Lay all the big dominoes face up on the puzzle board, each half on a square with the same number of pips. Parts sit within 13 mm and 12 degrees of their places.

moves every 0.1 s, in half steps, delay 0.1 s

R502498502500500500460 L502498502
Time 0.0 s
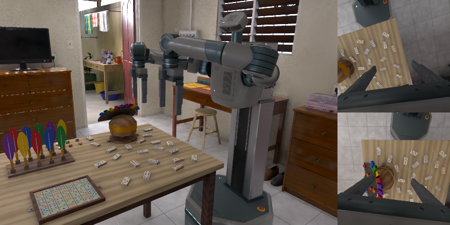C516 R457585588500600500547500412128e452528672 L499575503500600500547500412128e574520465

R508506501498502502460
R518516502497504506460
R531536505493506511460
R543558510491508517470
R548578520488508523500
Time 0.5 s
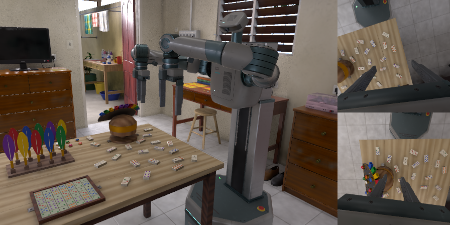C516 R460588588496600498545500411040e452529673 L499575503500600500547500412128e574520465

R545590528488508527500
R537594537488506527500
R530596542488506527500
R522596544488506527500
R516598547486506527500
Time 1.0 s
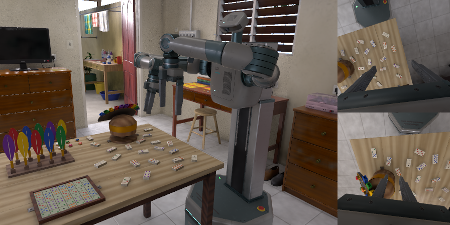C516 R467606594478597491541501409040e452538679 L499575503500600500547500412128e574520465

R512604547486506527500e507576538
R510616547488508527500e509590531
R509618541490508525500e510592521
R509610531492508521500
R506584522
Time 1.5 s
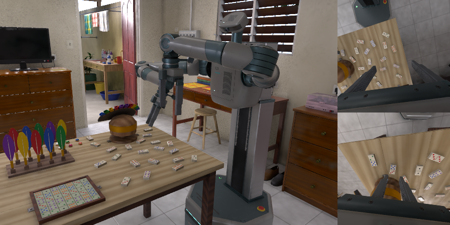C516 R468628603460591485536500407040e453554685 L499575503500600500547500412128e574520465

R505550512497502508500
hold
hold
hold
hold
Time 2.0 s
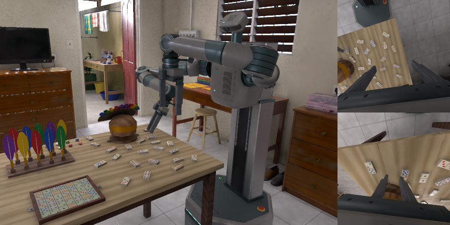C516 R469637605456588483535500406040e454563686 L499575503500600500547500412128e574520465

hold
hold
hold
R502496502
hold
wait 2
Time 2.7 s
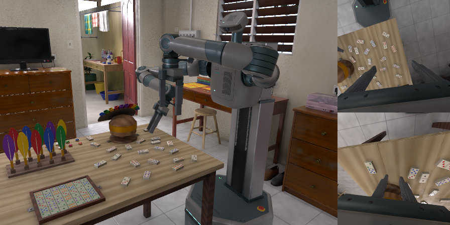C516 R469637605456588484535500406040e454563686 L499575503500600500547500412128e574520465

R502496500
R505482490501500494500
R512466477505500488500
R522454456508500477500
R531454439513500467500
R538464427515500461500
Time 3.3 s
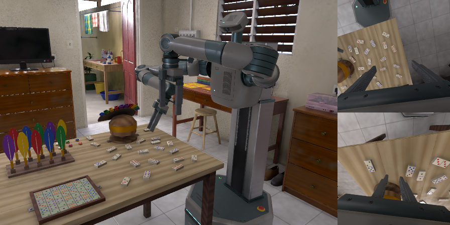C516 R470633602461591486534500406040e453559683 L499575503500600500547500412128e574520465

R540476422514500457500
R544486422514500457500
R542488424512500457500
R537490435511500463500
R528492450508500471500
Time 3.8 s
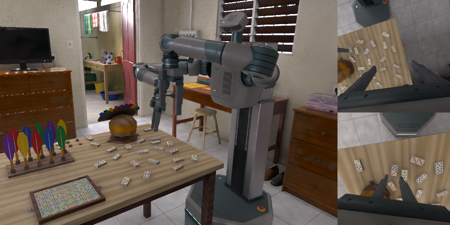C516 R478628587487599496534501406040e452555667 L499575503500600500547500412128e574520465

hold
R509496487501500492500
R504498496
hold
hold
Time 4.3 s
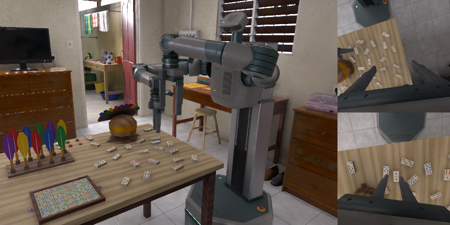C516 R481628581500600500534500406040e452555660 L499575503500600500547500412128e574520465

hold
hold
B500499505
B500498514
B500497526
B500496536
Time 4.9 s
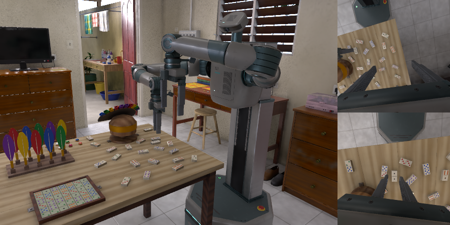C516 R482628578500600500537500407040e451555658 L502575501500600500549500413128e577520465

B499495545
B499493554
B499492562
B500491569
B500491574
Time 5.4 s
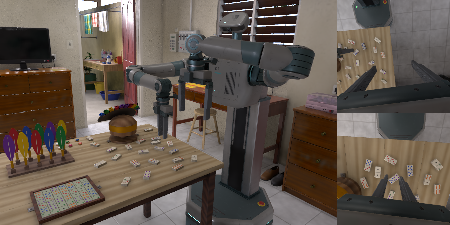C516 R492628559500600500554500416040e446555634 L526575487500600500565500424128e603520465

B500491578
R500498502 B500490581
B499490582
B499490582
B500490580
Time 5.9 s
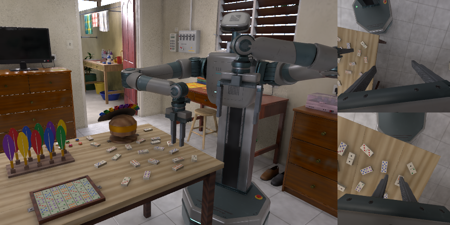C516 R512628534500600500576500435040e446555593 L566575475500600500584500446128e645520476

B500490578
B500491573
B499492567
B499493560
B499494553
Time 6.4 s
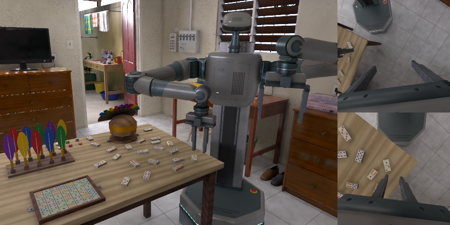C516 R536628517500600500591500458040e458555556 L604575475500600500596500471128e681520498

B500495544
B500496534
B500497523
B500498512
hold
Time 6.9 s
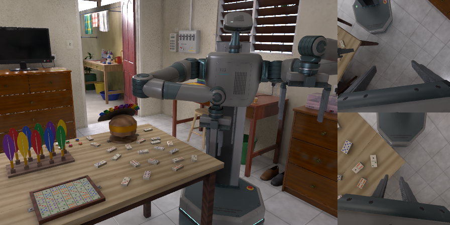C516 R550628512500600500595500470040e468555537 L622575478500600500599500483128e698520514

hold
hold
hold
R485500511502506500500
R468500521504512498500
R439500535506522498500
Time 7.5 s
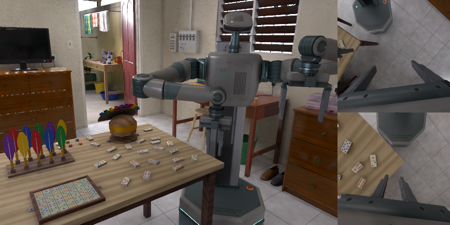C516 R549628512500600500595500470040e468555537 L622575478500600500599500483128e698520514

R415500545508530495500
R400498550510536495500
R392494551512538495500
R392490551512538495500
R390488547509540493500
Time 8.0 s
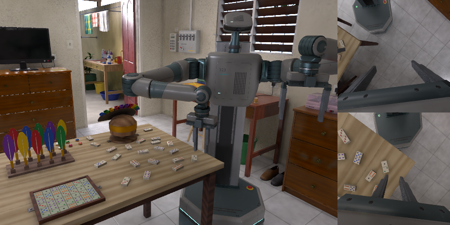C516 R534628519503600505588500452040e453556549 L622575478500600500599500483128e698520514

R389486545509540493500e417486609
R387484542507540493500
R389480539507540493500
R389480537507540493500
R389478537507540493500
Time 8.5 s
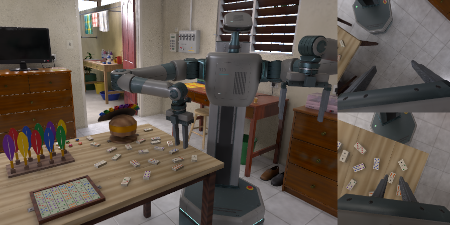C516 R512625527510599509571499430040e436554571 L622575478500600500599500483128e698520514

R389478535507540493500
R388476533505540494500
R388476531505540492500
R388476531505540492500
R388476529505538492500
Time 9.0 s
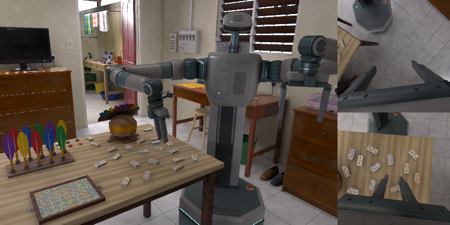C516 R490621533518598510550499413040e426551595 L622575478500600500599500483128e698520514

R388476529503538492500
R390476529503538492500
R390476529503540492500
R388476527503540492500
R388476527501538490500
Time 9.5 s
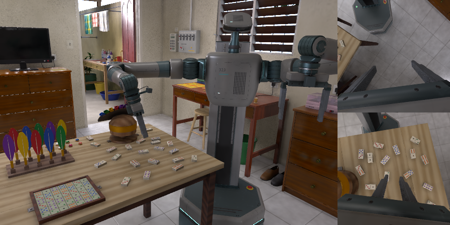C516 R467617539527596507525500403040e422548615 L622575478500600500599500483128e698520514

R388478527501538490500
R388480529499538490500
R388480529499538490500
R388482529499538490500
R388484529499538490500
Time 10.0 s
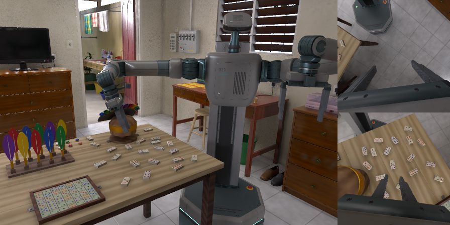C516 R445613543535594499499500400040e421546629 L622575478500600500599500483128e698520514

R388488531499538488500
R388490533497536488500
R389496535497536488500
R391500539495534488500
R393510543495534486500
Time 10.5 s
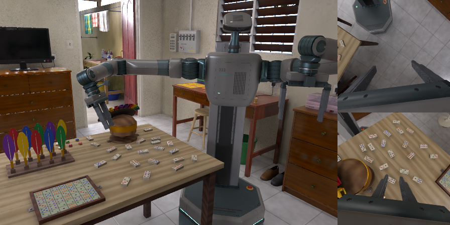C516 R422611549541590489474500403040e422545637 L622575478500600500599500483128e698520514

R397518545493530485500
R406532552493528485500
R416546557491522485500
R435572562491516485500
R451594562491510485500
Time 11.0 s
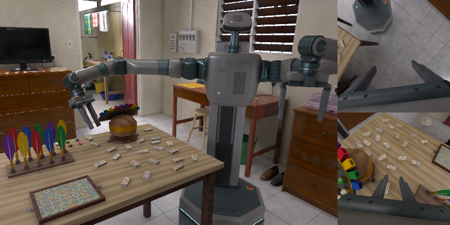C516 R403616558548585476455500411040e422545640 L622575478500600500599500483128e698520514

R472606554493504489500
R486600543493500493500
R496570526
R499538516
R500512506500500500500
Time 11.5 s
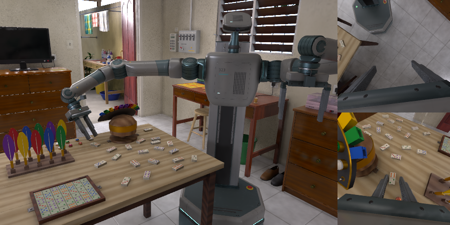C516 R396634567554579470452500412040e422549636 L622575478500600500599500483128e698520514

hold
hold
R502498502
R502500502
R504512502
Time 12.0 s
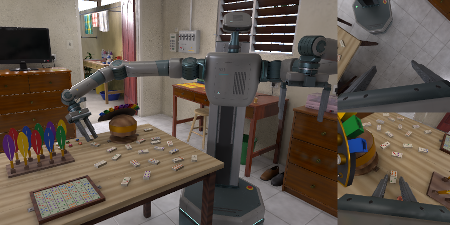C516 R396636568554579470452500412040e422549635 L622575478500600500599500483128e698520514

R506526500
R506530500
R504526500
hold
R500506502
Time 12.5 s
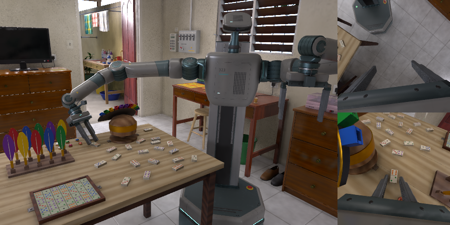C516 R396641568554579470452500412040e422551634 L622575478500600500599500483128e698520514

hold
R502498502500500502460
hold
hold
hold
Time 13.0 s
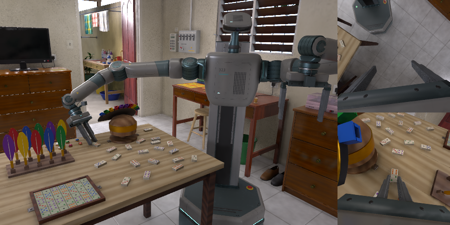C516 R396642568554579471452500412024e422551634 L622575478500600500599500483128e698520514

R502494502
R502480502
R502458500
R501426490500506500500
R500400476500516498500
R502386454500528498500
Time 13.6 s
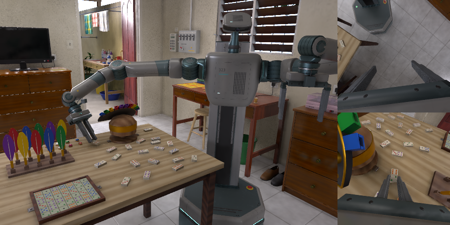C516 R396637567553579470452500412024e422549636 L622575478500600500599500483128e698520514

R504384433500540498500
R509398415500548500500
R514416403498552500500
R519436394498554500500
R525452390498554500500
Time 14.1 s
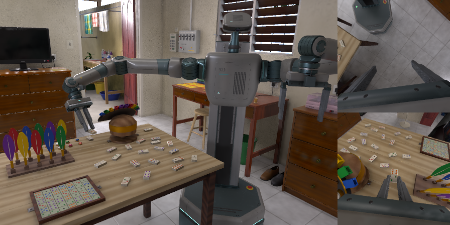C516 R397617554544579459431501427024e423543644 L622575478500600500599500483128e698520514

R531466385498554500500
R534478381498554500500
R538488376498554500500
R542496372498554500500
R543502368498552500500
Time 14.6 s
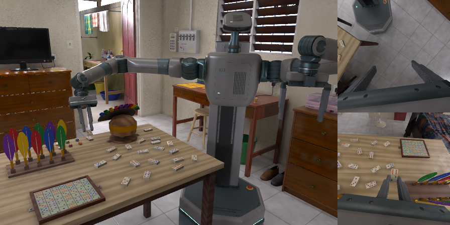C516 R403611532526580445410500457024e423542644 L622575478500600500599500483128e698520514

R543508368498554500500
R543516366498554498500
R543520366498554498500
R543524366498554500500e497538386
R541524366498554500500
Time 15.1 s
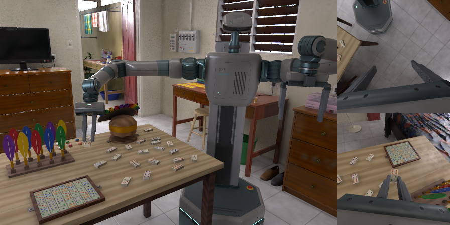C516 R411614506506580440400500491024e421548630 L622575478500600500599500483128e698520514

R537524368498554502500
R533526369498554502500
R530528373498556502500
R528530375498556502500
R524528378498556500500
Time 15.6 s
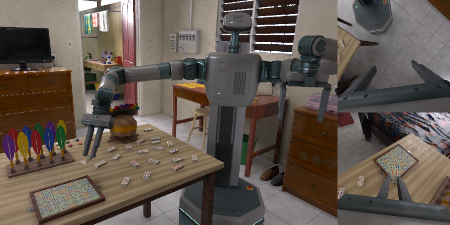C516 R418620480484579441404500526024e424556604 L622575478500600500599500483128e698520514

R520526382498556500500
R516524384500554502500
R513524389500554502500
R509530393500554502500
R506536399500554502500
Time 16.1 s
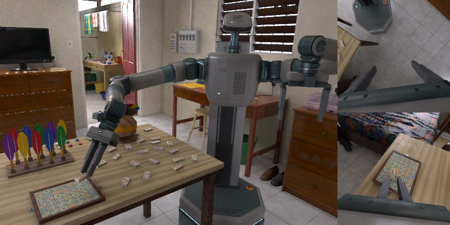C516 R423626456464579451419500559024e436564574 L622575478500600500599500483128e698520514

R501542418500546502500
R501542440500536502500
R499532468
hold
hold
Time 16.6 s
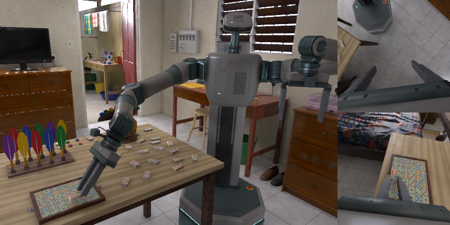C516 R424633439451579463439500579024e456568550 L622575478500600500599500483128e698520514

R498502504500502500500
hold
hold
R500504502
R498508500
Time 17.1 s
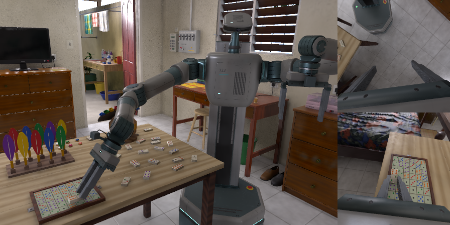C516 R423634439450579464441500581024e457569548 L622575478500600500599500483128e698520514

R498516500500502500500
R498522502
R500520502
R502516502
hold
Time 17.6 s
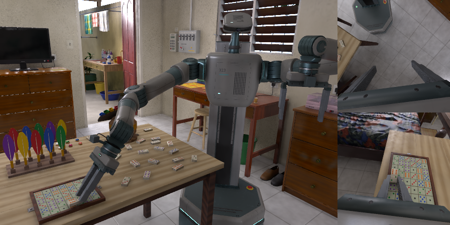C516 R423638438450579464442500581024e459571547 L622575478500600500599500483128e698520514

R502504502500500500510
R500502502500500500507
R502498502
R500486502
R500470504
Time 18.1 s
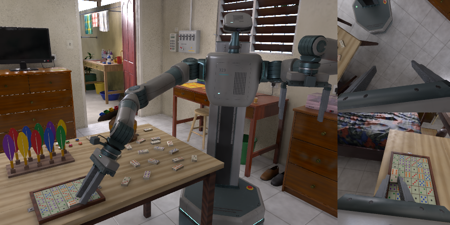C516 R423639438450579464442500581031e459571547 L622575478500600500599500483128e698520514

R500456504
R500452504
R502464502
hold
hold
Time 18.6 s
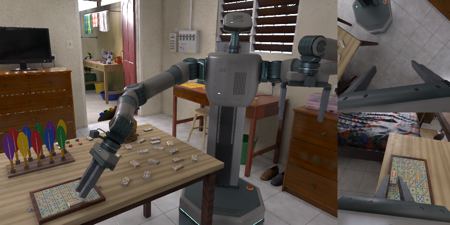C516 R423632438450579464442500581031e458568548 L622575478500600500599500483128e698520514

hold
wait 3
R502496504
hold
hold
hold
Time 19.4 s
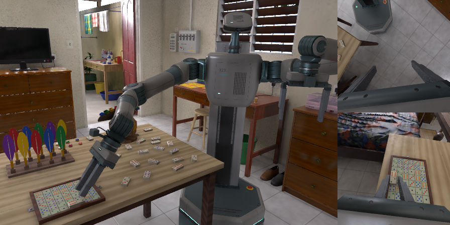C516 R423632439450579464442500581031e457568548 L622575478500600500599500483128e698520514

R509476513502500496500
R516452527505500492500
R528420548509500485500
R538400565512500481500e456442532
R545392577516500477500e457438536
R549392582518500474500
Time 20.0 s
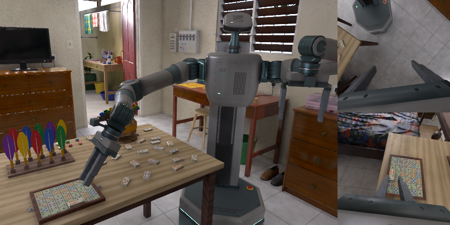C516 R426622444455583467442500581031e452563552 L622575478500600500599500483128e698520514

R551394584520500474500
R551394584520498474500
R549394584520498474500
R551394586520500472500
R551394586520500472500
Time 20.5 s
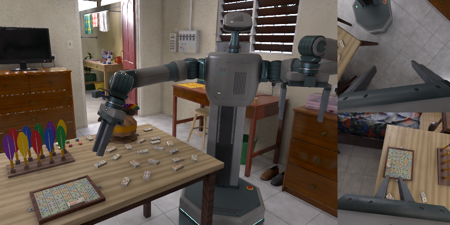C516 R435602460469592478441500581031e444552559 L622575478500600500599500483128e698520514

R551394586518500472500
R549394586518500474500e489444515
R551394586520500474500e490428521
R551392586520500474500e492408521
R551394584520500474500e494402525
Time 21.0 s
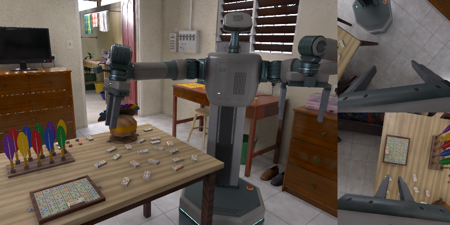C516 R444582476486598489441501581031e440542564 L622575478500600500599500483128e698520514

R544408571516500477500e498414522
R533430555513500483500e500434520
R521456534e503458508
Re504478502
hold
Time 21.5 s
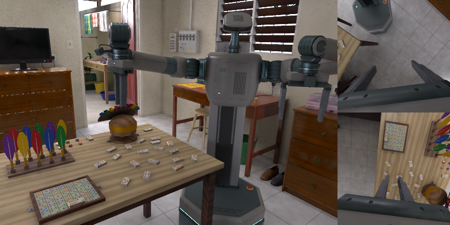C516 R452566489499600499441500581031e439526570 L622575478500600500599500483128e698520514

R502496504502500498500
hold
hold
hold
hold
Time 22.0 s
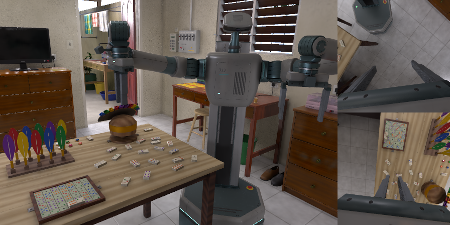C516 R452565490500600500441500581031e439525570 L622575478500600500599500483128e698520514

B500500495
B500499485
B500498473
B499497463
B499497454
B499496445
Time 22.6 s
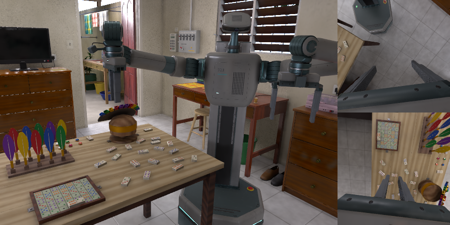C516 R442565500500600500447500585031e434525581 L611575477500600500597500477128e689520507

B500496436
B499495430
B499495425
B499495421
B499495418
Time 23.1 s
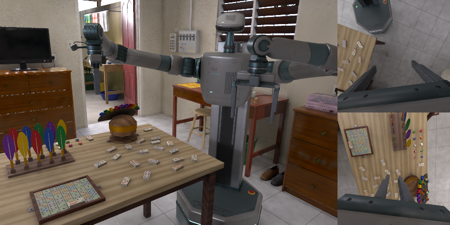C516 R413565540500600500468500595031e424525620 L571575477500600500589500454128e655520489

B498494418
B499494420
B499495422
B499495426
B499495432
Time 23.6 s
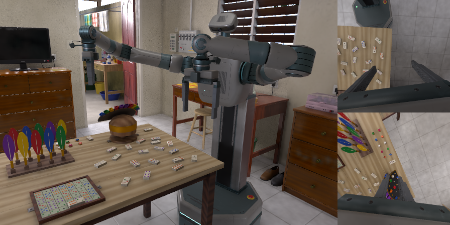C516 R390565597500600500498500600031e425525671 L524575491500600500572500430128e607520477

B499496439
B499497447
B499497456
B500498466
B500498477
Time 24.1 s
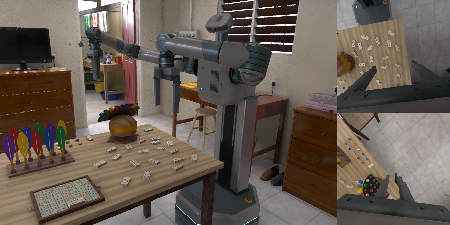C516 R386565642500600500519500598031e435525706 L493575510500600500555500417128e572520478

B500499488
B500500494
B501500491
B501500483
B501500473
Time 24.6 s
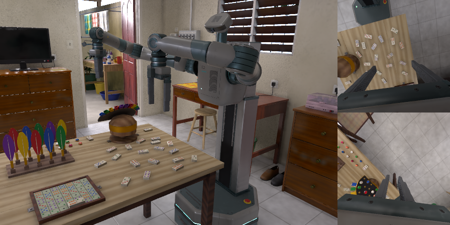C516 R386565652500600500524500597031e439525714 L486575515500600500551500414128e563520480

B502500464
B503500455
B503501448
B503501441
B503500435
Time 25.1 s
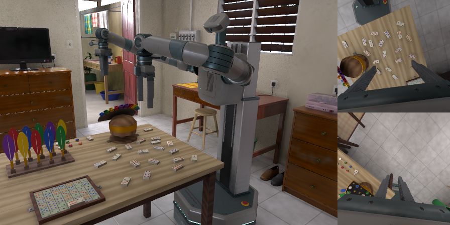C516 R389565680500600500538500593031e450525733 L469575529500600500538500407128e540520484

B504500429
B504500424
B504500420
B504500418
B505500417
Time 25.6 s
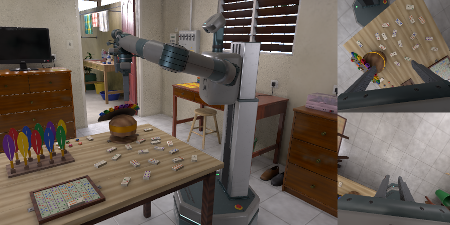C516 R405565729500600500561500579031e478525764 L443575563500600500512500401128e499520500

B505500416
B504500416
B504500418
B504500421
B504500424
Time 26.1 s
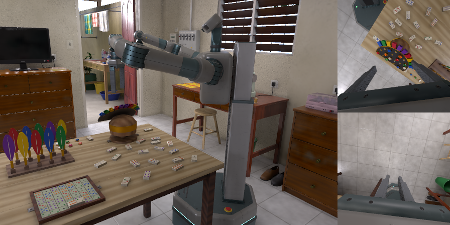C516 R439565778500600500582500557031e519525789 L424575608500600500482500402128e459520531

B504501428
B504501434
B503500441
B502500448
B502500456
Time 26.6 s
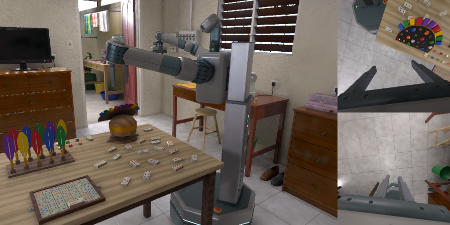C516 R477565809500600500594500535031e558525800 L420575648500600500457500410128e434520565

B502500464
B502500473
B501500481
B501500491
hold
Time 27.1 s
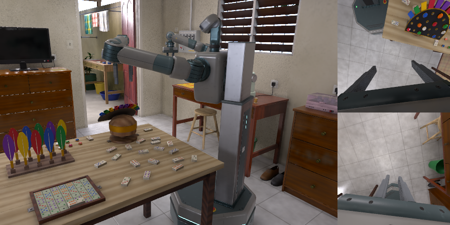C516 R499565820500600500597500523031e577525801 L422575668500600500447500416128e426520584

hold
hold
hold
L495506488500488502460
L488516475502476502460
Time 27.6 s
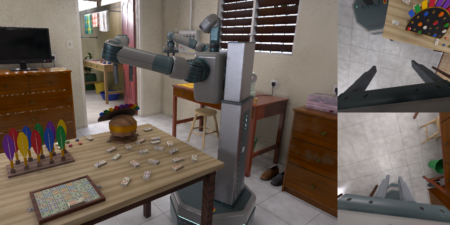C516 R499565820500600500597500523031e578525801 L422575669500600500446500416128e425520584

L474530454502456504460
L463542439502440506460
L454550432503428508466
L450554428503422508500
L446556428501420510500e507526443
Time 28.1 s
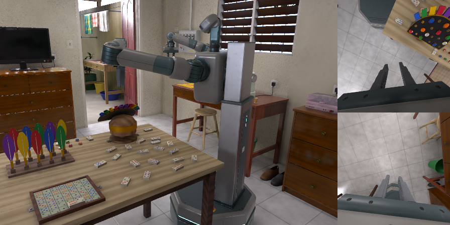C516 R499565820500600500597500523031e578525801 L417581661497600501473500404040e426524576

L442554429501418510500e508522451
L442554431499418510500e508520455
L440554433499420508500
L440556431497420508500
L438554433497420508500
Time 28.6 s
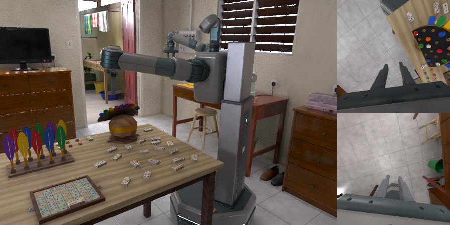C516 R499565820500600500597500523031e578525801 L406592647492600497527500404040e428528565

L440554431495420508500
L442552431495420508500
L444554428495420508500
L448552428495420506500
L450552428493420507500e500518496
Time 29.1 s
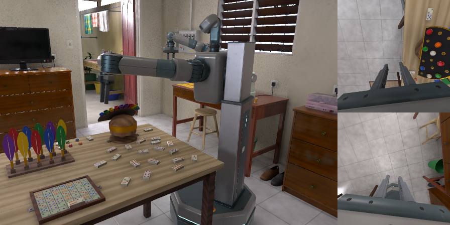C516 R499565820500600500597500523031e578525801 L394603634490599489574500432040e429534560

L454552426492420505500
L457552423490420505500
L461552421490420503500
L467552418490420503500
L473550416490420501500
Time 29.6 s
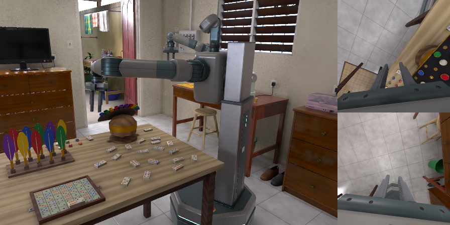C516 R499565820500600500597500523031e578525801 L385614619497598480598499481040e429538558

L481550413490420501500
L486550409490420499500
L496558404490420499500
L502568404490422499500
L509574415492434499500e508530479
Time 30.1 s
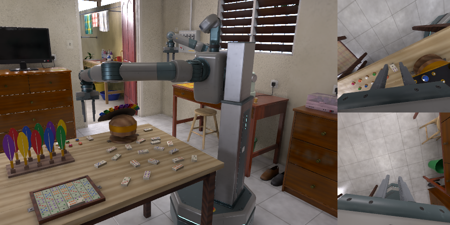C516 R499565820500600500597500523031e578525801 L381624602510596475594499535040e430543556

L510570433494450499500
L508550457496470498500
hold
hold
hold
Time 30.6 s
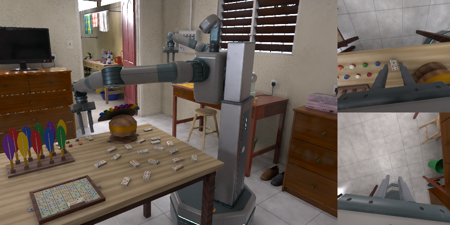C516 R499565820500600500597500523031e578525801 L382636590520595476577500563040e431548552

hold
hold
hold
L502496500
hold
L504496500
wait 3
L502514500
L502530502502498500500
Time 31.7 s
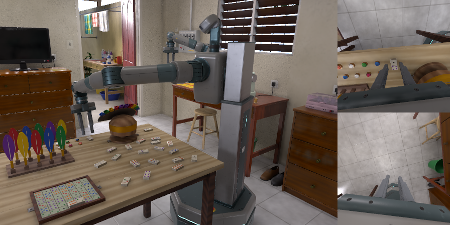C516 R499565820500600500597500523031e578525801 L383637589520595476577500564040e432548552

L502534502
L502528502
L502516500
hold
hold
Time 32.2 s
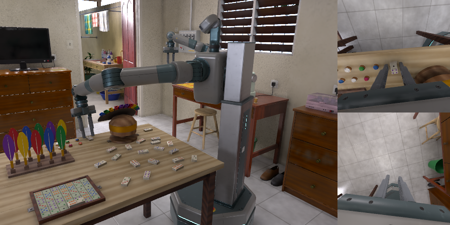C516 R499565820500600500597500523031e578525801 L383642590520595477576499564040e431551553

L502500500500500502460
hold
hold
L502498498500500500500
L502496498
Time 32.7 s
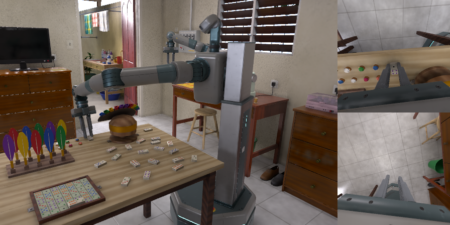C516 R499565820500600500597500523031e578525801 L383642590520595477576500564024e431551553

L502480500
L500462502
L498444518
L497434540500502500500
L502440574
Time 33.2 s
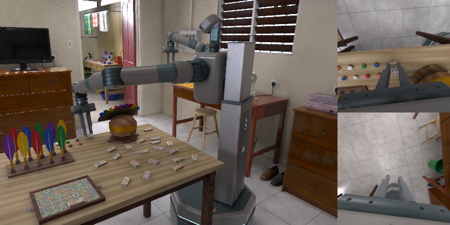C516 R499565820500600500597500523031e578525801 L383637591520595477576500565024e431549552

L509452604500502500500
L524468620
L541482625e476492574
L554488624502500502500e481492564
L564490619e481492564
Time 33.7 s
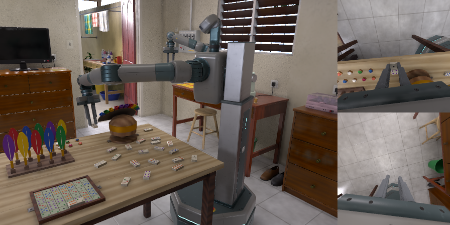C516 R499565820500600500597500523031e578525801 L386630611519595477577500564024e427546562

L574488616502498500500
L578486612
L578486612
L575488608500500498500
L564492593
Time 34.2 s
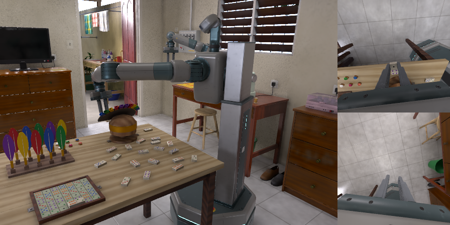C516 R499565820500600500597500523031e578525801 L399628634519595477577500564024e424545574

L548494570
L530496542
L516498521
hold
hold
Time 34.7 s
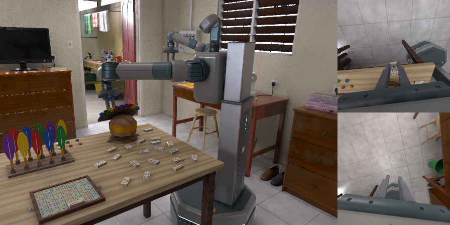C516 R499565820500600500597500523031e578525801 L406627646520595477577500564024e423545583

hold
hold
B497499499
B489494497
B477488494
B465482491
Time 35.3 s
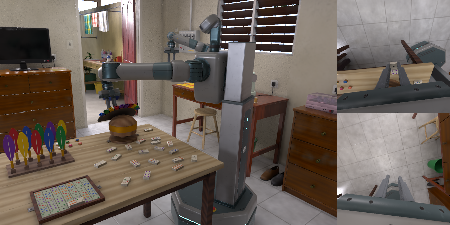C516 R502565820501600500598499522031e580525801 L409628647520595477577499564024e424545583

L508490499498500502500 B455478488
B448475486
B444473484
B442472484
B444472485
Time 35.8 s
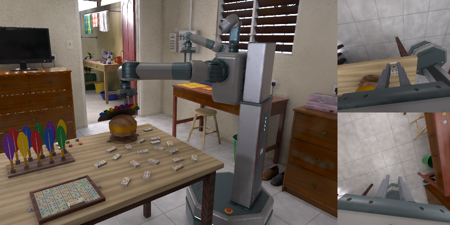C516 R541565820500600500599500517031e614525798 L439627651518595475580500560024e448545587

B449474486
B456478487
B465483490
B476488493
B488494497
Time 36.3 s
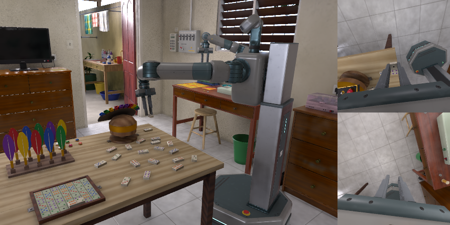C516 R576565819500600500599500513031e650525792 L466626655517595474583501556024e474545591

B495499498
B494504497
B488507495
B481509493
B475512490
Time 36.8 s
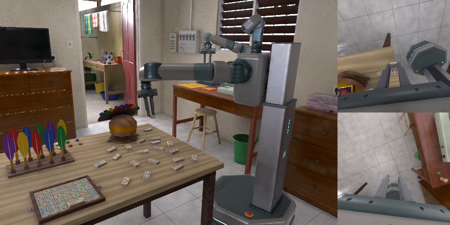C516 R581566816501600499599500511031e656525789 L469627653517595474583500555024e478545590

B470515488
B465518486
B460521484
B456524481
B452526479
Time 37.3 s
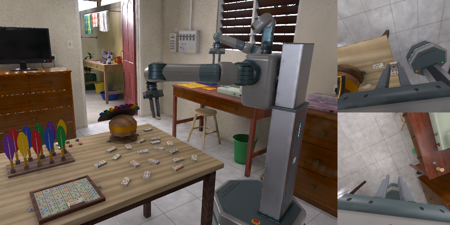C516 R599565800500600500600500506031e672525771 L479627643516595473586500551024e484545580

B448527478
B444529477
B441531476
B438533474
B436534473
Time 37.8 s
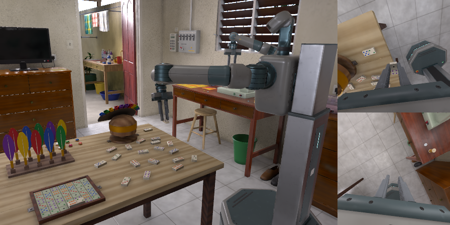C516 R626565772500600500600500498031e695525738 L493627626513595472590500543024e493545563

B435535473
B435535473
B434535472
B434535472
B434535472
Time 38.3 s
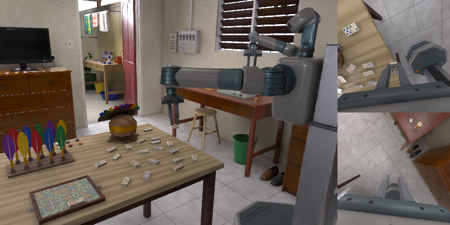C516 R656565736500600500599500488031e721525695 L509627604510595471594500534024e502545542

B436534473
B437534474
B439532475
B442531475
B446529477
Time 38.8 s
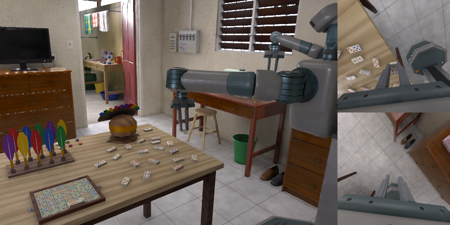C516 R680565698500600500598500478031e741525651 L521627581507595470597500524024e508545520

B449527479
B453524480
B457522482
B462520484
B467518486
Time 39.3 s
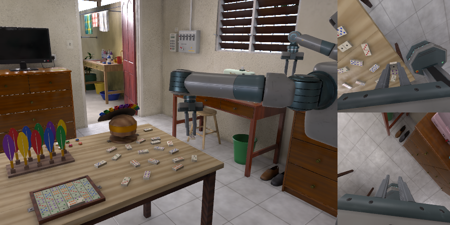C516 R696565668500600500596500471031e754525615 L529627564505595470599500517024e512545503

B472515488
B478511491
B484508494
B490505496
B495503498
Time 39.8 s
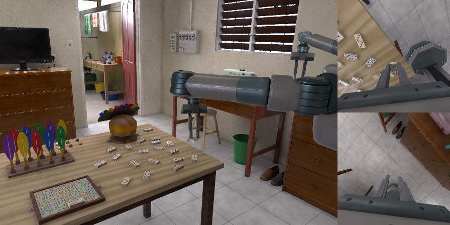C516 R703565653500600500595500468031e759525596 L532627555504595470599500514024e513545494

B498505497
B498514494
B497527489
B496539484
B494548480
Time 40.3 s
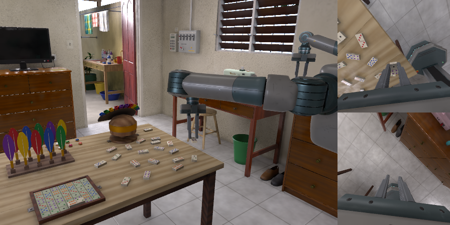C516 R703566648500600499594500465031e758525590 L529627554503595469599501511024e509545493

B493556477
B493561475
B493565473
B492567472
B492567472
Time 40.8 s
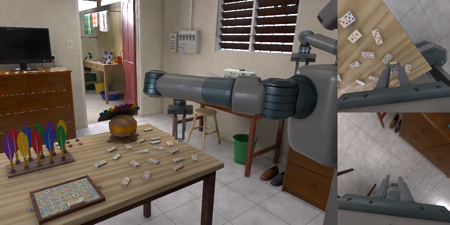C516 R692565628500600500590500457031e743525567 L511627550501595469600500502024e487545491

B493564473
B494559475
B494552478
B495544482
B496534486
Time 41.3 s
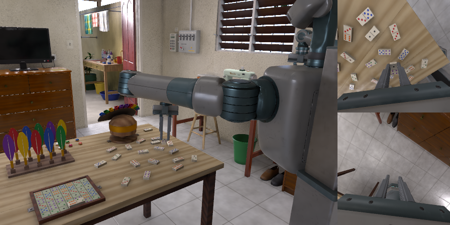C516 R680565610500600500586500449031e725525543 L492627548498595469600500493024e463545492

B497523490
B498511495
hold
hold
hold
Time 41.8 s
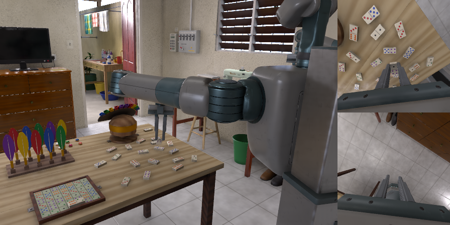C516 R677565605500600500585500447031e719525536 L488627548497595469600500491024e455545493

hold
hold
L486498481500496500500
L475500464500492500500
L452500434500486500500
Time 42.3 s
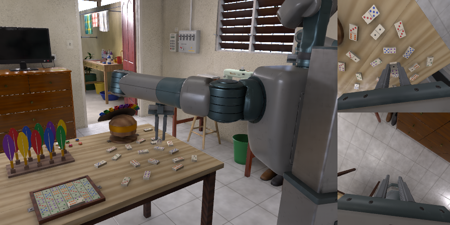C516 R677565605500600500585500447031e719525536 L487627547497595469600500492024e455545492

L432502409500482498500
L419502392500478498500
L414502385500476498500
L412502383498476500500
L412502383498476500500
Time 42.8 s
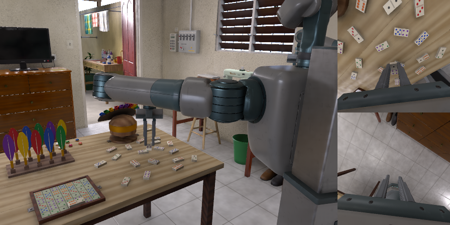C516 R677565605500600500585500447031e719525536 L474628529502595470600499505024e443546474

L412502383498476500500
L414502383498476500500
L414502383500476500500
L414502383500476500500
L414502383500476500500
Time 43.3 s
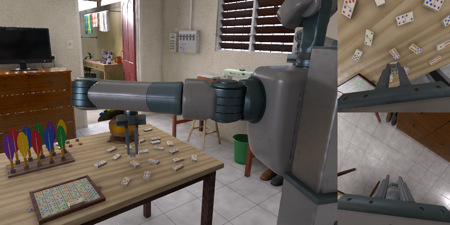C516 R677565605500600500585500447031e719525536 L457628506507595470598499521024e434546448

L414502385498476500500
L414502385498476500500
L412500385498476500500
L412500385500474502500
L414502383500476502500
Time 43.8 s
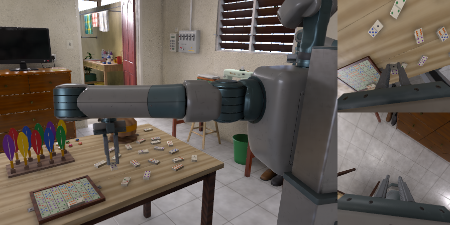C516 R677565605500600500585500447031e719525536 L440629484512595471593499537024e432547422

L414502383500476502500
L414504383498476500500
Re496498502 L414510385498476500500e519506412
L416518389500476500500
L430526405500480502500
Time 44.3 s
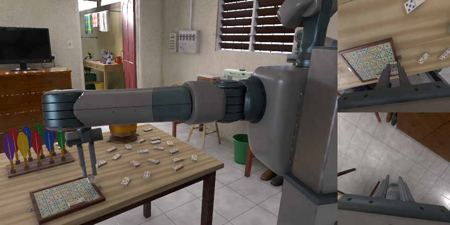C516 R677565605500600500585500447031e719525536 L423630461517595474585499552024e435547401

L446530426500484502500
L468524454
hold
L495504490
hold
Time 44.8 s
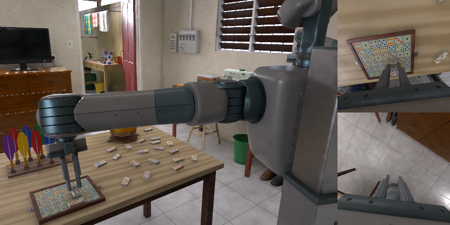C516 R677565605500600500585500447031e718525536 L414635449519595475581500559024e437548392

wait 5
L504498500
hold
hold
hold
hold
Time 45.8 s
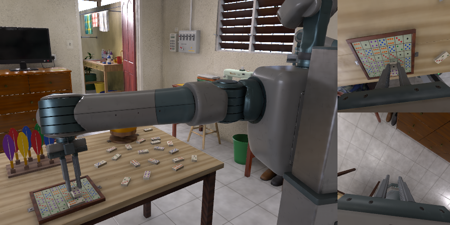C516 R677565605500600500585500447031e718525536 L415635449518595475581500559024e437548392

L502498500
L504498502
L504502502
L504506500
L502514500
L502520498
L502520498
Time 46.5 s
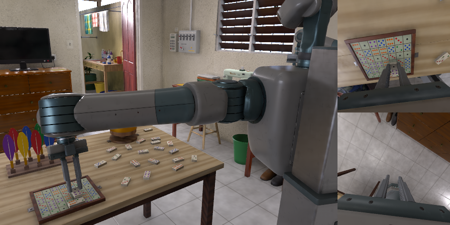C516 R677565605500600500585500447031e718525536 L415637450518595475581500559024e437548392

L502516498
hold
L502504500500500500510
L502500500500500500507
hold
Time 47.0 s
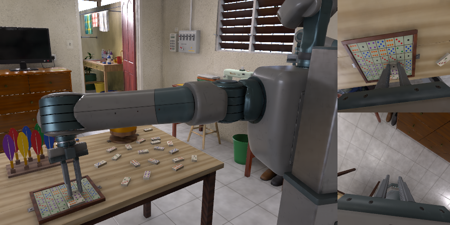C516 R677565605500600500585500447031e718525536 L415640450519595475581500559034e437547393

hold
L502496498
L502484498
L504470500
L515454513500506502500
L531448530502514502500
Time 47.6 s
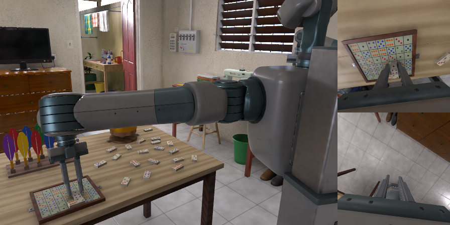C516 R677565605500600500585500447031e718525536 L415638450519595475581500559031e437547393

L553452556504524504500
L573462578506532503509
L588474593508538503500
L595486600508542503500
L597494602510542503500
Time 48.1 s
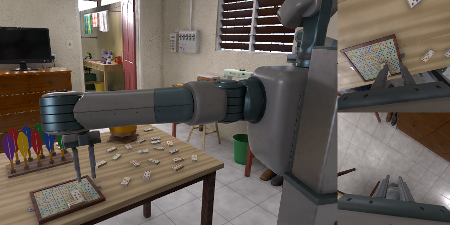C516 R677565605500600500585500447031e718525536 L425630461512596475589500546040e436547396

L599498602510542501500
L599500602510542501500
L599498604510542501500
Re496498502 L601498604510542499500e491496609
L601498604510542499500
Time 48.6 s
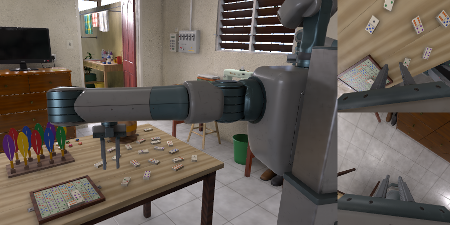C516 R677565605500600500585500447031e718525536 L443630481504598479598500518040e432547412

L599498604510542499500
L599498604512542499500
L601498602510542499500
L601498604512542497500
L601498604510542497500
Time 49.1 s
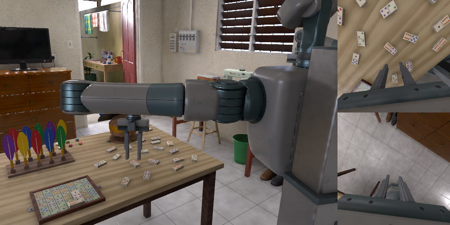C516 R677565605500600500585500447031e719524536 L462630503498599485599500490040e432546435

L601498604510542497500e529496628
L601498604510544495500e534496624
L601498604512544495500e540494623
L603498604512544495500e546498623
L603500604510542495500
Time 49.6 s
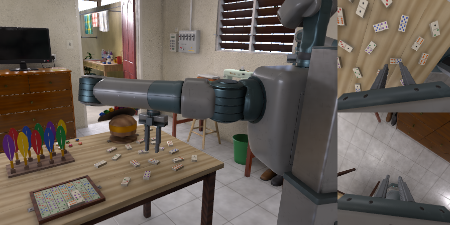C516 R677565605500600500585500447031e719524536 L481630524497600492592500461040e437545460

L603508604510542495500
L601522600509540493500
L585534585507534493500
L566542565506526496500
L539532539504516498500
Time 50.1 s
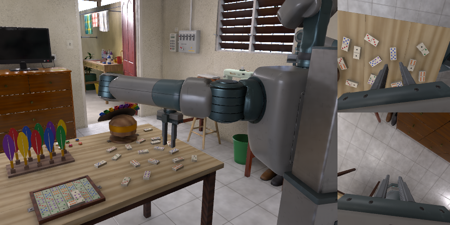C516 R677565605500600500585500447031e719524536 L501633544499600498578500437040e447547482

hold
L506506505
hold
hold
hold
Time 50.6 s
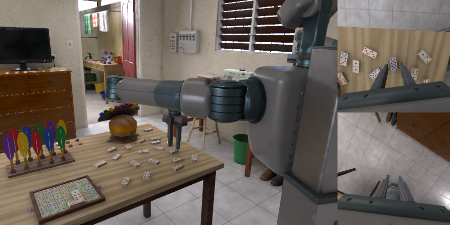C516 R677565605500600500585500447031e719524535 L506637549500600500573500432040e451550487

hold
hold
L498498496
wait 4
L500516498
L500530498502502500500
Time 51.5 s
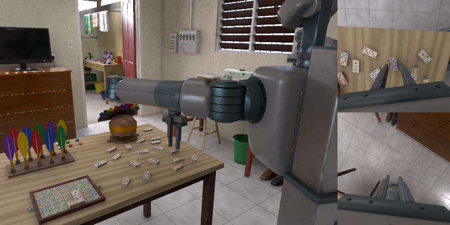C516 R677565605500600500585500447031e719524535 L505637549500600500573500432040e451550487

L500536498
R500498498 L500528498
L500516498
hold
hold
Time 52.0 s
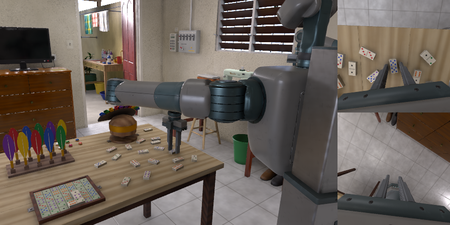C516 R677565605500600500585500447031e719524535 L505643549500600500573500431040e451553487

L500500498500500500460
hold
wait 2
L500496498
L500482498
L498462496500498500500
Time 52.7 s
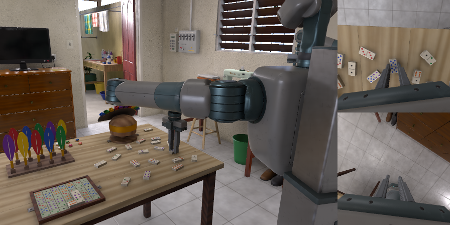C516 R677565605500600500585500447031e719525535 L505643549500600500573500431024e451553487

L487444483500494500500
Re494498504 L471434466500486500500e473464464
L449440438500474500500e456468433
Re495506506 L429452416500464500500e444474406
L415472399498458498500e438488385
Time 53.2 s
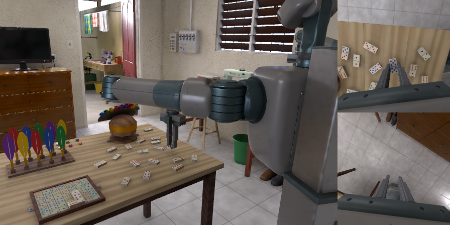C516 R677565605500600500585500447031e719524535 L502634545500600501577501436024e447548481

L409486393498454498500e442492376
L408494389498454500500
L408498389498454500500
L408498389498454500500
L408500389500454500500
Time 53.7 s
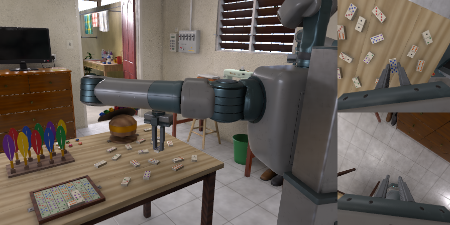C516 R677565605500600500585500447031e719525536 L485630525500600500592500461024e436546456

L408500389500454500500
L408500389500454500500
L408498389498454500500
L408498389498452500500
L408498389498452502500
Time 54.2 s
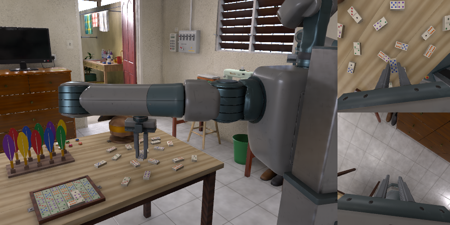C516 R677565605500600500585500447031e719525536 L467630503501600501600499492024e432547427

L408498389500452502500
L408498389500454502500
L408498389500454500500e529502371
L408498389498454500500e534504379
L409500391498454500500e537510385
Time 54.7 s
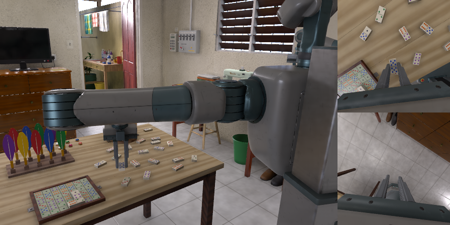C516 R677565605500600500585500447031e719525536 L449630481500600501597499524024e435546398

L409508391498454500500e538504397
L411516393500456500500e539504408
L426526408500462502500
L444530428500470502500
L466522457
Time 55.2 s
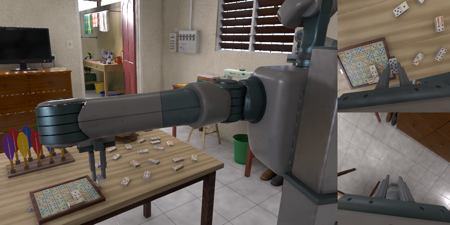C516 R677565605500600500585500447031e718525536 L432633460501600500585499552024e443548378

hold
hold
hold
hold
hold
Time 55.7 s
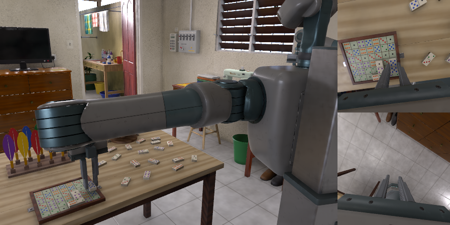C516 R677565605500600500585500447031e718525536 L428636455500600500581500559024e445547374

hold
hold
L502498500
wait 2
L504498500
L506500500
L506504500
L504510500
L502516500
L502522500
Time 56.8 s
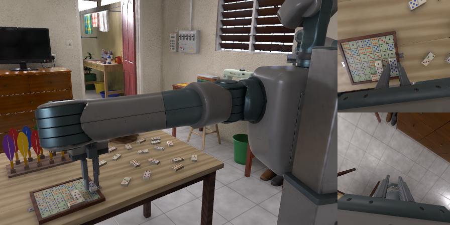C516 R677565605500600500585500447031e718525536 L428636455500600500581500559024e445547374

L502520498
L502516498
L502510498
L500504500500498500510
L500500500500498500507
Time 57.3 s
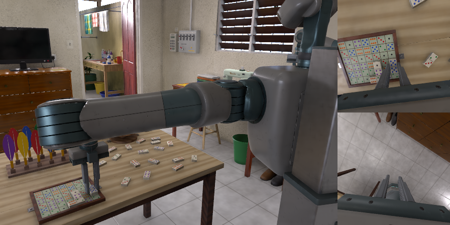C516 R677565605500600500585500447031e718525536 L428640455500600500581500559024e444547375

hold
hold
L502496498
L502484498
L504470500500502500500
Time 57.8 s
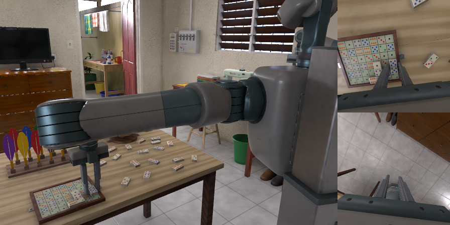C516 R677565605500600500585500447031e718525536 L428641455500600500581500559031e444547376

L513454509500508500500e500504502
L528448520500516500500
L549452540500528500500
L569462556500538500509
L582476567500546500500
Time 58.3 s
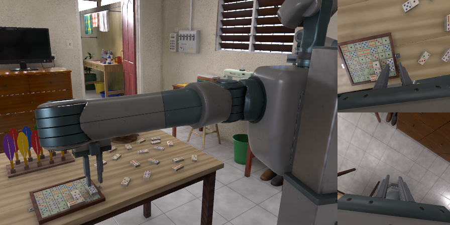C516 R677565605500600500585500447031e718525536 L431633458500600500584500554031e444547376

L588486571500550500500
L590494571500550500500
L590496571500552500500
L590498573500552500500
L590498573500552498500
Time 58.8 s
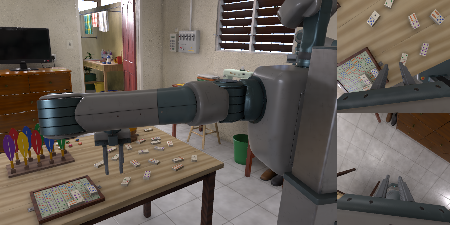C516 R677565605500600500585500447031e718525536 L448630472500600500597500524040e438546389

L590498573502550498500
L590498573502550498500
L592498573502550500500
L592498573500550500500
Re496498502 L592498573500550500500e493502629
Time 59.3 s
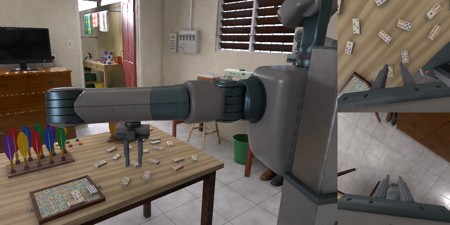C516 R677565605500600500585500447031e719525536 L465630487500600500599500489040e433547410

L590498573500550498500e499500631
L590498571502552498500e505494630
L590498571502552500500e513496633
L590498571502552500500
L590496573500550500500
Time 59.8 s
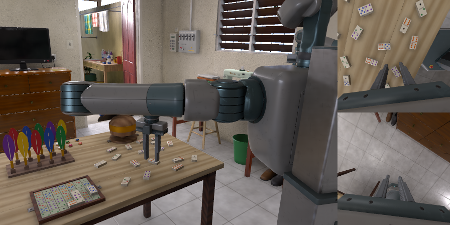C516 R677565605500600500585500447031e719525536 L482630502500600500590500456040e432547435

L590498573500550500500
L590500573500550500500
L590510573502550500500
L588520571502548498500e550508622
L575534560502542498500
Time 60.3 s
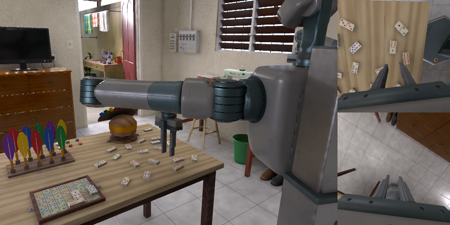C516 R677565605500600500585500447031e719525536 L500631517500600500569500428040e438547461

L558540543500532498500
L534532525500520500500
hold
L506506503502504500500
hold
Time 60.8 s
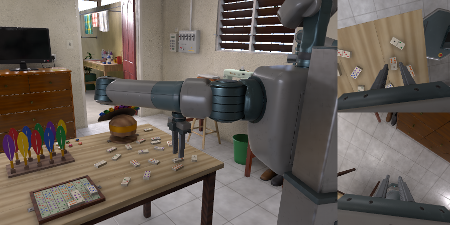C516 R677565605500600500585500447031e719525536 L510637526500600499553499415040e444550476

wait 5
L498498498
hold
hold
hold
L500516496
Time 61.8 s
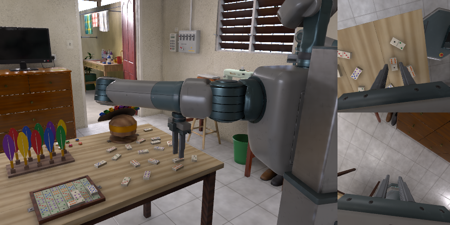C516 R677565605500600500585500447031e719525536 L510637526500600500552500415040e444550476

L500530496
L500536496
L500530498
hold
hold
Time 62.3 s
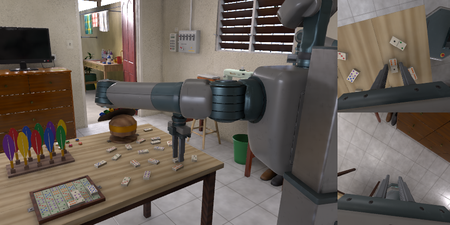C516 R677565605500600500585500447031e719525536 L510642526500600500552500415040e444553476

hold
L500500498500500500460
hold
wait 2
L500496498
L500484498
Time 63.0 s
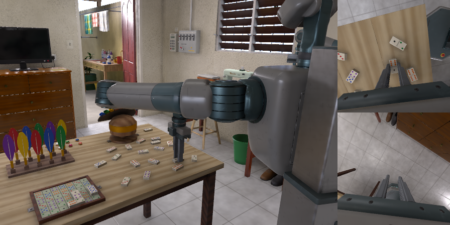C516 R677565605500600500585500447031e719525536 L510643526500600500552500415024e445553476

L500468498
L500458498
L500456498
L500466498
hold
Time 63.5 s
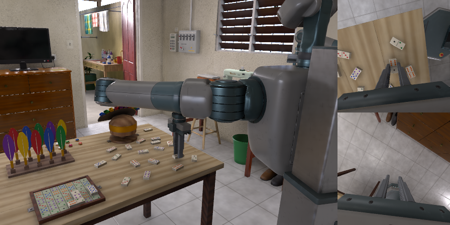C516 R677565605500600500585500447031e719525536 L510637526500600500552500415024e444551476

hold
hold
hold
L485486491500488500500
L466474481500476500500
L437466465500456500500e464480429
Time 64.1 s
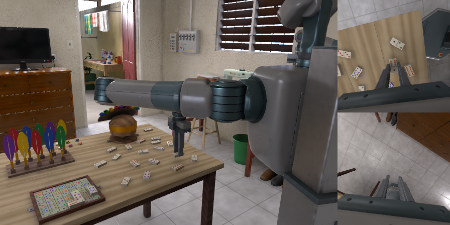C516 R677565605500600500585500447031e719525536 L510635525500600500553500415024e444550475

L414468451500440500500e456478403
L399478442500428500500
L392488437500422500500
L390494437500422500500
L390498437500420502500
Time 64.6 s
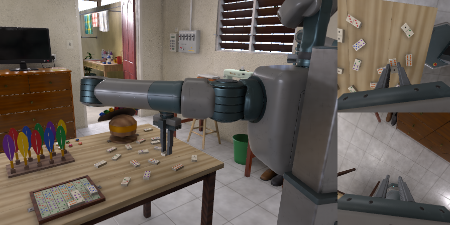C516 R677565605500600500585500447031e719525536 L494630517501600500581500442024e436547456

L390500437500420502500
L390498437500420502500
L390498437500422500500
L390498437498422500500
L390500435498422500500
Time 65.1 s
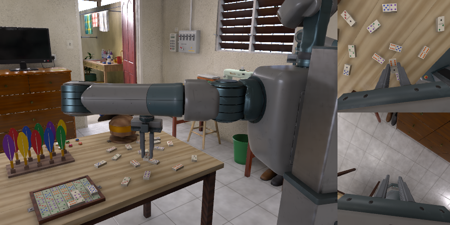C516 R677565605500600500585500447031e719525536 L473630504500600501600500492024e432547431

L390498437498422500500
L390498437500420502500
L390498437500420502500
L390498437500420502500
L390498437500422502500e516500422
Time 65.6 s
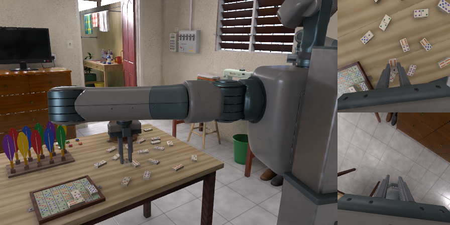C516 R677565605500600500585500447031e719525536 L451630492501600500590499545024e433547410

L390498437500422500500e516502430
L390498437500422500500e517504438
L390498437498422500500e514502447
L390498437498420502500e514504453
L392498437498420502500
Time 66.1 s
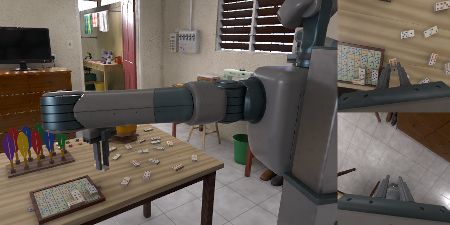C516 R677565605500600500585500447031e718525536 L430630480501600500554499584024e436547396

L392498437500420502500
L390498437500422502500
L390498437500422502500
L390498437500422502500
L392500437498420502500e503502494
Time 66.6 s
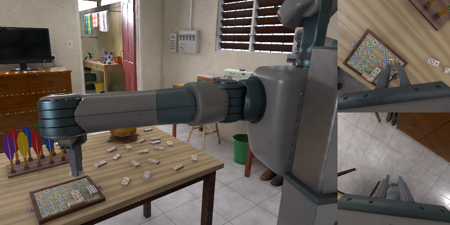C516 R677565605500600500585500447031e719525536 L408630467501600500503500600024e438547389

L392506437498420502500e500506502
L395514439498424502500
L411524447500436502500
L432528459500450502500
L460522475500470502500
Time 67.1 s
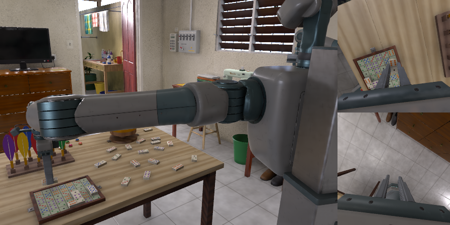C516 R677565605500600500585500447031e718525536 L388633455501600500452500588024e438547389

hold
hold
L500498498
hold
hold
hold
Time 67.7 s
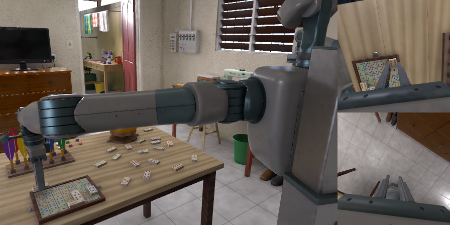C516 R677565605500600500585500447031e718525536 L382636452500600500441500581024e438547390

hold
L504496500
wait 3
L504502500
L504508502
L504518502500498500500
L504522502
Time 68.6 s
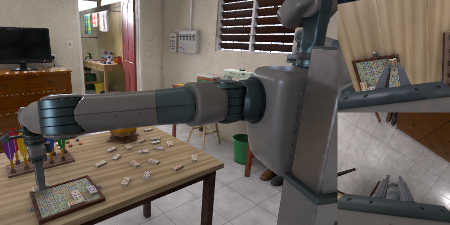C516 R677565605500600500585500447031e718525536 L383636452500600500441500581024e438547390

L502520500
L502514500
L502508498
L502504498502500500510
L502500498500500500507
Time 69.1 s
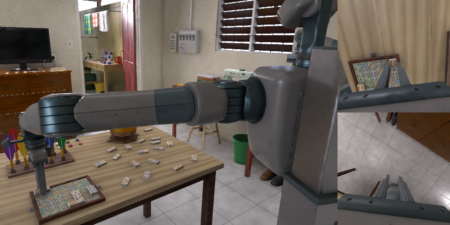C516 R677565605500600500585500447031e718525536 L383640453500600500441500580024e437547392

hold
hold
L502494500
L502482500
L504468502
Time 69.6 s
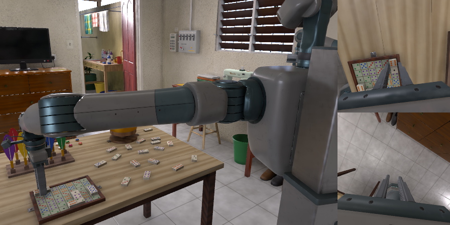C516 R677565605500600500585500447031e718525536 L383640452500600500441500580031e437547392

L511454517500506502500
L521448536498512504500
L540452569497522508500
L556460596495528510535
L570474613493532513500
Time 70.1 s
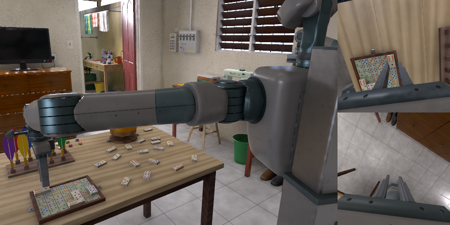C516 R677565605500600500585500447031e718525536 L386633457498600499445500583031e437547392

L578486618493534513500
L582492620495534512500
L586496619495534512500
L588496617497534514500
L590496617497534514500
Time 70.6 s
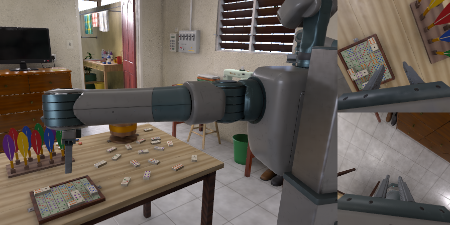C516 R677565605500600500585500447031e718525536 L399630480489599496465500594066e434546404

L592496615497532514500
Re496498502 L592496615497532514500e493498605
L594496615499530514500
L592494615499530514500
L594494615499530514500
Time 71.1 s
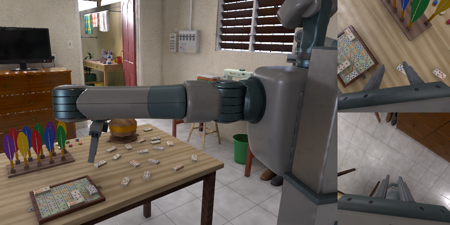C516 R677565605500600500585500447031e719525536 L417630504479598497486500599066e432547422

L594496615501530514500
L594496617501530514500
L592496617501530514500
L592496617503530514500
L590496619503532514500e537502629
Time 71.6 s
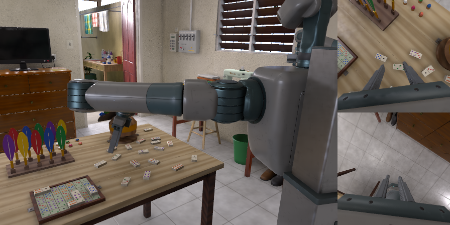C516 R677565605500600500585500447031e719525536 L434630527469595502507500600066e433547445

L588496621503532514500e543498627
L585494623505532514500
L583494626505532514500
L579494628505532514500
L573492632507534513500
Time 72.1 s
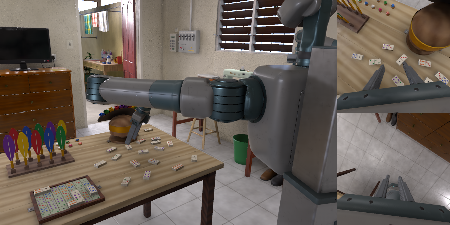C516 R677565605500600500585500447031e719524536 L451629551462592511528500596066e441547469

L570492637507534513500e565504605
L562494639509536513500e569500603
L556494642509536513500
L546492647509538513500
L537492649511538513500
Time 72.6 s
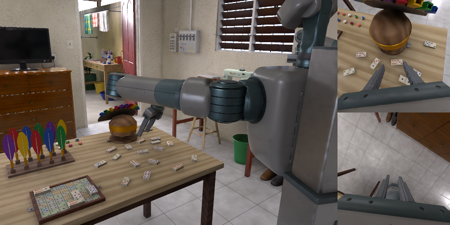C516 R677565605500600500585500447031e719525536 L464629579457587524549500587066e453547490

L525494652511540511500
L515498653511540511500
L501510652511540509500e574530564
L492522647511540509500e577540562
L484538624511534507500e573546552
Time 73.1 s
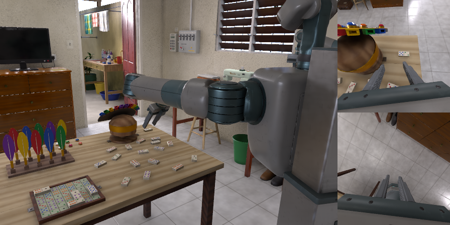C516 R677565605500600500585500447031e719525536 L468628609459582539570500571066e466551505

L484544594510526505500
L487536555508516503500
hold
hold
hold
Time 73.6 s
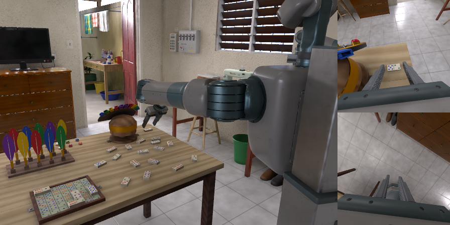C516 R677565605500600500585500447031e719524535 L466635627464579550581500559066e477557512

hold
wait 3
L498498496
L496500496
hold
hold
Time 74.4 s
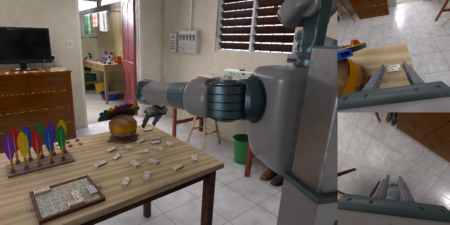C516 R677565605500600500585500447031e719524535 L465636627464578551581500558066e476558512

hold
L500514496
L501528494498500500500
L502534496
L502528496
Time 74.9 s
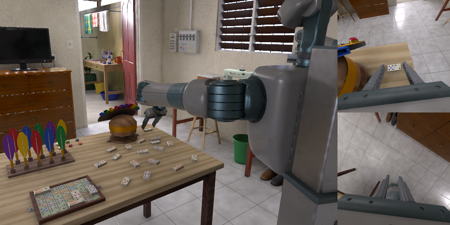C516 R677565605500600500585500447031e719524535 L465638627464579550581500558066e477559512

L500516498
hold
hold
L500500496502500500460
L502498498500500500460
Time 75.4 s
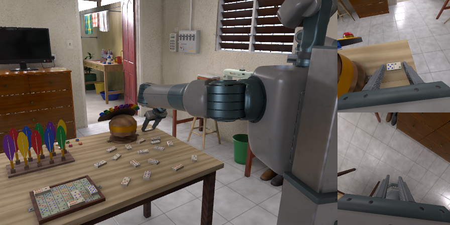C516 R677565605500600500585500447031e719524535 L465642627464579550581500558066e478561513

L500498496500500500460
L500498498500500500490
L500496498500500500490
L500480498500500500490
L501460494500502500500
L504440476502506500500
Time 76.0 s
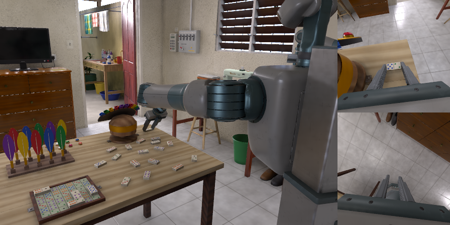C516 R677565605500600500585500447031e719524535 L465641627464579550581500558052e478561513

L506432451500510500500
L509438415500518500500
L510450383500526498500e385456399
L508468359500532498500e377466378
L503484347500534498500e382472365
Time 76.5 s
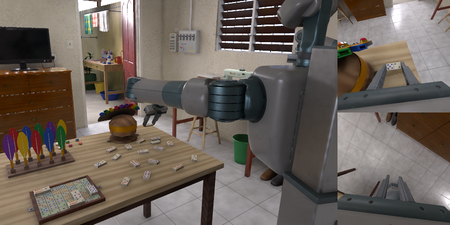C516 R677565605500600500585500447031e719524535 L467630617468578553586501551052e464553502

L497496342500536498500e394484360
Re495506506 L491498344500536498500e404486359
L483500343500536498500e415488353
L477502345498534500500
L469502346498534500500
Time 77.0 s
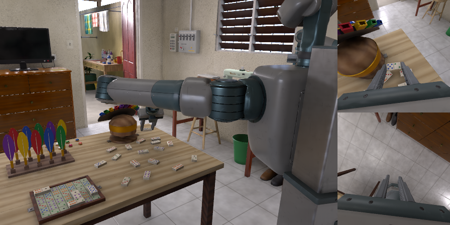C516 R677565605500600500585500447031e719525536 L466628588481578560595500530052e443549474

L463500349498534500500
L457500349500534498500
L454500351500534498500
L450500352500534498500
L446500354500532500500
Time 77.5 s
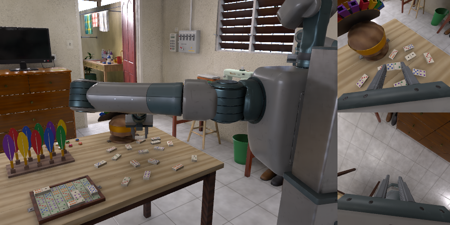C516 R677565605500600500585500447031e719526536 L460628558495578562600500508052e433548441

L442498356500532500500
L440498358500532500500
L438498361500532500500
L436498361500532500500
L432498361500532500500e531508371
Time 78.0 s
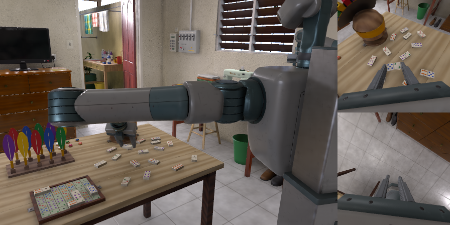C516 R677565605500600500585500447031e718526536 L449629530509578561599500486052e433548408

L432498361500532500500e534518381
L432496363500532500500
L433498365500532500500
L430498363500532500500
L430498363500532500500
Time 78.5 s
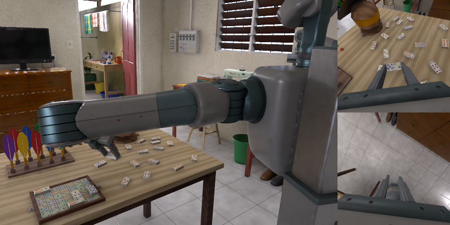C516 R677565605500600500585500447031e718525536 L435629503521579558594500466052e440551384

L430496363500530500500e529524443
L430496363500530500500
L430498361500530500500
L430498361500532502500
L430498361500532502500e509510487
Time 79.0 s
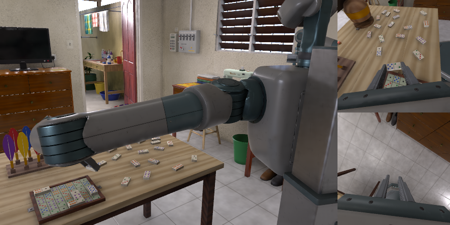C516 R677565605500600500585500447031e718525536 L421628476533578553585500448052e446555372

L430498359500532502500e504508496
L432500359498532500500e497506508
L434502357498532500500
L438508357498532500500
L440516358498530502500
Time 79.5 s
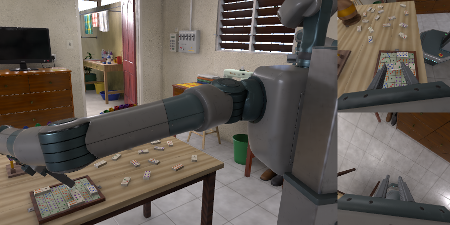C516 R677565605500600500585500447031e718525536 L408629448543578545572500431052e447557371

L452526380498526502500
L464532407498520502500
L479526442
L489516469496508502500
hold
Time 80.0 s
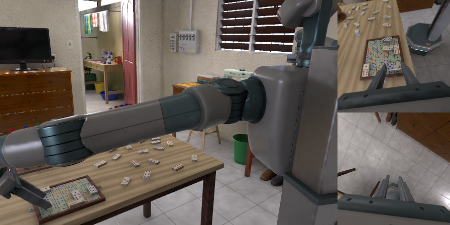C516 R676565605500600500585500447031e718525536 L399633426550578538560501420052e444557377

L500500496498502500500
hold
hold
hold
L502502500
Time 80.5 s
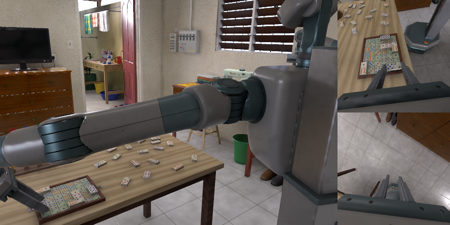C516 R677565605500600500585500447031e718525536 L398634425550579536559500419052e443557379

L504508500500500502500
L504516500
L504520500
L502520500e499514506
L502516500
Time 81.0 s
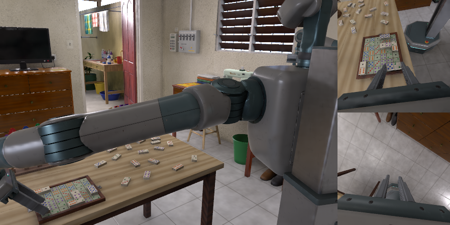C516 R677565605500600500585500447031e718525536 L399637425550579536559500419052e443557379

hold
L502504500500500500510
L502500498500500500506
hold
hold
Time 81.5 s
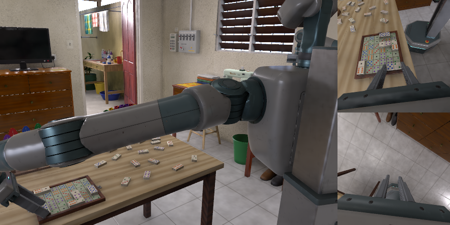C516 R677565605500600500585500447031e718525536 L399639425550579536559500419052e443559380

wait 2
L502498498
L502486498
L504470500
L517454515498498504500
L533446533497496506500
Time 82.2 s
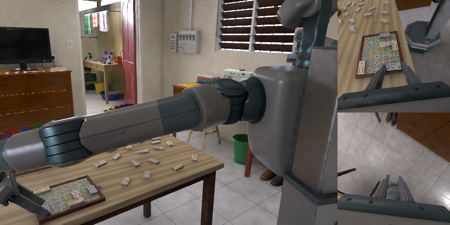C516 R676565605500600500585500447031e718525536 L398638425550579536559500419058e443558379

L557450559493492511500
L575460584491490513509e535484437
L591474599489488515500
L595486606489488517500
L599496608487488517500
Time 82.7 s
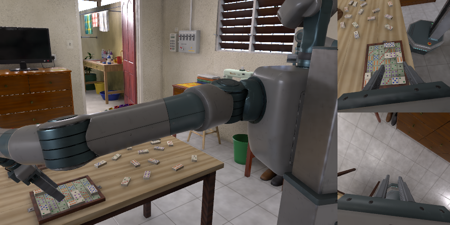C516 R677565605500600500585500447031e718525536 L409630437543584534563500422067e449554368

L599500610487486517500e500482498
L601500610487486515500e489482515
L602500612487486515500e477484536
L602500612487488515500e468484553
L603500610485488515500
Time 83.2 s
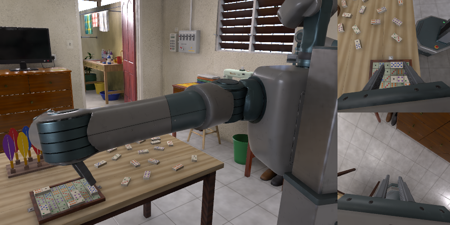C516 R677565605500600500585500447031e718525536 L427630459530591528570500428067e449550368

L601498608485486515500
L601498608485486515500
L601498608485486513500
L601500608485486513500
L601500608485486513500
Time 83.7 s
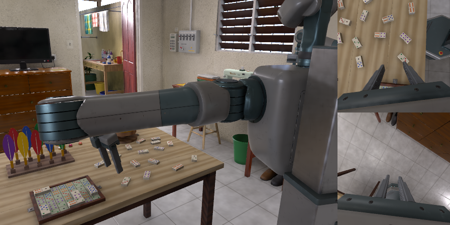C516 R677565605500600500585500447031e718525536 L446630481518596520576500434067e440547384

L601498608485486513500
L601498608485488513500
L601500606483488513500
L603510606483488513500
L599520604483486513500e511502710
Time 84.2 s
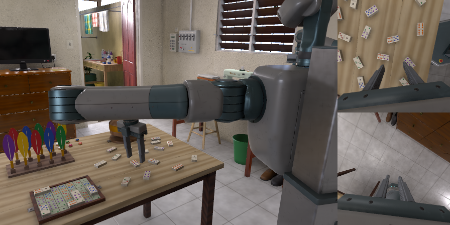C516 R677565605500600500585500447031e719525536 L465630503507599510581500441067e432547417

L586534587487488511500
L564540565489492509500
L539532539
L520518518498498502500
hold
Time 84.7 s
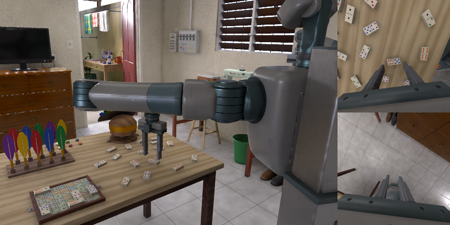C516 R677565605500600500585500447031e719525536 L481636519500600500585500447067e434548450

hold
hold
hold
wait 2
L500514498
L500528498
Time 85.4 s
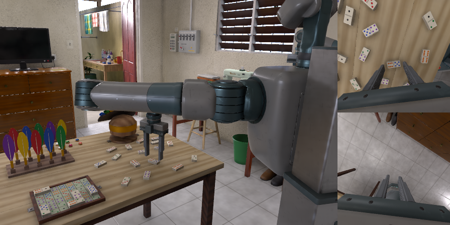C516 R677565605500600500585500447031e719525536 L481637520500600500585500447067e435549452

L500534498
L500528498
hold
hold
hold
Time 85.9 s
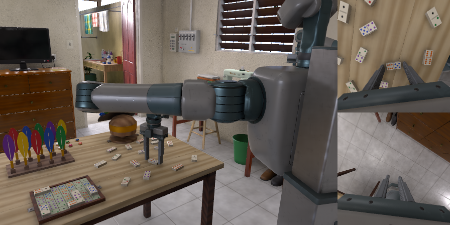C516 R677565605500600500585500447031e719525536 L481643520500600500585500447067e435551453

L502498500500500500460
L502498500500500500460
L500498500500500500460
L500498498500500500490
L500496498500500500490
L500482498500500500490
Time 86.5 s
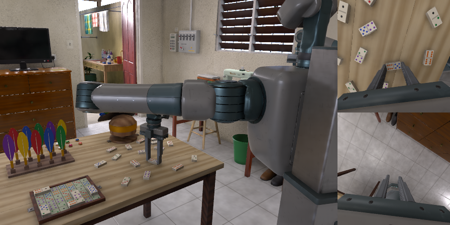C516 R677565605500600500585500447031e719525536 L481643520500600500585500447052e435551453

L498462496
L483444485500502500500
L463436471500506500500
L432440450500510500500
L404452430500514500500
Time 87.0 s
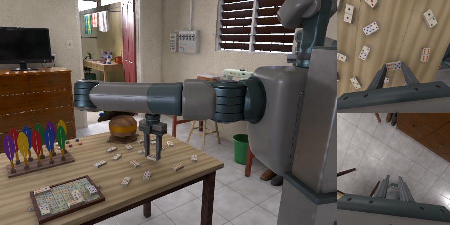C516 R677565605500600500585500447031e719525536 L479636519500600500585500447052e434548449

L385470415500516500500
L376484410500518500500
L374494408500518500500
L374498408500518500500
L376500408500518500500
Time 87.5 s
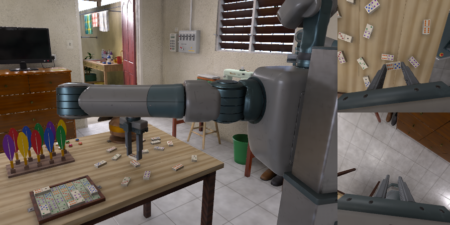C516 R677565605500600500585500447031e719525536 L458630504500600501578500438052e432547424

L376498408500518502500
L376498408498518502500
L374498408498518502500
Re496500504 L374498408498518502500e517504420
L374498408500518502500e518506428
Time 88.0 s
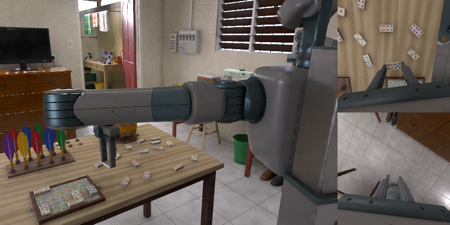C516 R677565605500600500585500447031e718525536 L434630486501600500570500429052e434547402

L376506408500518502500e519508436
L380516410500518500500e516506451
L397524424500514502500
L421528442500512502500
L453522464
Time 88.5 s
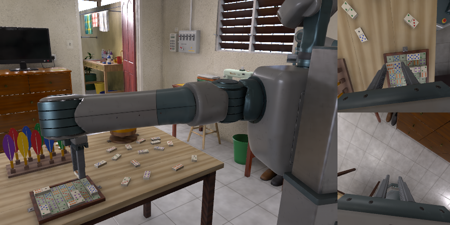C516 R677565605500600500585500447031e718526536 L410632468501600500561500421052e438548389

hold
hold
hold
hold
hold
hold
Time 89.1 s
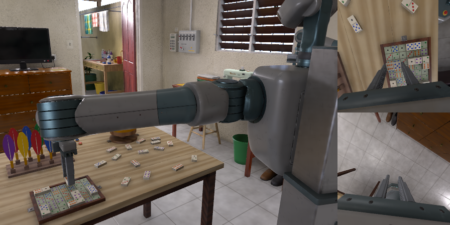C516 R677565605500600500585500447031e718526536 L404635463500600500559500419052e438548388

hold
L504496502
hold
hold
L502498500
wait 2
L500504498
L500512498
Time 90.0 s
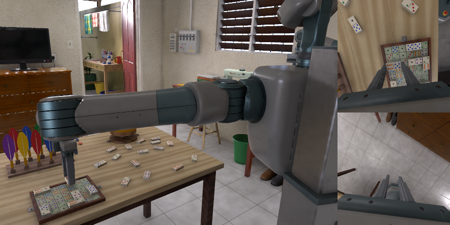C516 R677565605500600500585500447031e718525536 L404635464500600500559500419052e438548388

L500520498
L500524498
L500522498
L500516498
L502508498
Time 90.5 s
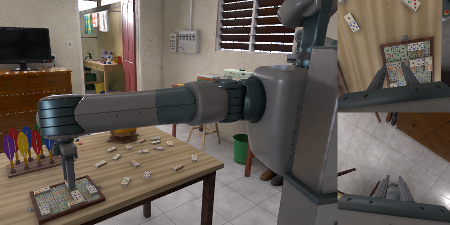C516 R677565605500600500585500447031e718525536 L404640464500600500559500419052e438547389

L502504498500500500510
L502500498500500500506
hold
hold
hold
L502484500
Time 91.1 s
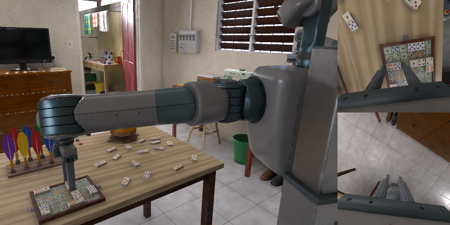C516 R677565605500600500585500447031e718526536 L404641464500600500559500419058e438547389

L502468502500498500500
L507454517500496500500
L515446535500492500500
L528450568500486500500
L538460593500480500482
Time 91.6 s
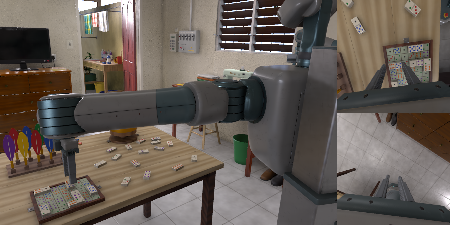C516 R677565605500600500585500447031e718525536 L405634467500600500561500421058e438547390

L544474613500478500500
L546486621500476500500
L548492622500474500500
L548498622500474500500
L548508622500474500500
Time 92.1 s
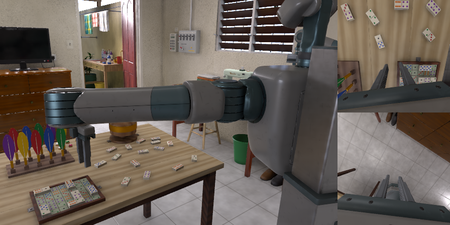C516 R677565605500600500585500447031e718525536 L413630489500600500573500431040e433546406

L546520621500476500500
L541534601500480500500
L533540578500484500500e499504586
L520532547
hold
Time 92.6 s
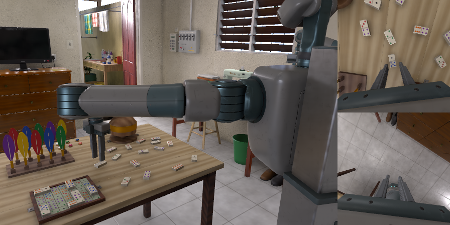C516 R677565605500600500585500447031e719525536 L420636510501600499582499442040e432548427

L505504508502498502500
hold
hold
hold
L500514498
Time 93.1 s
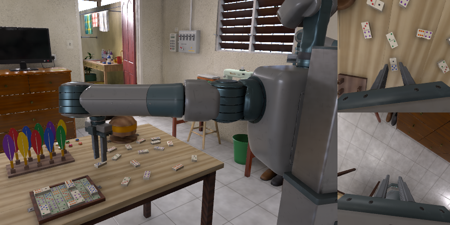C516 R677565605500600500585500447031e719526536 L421637512500600500583500444040e432547430

L500530496
L500536496
L502528498
L502516498
hold
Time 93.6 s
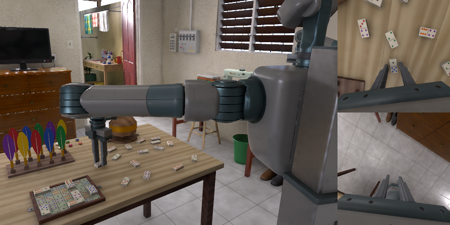C516 R677565605500600500585500447031e719526536 L421642512500600500583500444040e432548431

hold
L500498498500500500460
hold
hold
L502498500
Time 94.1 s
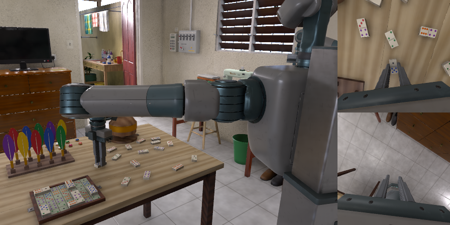C516 R677565605500600500585500447031e719526536 L421643511500600500583500444024e432549431

L502494500
L502480498
L502462498
L499444490502494500500
L499434482502486500500
L497440468500472500500
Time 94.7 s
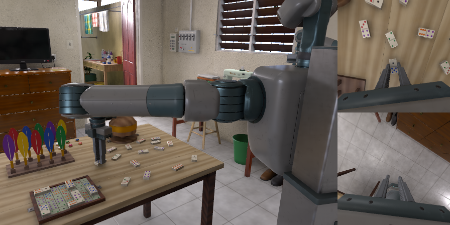C516 R677565605500600500585500447031e719526536 L421639511500600500583500444024e432548430

L494452454500460500500
L494470448500454500500
L493482444500450500500
L493492442500450500500
L493496442498450498500
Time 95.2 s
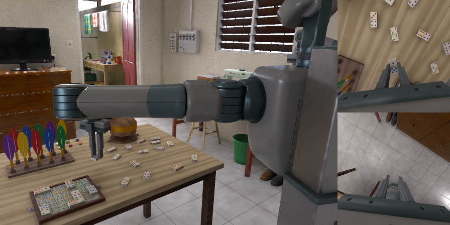C516 R677565605500600500585500447031e719526536 L420630503500600501594500466024e432547420

L493498440498450498500
L493498442500450500500
L493498442500450500500
L493496442500450500500
L493496442500448500500
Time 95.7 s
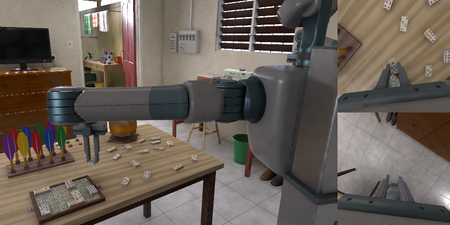C516 R677565605500600500585500447031e719526536 L418630492500600500600500500024e433547409

L493498442500448500500
L493498442500450500500e512504451
L493500442500450500500e512506453
L493506442500450500500e514508453
L493514444500450500500
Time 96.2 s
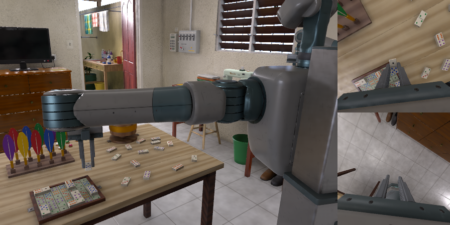C516 R677565605500600500585500447031e718526536 L417630481500600500594500534024e435547399

L494524452500458500500
L497528464500468500500
L498522478
L499512488500490500500
hold
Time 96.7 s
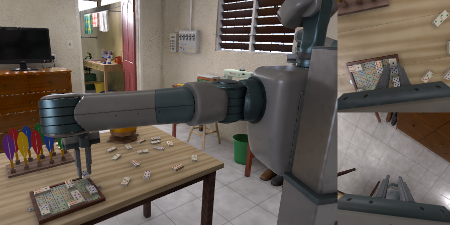C516 R677565605500600500585500447031e718526536 L416635473500600500582500558024e437547392

hold
L502498498
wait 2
L504504500
L504510498
L504520498
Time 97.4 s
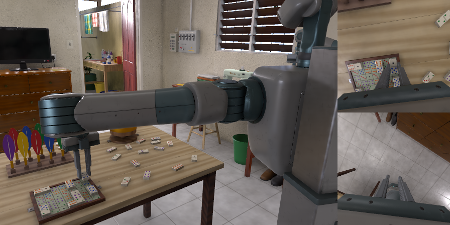C516 R677565605500600500585500447031e718526536 L416636472500600500581500559024e437547392

L502524498
L502522498
L500516500
hold
L502502500500500500510
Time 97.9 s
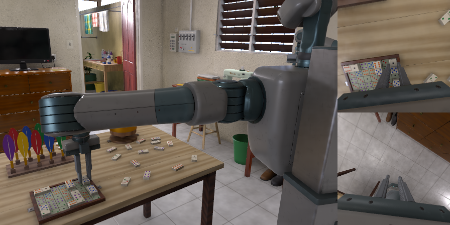C516 R677565605500600500585500447031e718526536 L416640472500600500581500559024e437547393

L502500500500500500507
hold
hold
L502496498
L502484498
L502468502
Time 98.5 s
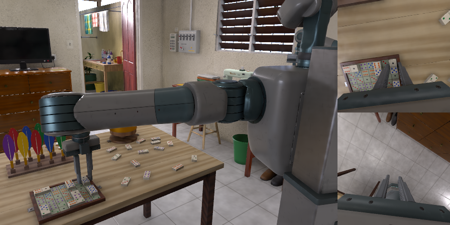C516 R677565605500600500585500447031e718526536 L416640472500600500581500559031e436547393

L511454517500502500500
L523446536
L542450567500506500500
L556458594500508502535
L567472611500510500500
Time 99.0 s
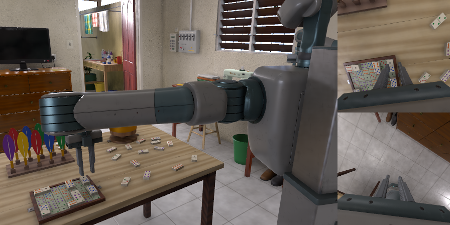C516 R677565605500600500585500447031e718526536 L419633477500600500581499558031e436547395

L574484620500510500500
L578490620500510500500
L578492622500512500500
L578494620500512500500e493494629
L580494620500512500500e499492631
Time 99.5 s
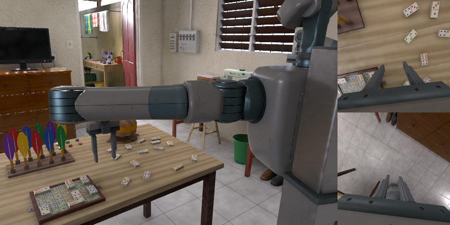C516 R677565605500600500585500447031e718526536 L432629500500600500585500552066e432547416

L580494620502512500500e505490634
L578494622502512500500e513492633
L578494620502512500500
L578494620502512500500
L578496620500512500500
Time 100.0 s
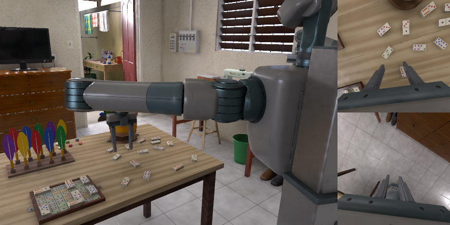C516 R677565605500600500585500447031e719525536 L447629524500600500589500545066e433545441

L576496620500510500500
L576496622500510500500
L575496624502508500500e555500634
L575496624502508500500e563498631
L571498625502506502500
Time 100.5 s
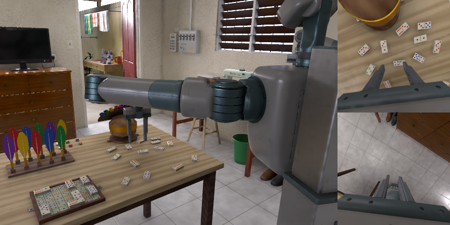C516 R677565605500600500585500447031e719525536 L461629549500600499592500539066e440545467

L569498625502506502500
L565502627
L561514629502502500500
L557528626
L545542607502498500500
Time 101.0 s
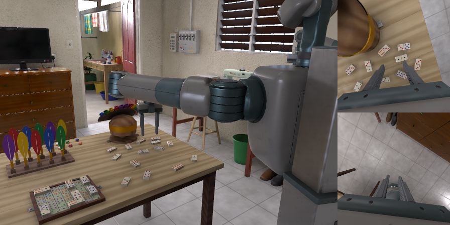C516 R677565605500600500585500447031e719525536 L474629574500600499594500535066e455546492

L533548582
L518538549
L508522523502498502500
hold
hold
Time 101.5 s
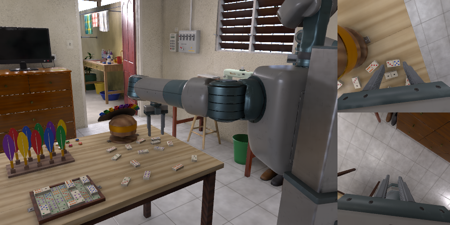C516 R677565605500600500585500447031e719525536 L480637590500600499593500536066e469552507

hold
hold
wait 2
L498498496
L496498496
hold
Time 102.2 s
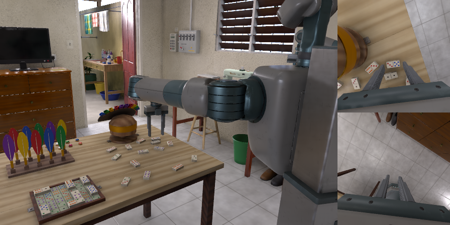C516 R677565605500600500585500447031e719525536 L480637590500600500593500537066e469552507

hold
hold
hold
L500514496
L502530496
L502534496
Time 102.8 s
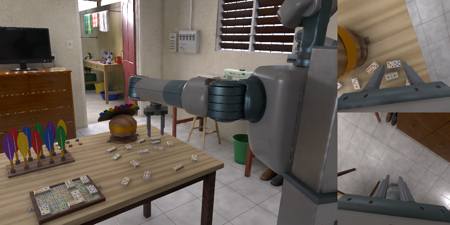C516 R677565605500600500585500447031e719525536 L480638590500600500593500537066e469552507

L502528498
L500516498
hold
hold
L500498498502500500460
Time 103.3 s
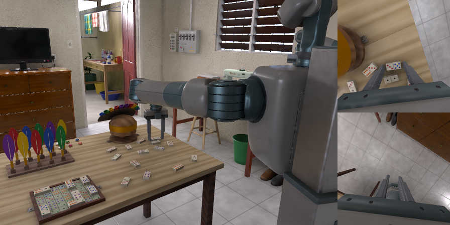C516 R677565605500600500585500447031e719525536 L480643590500600500593500537066e470555507

L500498498502500500460
L500498498500500500460
L500498498500500500490
L500496498500500500490
L500480498500500500490
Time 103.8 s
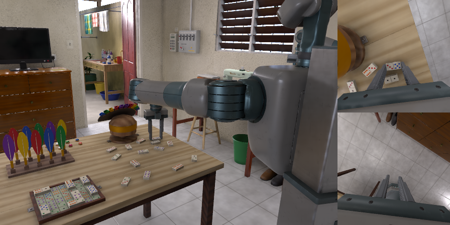C516 R677565605500600500585500447031e719525536 L480643590500600500593500537052e470555507

L498462494
L492442479
L482434455
L467438422500498498500
L453448396
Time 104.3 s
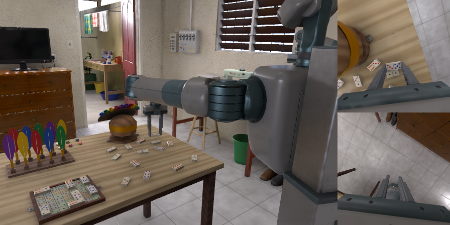C516 R677565605500600500585500447031e719525536 L478635586499600500593500537052e466551504

L442466376e407472395
L437480369498498498500
L433490367
L431494367498496500500
L427498370498496500500
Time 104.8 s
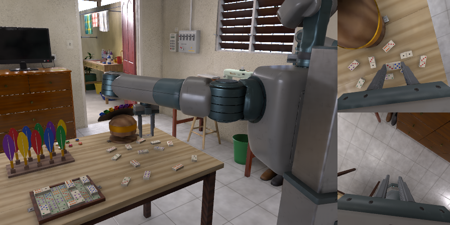C516 R677565605500600500585500447031e719525536 L467629563500600501593500538052e448546483

L423498372498494500500
L421498372498494498500
L421498374500494498500
L419498376500494500500
L418500378500492500500
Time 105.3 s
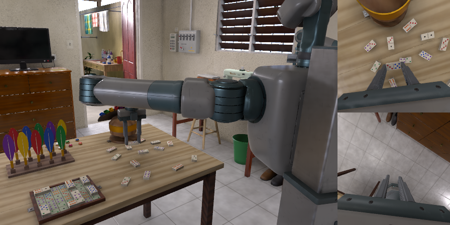C516 R677565605500600500585500447031e719525536 L452629538500600501591499541052e437546458

L416500379498492500500
L416500379498492500500
L414500379498492500500
L414500381500492500500
L412500381500492500500
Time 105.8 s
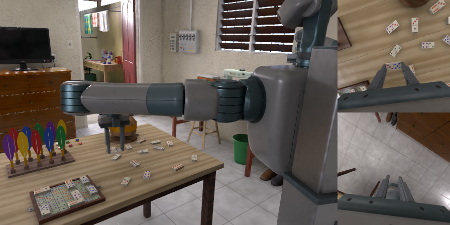C516 R677565605500600500585500447031e719526536 L436629515500600500589500546052e432546433

L412500383500492500500
L412500383500492500500
L412500383500492500500
L412500381498492500500
L412500381498492502500e517506412
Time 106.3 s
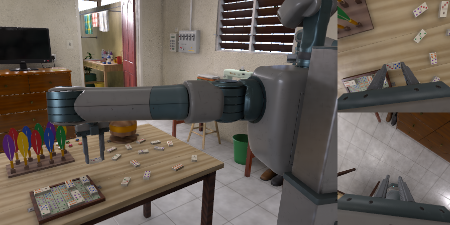C516 R677565605500600500585500447031e719526536 L419630492501600501586499551052e433546410

Re496498502 L412500381498492502500e517508416
L414498383500492502500
L414498381500492500500
L416502381500492500500
L416508381500492500500
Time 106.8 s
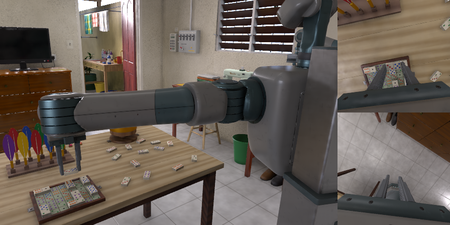C516 R677565605500600500585500447031e718525536 L402630468501600500583499555052e437547393

L420516382500492502500e520506448
L433524399e513508465
L449528422
L470522452498498502500
hold
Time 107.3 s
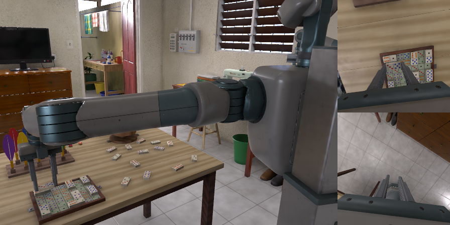C516 R677565605500600500585500447031e718525536 L388634448501600501581499559052e440548384

hold
hold
L502498498
L502498498
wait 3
L504496500
hold
hold
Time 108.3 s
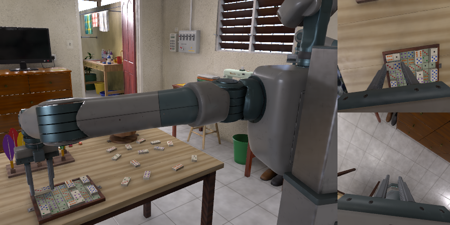C516 R677565605500600500585500447031e719525536 L387636446500600500581500559052e440548383

hold
L502502500502500500500
L502510500
L502518500
L502522500
L502520500
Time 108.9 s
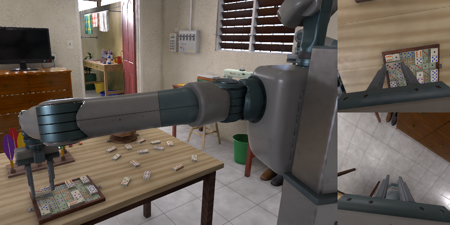C516 R677565605500600500585500447031e719525536 L387637447500600500581500559052e440548383

L502516500
hold
L502504498500500500510
L502500498500500500506
L502498500
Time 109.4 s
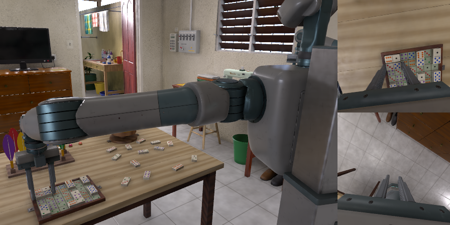C516 R677565605500600500585500447031e719525536 L387640447500600500581500559062e440548384

L502484500
L504468502
L511452517502500502500
L523446538504498502500
L542450571506494505500e497502508
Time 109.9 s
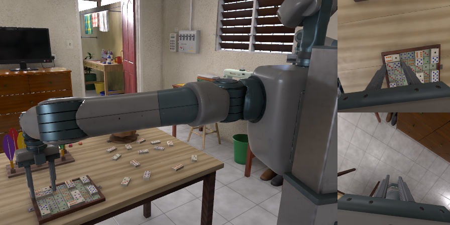C516 R677565605500600500585500447031e719525536 L388637447500600501581500559058e440548383

L558460599508492505509e490504525
L570474621509490507500e485504539
L573484628511490509500
L575492630511490509500
L575496630511490509500
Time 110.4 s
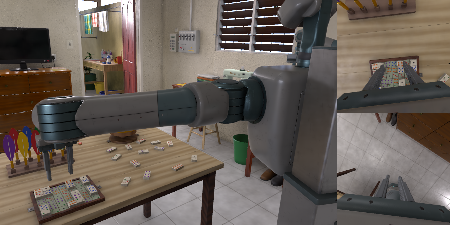C516 R677565605500600500585500447031e718525536 L398630466496600505578500563067e439548388

L577498630511490507500
L577498632513492507500
L577498632513492509500
L577496632513490509500
L577496632511490509500
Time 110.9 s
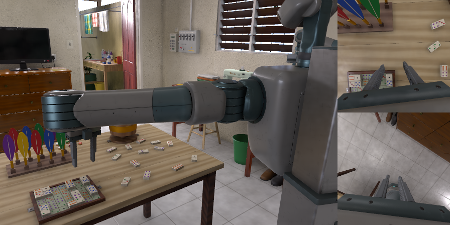C516 R677565605500600500585500447031e718525536 L411630492489599512573500568067e434547402

L577496630511490509500
L575496630511490509500
L577496630511490509500e496496625
L575494632511490511500e501492632
L575494630511492511500
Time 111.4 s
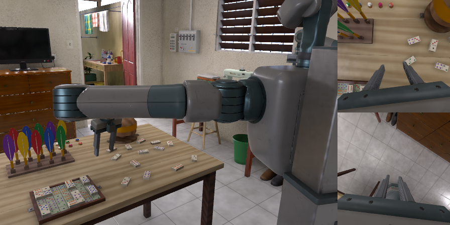C516 R677565605500600500585500447031e719525536 L426630518482597517568500573067e432547423

L575494630511492511500
L575496630511490511500
L575496630511490511500
L575496630511490511500
L575496630509490511500e550502644
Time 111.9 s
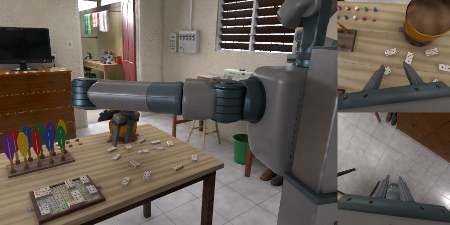C516 R677565605500600500585500447031e719525536 L440630545473594522563500577067e434546450

L575498630509490511500e558500642
L575506630509490511500
L573518624509492511500
L563532605509492509500
L549540580
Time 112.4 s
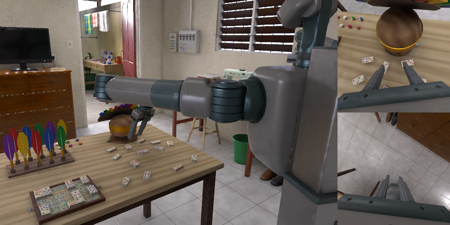C516 R677565605500600500585500447031e719525536 L454631571465590525558500582067e445547478

L530530548
L514518523
L505504508502500502500
L500500500
hold
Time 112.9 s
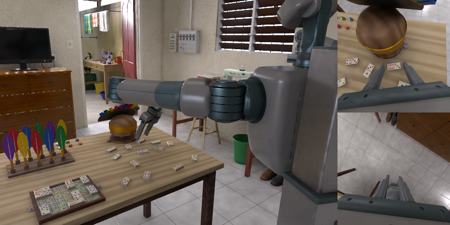C516 R677565605500600500585500447031e719525536 L460636581461588526556500583067e452551489

hold
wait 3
L498498496
hold
hold
hold
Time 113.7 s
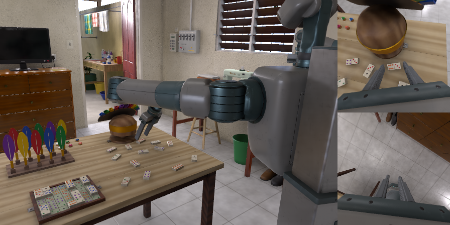C516 R677565605500600500585500447031e719525536 L459636581461588526556500583067e452551489

hold
L500516500
L500530500
L500536500
L500530500
hold
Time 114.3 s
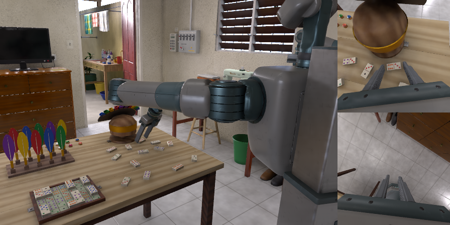C516 R677565605500600500585500447031e719525536 L459640581461588526556500583067e453553489

hold
hold
L500500498500500500460
L500500498500500500460
L500498498500500500460
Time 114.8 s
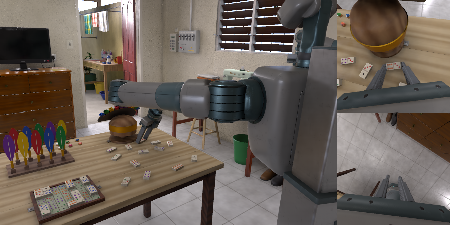C516 R677565605500600500585500447031e719525536 L459642582461588526556500583052e453555490

L500498498500500500490
L500496498500500500490
L500482498500500500490
L500462494
L494444476500494500500e487468485
L486434451500488500500
L473438414500476500500
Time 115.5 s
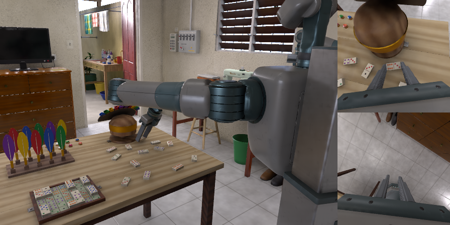C516 R677565605500600500585500447031e719525536 L459638581461588526556500583052e452553489

L462452383500468500500
L454470361500462500500
L451484350500460500500e451488412
L451492346498458500500
L453496345498458498500
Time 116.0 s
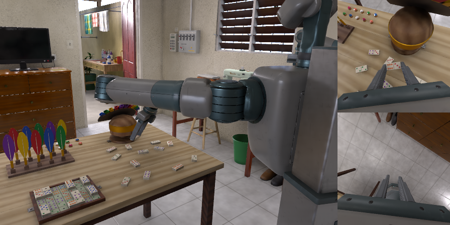C516 R677565605500600500585500447031e719525536 L453629560456588519538499592052e443548474

L453498345498458498500
L453500345498458500500
L453500343498458500500
L453500343498458500500
L453498345500458500500e477500392
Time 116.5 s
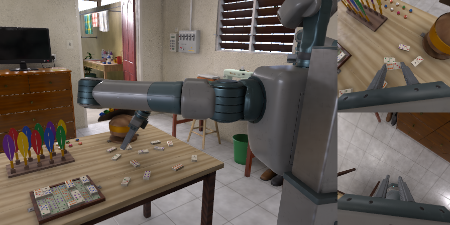C516 R677565605500600500585500447031e719525536 L444629530454588506511499599052e435548454

L455500345500458500500e481496387
L455498345500458500500
L457500345498458500500
L457498345498458500500
L457498347498458500500
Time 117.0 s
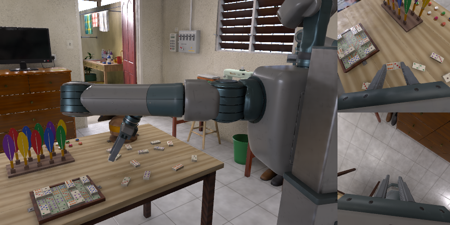C516 R677565605500600500585500447031e719525536 L435629499454588493483499599052e432548429

L457498347498458500500
L457500347500458500500
L459506347500458500500
L459516351500460500500e528498379
L467524374498466500500e524502404
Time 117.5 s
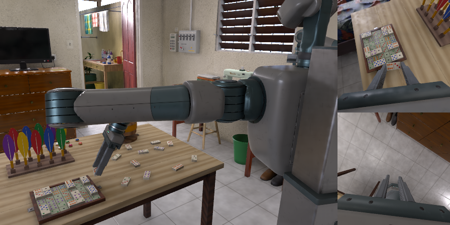C516 R677565605500600500585500447031e719525536 L427630470458589480456499590052e434547404

L474530404498474500500
L485522441
L494514470500492500500
L499504488
hold
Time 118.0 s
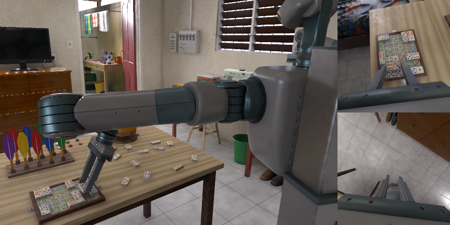C516 R677565605500600500585500447031e718525536 L422634452462588473442500581052e438547390

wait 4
L502498500
hold
hold
L502504500
L502510500
L502518500
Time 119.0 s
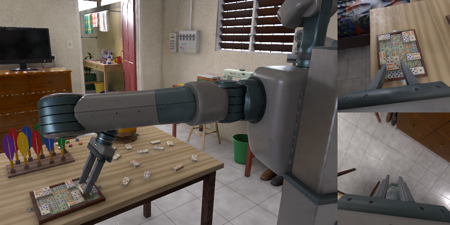C516 R677565605500600500585500447031e718525536 L422635451462589473441500581052e438547390

L502524500
L502522500
L500518500
hold
L500504500500500502510
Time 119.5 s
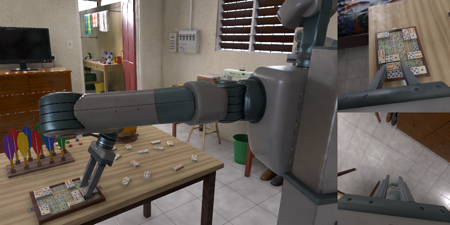C516 R677565605500600500585500447031e718525536 L423639451462589473441500581052e437547392

L502500498500500500506
L502500498
hold
L500496498
L500484498
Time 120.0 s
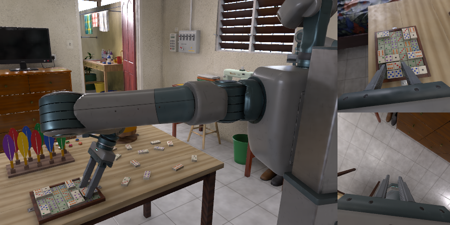C516 R677565605500600500585500447031e718525536 L423640451462588473441500581058e437547392

L502470500
L510454505502504498500
L519448512505512494500
L534452525507522489500
L547464534511532483509
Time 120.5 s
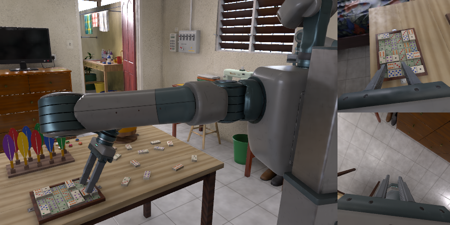C516 R677565605500600500585500447031e718525536 L424634452463589474443500582058e438547390

L558478541510536479500
L562490545510540477500e503504492
L564496545510540477500e502506498
L564498545510540475500e502510500
L566500543508540475500e498506502
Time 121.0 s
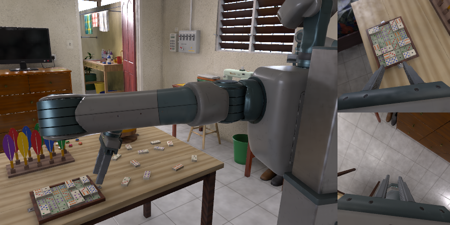C516 R677565605500600500585500447031e718525536 L434630460470595488464500593067e439547387

L566500543506540473500
L566500541506540473500
L566502541504540474500
L566510541502540474500
L565522539500540474500
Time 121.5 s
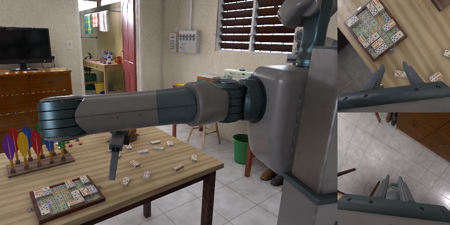C516 R677565605500600500585500447031e718525536 L446630469485599499490500600067e438548388

L555534532500534478500
L542542523500526482500
L525532512
L514520505
L506506501
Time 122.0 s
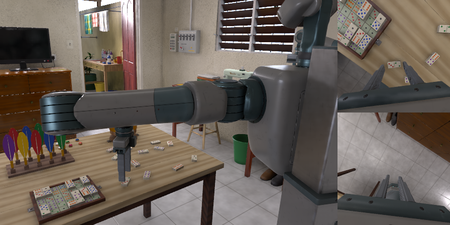C516 R677565605500600500585500447031e719525536 L456637475499600500512500599067e436547395

hold
hold
L500514498
L500528498500502500500
L500532498
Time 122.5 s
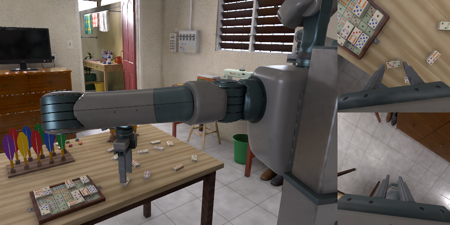C516 R677565605500600500585500447031e719525536 L456638476500600501513499599067e436547396

L502526498
L502514500500500500500
L502506500
hold
L502500498500500500460
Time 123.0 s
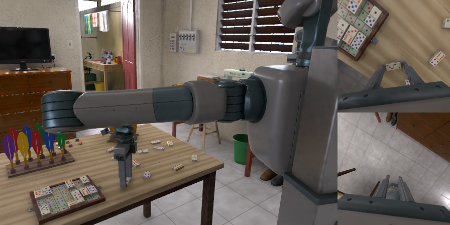C516 R677565605500600500585500447031e719525536 L456643476500600500513500599067e435547398

L502500498500500500460
L502498498500500500460
L500498498500500500490
L500496498500500500490
L500482498500500500490
L500462498
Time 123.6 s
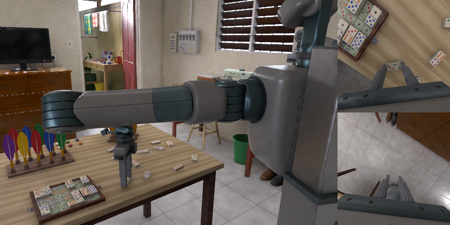C516 R677565605500600500585500447031e719525536 L456643476500600500513500599052e435547398

L496444498500506500500
L492434499500516500500
L482440496500528500500
L473452494500540500500e506502481
L467470493500546502500e505504486
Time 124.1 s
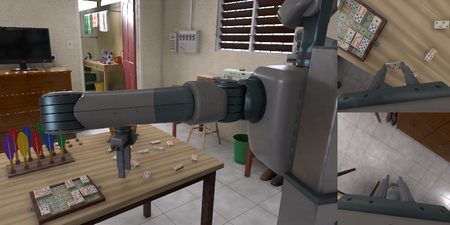C516 R677565605500600500585500447031e719525536 L455633475500600500522500597052e436547394

L467484495500550500500e503504490
L467494493500552502500e503504492
L465498495500552500500
L465498493500552500500
L465498495500550500500
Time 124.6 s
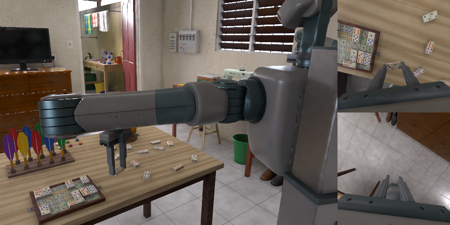C516 R677565605500600500585500447031e718525536 L448630474500600500554500584052e437547391

L467498493500550502500
L467498493500552502500
L465498493500552502500
L465498493500552500500
L465498495500552500500
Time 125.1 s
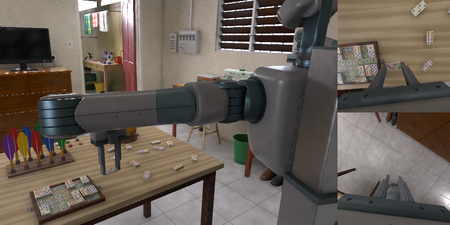C516 R677565605500600500585500447031e718525536 L441630473500600500579500561052e438547390

L465498495500552500500
Re496500504 L465498495502552500500e502506496
L467498493502550500500
L467498493500550500500
L467498493500552502500
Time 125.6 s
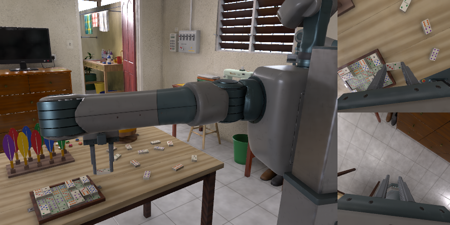C516 R677565605500600500585500447031e718525536 L434630472500600500595500530052e438547388

L465498493500552502500
L465498495500552502500
L465498495500552500500
L467498495500552500500
L467498493500552500500
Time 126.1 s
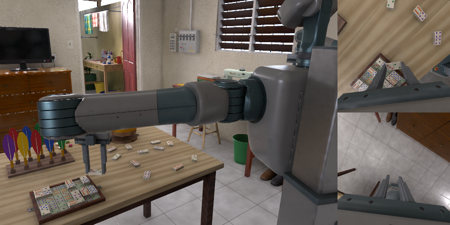C516 R677565605500600500585500447031e718525536 L427630471500600500600500495052e438547388

L465496493500552500500
L465496493500550502500e500506504
L465496493500550502500
L467498493500552502500
L467498493500552500500
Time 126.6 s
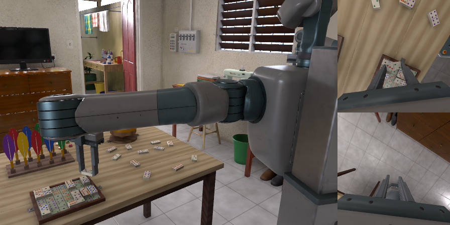C516 R677565605500600500585500447031e718525536 L421630470500600500592500461052e438547388

L465498495500552500500
L465498495500552500500
L465506495500552500500
L467514493500550500500
L473524494500542502500
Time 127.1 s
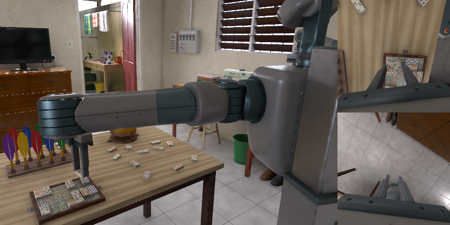C516 R677565605500600500585500447031e718525536 L414631469500600500572500431052e438547388

L479528494500532502500
L488522497500520502500
hold
hold
hold
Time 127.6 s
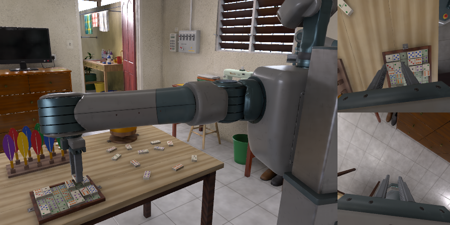C516 R677565605500600500585500447031e718525536 L410635468500600500559500419052e438546390

L502498498
hold
L502500498
L502504498
L500510498
L500518498
L500524498
L502522498
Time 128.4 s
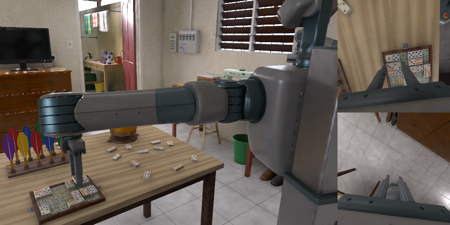C516 R677565605500600500585500447031e718525536 L410637468500600500559500419052e437546390

L502516498
L502508500
L502504500500500500510
L502500498500500498506
L502498498
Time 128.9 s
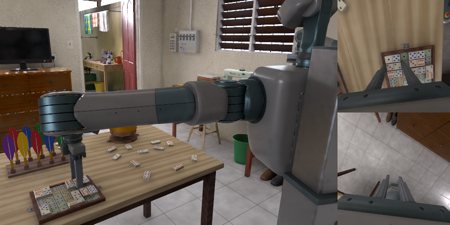C516 R677565605500600500585500447031e718525536 L410640468500600500559500419062e437546391

L502484498e502504498
L502468502e502504496
L513454517500494502500e500506502
L527446538500486502500
L548452568500474500500
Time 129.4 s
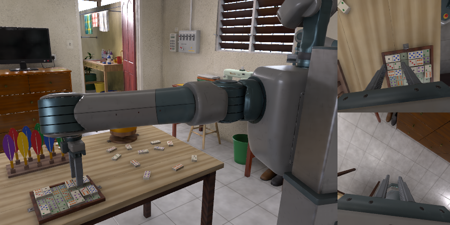C516 R677565605500600500585500447031e718525536 L410637468500600500559500420058e437547391

L564460595500462500509
L578474614500456500500
L585486623500452500500
L587492623500452500500
L587496623500450500500
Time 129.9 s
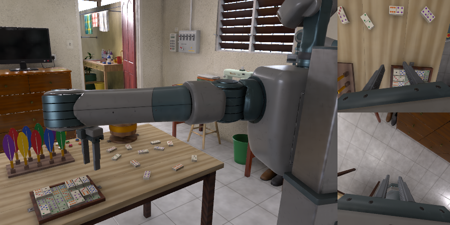C516 R677565605500600500585500447031e718525536 L422630486500600500576500436067e434547404

L587496623502450500500
L587498625502450500500
L587498625502450500500
Re496498502 L587498625502450500500e510496640
L587498625500450500500
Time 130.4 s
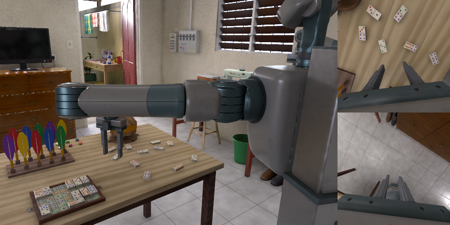C516 R677565605500600500585500447031e719525536 L438630511500600500594500465067e432547428

L587496625502452500500
L587496623500452500500
L587496623502452500500
L587498625502450500500
L587498625502450500500
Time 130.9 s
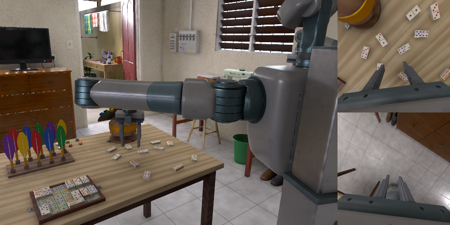C516 R677565605500600500585500447031e719525536 L454630536500600499600500497067e436546455

L587498625502450500500e561500635
L587498625502452500500
L585508625502452502500
L582520620500452502500
L571536600500460502500
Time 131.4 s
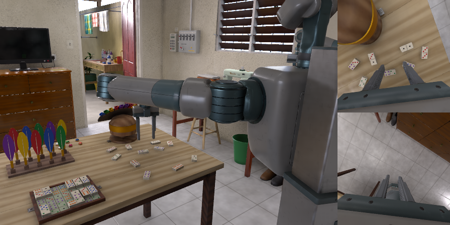C516 R677565605500600500585500447031e719525536 L470630562500600500595500531067e447547481

L554542576502468500500
L532532546
hold
L505504508
hold
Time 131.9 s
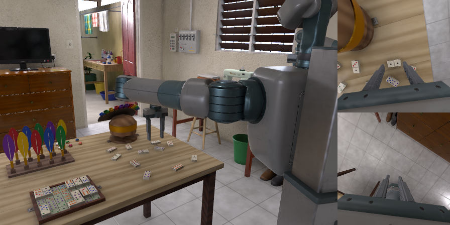C516 R677565605500600500585500447031e719525536 L480637577500600500587500549067e458551496

hold
hold
L500516498
L500530498
L500536498
L500530498
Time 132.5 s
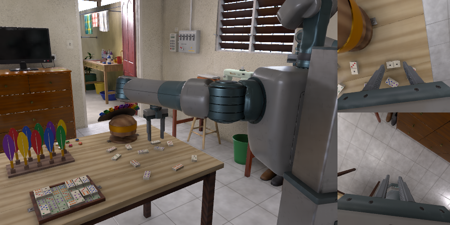C516 R677565605500600500585500447031e719525536 L481639577500600500587500549067e458552496

hold
hold
L500502498
L500500498500500500460
L500500498500500500460
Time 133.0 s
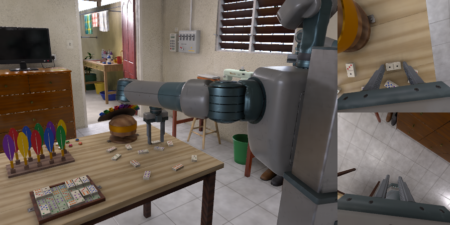C516 R677565605500600500585500447031e719525536 L480643577500600500587500549067e459554497

L500498498500500500460
L500498498500500500490
L500496498500500500490
L500482498500500500490
L498462494
L490444479
L478434458500498500500
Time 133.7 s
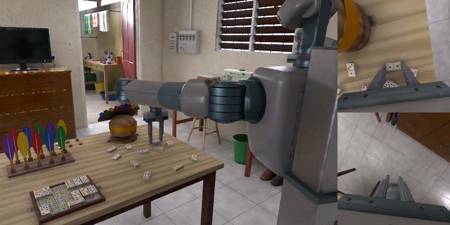C516 R677565605500600500585500447031e719525536 L480641577500600500587500549052e459553496

L460440425
L443452396500496500500
L434468377e425478390
L429484365498496498500e428484382
L428492363498496498500
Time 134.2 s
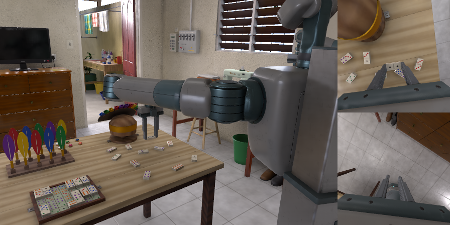C516 R677565605500600500585500447031e719525536 L473631563499600501586500551052e448548482

L428498363
L426500364498496500500
L426498364
L426498364498496500500
L428498363
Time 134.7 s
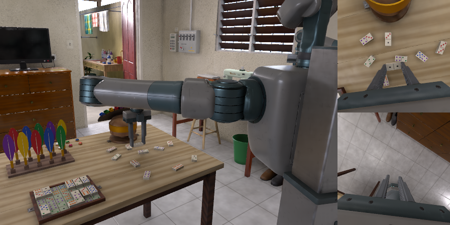C516 R677565605500600500585500447031e719525536 L459630537500600501585500553052e436546455

L428498363500496500500
L428498363500496500500
L428498363
L426498364498496500500
L427498366498496500500
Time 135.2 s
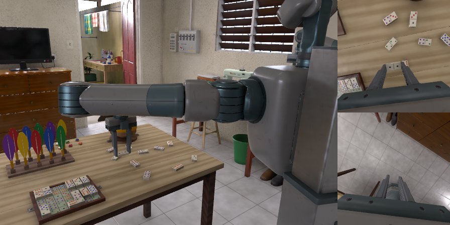C516 R677565605500600500585500447031e719525536 L445630510500600501584500555052e432547426

L427498366
L429498365500496500500
Re496498502 L428500363500496500500e527504371
L428506363500496500500e532506379
L429514367500496500500e533508393
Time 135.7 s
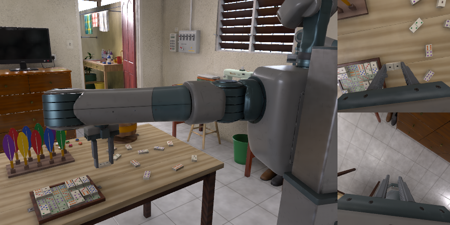C516 R677565605500600500585500447031e719525536 L431630483500600501582500557052e435546399

L441524389e529504417
L455530413e523502440
L474524448
hold
hold
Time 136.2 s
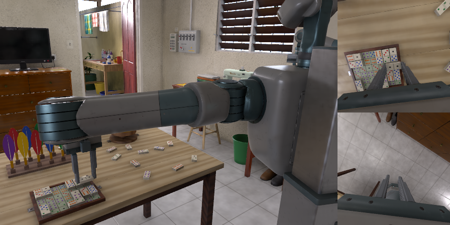C516 R677565605500600500585500447031e719525536 L420635463500600501581499558052e441547382

hold
hold
L502504498500498500500
L502510498
L500518498
L500524498
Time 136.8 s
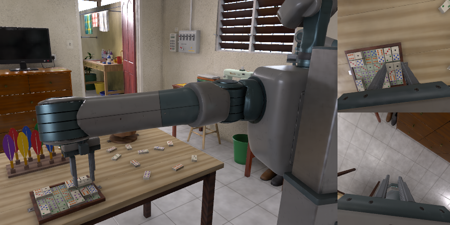C516 R677565605500600500585500447031e718525536 L419636462500600500581500559052e441547382

L500522498
L502516500
L502508498
L502504500500500500510
L502500500500500500506
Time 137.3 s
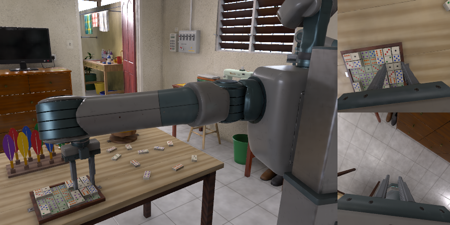C516 R677565605500600500585500447031e718525536 L419640462500600500581500559052e440547383

hold
hold
L500496498
L502484498
L502470500
L513454515500502500500
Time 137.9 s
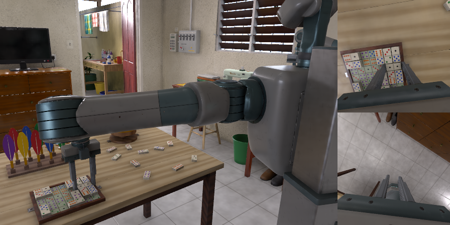C516 R677565605500600500585500447031e719525536 L419640462500600500581500559058e440547383

L529446532500504500500
L551450562500508500500
L571460586500510500482
L583476603500512500500
L590486611500514500500
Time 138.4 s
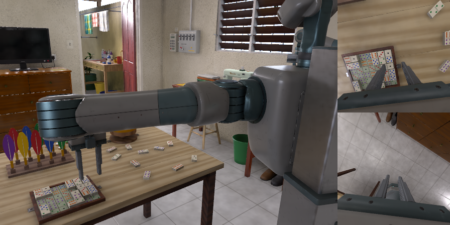C516 R677565605500600500585500447031e718525536 L425632469500600500583500556056e439547387

L592494611500514500500
L592496613500514500500
L594498613500514500500
L594498613500514500500
L594498613502514500500e492500639
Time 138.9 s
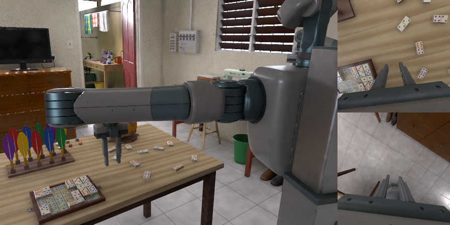C516 R677565605500600500585500447031e719525536 L442630492500600500587500548040e433547409

L592498613502514500500e498496641
L592498613502514500500e506496644
L592498613500514500500e512496644
L592498611500514500500e520494645
L592496611500514500500e528496640
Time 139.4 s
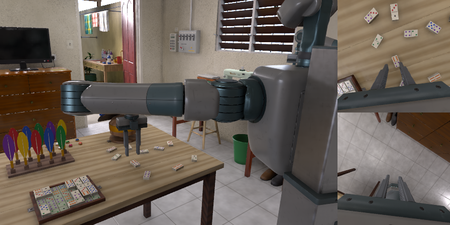C516 R677565605500600500585500447031e719525536 L460630515500600500592500540040e432546436

L592496613502514500500
L592498613502514500500
L592498613502514500500
L592498613502514500500
L592498613502514500500
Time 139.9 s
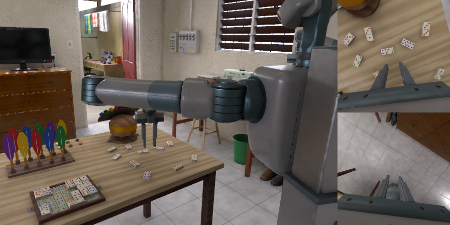C516 R677565605500600500585500447031e719525536 L477630537500600500595500531040e438546463

L592500611502514500500e573500630
L592510613502514500500
L589520609502514500500
L576534592502512500500
L558540569
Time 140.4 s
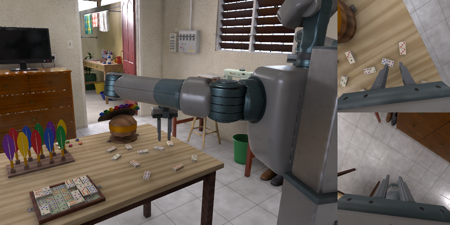C516 R677565605500600500585500447031e719525536 L494632560500600500598500522040e452547488

L534532541502504500500
hold
L504506506
hold
hold
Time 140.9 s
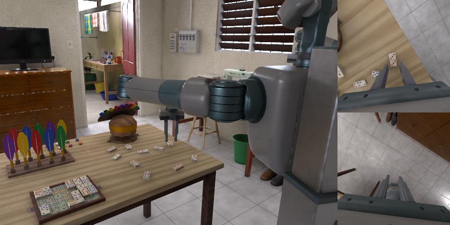C516 R677565605500600500585500447031e719525535 L502637569500600500598500518040e459551497

hold
hold
hold
hold
L498498496
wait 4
L500514498
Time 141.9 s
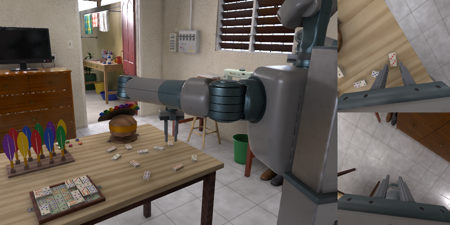C516 R677565605500600500585500447031e719525535 L501637569500600500598500518040e459551497

L500528500500502500500
L500534500
L500530500
L500518498500500500500
hold
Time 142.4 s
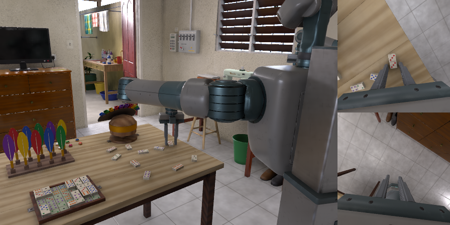C516 R677565605500600500585500447031e719525535 L502642570500600500598500517040e460553498

hold
L500498498500500500460
hold
hold
hold
L500496498
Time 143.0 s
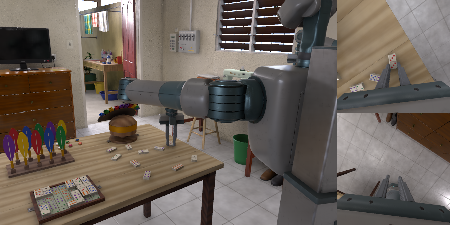C516 R677565605500600500585500447031e719525535 L502643569500600500598500517024e460554498

L500480498
L498462496
L485444483500504500500
L469436464500510500500
L444440434500518500500
L424452408500524500500
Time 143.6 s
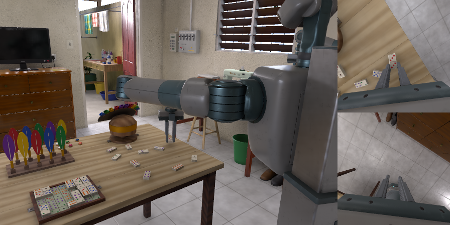C516 R677565605500600500585500447031e719525535 L500636568500600500599500516024e458550496

L411470391500528498500
L404484384498530498500e424486382
L402494382498530500500e432488379
L404496382498532500500
L404498382498532500500
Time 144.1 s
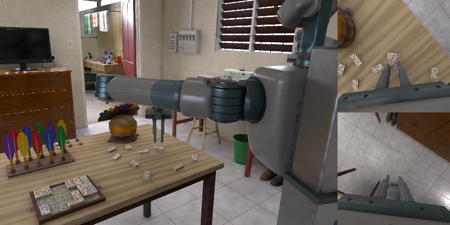C516 R677565605500600500585500447031e719525536 L484630548500600501600500498024e443546474

L404498382500532500500
L402498382500532500500
L404500382500532500500
L404498382498532500500
L404498382498532500500
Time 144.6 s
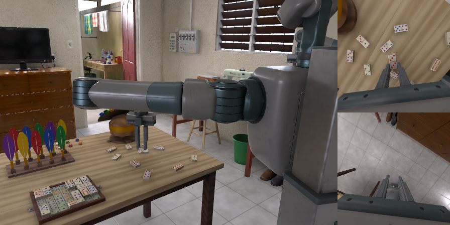C516 R677565605500600500585500447031e719525536 L465630525500600501597500476024e434546446

L402498382498530500500
L404498382500530500500
L404498382500532500500
L404498382500532502500
L402498384498532502500
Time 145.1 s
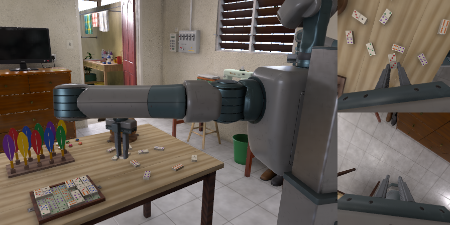C516 R677565605500600500585500447031e719525536 L446630502501600501590500456024e432547419

L402498384498532502500
L402498384498532500500e525502392
L404498382500532500500e528504397
L404498382500532500500e530508401
L404498384500532500500
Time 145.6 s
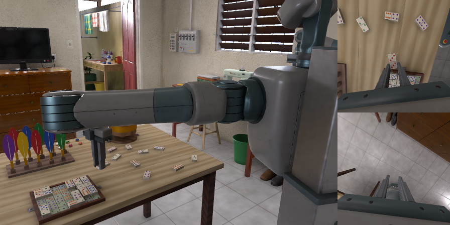C516 R677565605500600500585500447031e719525536 L427630479500600500578500437024e436547395

L404506382500532502500
L408516385500530502500
L422524402500526502500
L440528425498520502500
L462522453
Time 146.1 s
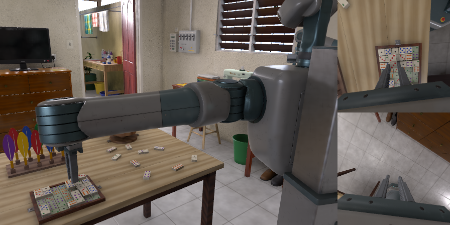C516 R677565605500600500585500447031e719525536 L409632456501600501563500423024e442547380

hold
hold
L500500496500502500500
Le500506500
hold
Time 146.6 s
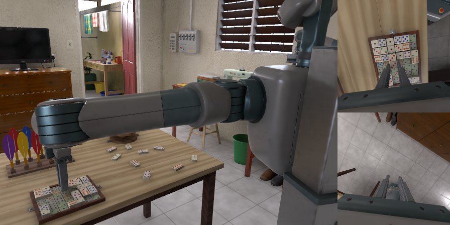C516 R677565605500600500585500447031e719525536 L404635451500600500559500419024e443547378

hold
L502496500
L502498500
L502502500
L502510500
L502518500
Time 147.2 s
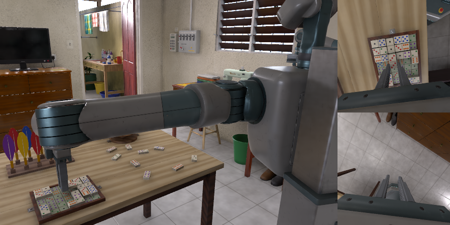C516 R677565605500600500585500447031e718525536 L404636451500600500559500419024e443548378

L502524500
L502522500
L502516500
hold
L502504498500500500510
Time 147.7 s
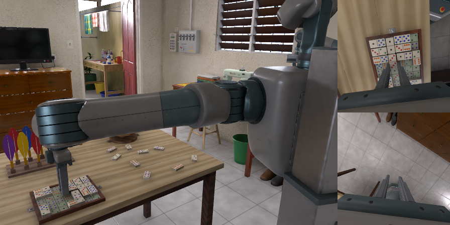C516 R677565605500600500585500447031e718525536 L404640451500600500559500419024e442548379

L502500498500500500507
hold
hold
L500496500
L500484500
L502468502
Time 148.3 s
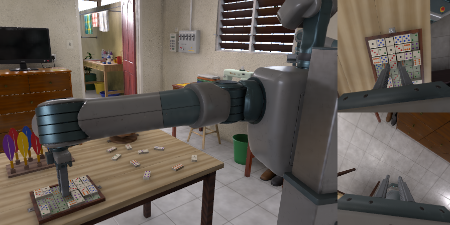C516 R677565605500600500585500447031e718525536 L404640451500600500559500419031e442548379

L509454517502496502500
L519446539502490502500
L534450573500482500500e483504542
L545460605500474500509
L553474626500470500500
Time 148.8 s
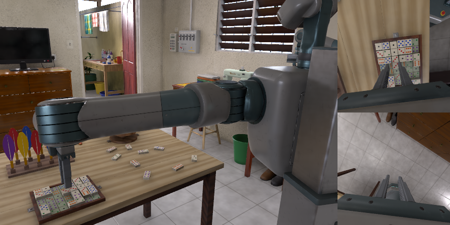C516 R677565605500600500585500447031e718525536 L406633456500600500562501422031e442547380

L557486634500468500500
L559494636500466500500
L559496636500466500500
L559498636500466500500
L559498636500466500500
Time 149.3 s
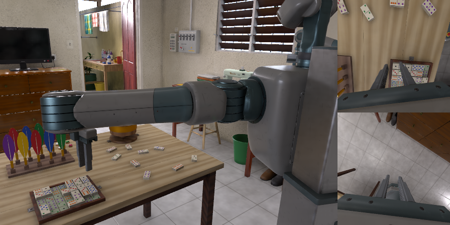C516 R677565605500600500585500447031e719525536 L416630482500600500578500437040e435547400

L561498635502466500500
L562500637502466500500
Re496498502 L562508637502468500500e500496641
L559520634502468500500
L549532612502472500500
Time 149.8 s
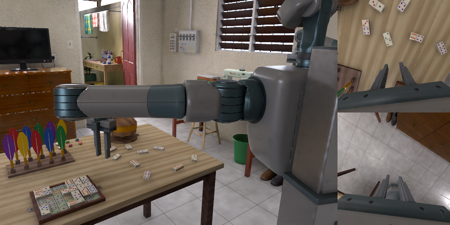C516 R677565605500600500585500447031e719525536 L427631509500600500590500456040e432547425

L537538585502478502500
L522532550
L512518525
hold
L502500500500500500500
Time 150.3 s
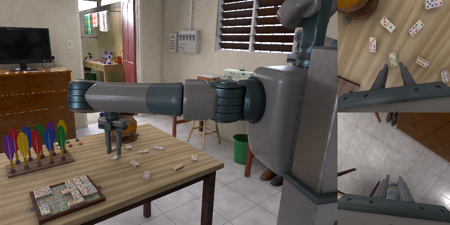C516 R677565605500600500585500447031e719524535 L434637525500600500595500469040e433548443

hold
hold
L502514500
L502528500
L502534500
L502528498
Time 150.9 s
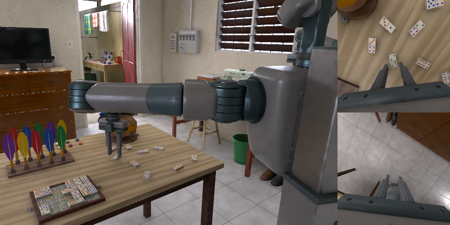C516 R677565605500600500585500447031e719524535 L434639526500600500595500469040e433548444

L502516498
hold
hold
L502498498500500500460
hold
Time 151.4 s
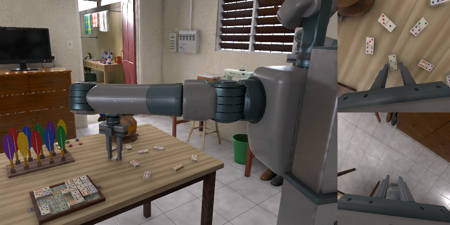C516 R677565605500600500585500447031e719524535 L434643526500600500595500469040e433549444

hold
hold
L500496500
L500480500
L500462496
L494444478502504500500
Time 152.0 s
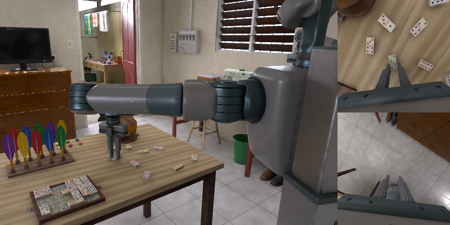C516 R677565605500600500585500447031e719524535 L434642526500600500595500469024e433549444

L488434455500508500500
L475440418500516500500
L466452386500522500500
L459470365500526498500
L456484357500528498500
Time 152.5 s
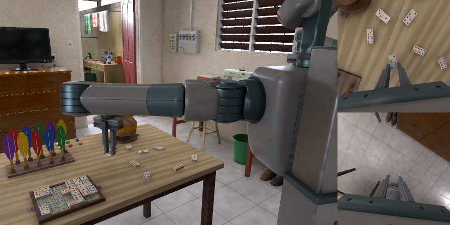C516 R677565605500600500585500447031e719524535 L430631513500600500592501461024e432547432

L456492355498528498500
L456496353498530500500
L456498353498530500500
L456498353500530500500e529504371
L456498353500528500500e536508373
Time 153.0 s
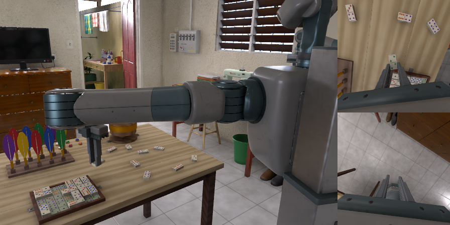C516 R677565605500600500585500447031e719524536 L422630485500600500582500443024e434547404

L456498353500528500500
L456498353500528500500
L456500355500530500500e547506392
Re496508504 L456506353498530500500e550504398
L458514359498528500500e550504405
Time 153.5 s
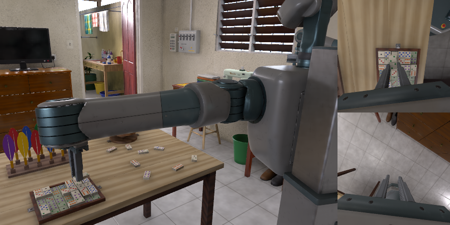C516 R677565605500600500585500447031e719524536 L413630456500600501570500428024e442548379

L466526378498524500500
L474530408500518500500
L483524443
L492512471500506502500
hold
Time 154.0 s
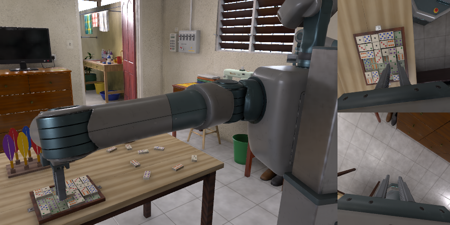C516 R677565605500600500585500447031e718525536 L407635437501600501559500420024e450548366

hold
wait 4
L502498500
L504498502
hold
hold
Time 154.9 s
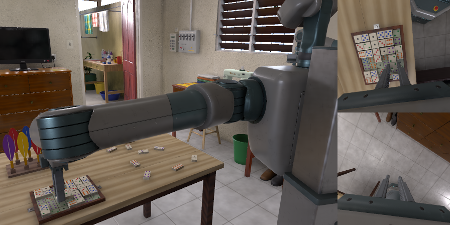C516 R677565605500600500585500447031e718525536 L407635436500600500559500419024e450548365

hold
hold
L500504498
L500510498
L500518498
L500524498
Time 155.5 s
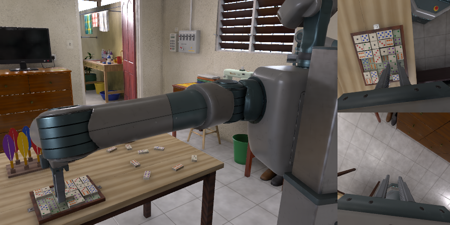C516 R677565605500600500585500447031e718525536 L407636436500600500559500419024e450548365

L500522498
L500516498
hold
L502504500500500500510
L502500500500500500507
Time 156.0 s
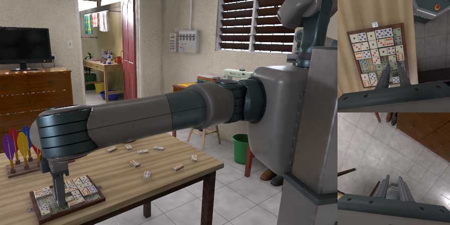C516 R677565605500600500585500447031e718525536 L407640436500600500559500419027e450548366

L502496500
L502484498e502506498
L504470500
L519454510500496500500
L538448525500492500500
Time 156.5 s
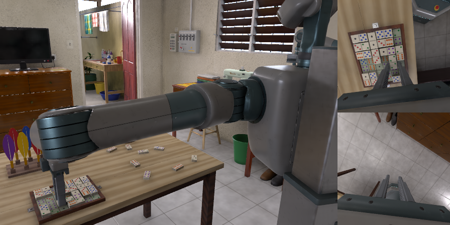C516 R677565605500600500585500447031e718525536 L407638436500600500559500419031e450549366

L570452546500486500500e495496508
L596460566500482500509e489498517
L613474579500480500500e481500532
L619486584500478500500e474500544
L624494586500476500500e468500553
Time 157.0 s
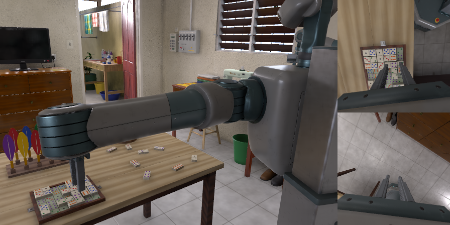C516 R677565605500600500585500447031e718525536 L422630447500600500567500426040e449548367

L624498586500476500500e463500565
L626498586500476500500e460504576
L626498586502476498500
L626498586502476498500
L624498586502476498500
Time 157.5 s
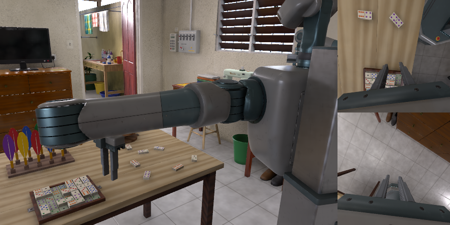C516 R677565605500600500585500447031e718525536 L446630465499600500578501437040e442548379

L625498584500476498500
L626498586500476498500
L626498586500476498500
L624498586502476500500
L624498586502476500500e484496674
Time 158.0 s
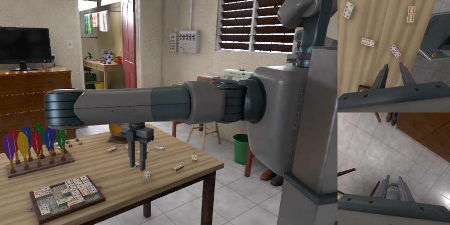C516 R677565605500600500585500447031e718525536 L470630483500600499587500451040e434547405

L624498586502476500500e497494681
L624498586500476498500
L623498584500476498500
L625498584500476498500
L626498586502476500500
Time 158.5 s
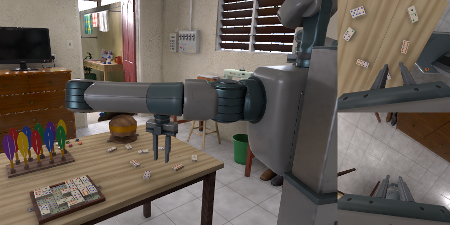C516 R677565605500600500585500447031e719525536 L494630500500600499594500465040e432547440

L624498586502476500500e559502676
L624500586502476500500e570504669
L624510586502476498500e580506660
L621522582502478498500
L602536570502482500500
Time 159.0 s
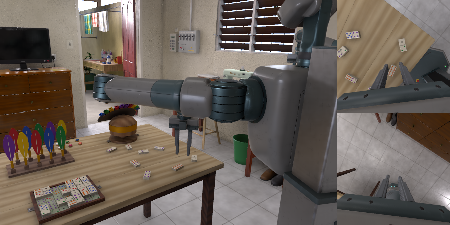C516 R677565605500600500585500447031e719525536 L517631518499600500598500481040e443547474

L579540552502486500500
L547532530
L523520514
hold
hold
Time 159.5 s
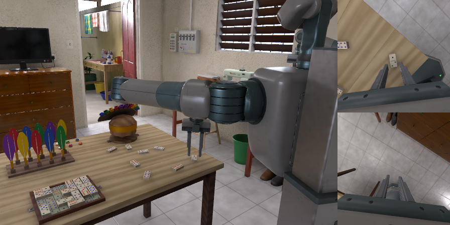C516 R677565605500600500585500447031e718526536 L530637527499600500599501489040e455552492

hold
L500498498
hold
hold
L498498496
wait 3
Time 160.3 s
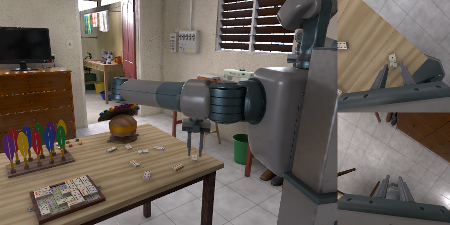C516 R677565605500600500585500447031e718526536 L530637527500600500599500489040e455552492

hold
L498514498
L498530498500498498500
L498536498
L498530498
L500516500500500500500
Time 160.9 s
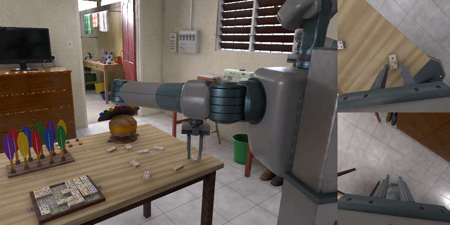C516 R677565605500600500585500447031e718526536 L530641526500600500599500489040e454554491

hold
hold
L500500498500500500460
hold
hold
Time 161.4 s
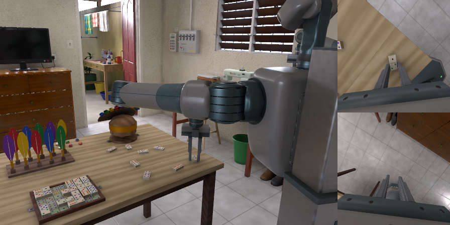C516 R677565605500600500585500447031e718526536 L530643527500600500599500489024e455556492

hold
L500496498
L500480498
L498462496
L483444487500504500500
L465436471500506500500
L436440449500512500500e448462428
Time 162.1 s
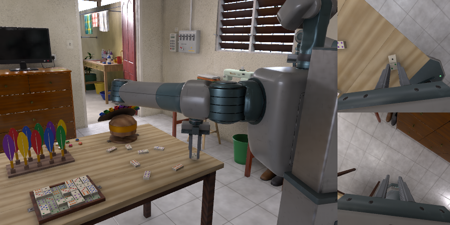C516 R677565605500600500585500447031e718526536 L529639526500600500599500489024e454553491

Re494496504 L412454427500516500500e431466395
L395470414500520500500e423474370
L388486407500522500500
L388492407498522500500
L388496407498522500500
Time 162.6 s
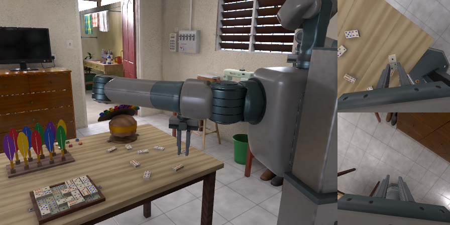C516 R677565605500600500585500447031e718525536 L513630513500600501598500478024e441547470

L386498407498522502500
L386500407500522502500
L386500407500522502500
L386498407500522500500
L386498407498522500500
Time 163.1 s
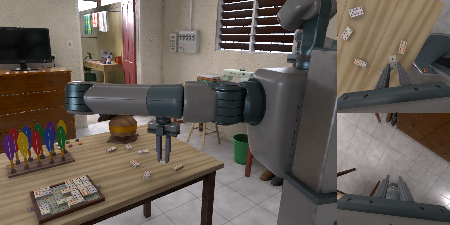C516 R677565605500600500585500447031e718525536 L491630495500600500593500464024e432548435

L386498407498522500500
L386498407500522502500
L386498407500522502500
L386500407500522502500e540504352
L386498407500522502500e545508364
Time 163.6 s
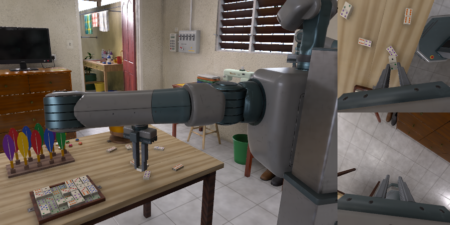C516 R677565605500600500585500447031e718526536 L469630477501600500587500450024e435548400

L386498409500522502500e548510374
L386500407500522500500
L386500407498522500500
L386498407498522502500e545500416
L386498409500522502500e542498428
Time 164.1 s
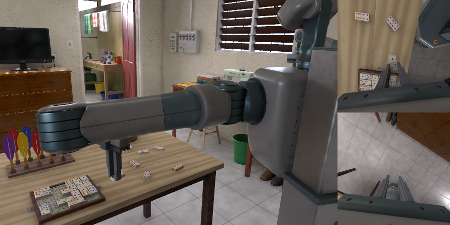C516 R677565605500600500585500447031e718525536 L446630459501600500579500438024e444549375

L386498409500522502500e539498437
L386498407500522502500e536502447
L386498407500522502500e529500459
L388504407500522502500e523498468
L390516411500522502500e516500479
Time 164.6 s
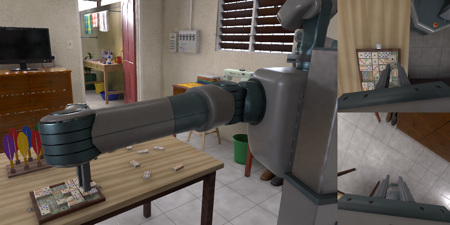C516 R677565605500600500585500447031e718525536 L424630441501600500569500427024e453549362

L407524423498520502500e511504485
L429530442498514502500
L457522463
L478512482500504502500
hold
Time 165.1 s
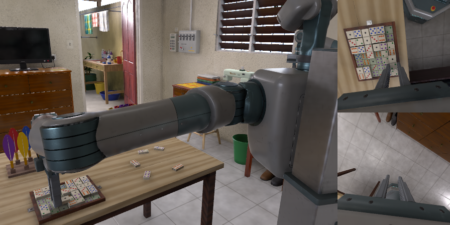C516 R677565605500600500585500447031e718526536 L407635427500600500560500420024e455550359

hold
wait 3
L502498500
L504498502
hold
hold
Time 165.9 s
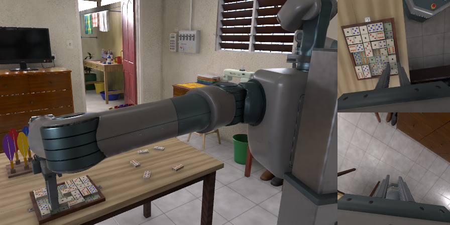C516 R677565605500600500585500447031e718526536 L406635426500600500559500419024e455550359

hold
hold
Re502492500 L502504500e497488508
L500510500
L500518500
L502524498
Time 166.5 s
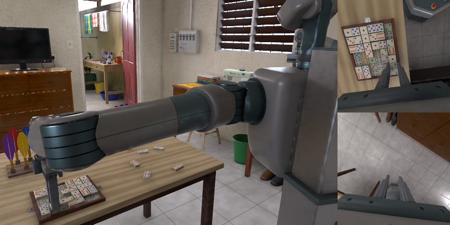C516 R677565605500600500585500447031e718525536 L406636427500600500559500419024e455549359

L502522498
L502516498
L502510498
L500504498500500500510
L502500498500500500507
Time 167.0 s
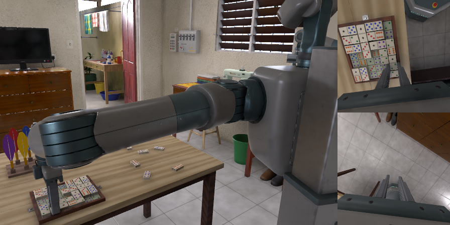C516 R677565605500600500585500447031e718525536 L406640427500600500559500419024e454549360

hold
hold
L502496500
L500484500
L504470502
L515454511500496500500e500496500
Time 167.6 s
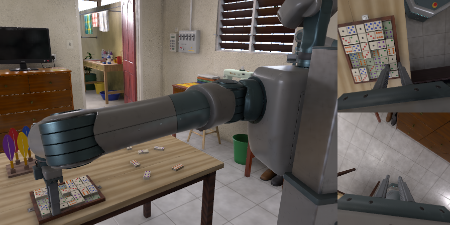C516 R677565605500600500585500447031e718525536 L406640427500600500559500419031e454549360

L532446525500490500500e500496500
L556450549500480500500e496498504
L580462570500472500509e487498517
L595476584500466500500e478496530
L602486590500464500500e471502543
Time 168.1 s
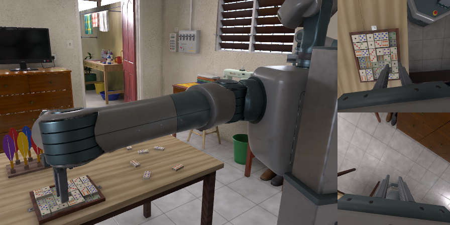C516 R677565605500600500585500447031e718525536 L413632433500600500566500425040e454548360

L604494592500464500500e466502551
L604496592502464498500e463504561
L604498592502464498500e460504570
L604498592502464498500e456500580
L604498592500464500500e455504586
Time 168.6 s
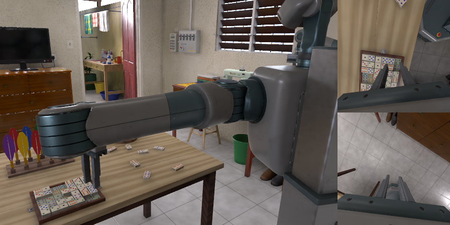C516 R677565605500600500585500447031e718525536 L432630452500600500582500443040e448548369

L606498592500464500500
L606498594502462500500
L604498592502462498500
L604498592502462498500
L604500592500464498500
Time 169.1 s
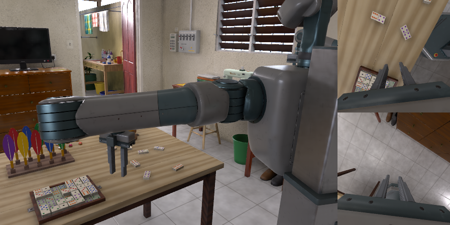C516 R677565605500600500585500447031e718525536 L452630470499600500594501465040e438548388

L606510592500464500500
L602522590500464500500
L587534575502470500500
L567540557502476498500
L543532533
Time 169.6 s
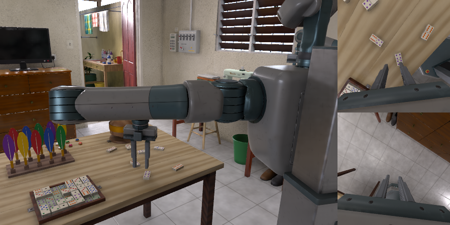C516 R677565605500600500585500447031e719525536 L472633489499600499599501488040e432547416

hold
hold
hold
hold
L500514500
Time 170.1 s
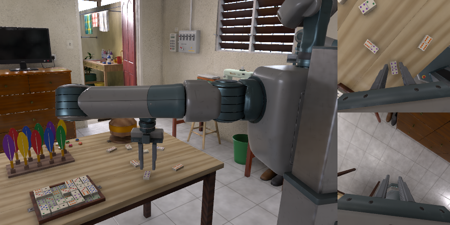C516 R677565605500600500585500447031e719525536 L477637493500600500600500494040e432548424

L500530500
L500534498
L500528498
L500516498
hold
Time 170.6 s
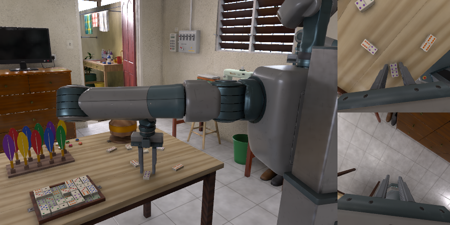C516 R677565605500600500585500447031e719525536 L477642493501600500600499494040e432549425

hold
L500500498500500502460
hold
hold
hold
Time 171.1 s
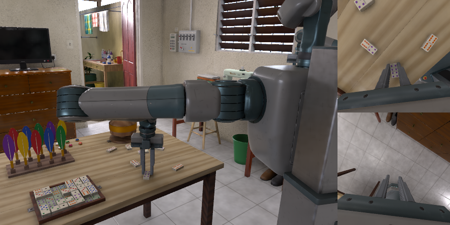C516 R677565605500600500585500447031e719525536 L477643493500600500600500494024e432550426

L502496498
L502480498
L498462498500498500500
L485444489500496500500
L466436475500492500500
L438440457500484500500
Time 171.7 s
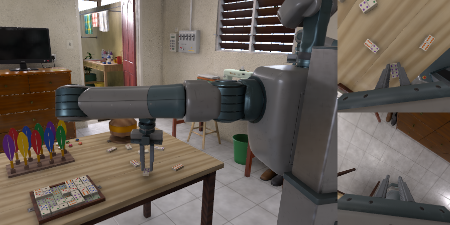C516 R677565605500600500585500447031e719525536 L476638492500600500600500495024e432549424

L413452439500478500500
L396470428500474500500
Re496500502 L389484423500472500500e524504374
L387494421500472500500e526506383
L387498421500472500500e531514393
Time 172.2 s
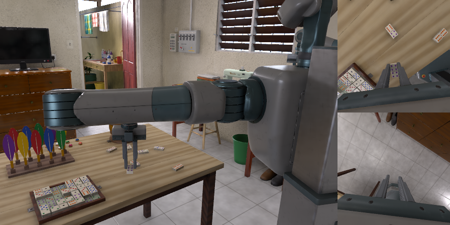C516 R677565605500600500585500447031e719525536 L458630480500600500599500510024e434547402

L387500421500472500500
L387500421500472500500
L387498421500472502500
L387498419498472502500
L387498419498472502500e526502446
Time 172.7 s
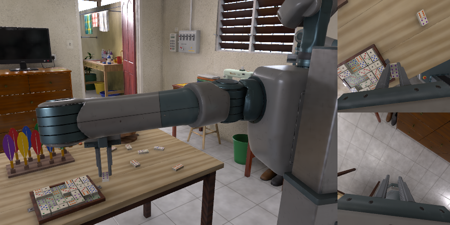C516 R677565605500600500585500447031e719524536 L436630465501600501596499529024e441548382

L387498421498472502500e524508452
L385498421500472502500
L385498421500470502500
L387506421500470502500
L391514425500472502500e507502487
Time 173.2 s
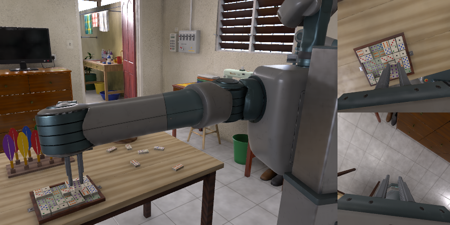C516 R677565605500600500585500447031e719524536 L414630449501600500588499547024e446549372

L408524435500476502500e503506494
L427528448500482502500e500506500
L455522468e497504506
Le497502506
hold
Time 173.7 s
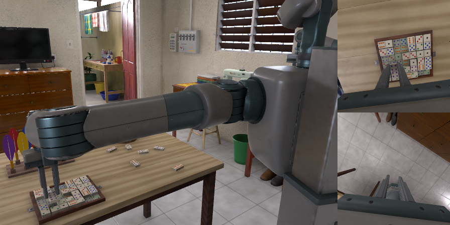C516 R676565605500600500585500447031e718525536 L398635439501600500581499559024e447550371

hold
hold
hold
L502504498
L502510500
L502520500
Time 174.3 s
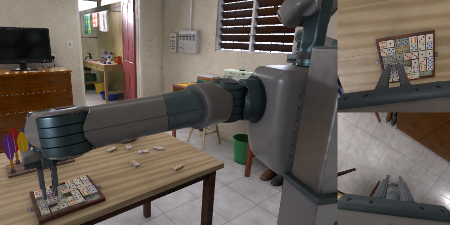C516 R677565605500600500585500447031e719524536 L398636438500600500581500559024e447550371

L502524500
L502522498
L502516498
L502508498
L502502500500500500510
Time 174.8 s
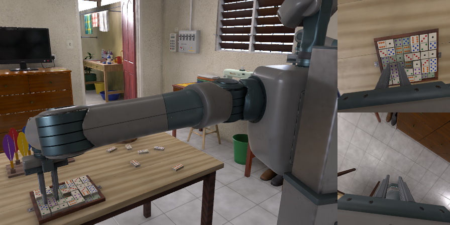C516 R677565605500600500585500447031e719524536 L398640438500600500581500559024e446550372

L502500500500500500507
hold
hold
L502496498
L502482498
L504468502
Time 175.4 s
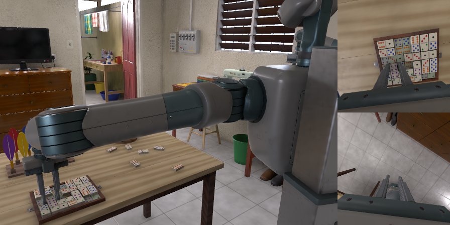C516 R677565605500600500585500447031e719524536 L398641438500600500581500559031e446550372

L513454515500498500500e500502500
L529448534500494500500
L549450562500488500500
L569460587500484500509
L583474605500482500500
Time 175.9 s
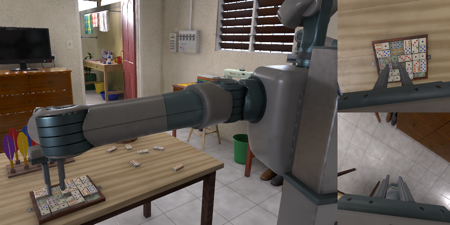C516 R677565605500600500585500447031e719524536 L402632444500600500579500562032e446550372

L590486613500482500500e467496567
L590494615500480500500e466498575
L592496615500480498500e465500585
L592496615500480498500
L592498613500480500500
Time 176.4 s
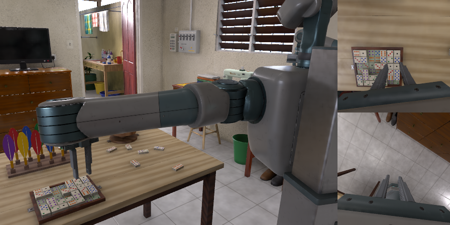C516 R677565605500600500585500447031e718525536 L419630467500600500570500572040e440549384

L592498613500480500500
L592498613502480500500
L592498615502480500500
L592498615502480500500
L592498615502480500500
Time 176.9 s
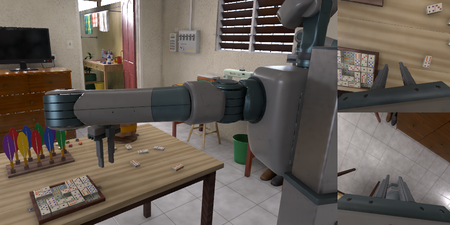C516 R677565605500600500585500447031e719525536 L436630490500600500559500580040e434547404

L592498615500480498500
Re496498502 L592498615500480498500e497490639
L592496615500480500500
L592496615502480500500
L590496615502480500500
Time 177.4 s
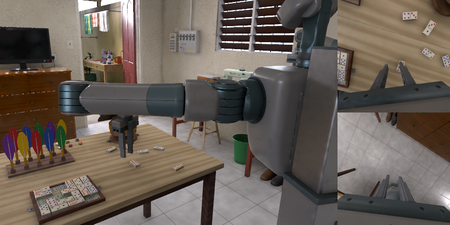C516 R677565605500600500585500447031e719524536 L453630513500600499548500588040e432546430

L590498615502480500500
L592498615502480500500
L592498615500480500500e544496641
L592500613500480500500e550496638
L592508613502480500500e558500638
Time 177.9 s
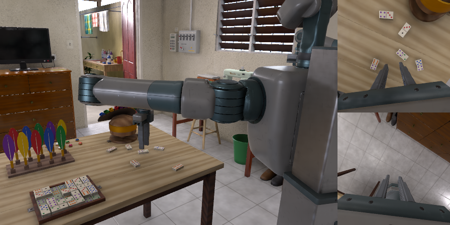C516 R677565605500600500585500447031e719524535 L470630536500600500535500594040e436545457

L588520611502480500500
L574534594502484500500
L556542572502488500500
L536532541502492500500
L518518521
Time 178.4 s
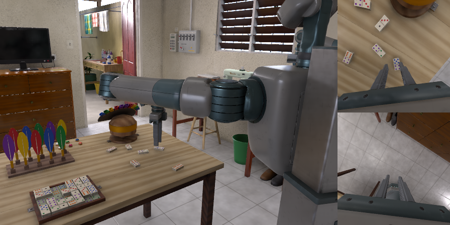C516 R677565605500600500585500447031e719524535 L485636556500600499524500597040e447547481

hold
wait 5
L500498496
hold
L498498496
hold
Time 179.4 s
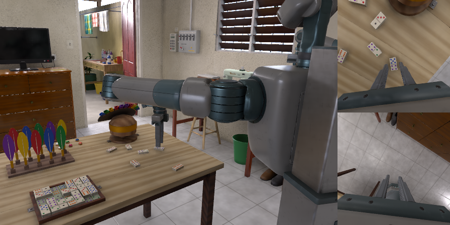C516 R677565605500600500585500447031e719524535 L486637557500600500523500597040e448548483

hold
hold
L500516498
L502530498
L502536498
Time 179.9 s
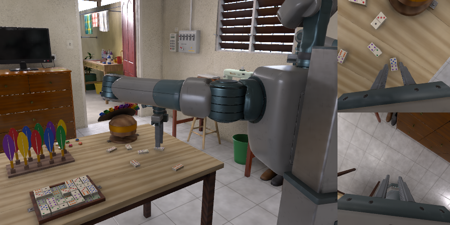C516 R677565605500600500585500447031e719524535 L486638557500600500523500597040e448548483

L502528498
L500516498
hold
L500502498
L500500498500500500460
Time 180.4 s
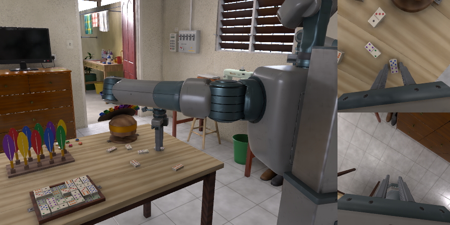C516 R677565605500600500585500447031e719524535 L486643557500600500523500597040e449551484

hold
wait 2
L500496498
L500482498
L500462496
L491444489500508500500
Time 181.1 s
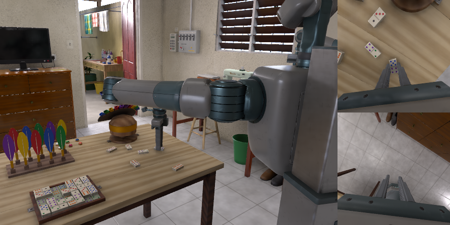C516 R677565605500600500585500447031e719524535 L486643557500600500523500597024e449551484

L478434476500516500500
L458440457500528500500
L443452441500540500500e460474435
L432470427500548500500
L427484422498552500500
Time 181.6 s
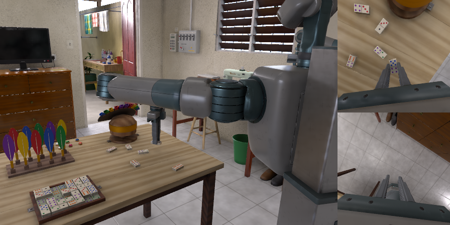C516 R677565605500600500585500447031e719524535 L481632552500600501535499594024e444546477

L425494422498552500500
L425496422500552500500
L425498422500552500500
L425498422500552500500
L425498422500552500500
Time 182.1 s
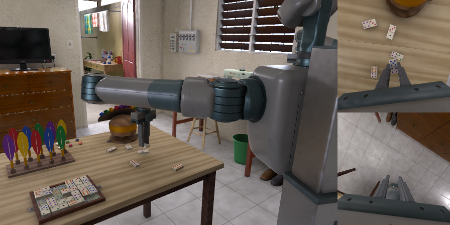C516 R677565605500600500585500447031e719524535 L467630537500600500565500576024e437545458

L425498422500552500500
L425498422500552500500
L425498422500552500500
L425498422498552502500
L425498422498552502500
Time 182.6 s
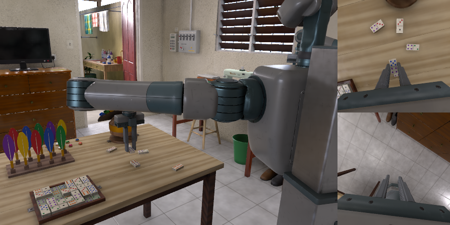C516 R677565605500600500585500447031e719524535 L452630522501600500588499548024e432545440

L425498422500554502500
L425498422500554500500
L425498422500552500500
L425498422500552500500
L427498422500552500500
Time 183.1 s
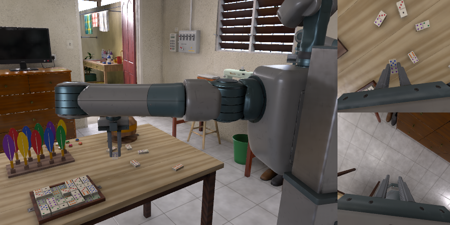C516 R677565605500600500585500447031e719524535 L438630506500600500599500514024e432546423

L427498422500552500500
L427498422500554500500
L425498422498554502500e509506435
L425498422500554502500e513508439
L425496422500552502500e513508441
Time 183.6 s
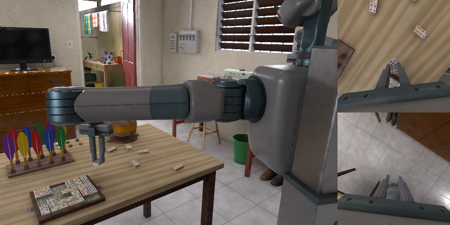C516 R677565605500600500585500447031e719524535 L423630491500600500598500479024e433546408

L425496422500552500500e513506445
L427498422498552500500e514508451
L427498422500552500500e510504455
L427500422500552502500e512504457
L427506422500554502500e511504463
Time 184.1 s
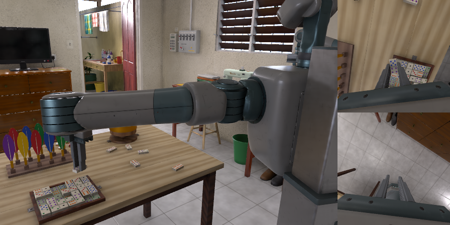C516 R677565605500600500585500447031e719524536 L409630476500600500584500446024e436548396

L429514424500552502500
L438524435500544500500
L454528450498534500500
L471522470
hold
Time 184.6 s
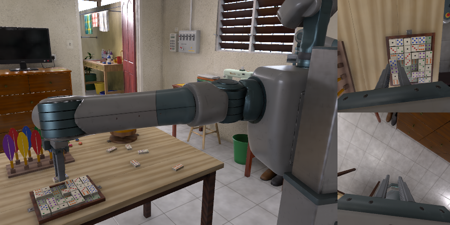C516 R677565605500600500585500447031e719524536 L396634462501600500563500422024e438548390

L497502492500504502500
L502498496
hold
hold
hold
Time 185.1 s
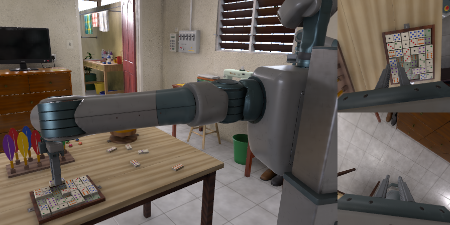C516 R677565605500600500585500447031e719524536 L394635460500600500559500419024e438548390

hold
hold
L502496500
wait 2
L502504502
L502510502
L502520500
L502522500
L502520500
L502516500
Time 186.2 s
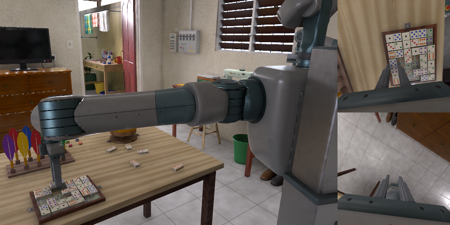C516 R677565605500600500585500447031e719524536 L394638460500600500559500419024e437548390

hold
L502504498500500500510
L502500498500500500507
hold
hold
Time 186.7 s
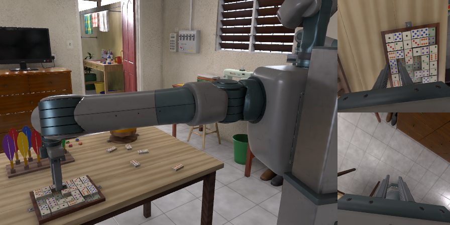C516 R677565605500600500585500447031e719524536 L394640461500600500559500419031e437548391

L502494500
L502482500
L502466500
L502456498
L502454498
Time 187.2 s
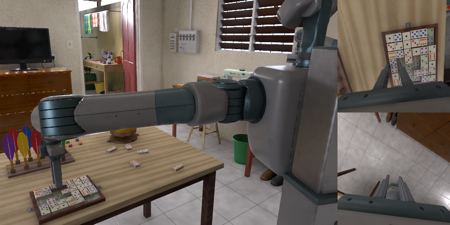C516 R677565605500600500585500447031e719524536 L394638461500600500559500419031e437548391

L502466498
hold
hold
hold
hold
L507490507500490500509
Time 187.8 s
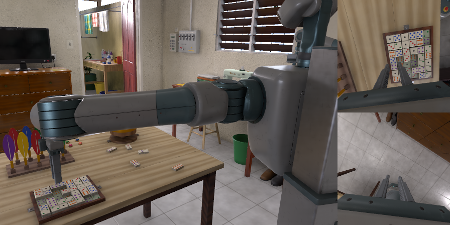C516 R677565605500600500585500447031e719524536 L394633461500600500559500419031e438548389

L514484519500476500500
L523480536500456500500
L532480549500438500500e494504527
L537486557500428500500
L539490561500422500500
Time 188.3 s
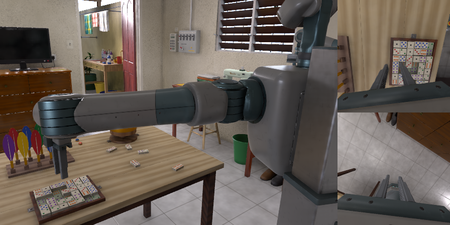C516 R677565605500600500585500447031e719524536 L397631466500600500577500436040e437548392

L537494563500420500500
L538496565500420500500
L536498565502418500500
L536498565502418500500
L536498565500418500500
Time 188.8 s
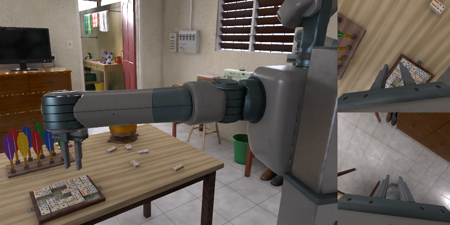C516 R677565605500600500585500447031e719524536 L404630479500600500599500485040e435547400

L534496565500420500500
L534496567500420500500
L532498566500420500500
L532498568500420500500
L530498568500418502500
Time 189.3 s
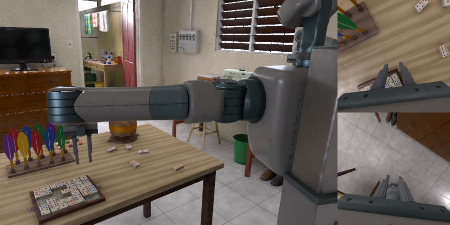C516 R677565605500600500585500447031e719524536 L410630492500600500592500538040e433547411

L528496568500418502500
L526496568500418502500
Re496498502 L524498568502420500500e500492568
Re496506504 L524498568502420500500
L522496568502420500500
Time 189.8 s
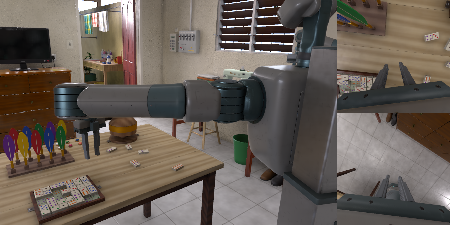C516 R677565605500600500585500447031e719524535 L415630506500600500559500581040e432546423

L522496568500420500500
L522498570500420500500
L520498571500418500500
L520498571500418502500
L518496571500418502500
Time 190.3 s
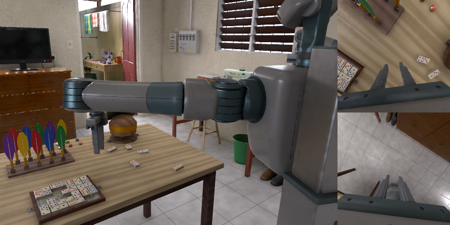C516 R677565605500600500585500447031e719525536 L419630520500600500508500600040e432545436

L518496571500420502500
L516496571500420500500
L514498571500420500500
L512500573502420500500e521498579
L512510573502420502500
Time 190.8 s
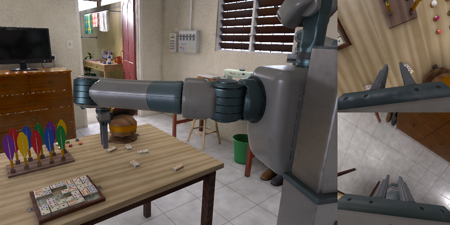C516 R677565605500600500585500447031e719525536 L421630534500600499454501589040e434545450

L512520571502422502500
L509534559500434502500
L508540546500448500500
L504532528500468500500
hold
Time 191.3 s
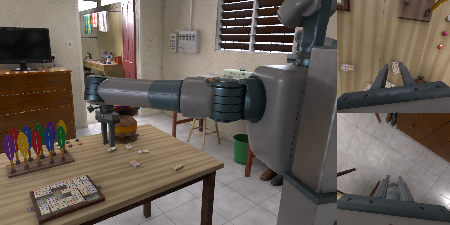C516 R677565605500600500585500447031e719525536 L423635547500600500420500559040e439547464

hold
hold
hold
hold
L502516500
L504530500
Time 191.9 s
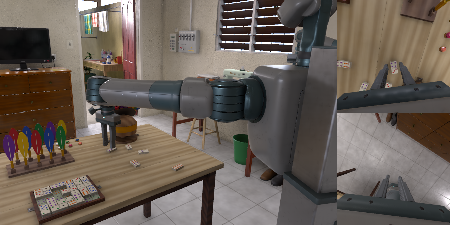C516 R677565605500600500585500447031e719524536 L423637548500600500417500556040e440548467

L504534500502500500500
L502528500
hold
hold
hold
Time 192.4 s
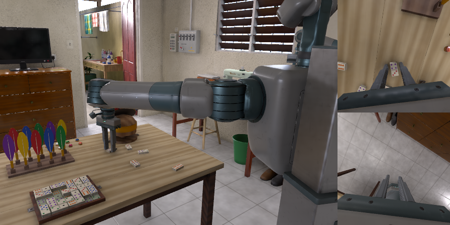C516 R677565605500600500585500447031e719525536 L423643548500600500417500556040e440551467

L502498498500500500460
hold
hold
hold
L500496498
L500480498
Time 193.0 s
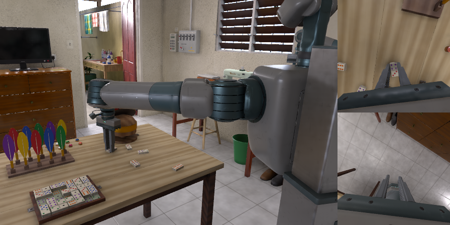C516 R677565605500600500585500447031e719525536 L423643548500600500417500556024e440551467

L500462496
L497444484500506500500
L491436469500516500500
L483440443500528500500
L475452422500538500500
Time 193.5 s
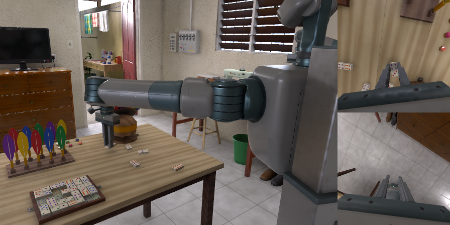C516 R677565605500600500585500447031e719524536 L422635546500600501420500559024e439548464

L470468408500546500500
L468482402500550500500
L468492400500550500500
L467496398500550500500
L469498398498550500500
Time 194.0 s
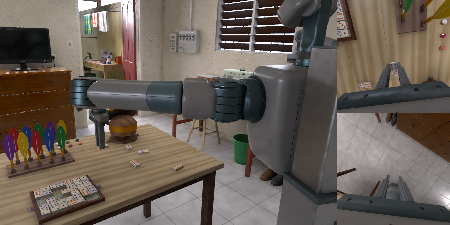C516 R677565605500600500585500447031e719525536 L417630528500600501442499581024e434546447

L469498398498550500500
L470498400498550500500
L468498400500550500500
L467496398500550500500
L467496398500550500500
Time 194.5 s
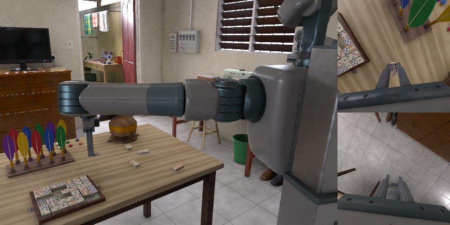C516 R677565605500600500585500447031e719525536 L410630508500600500472500596024e432546429

L469496398500552500500
L469498398500550500500
L469498398500550500500
L467498398500550500500e512506423
L468498400500550500500e516508422
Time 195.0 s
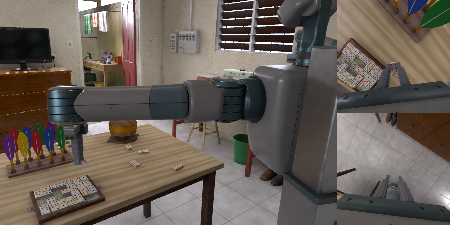C516 R677565605500600500585500447031e719525536 L404630488500600501506499600024e433546411

L470498400500552500500e518510424
L470498400498550500500e520512426
L469498398498550500500
L469498398498550500500
L467498398500550500500
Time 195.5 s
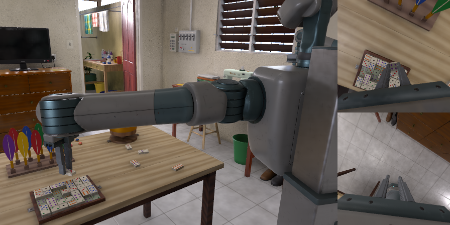C516 R677565605500600500585500447031e718525536 L398630469500600500540500592024e436548395

L468498400500552500500
L467498398500552500500
L470506400500552500500
L470514402500548502500e524506446
L475522418500542502500e520510456
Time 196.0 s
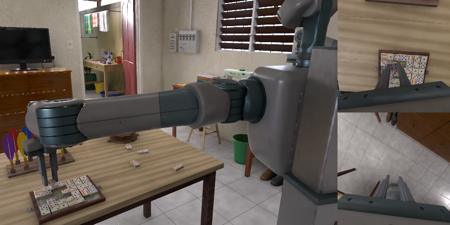C516 R677565605500600500585500447031e719525536 L392631449500600500569499572024e441549382

L481528435500532502500
L489522461
L494512478498510500500
hold
hold
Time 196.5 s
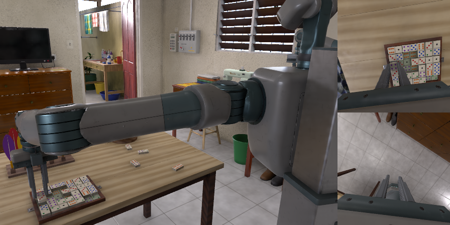C516 R677565605500600500585500447031e718525536 L388635439500600500581500559024e444550376

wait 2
L502504498502500500500
L504510498
L504518498
L504524498
L502522500
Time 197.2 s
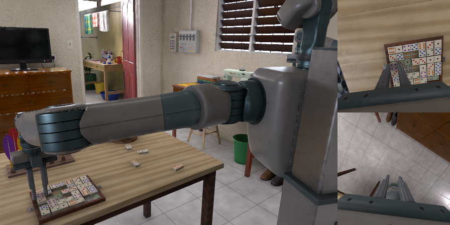C516 R677565605500600500585500447031e718525536 L389637439500600500581500559024e444550376

L502516500
L502508500
L502504498500500500510
L502500498500500500507
hold
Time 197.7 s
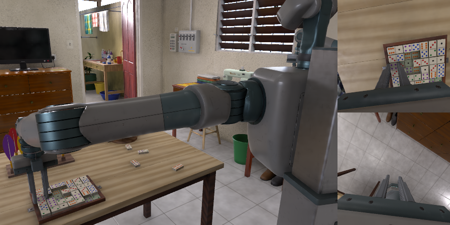C516 R677565605500600500585500447031e718525536 L389640439500600500581500559034e443550377

hold
L502494500
L502482500
L502466500
L502456498
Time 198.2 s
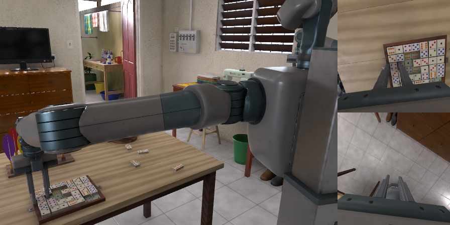C516 R677565605500600500585500447031e718525536 L389639439500600500581500559031e443550377

L502454498
L502466498
hold
hold
hold
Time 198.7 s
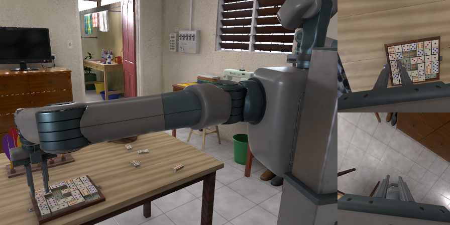C516 R677565605500600500585500447031e718525536 L389633439500600500581500559031e444549376

hold
L507490511500510500509e497508508
L516484527500524500500
L528480552500544500500
L538482571500560502500
L545486585500570500500
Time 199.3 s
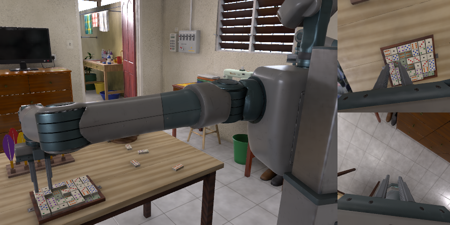C516 R677565605500600500585500447031e718525536 L391631444500600500588500547038e443550377

L549492588500576500500
L550496590500578500500
L552498590500578500500e479502558
L550496592500578500500
L550496592502578500500
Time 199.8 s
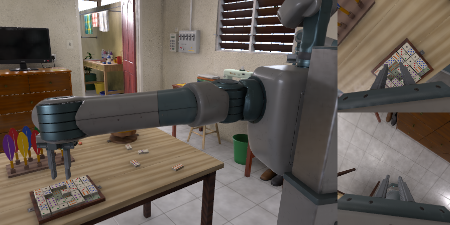C516 R677565605500600500585500447031e718525536 L400630462500600500600500497040e439548386

L550496592502578500500
L552498590500576500500
L550498592500576500500
L550498592500578500500
L550498592500578500500
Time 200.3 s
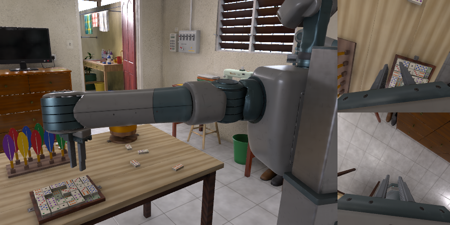C516 R677565605500600500585500447031e719525536 L409630480500600500585500447040e435547399

L552496592502578500500
L552496592502578500500
L550496592502578500500
L550498590500578500500
L550498590500576500500
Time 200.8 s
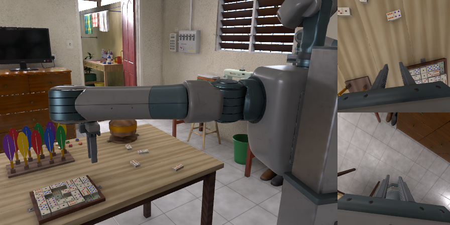C516 R677565605500600500585500447031e719525536 L418630498500600500546500411040e432546414

L550498592500578500500e498494595
L550496592500578500500e500494596
L550496592500578500500e504492598
L550496590500578500500e510494597
L550496592500576500500e512494597
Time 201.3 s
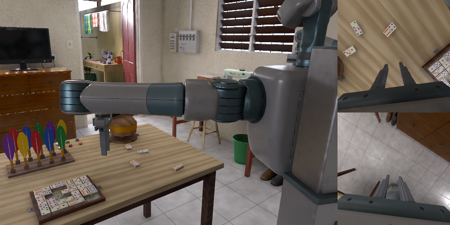C516 R677565605500600500585500447031e719525536 L427630517500600500495500400040e432546432

L550496592502578500500e516496597
L550498592502578500500e520498597
L550498590502578500500
L548498592500578500500
L550498592500578500500
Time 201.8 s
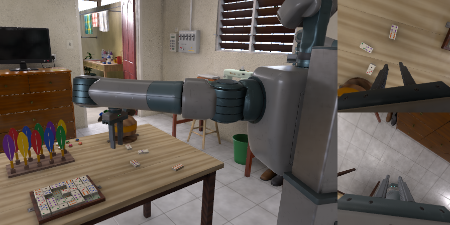C516 R677565605500600500585500447031e719525536 L437630535500600500445500417040e434545450

L550508592500578500500
L549520588502576500500
L540534575502564502500
L531540556502548502500
L519532533502530502500
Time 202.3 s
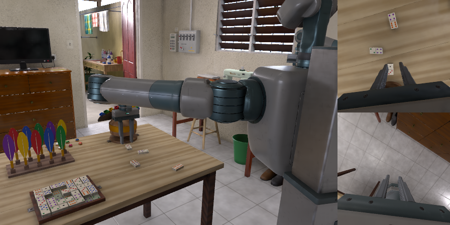C516 R677565605500600500585500447031e719525536 L445633553500600500412500453040e440547468

L509520515
hold
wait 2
L502498498
L502500498
L502514498
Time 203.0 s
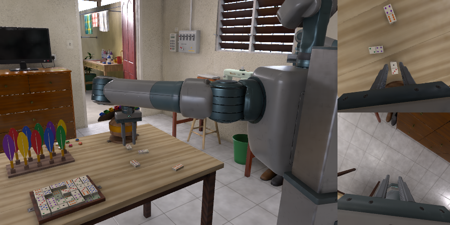C516 R677565605500600500585500447031e719525536 L447637556500600500408500462040e442549473

L502528500
L502534500
L500528500
L500516500
hold
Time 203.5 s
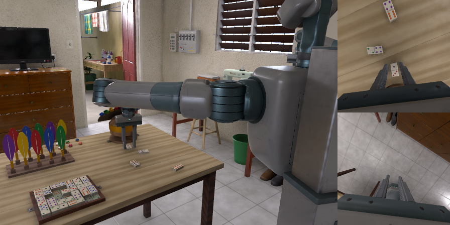C516 R677565605500600500585500447031e719525536 L447642556500600500408500462040e443551473

hold
L500498498500500500460
hold
hold
hold
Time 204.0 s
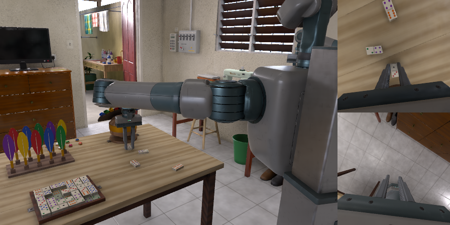C516 R677565605500600500585500447031e719525536 L447643556500600500408500462024e443551474

L502494498
L502480498e503486508
L500462496500498500500
L495444484500492500500
L485436465500484500500
L475440440500472500500
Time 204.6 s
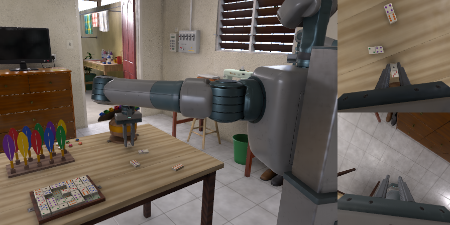C516 R677565605500600500585500447031e719525536 L447637555500600500408500460024e443549473

L463452417500462500500
L458470401500454498500
L455484395500450498500
L453492392500448498500
L453496392498448500500
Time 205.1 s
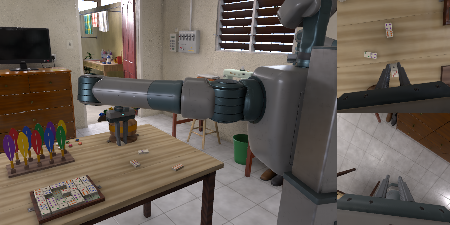C516 R677565605500600500585500447031e719525536 L439630539500600501423500437024e436545457

L453496392498450500500
L453498392500450500500
L453498392500450500500
L453498392500448500500
L453498392500448500500
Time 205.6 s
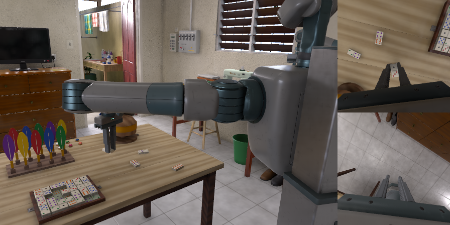C516 R677565605500600500585500447031e719525536 L430630518500600501449500414024e432546435

L453498392500448500500
L455498391500448500500
L455498393498450498500
L455498393498450498500
L453498394498450500500
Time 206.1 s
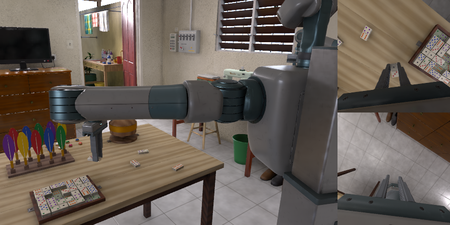C516 R677565605500600500585500447031e719525536 L421630496500600500482500402024e432547415

L453498392500448500500
L453498392500448500500e521508410
L455498391500448500500e523510414
L455498391500450500500e523512418
L455498393500450502500e526510422
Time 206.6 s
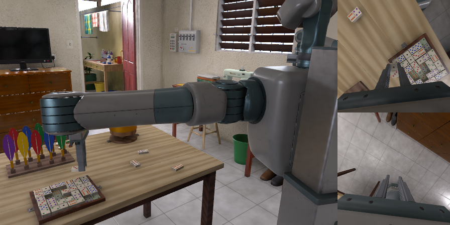C516 R677565605500600500585500447031e718525536 L412630475500600500517500401024e436547396

L453500394498450500500e526506426
L453506394498448500500e528508429
L455514395500450500500
L462524411500458502500
L472530430500468502500
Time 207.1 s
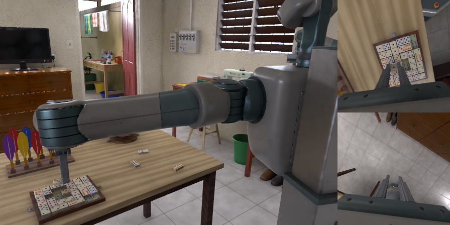C516 R677565605500600500585500447031e718525536 L403632455500600500549500413024e441549381

L482524457
L492512479500490500500
hold
hold
hold
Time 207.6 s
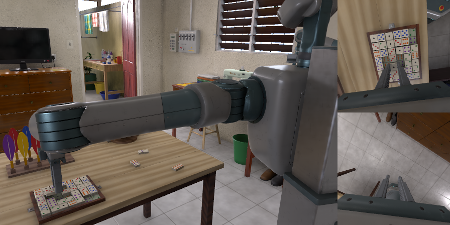C516 R677565605500600500585500447031e718525536 L400635448500600500559500419024e443549377

L500504496
L500510496
L500518496
L500524498
L500522500
L502516500
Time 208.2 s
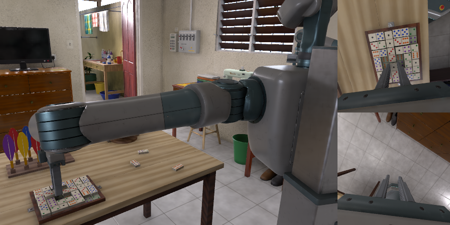C516 R677565605500600500585500447031e718525536 L400638447500600500559500419024e443549377

L502508500
L502502500500500500510
L502500500500500500507
hold
hold
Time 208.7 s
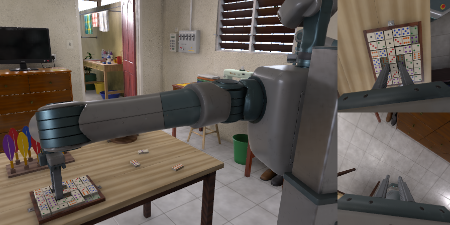C516 R677565605500600500585500447031e718525536 L400640447500600500559500419032e443549378

L502496498
L502484498
L504468502
L513454517e500502500
L527446536500502500500e495502510
L550450566500506500500e486500529
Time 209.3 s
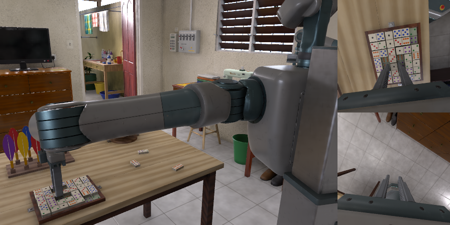C516 R677565605500600500585500447031e718525536 L400637448500600500559500419031e443549377

L568460595500508500509e478498550
L582476614500510500500
L586486621500510500500
L589494623500510500500
L591496623500510500500
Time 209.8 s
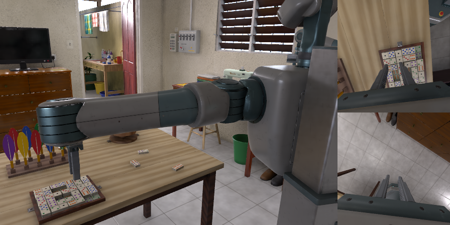C516 R677565605500600500585500447031e718525536 L412630466500600500555500416040e439549386

L591498623500512500500
L591498623500512498500
L591498625502512498500
L591496625502510498500
L591496625502510500500
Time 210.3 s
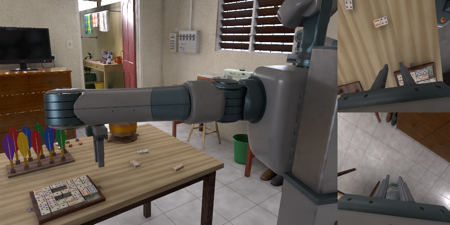C516 R677565605500600500585500447031e719525536 L429630491500600499548499412040e433547407

L591498623500510500500
Re496498502 L591498623500510500500e504490640
L589498623502510500500
L589496623502510500500
L589498623502510500500
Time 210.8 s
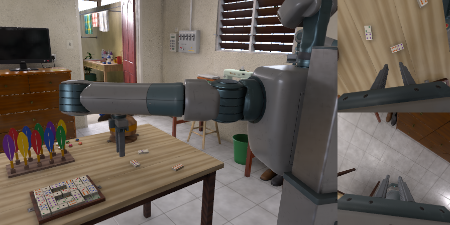C516 R677565605500600500585500447031e719524536 L446630516500600499542499409040e432545434

L591508625502512500500
L586520621502510500500
L573534602500510500500
L556542576e536510597
L534532545e525510560
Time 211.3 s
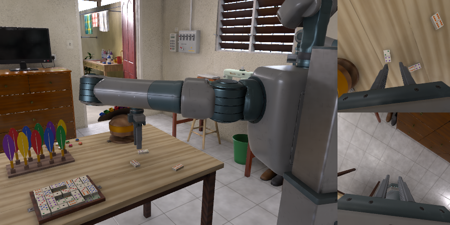C516 R677565605500600500585500447031e719524536 L462633540500600500536500407040e437546461

L518518523502502500500e512502529
Le507504515
hold
hold
hold
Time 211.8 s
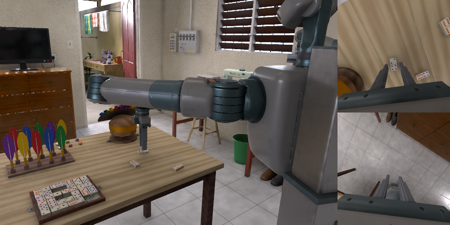C516 R677565605500600500585500447031e719524535 L466637546500600500534500406040e440547468

L500514498
L500526498
L500530498
L500522498
L500512498
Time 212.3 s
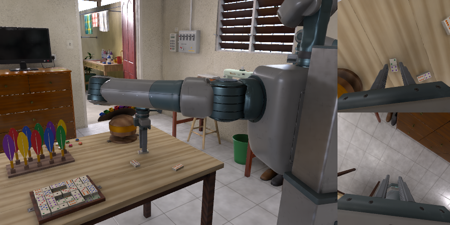C516 R677565605500600500585500447031e719524535 L466640546500600500534500406040e440548468

hold
hold
L500498498502500500460
hold
hold
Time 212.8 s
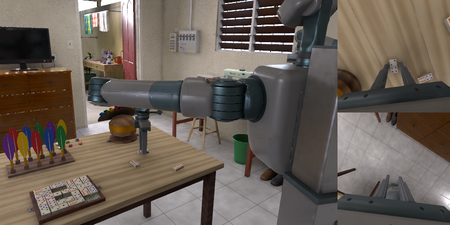C516 R677565605500600500585500447031e719524535 L466642546500600500534500406038e441549468

hold
L500496500
L500482500
L500466496
L494448478
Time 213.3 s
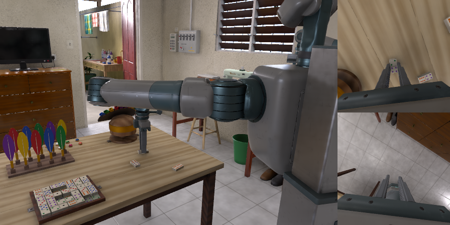C516 R677565605500600500585500447031e719524535 L466641546500600501534500406024e440549468

L486440453500496500500
L471444418498494500500
L460454387498490500500
L453472365498490500500
L450484358500488500500
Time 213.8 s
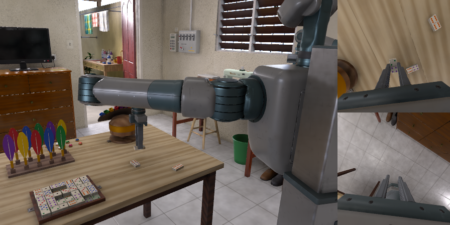C516 R677565605500600500585500447031e719524535 L462631533500600501537501407024e436545457

L448494356500488500500
L450496356498488500500
L450498354498488500500
L450498354498488500500
L450500352498488498500
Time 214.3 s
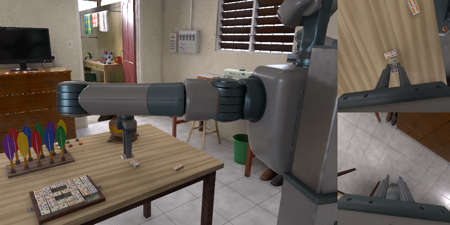C516 R677565605500600500585500447031e719524535 L452630505500600501544501410024e432546427

L450500354498488498500e521510346
L450498354500488500500e529514347
L450498356500488500500e538516348
L450498354500488500500e546514354
L450500354498490500500e553514361
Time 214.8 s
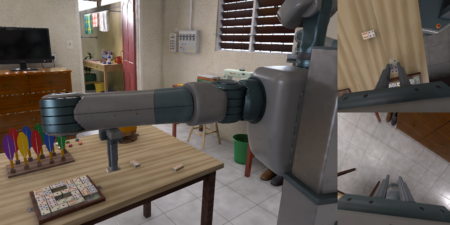C516 R677565605500600500585500447031e719525536 L442630477500600501552501414024e436548395

L450506354498490500500e559512367
L450512358498488500500e562512378
L458520379
L468524408500492500500
L481518443
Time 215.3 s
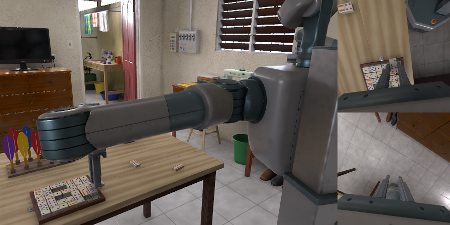C516 R677565605500600500585500447031e718524536 L433632450501600500558500418024e448550369

hold
L497504488
hold
hold
hold
L502504500
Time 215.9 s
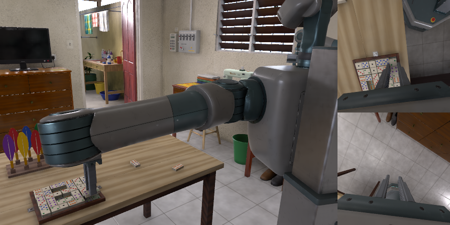C516 R677565605500600500585500447031e718524536 L431635445500600500559500419024e451550364

L502510500
L502514500
L500516500500500502500
L500514500
L502512498
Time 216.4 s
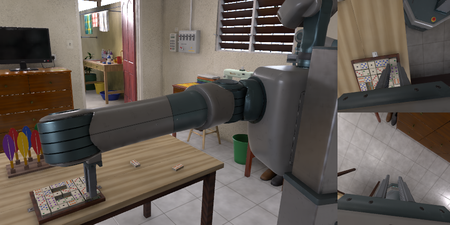C516 R677565605500600500585500447031e718524536 L431637445500600500559500419024e451550364

L502508498
L502504498500500500510
L502500498500500500507
hold
hold
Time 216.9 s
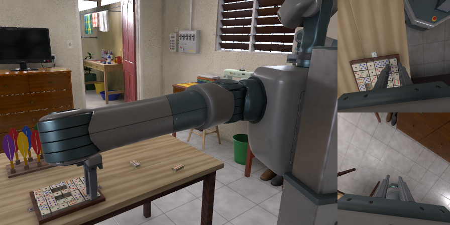C516 R677565605500600500585500447031e718524536 L431639445500600500559500419031e451550365

L500494500
L500480500
L502462502
L517452511500498500500e500504500
L536452523
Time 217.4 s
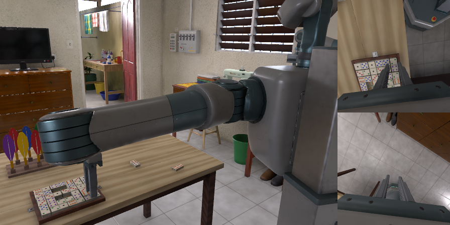C516 R677565605500600500585500447031e718524536 L431635445500600500559500419031e451549364

L564466547500496500500
L588480565500494500509
L605492578500492500500e456496576
L613496583500492500500e451500590
L615498585500492498500e449500605
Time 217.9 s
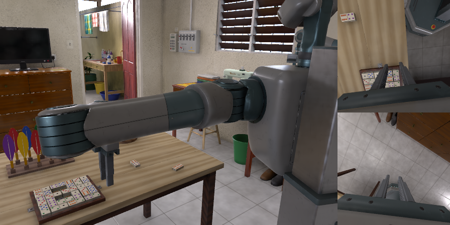C516 R677565605500600500585500447031e719524536 L445630456499600500562500421040e447549370

L615498585500492498500e448496617
L615498585500492498500
L615498585502492498500
L615498585502492500500
L615498585502492500500
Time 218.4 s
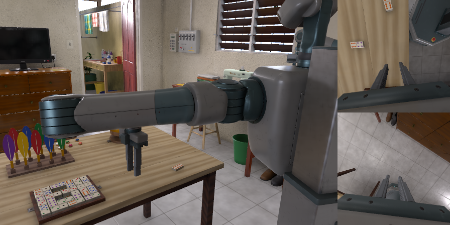C516 R677565605500600500585500447031e718524536 L467630474500600500566500425040e437548393

L615498585500492500500
L615498585500492498500e487490684
L615498585500492498500e500488689
L615500585502492498500e514488688
L615508585502492500500
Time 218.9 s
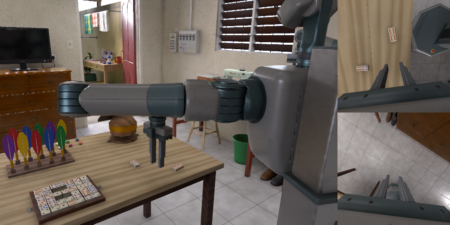C516 R677565605500600500585500447031e719524536 L489630491500600499570500429040e432546427

L613520583
L596534570502494498500
L575542552
L545534530
hold
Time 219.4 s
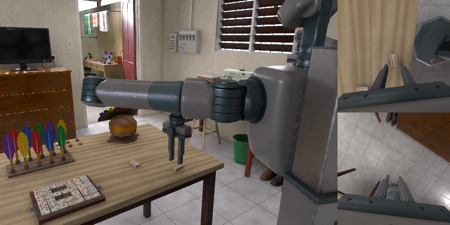C516 R677565605500600500585500447031e719524536 L508636506500600500573500431040e437548460

hold
L502500500500500500500
hold
hold
L500514498
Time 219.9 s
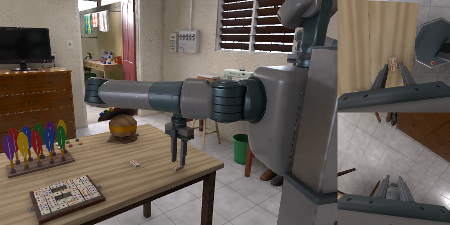C516 R677565605500600500585500447031e719524536 L510637507500600500573500432040e439549465

L498526498
L498530496
L498524498
hold
hold
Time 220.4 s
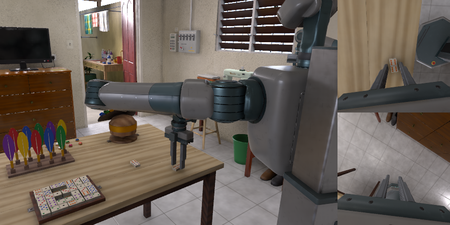C516 R677565605500600500585500447031e719524536 L509642507500600500573500432040e439551465

hold
L500498498500498500460
hold
hold
hold
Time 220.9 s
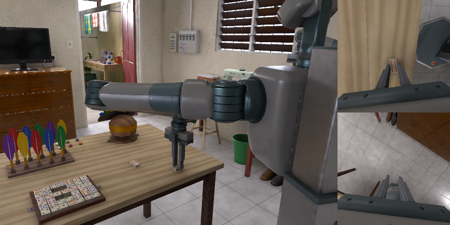C516 R677565605500600500585500447031e719524536 L509642507500600500573500432024e439552465

L502496500
L502482500e498486502
L498466498e498476498
L481450490502502500500
L460442479
L429446466500504500500
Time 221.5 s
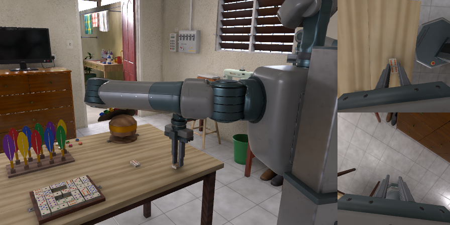C516 R677565605500600500585500447031e719524536 L509638507500600500573500432024e439549464

L400456452500506500500
L381472444498506500500
L373484440500506500500
L370494439500506500500
L368498439500506502500
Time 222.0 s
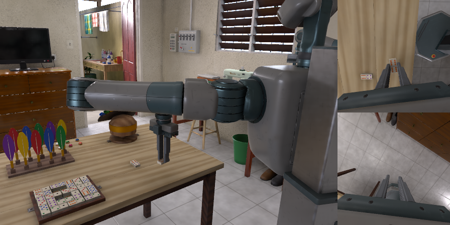C516 R677565605500600500585500447031e719524536 L491630498501600500571500430024e432546438

L368498439500506502500
L368498439498506502500
L368498439498506502500
L368498439500506502500e521508388
L368500439500506502500e523514396
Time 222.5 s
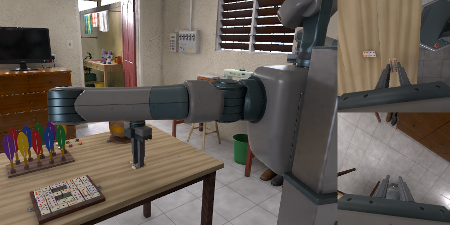C516 R677565605500600500585500447031e719524536 L465630486501600500568499427024e433547409

L368498439500508502500
L370498439
L370498439500506500500
L370498439500506502500
L368498439500508502500e516504456
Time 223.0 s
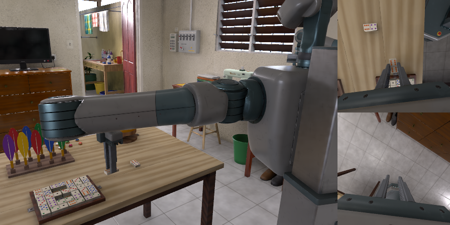C516 R677565605500600500585500447031e719524536 L439630474501600500565500424024e438549390

L368498439e513504467
L368498439500506502500e510504475
L368504439500506502500e507506485
L373512440500506502500
L394520451500506502500
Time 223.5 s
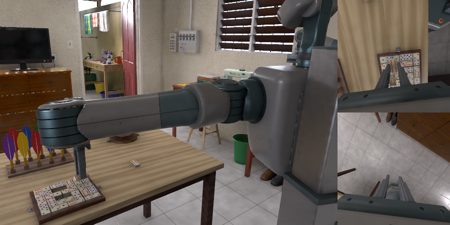C516 R677565605500600500585500447031e719524536 L414630462501600500561500421024e441550382

L419524463
L452518476
hold
hold
hold
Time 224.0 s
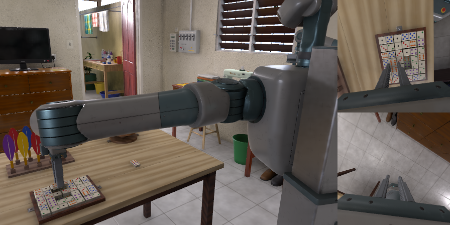C516 R677565605500600500585500447031e719524536 L398634455501600500559500419024e441550383

hold
hold
L500504500
L500510500
L500516500
L502516500
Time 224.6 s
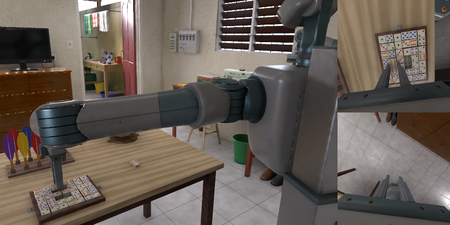C516 R677565605500600500585500447031e719524536 L398636455500600500559500419024e440550383

L502514500
L502512500
hold
L502502498500502500510
L502500498500502500507
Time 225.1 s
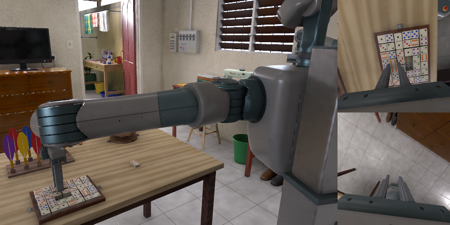C516 R677565605500600500585500447031e719524536 L398639455500600500559500419027e440549384

L502496498
L502478498
L502460500500498500500e502504496
L511450509500492500500e502502496
L524450520500484500500e498504504
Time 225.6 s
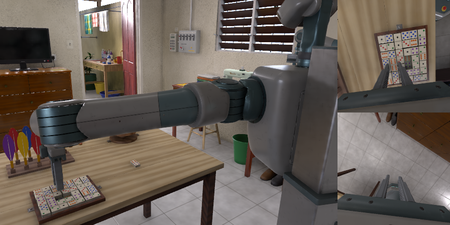C516 R677565605500600500585500447031e719524536 L398635455500600500559500419031e440549383

L543464537500472500500e495500512
L558480551500460500509e492498521
L569490560500452500500e488498529
L574496564500448500500
L576496566500446500500
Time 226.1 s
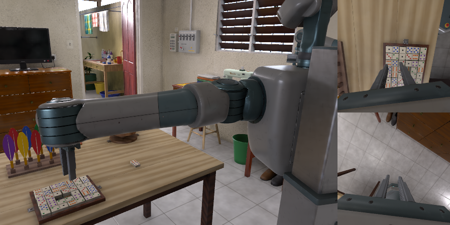C516 R677565605500600500585500447031e719524536 L407630463500600500576500434040e440550385

L576498566500446500500
L576498568500446500500
L576498566500446500500
L576498566500446500500
L576498566502446500500
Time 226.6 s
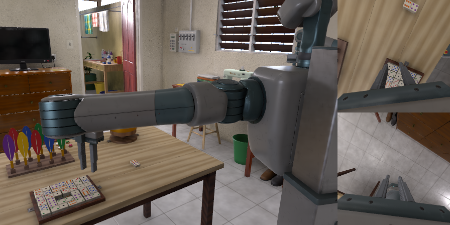C516 R677565605500600500585500447031e718524536 L421630477500600500594500466040e436548394

L578498568502448500500
L576498568502448498500
L576498566500448498500
L576498566500446498500
L576496566500446500500
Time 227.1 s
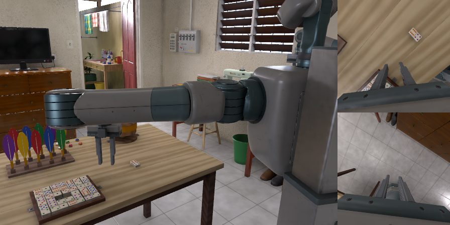C516 R677565605500600500585500447031e719524536 L435630491500600500600500501040e433547406

L576496568500446500500
L576496568502446500500e493492587
L576500566502446500500e495490589
L576510566502446500500e498492593
L574522564500448500500e502496596
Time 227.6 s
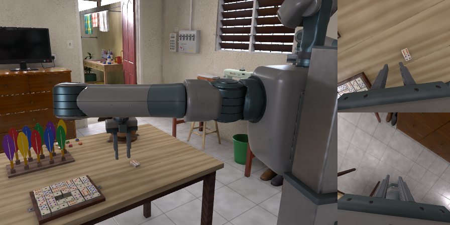C516 R677565605500600500585500447031e719524536 L450630504500600500593500537040e432546421

L563534555500456500500e503500588
L549540540500466500500
L530532524
hold
hold
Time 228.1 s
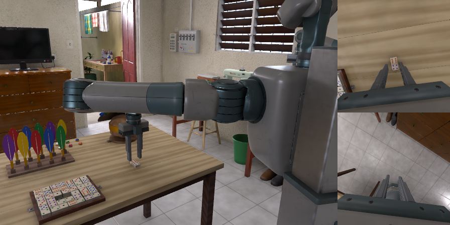C516 R677565605500600500585500447031e719524536 L460637514500600499581500559040e432546436

hold
hold
L502512500
L502524500
L502528498
L502522498
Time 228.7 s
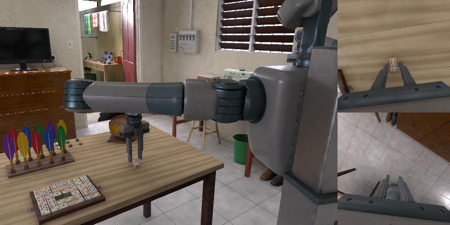C516 R677565605500600500585500447031e719524536 L460639514500600500580500559040e432546438

L502512498
hold
hold
L500500498502498500460
hold
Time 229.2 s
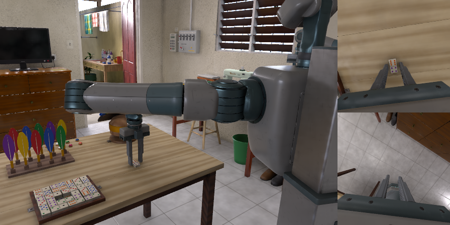C516 R677565605500600500585500447031e719524536 L461642514500600500580500559040e432547438

hold
L500498498500500500500
L500496498
L500482498
L500466498500502500500
L493448489500508500500
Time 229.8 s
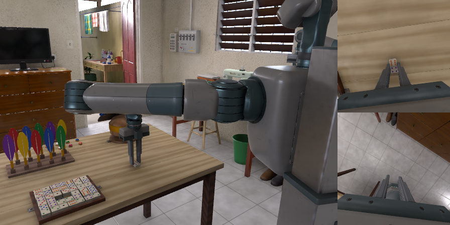C516 R677565605500600500585500447031e719524536 L460642514500600500580500560024e432547438

L482440475500516500500
L466444453500528500500
L451456436500540500500
L442472425500548500500
L439486419500552500500
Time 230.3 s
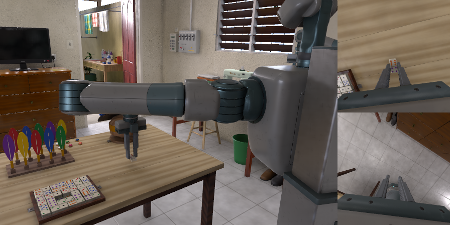C516 R677565605500600500585500447031e719524536 L456632509500600501587500549024e432546428

L437494417500552500500
L437498417500554500500
L437498417498554500500
L437498417498554502500
L437498417498552502500
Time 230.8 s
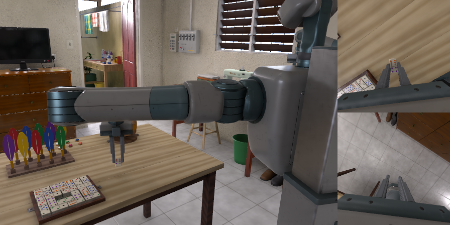C516 R677565605500600500585500447031e719524536 L444630493501600501599499516024e433547409

L437498417500552502500e521512416
L437498417500552500500
L437498417500554500500
L437498417500554500500
L437498417500554500500
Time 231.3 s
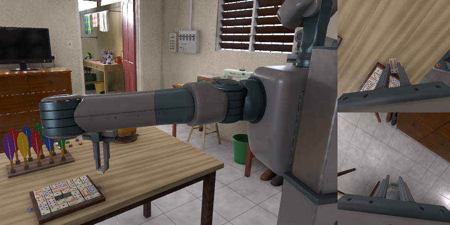C516 R677565605500600500585500447031e719524536 L431630476500600500598500480024e437549392

L437498417500554500500
L437498417500554502500e525508442
L437498417500554502500e525506444
L437500417500554502500e526510448
L437504417500552502500
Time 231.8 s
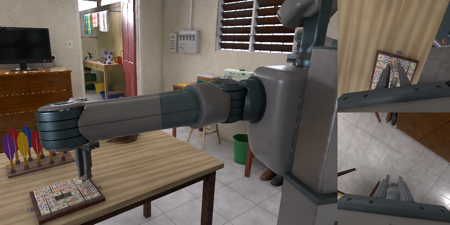C516 R677565605500600500585500447031e719524536 L419630460500600501584500446024e442550379

L439512419498552500500
L448518432498544500500
L459522447498534500500
L475518468500520502500
L488510481500510502500
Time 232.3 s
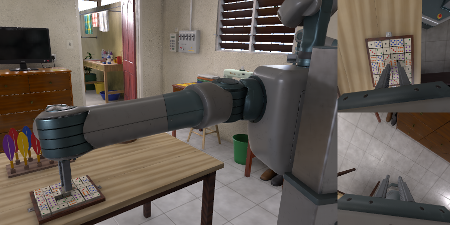C516 R677565605500600500585500447031e719524536 L408633446501600500563500422024e446550371

hold
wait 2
L502498500
hold
L502504500
L502510500
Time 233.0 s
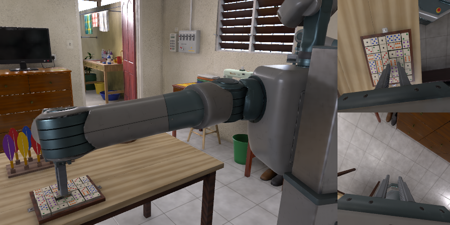C516 R677565605500600500585500447031e719524536 L406634444500600500559500419024e447550371

L500516500
L500516500
L500514500
L502512498
hold
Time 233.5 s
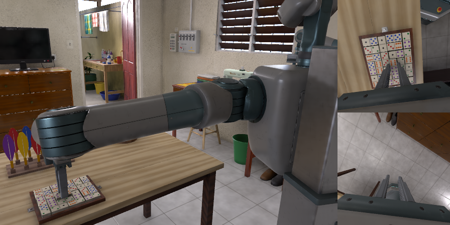C516 R677565605500600500585500447031e719524536 L406638444500600500559500419024e446550371

L502504498500500500510
L500500500500500500507
Le500510500
hold
L502494500
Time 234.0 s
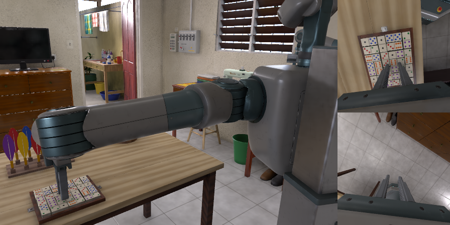C516 R677565605500600500585500447031e719524536 L406639444500600500559500419031e446550372

L502478498
L504458498
L508436495
L514420497500500500540
L526406496500500500540e512494479
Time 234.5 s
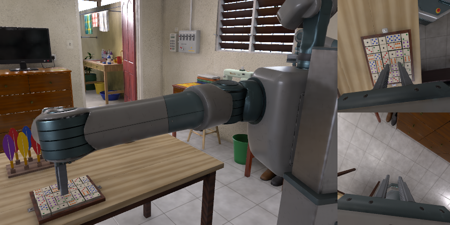C516 R677565605500600500585500447031e718525536 L407632444500600500559500419034e447551370

L536398495500500500540e512494479
L542394493500500500540e514498477
L543396490500500500539e511496483
L538410493e505496492
L530432494
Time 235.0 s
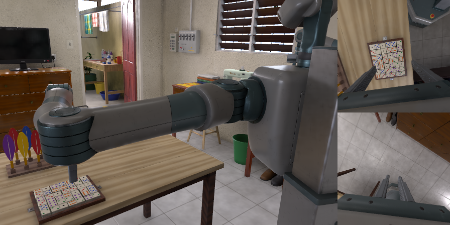C516 R677565605500600500585500447031e718524536 L413613443500600500559501419128e450550366

L518458495
hold
hold
hold
hold
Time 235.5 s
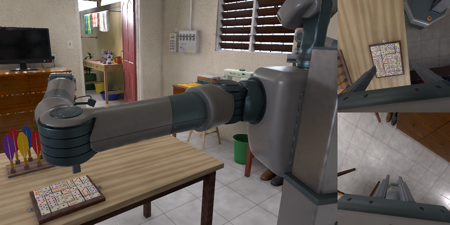C516 R677565605500600500585500447031e718525536 L416606442500600500559500419128e450549365

hold
hold
hold
hold
hold
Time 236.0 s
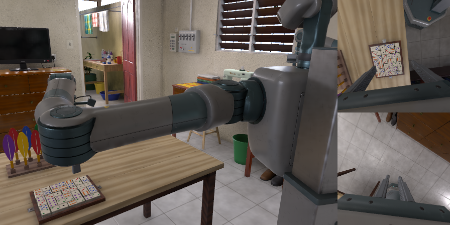C516 R677565605500600500585500447031e718525536 L416606442500600500559500419128e450549365

hold
hold
hold
hold
hold
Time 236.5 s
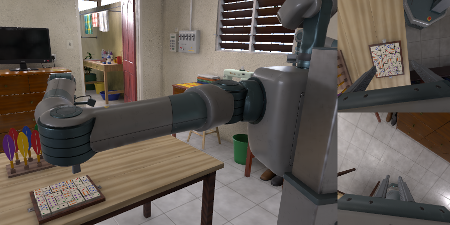C516 R677565605500600500585500447031e718525536 L416606442500600500559500419128e450549365

done
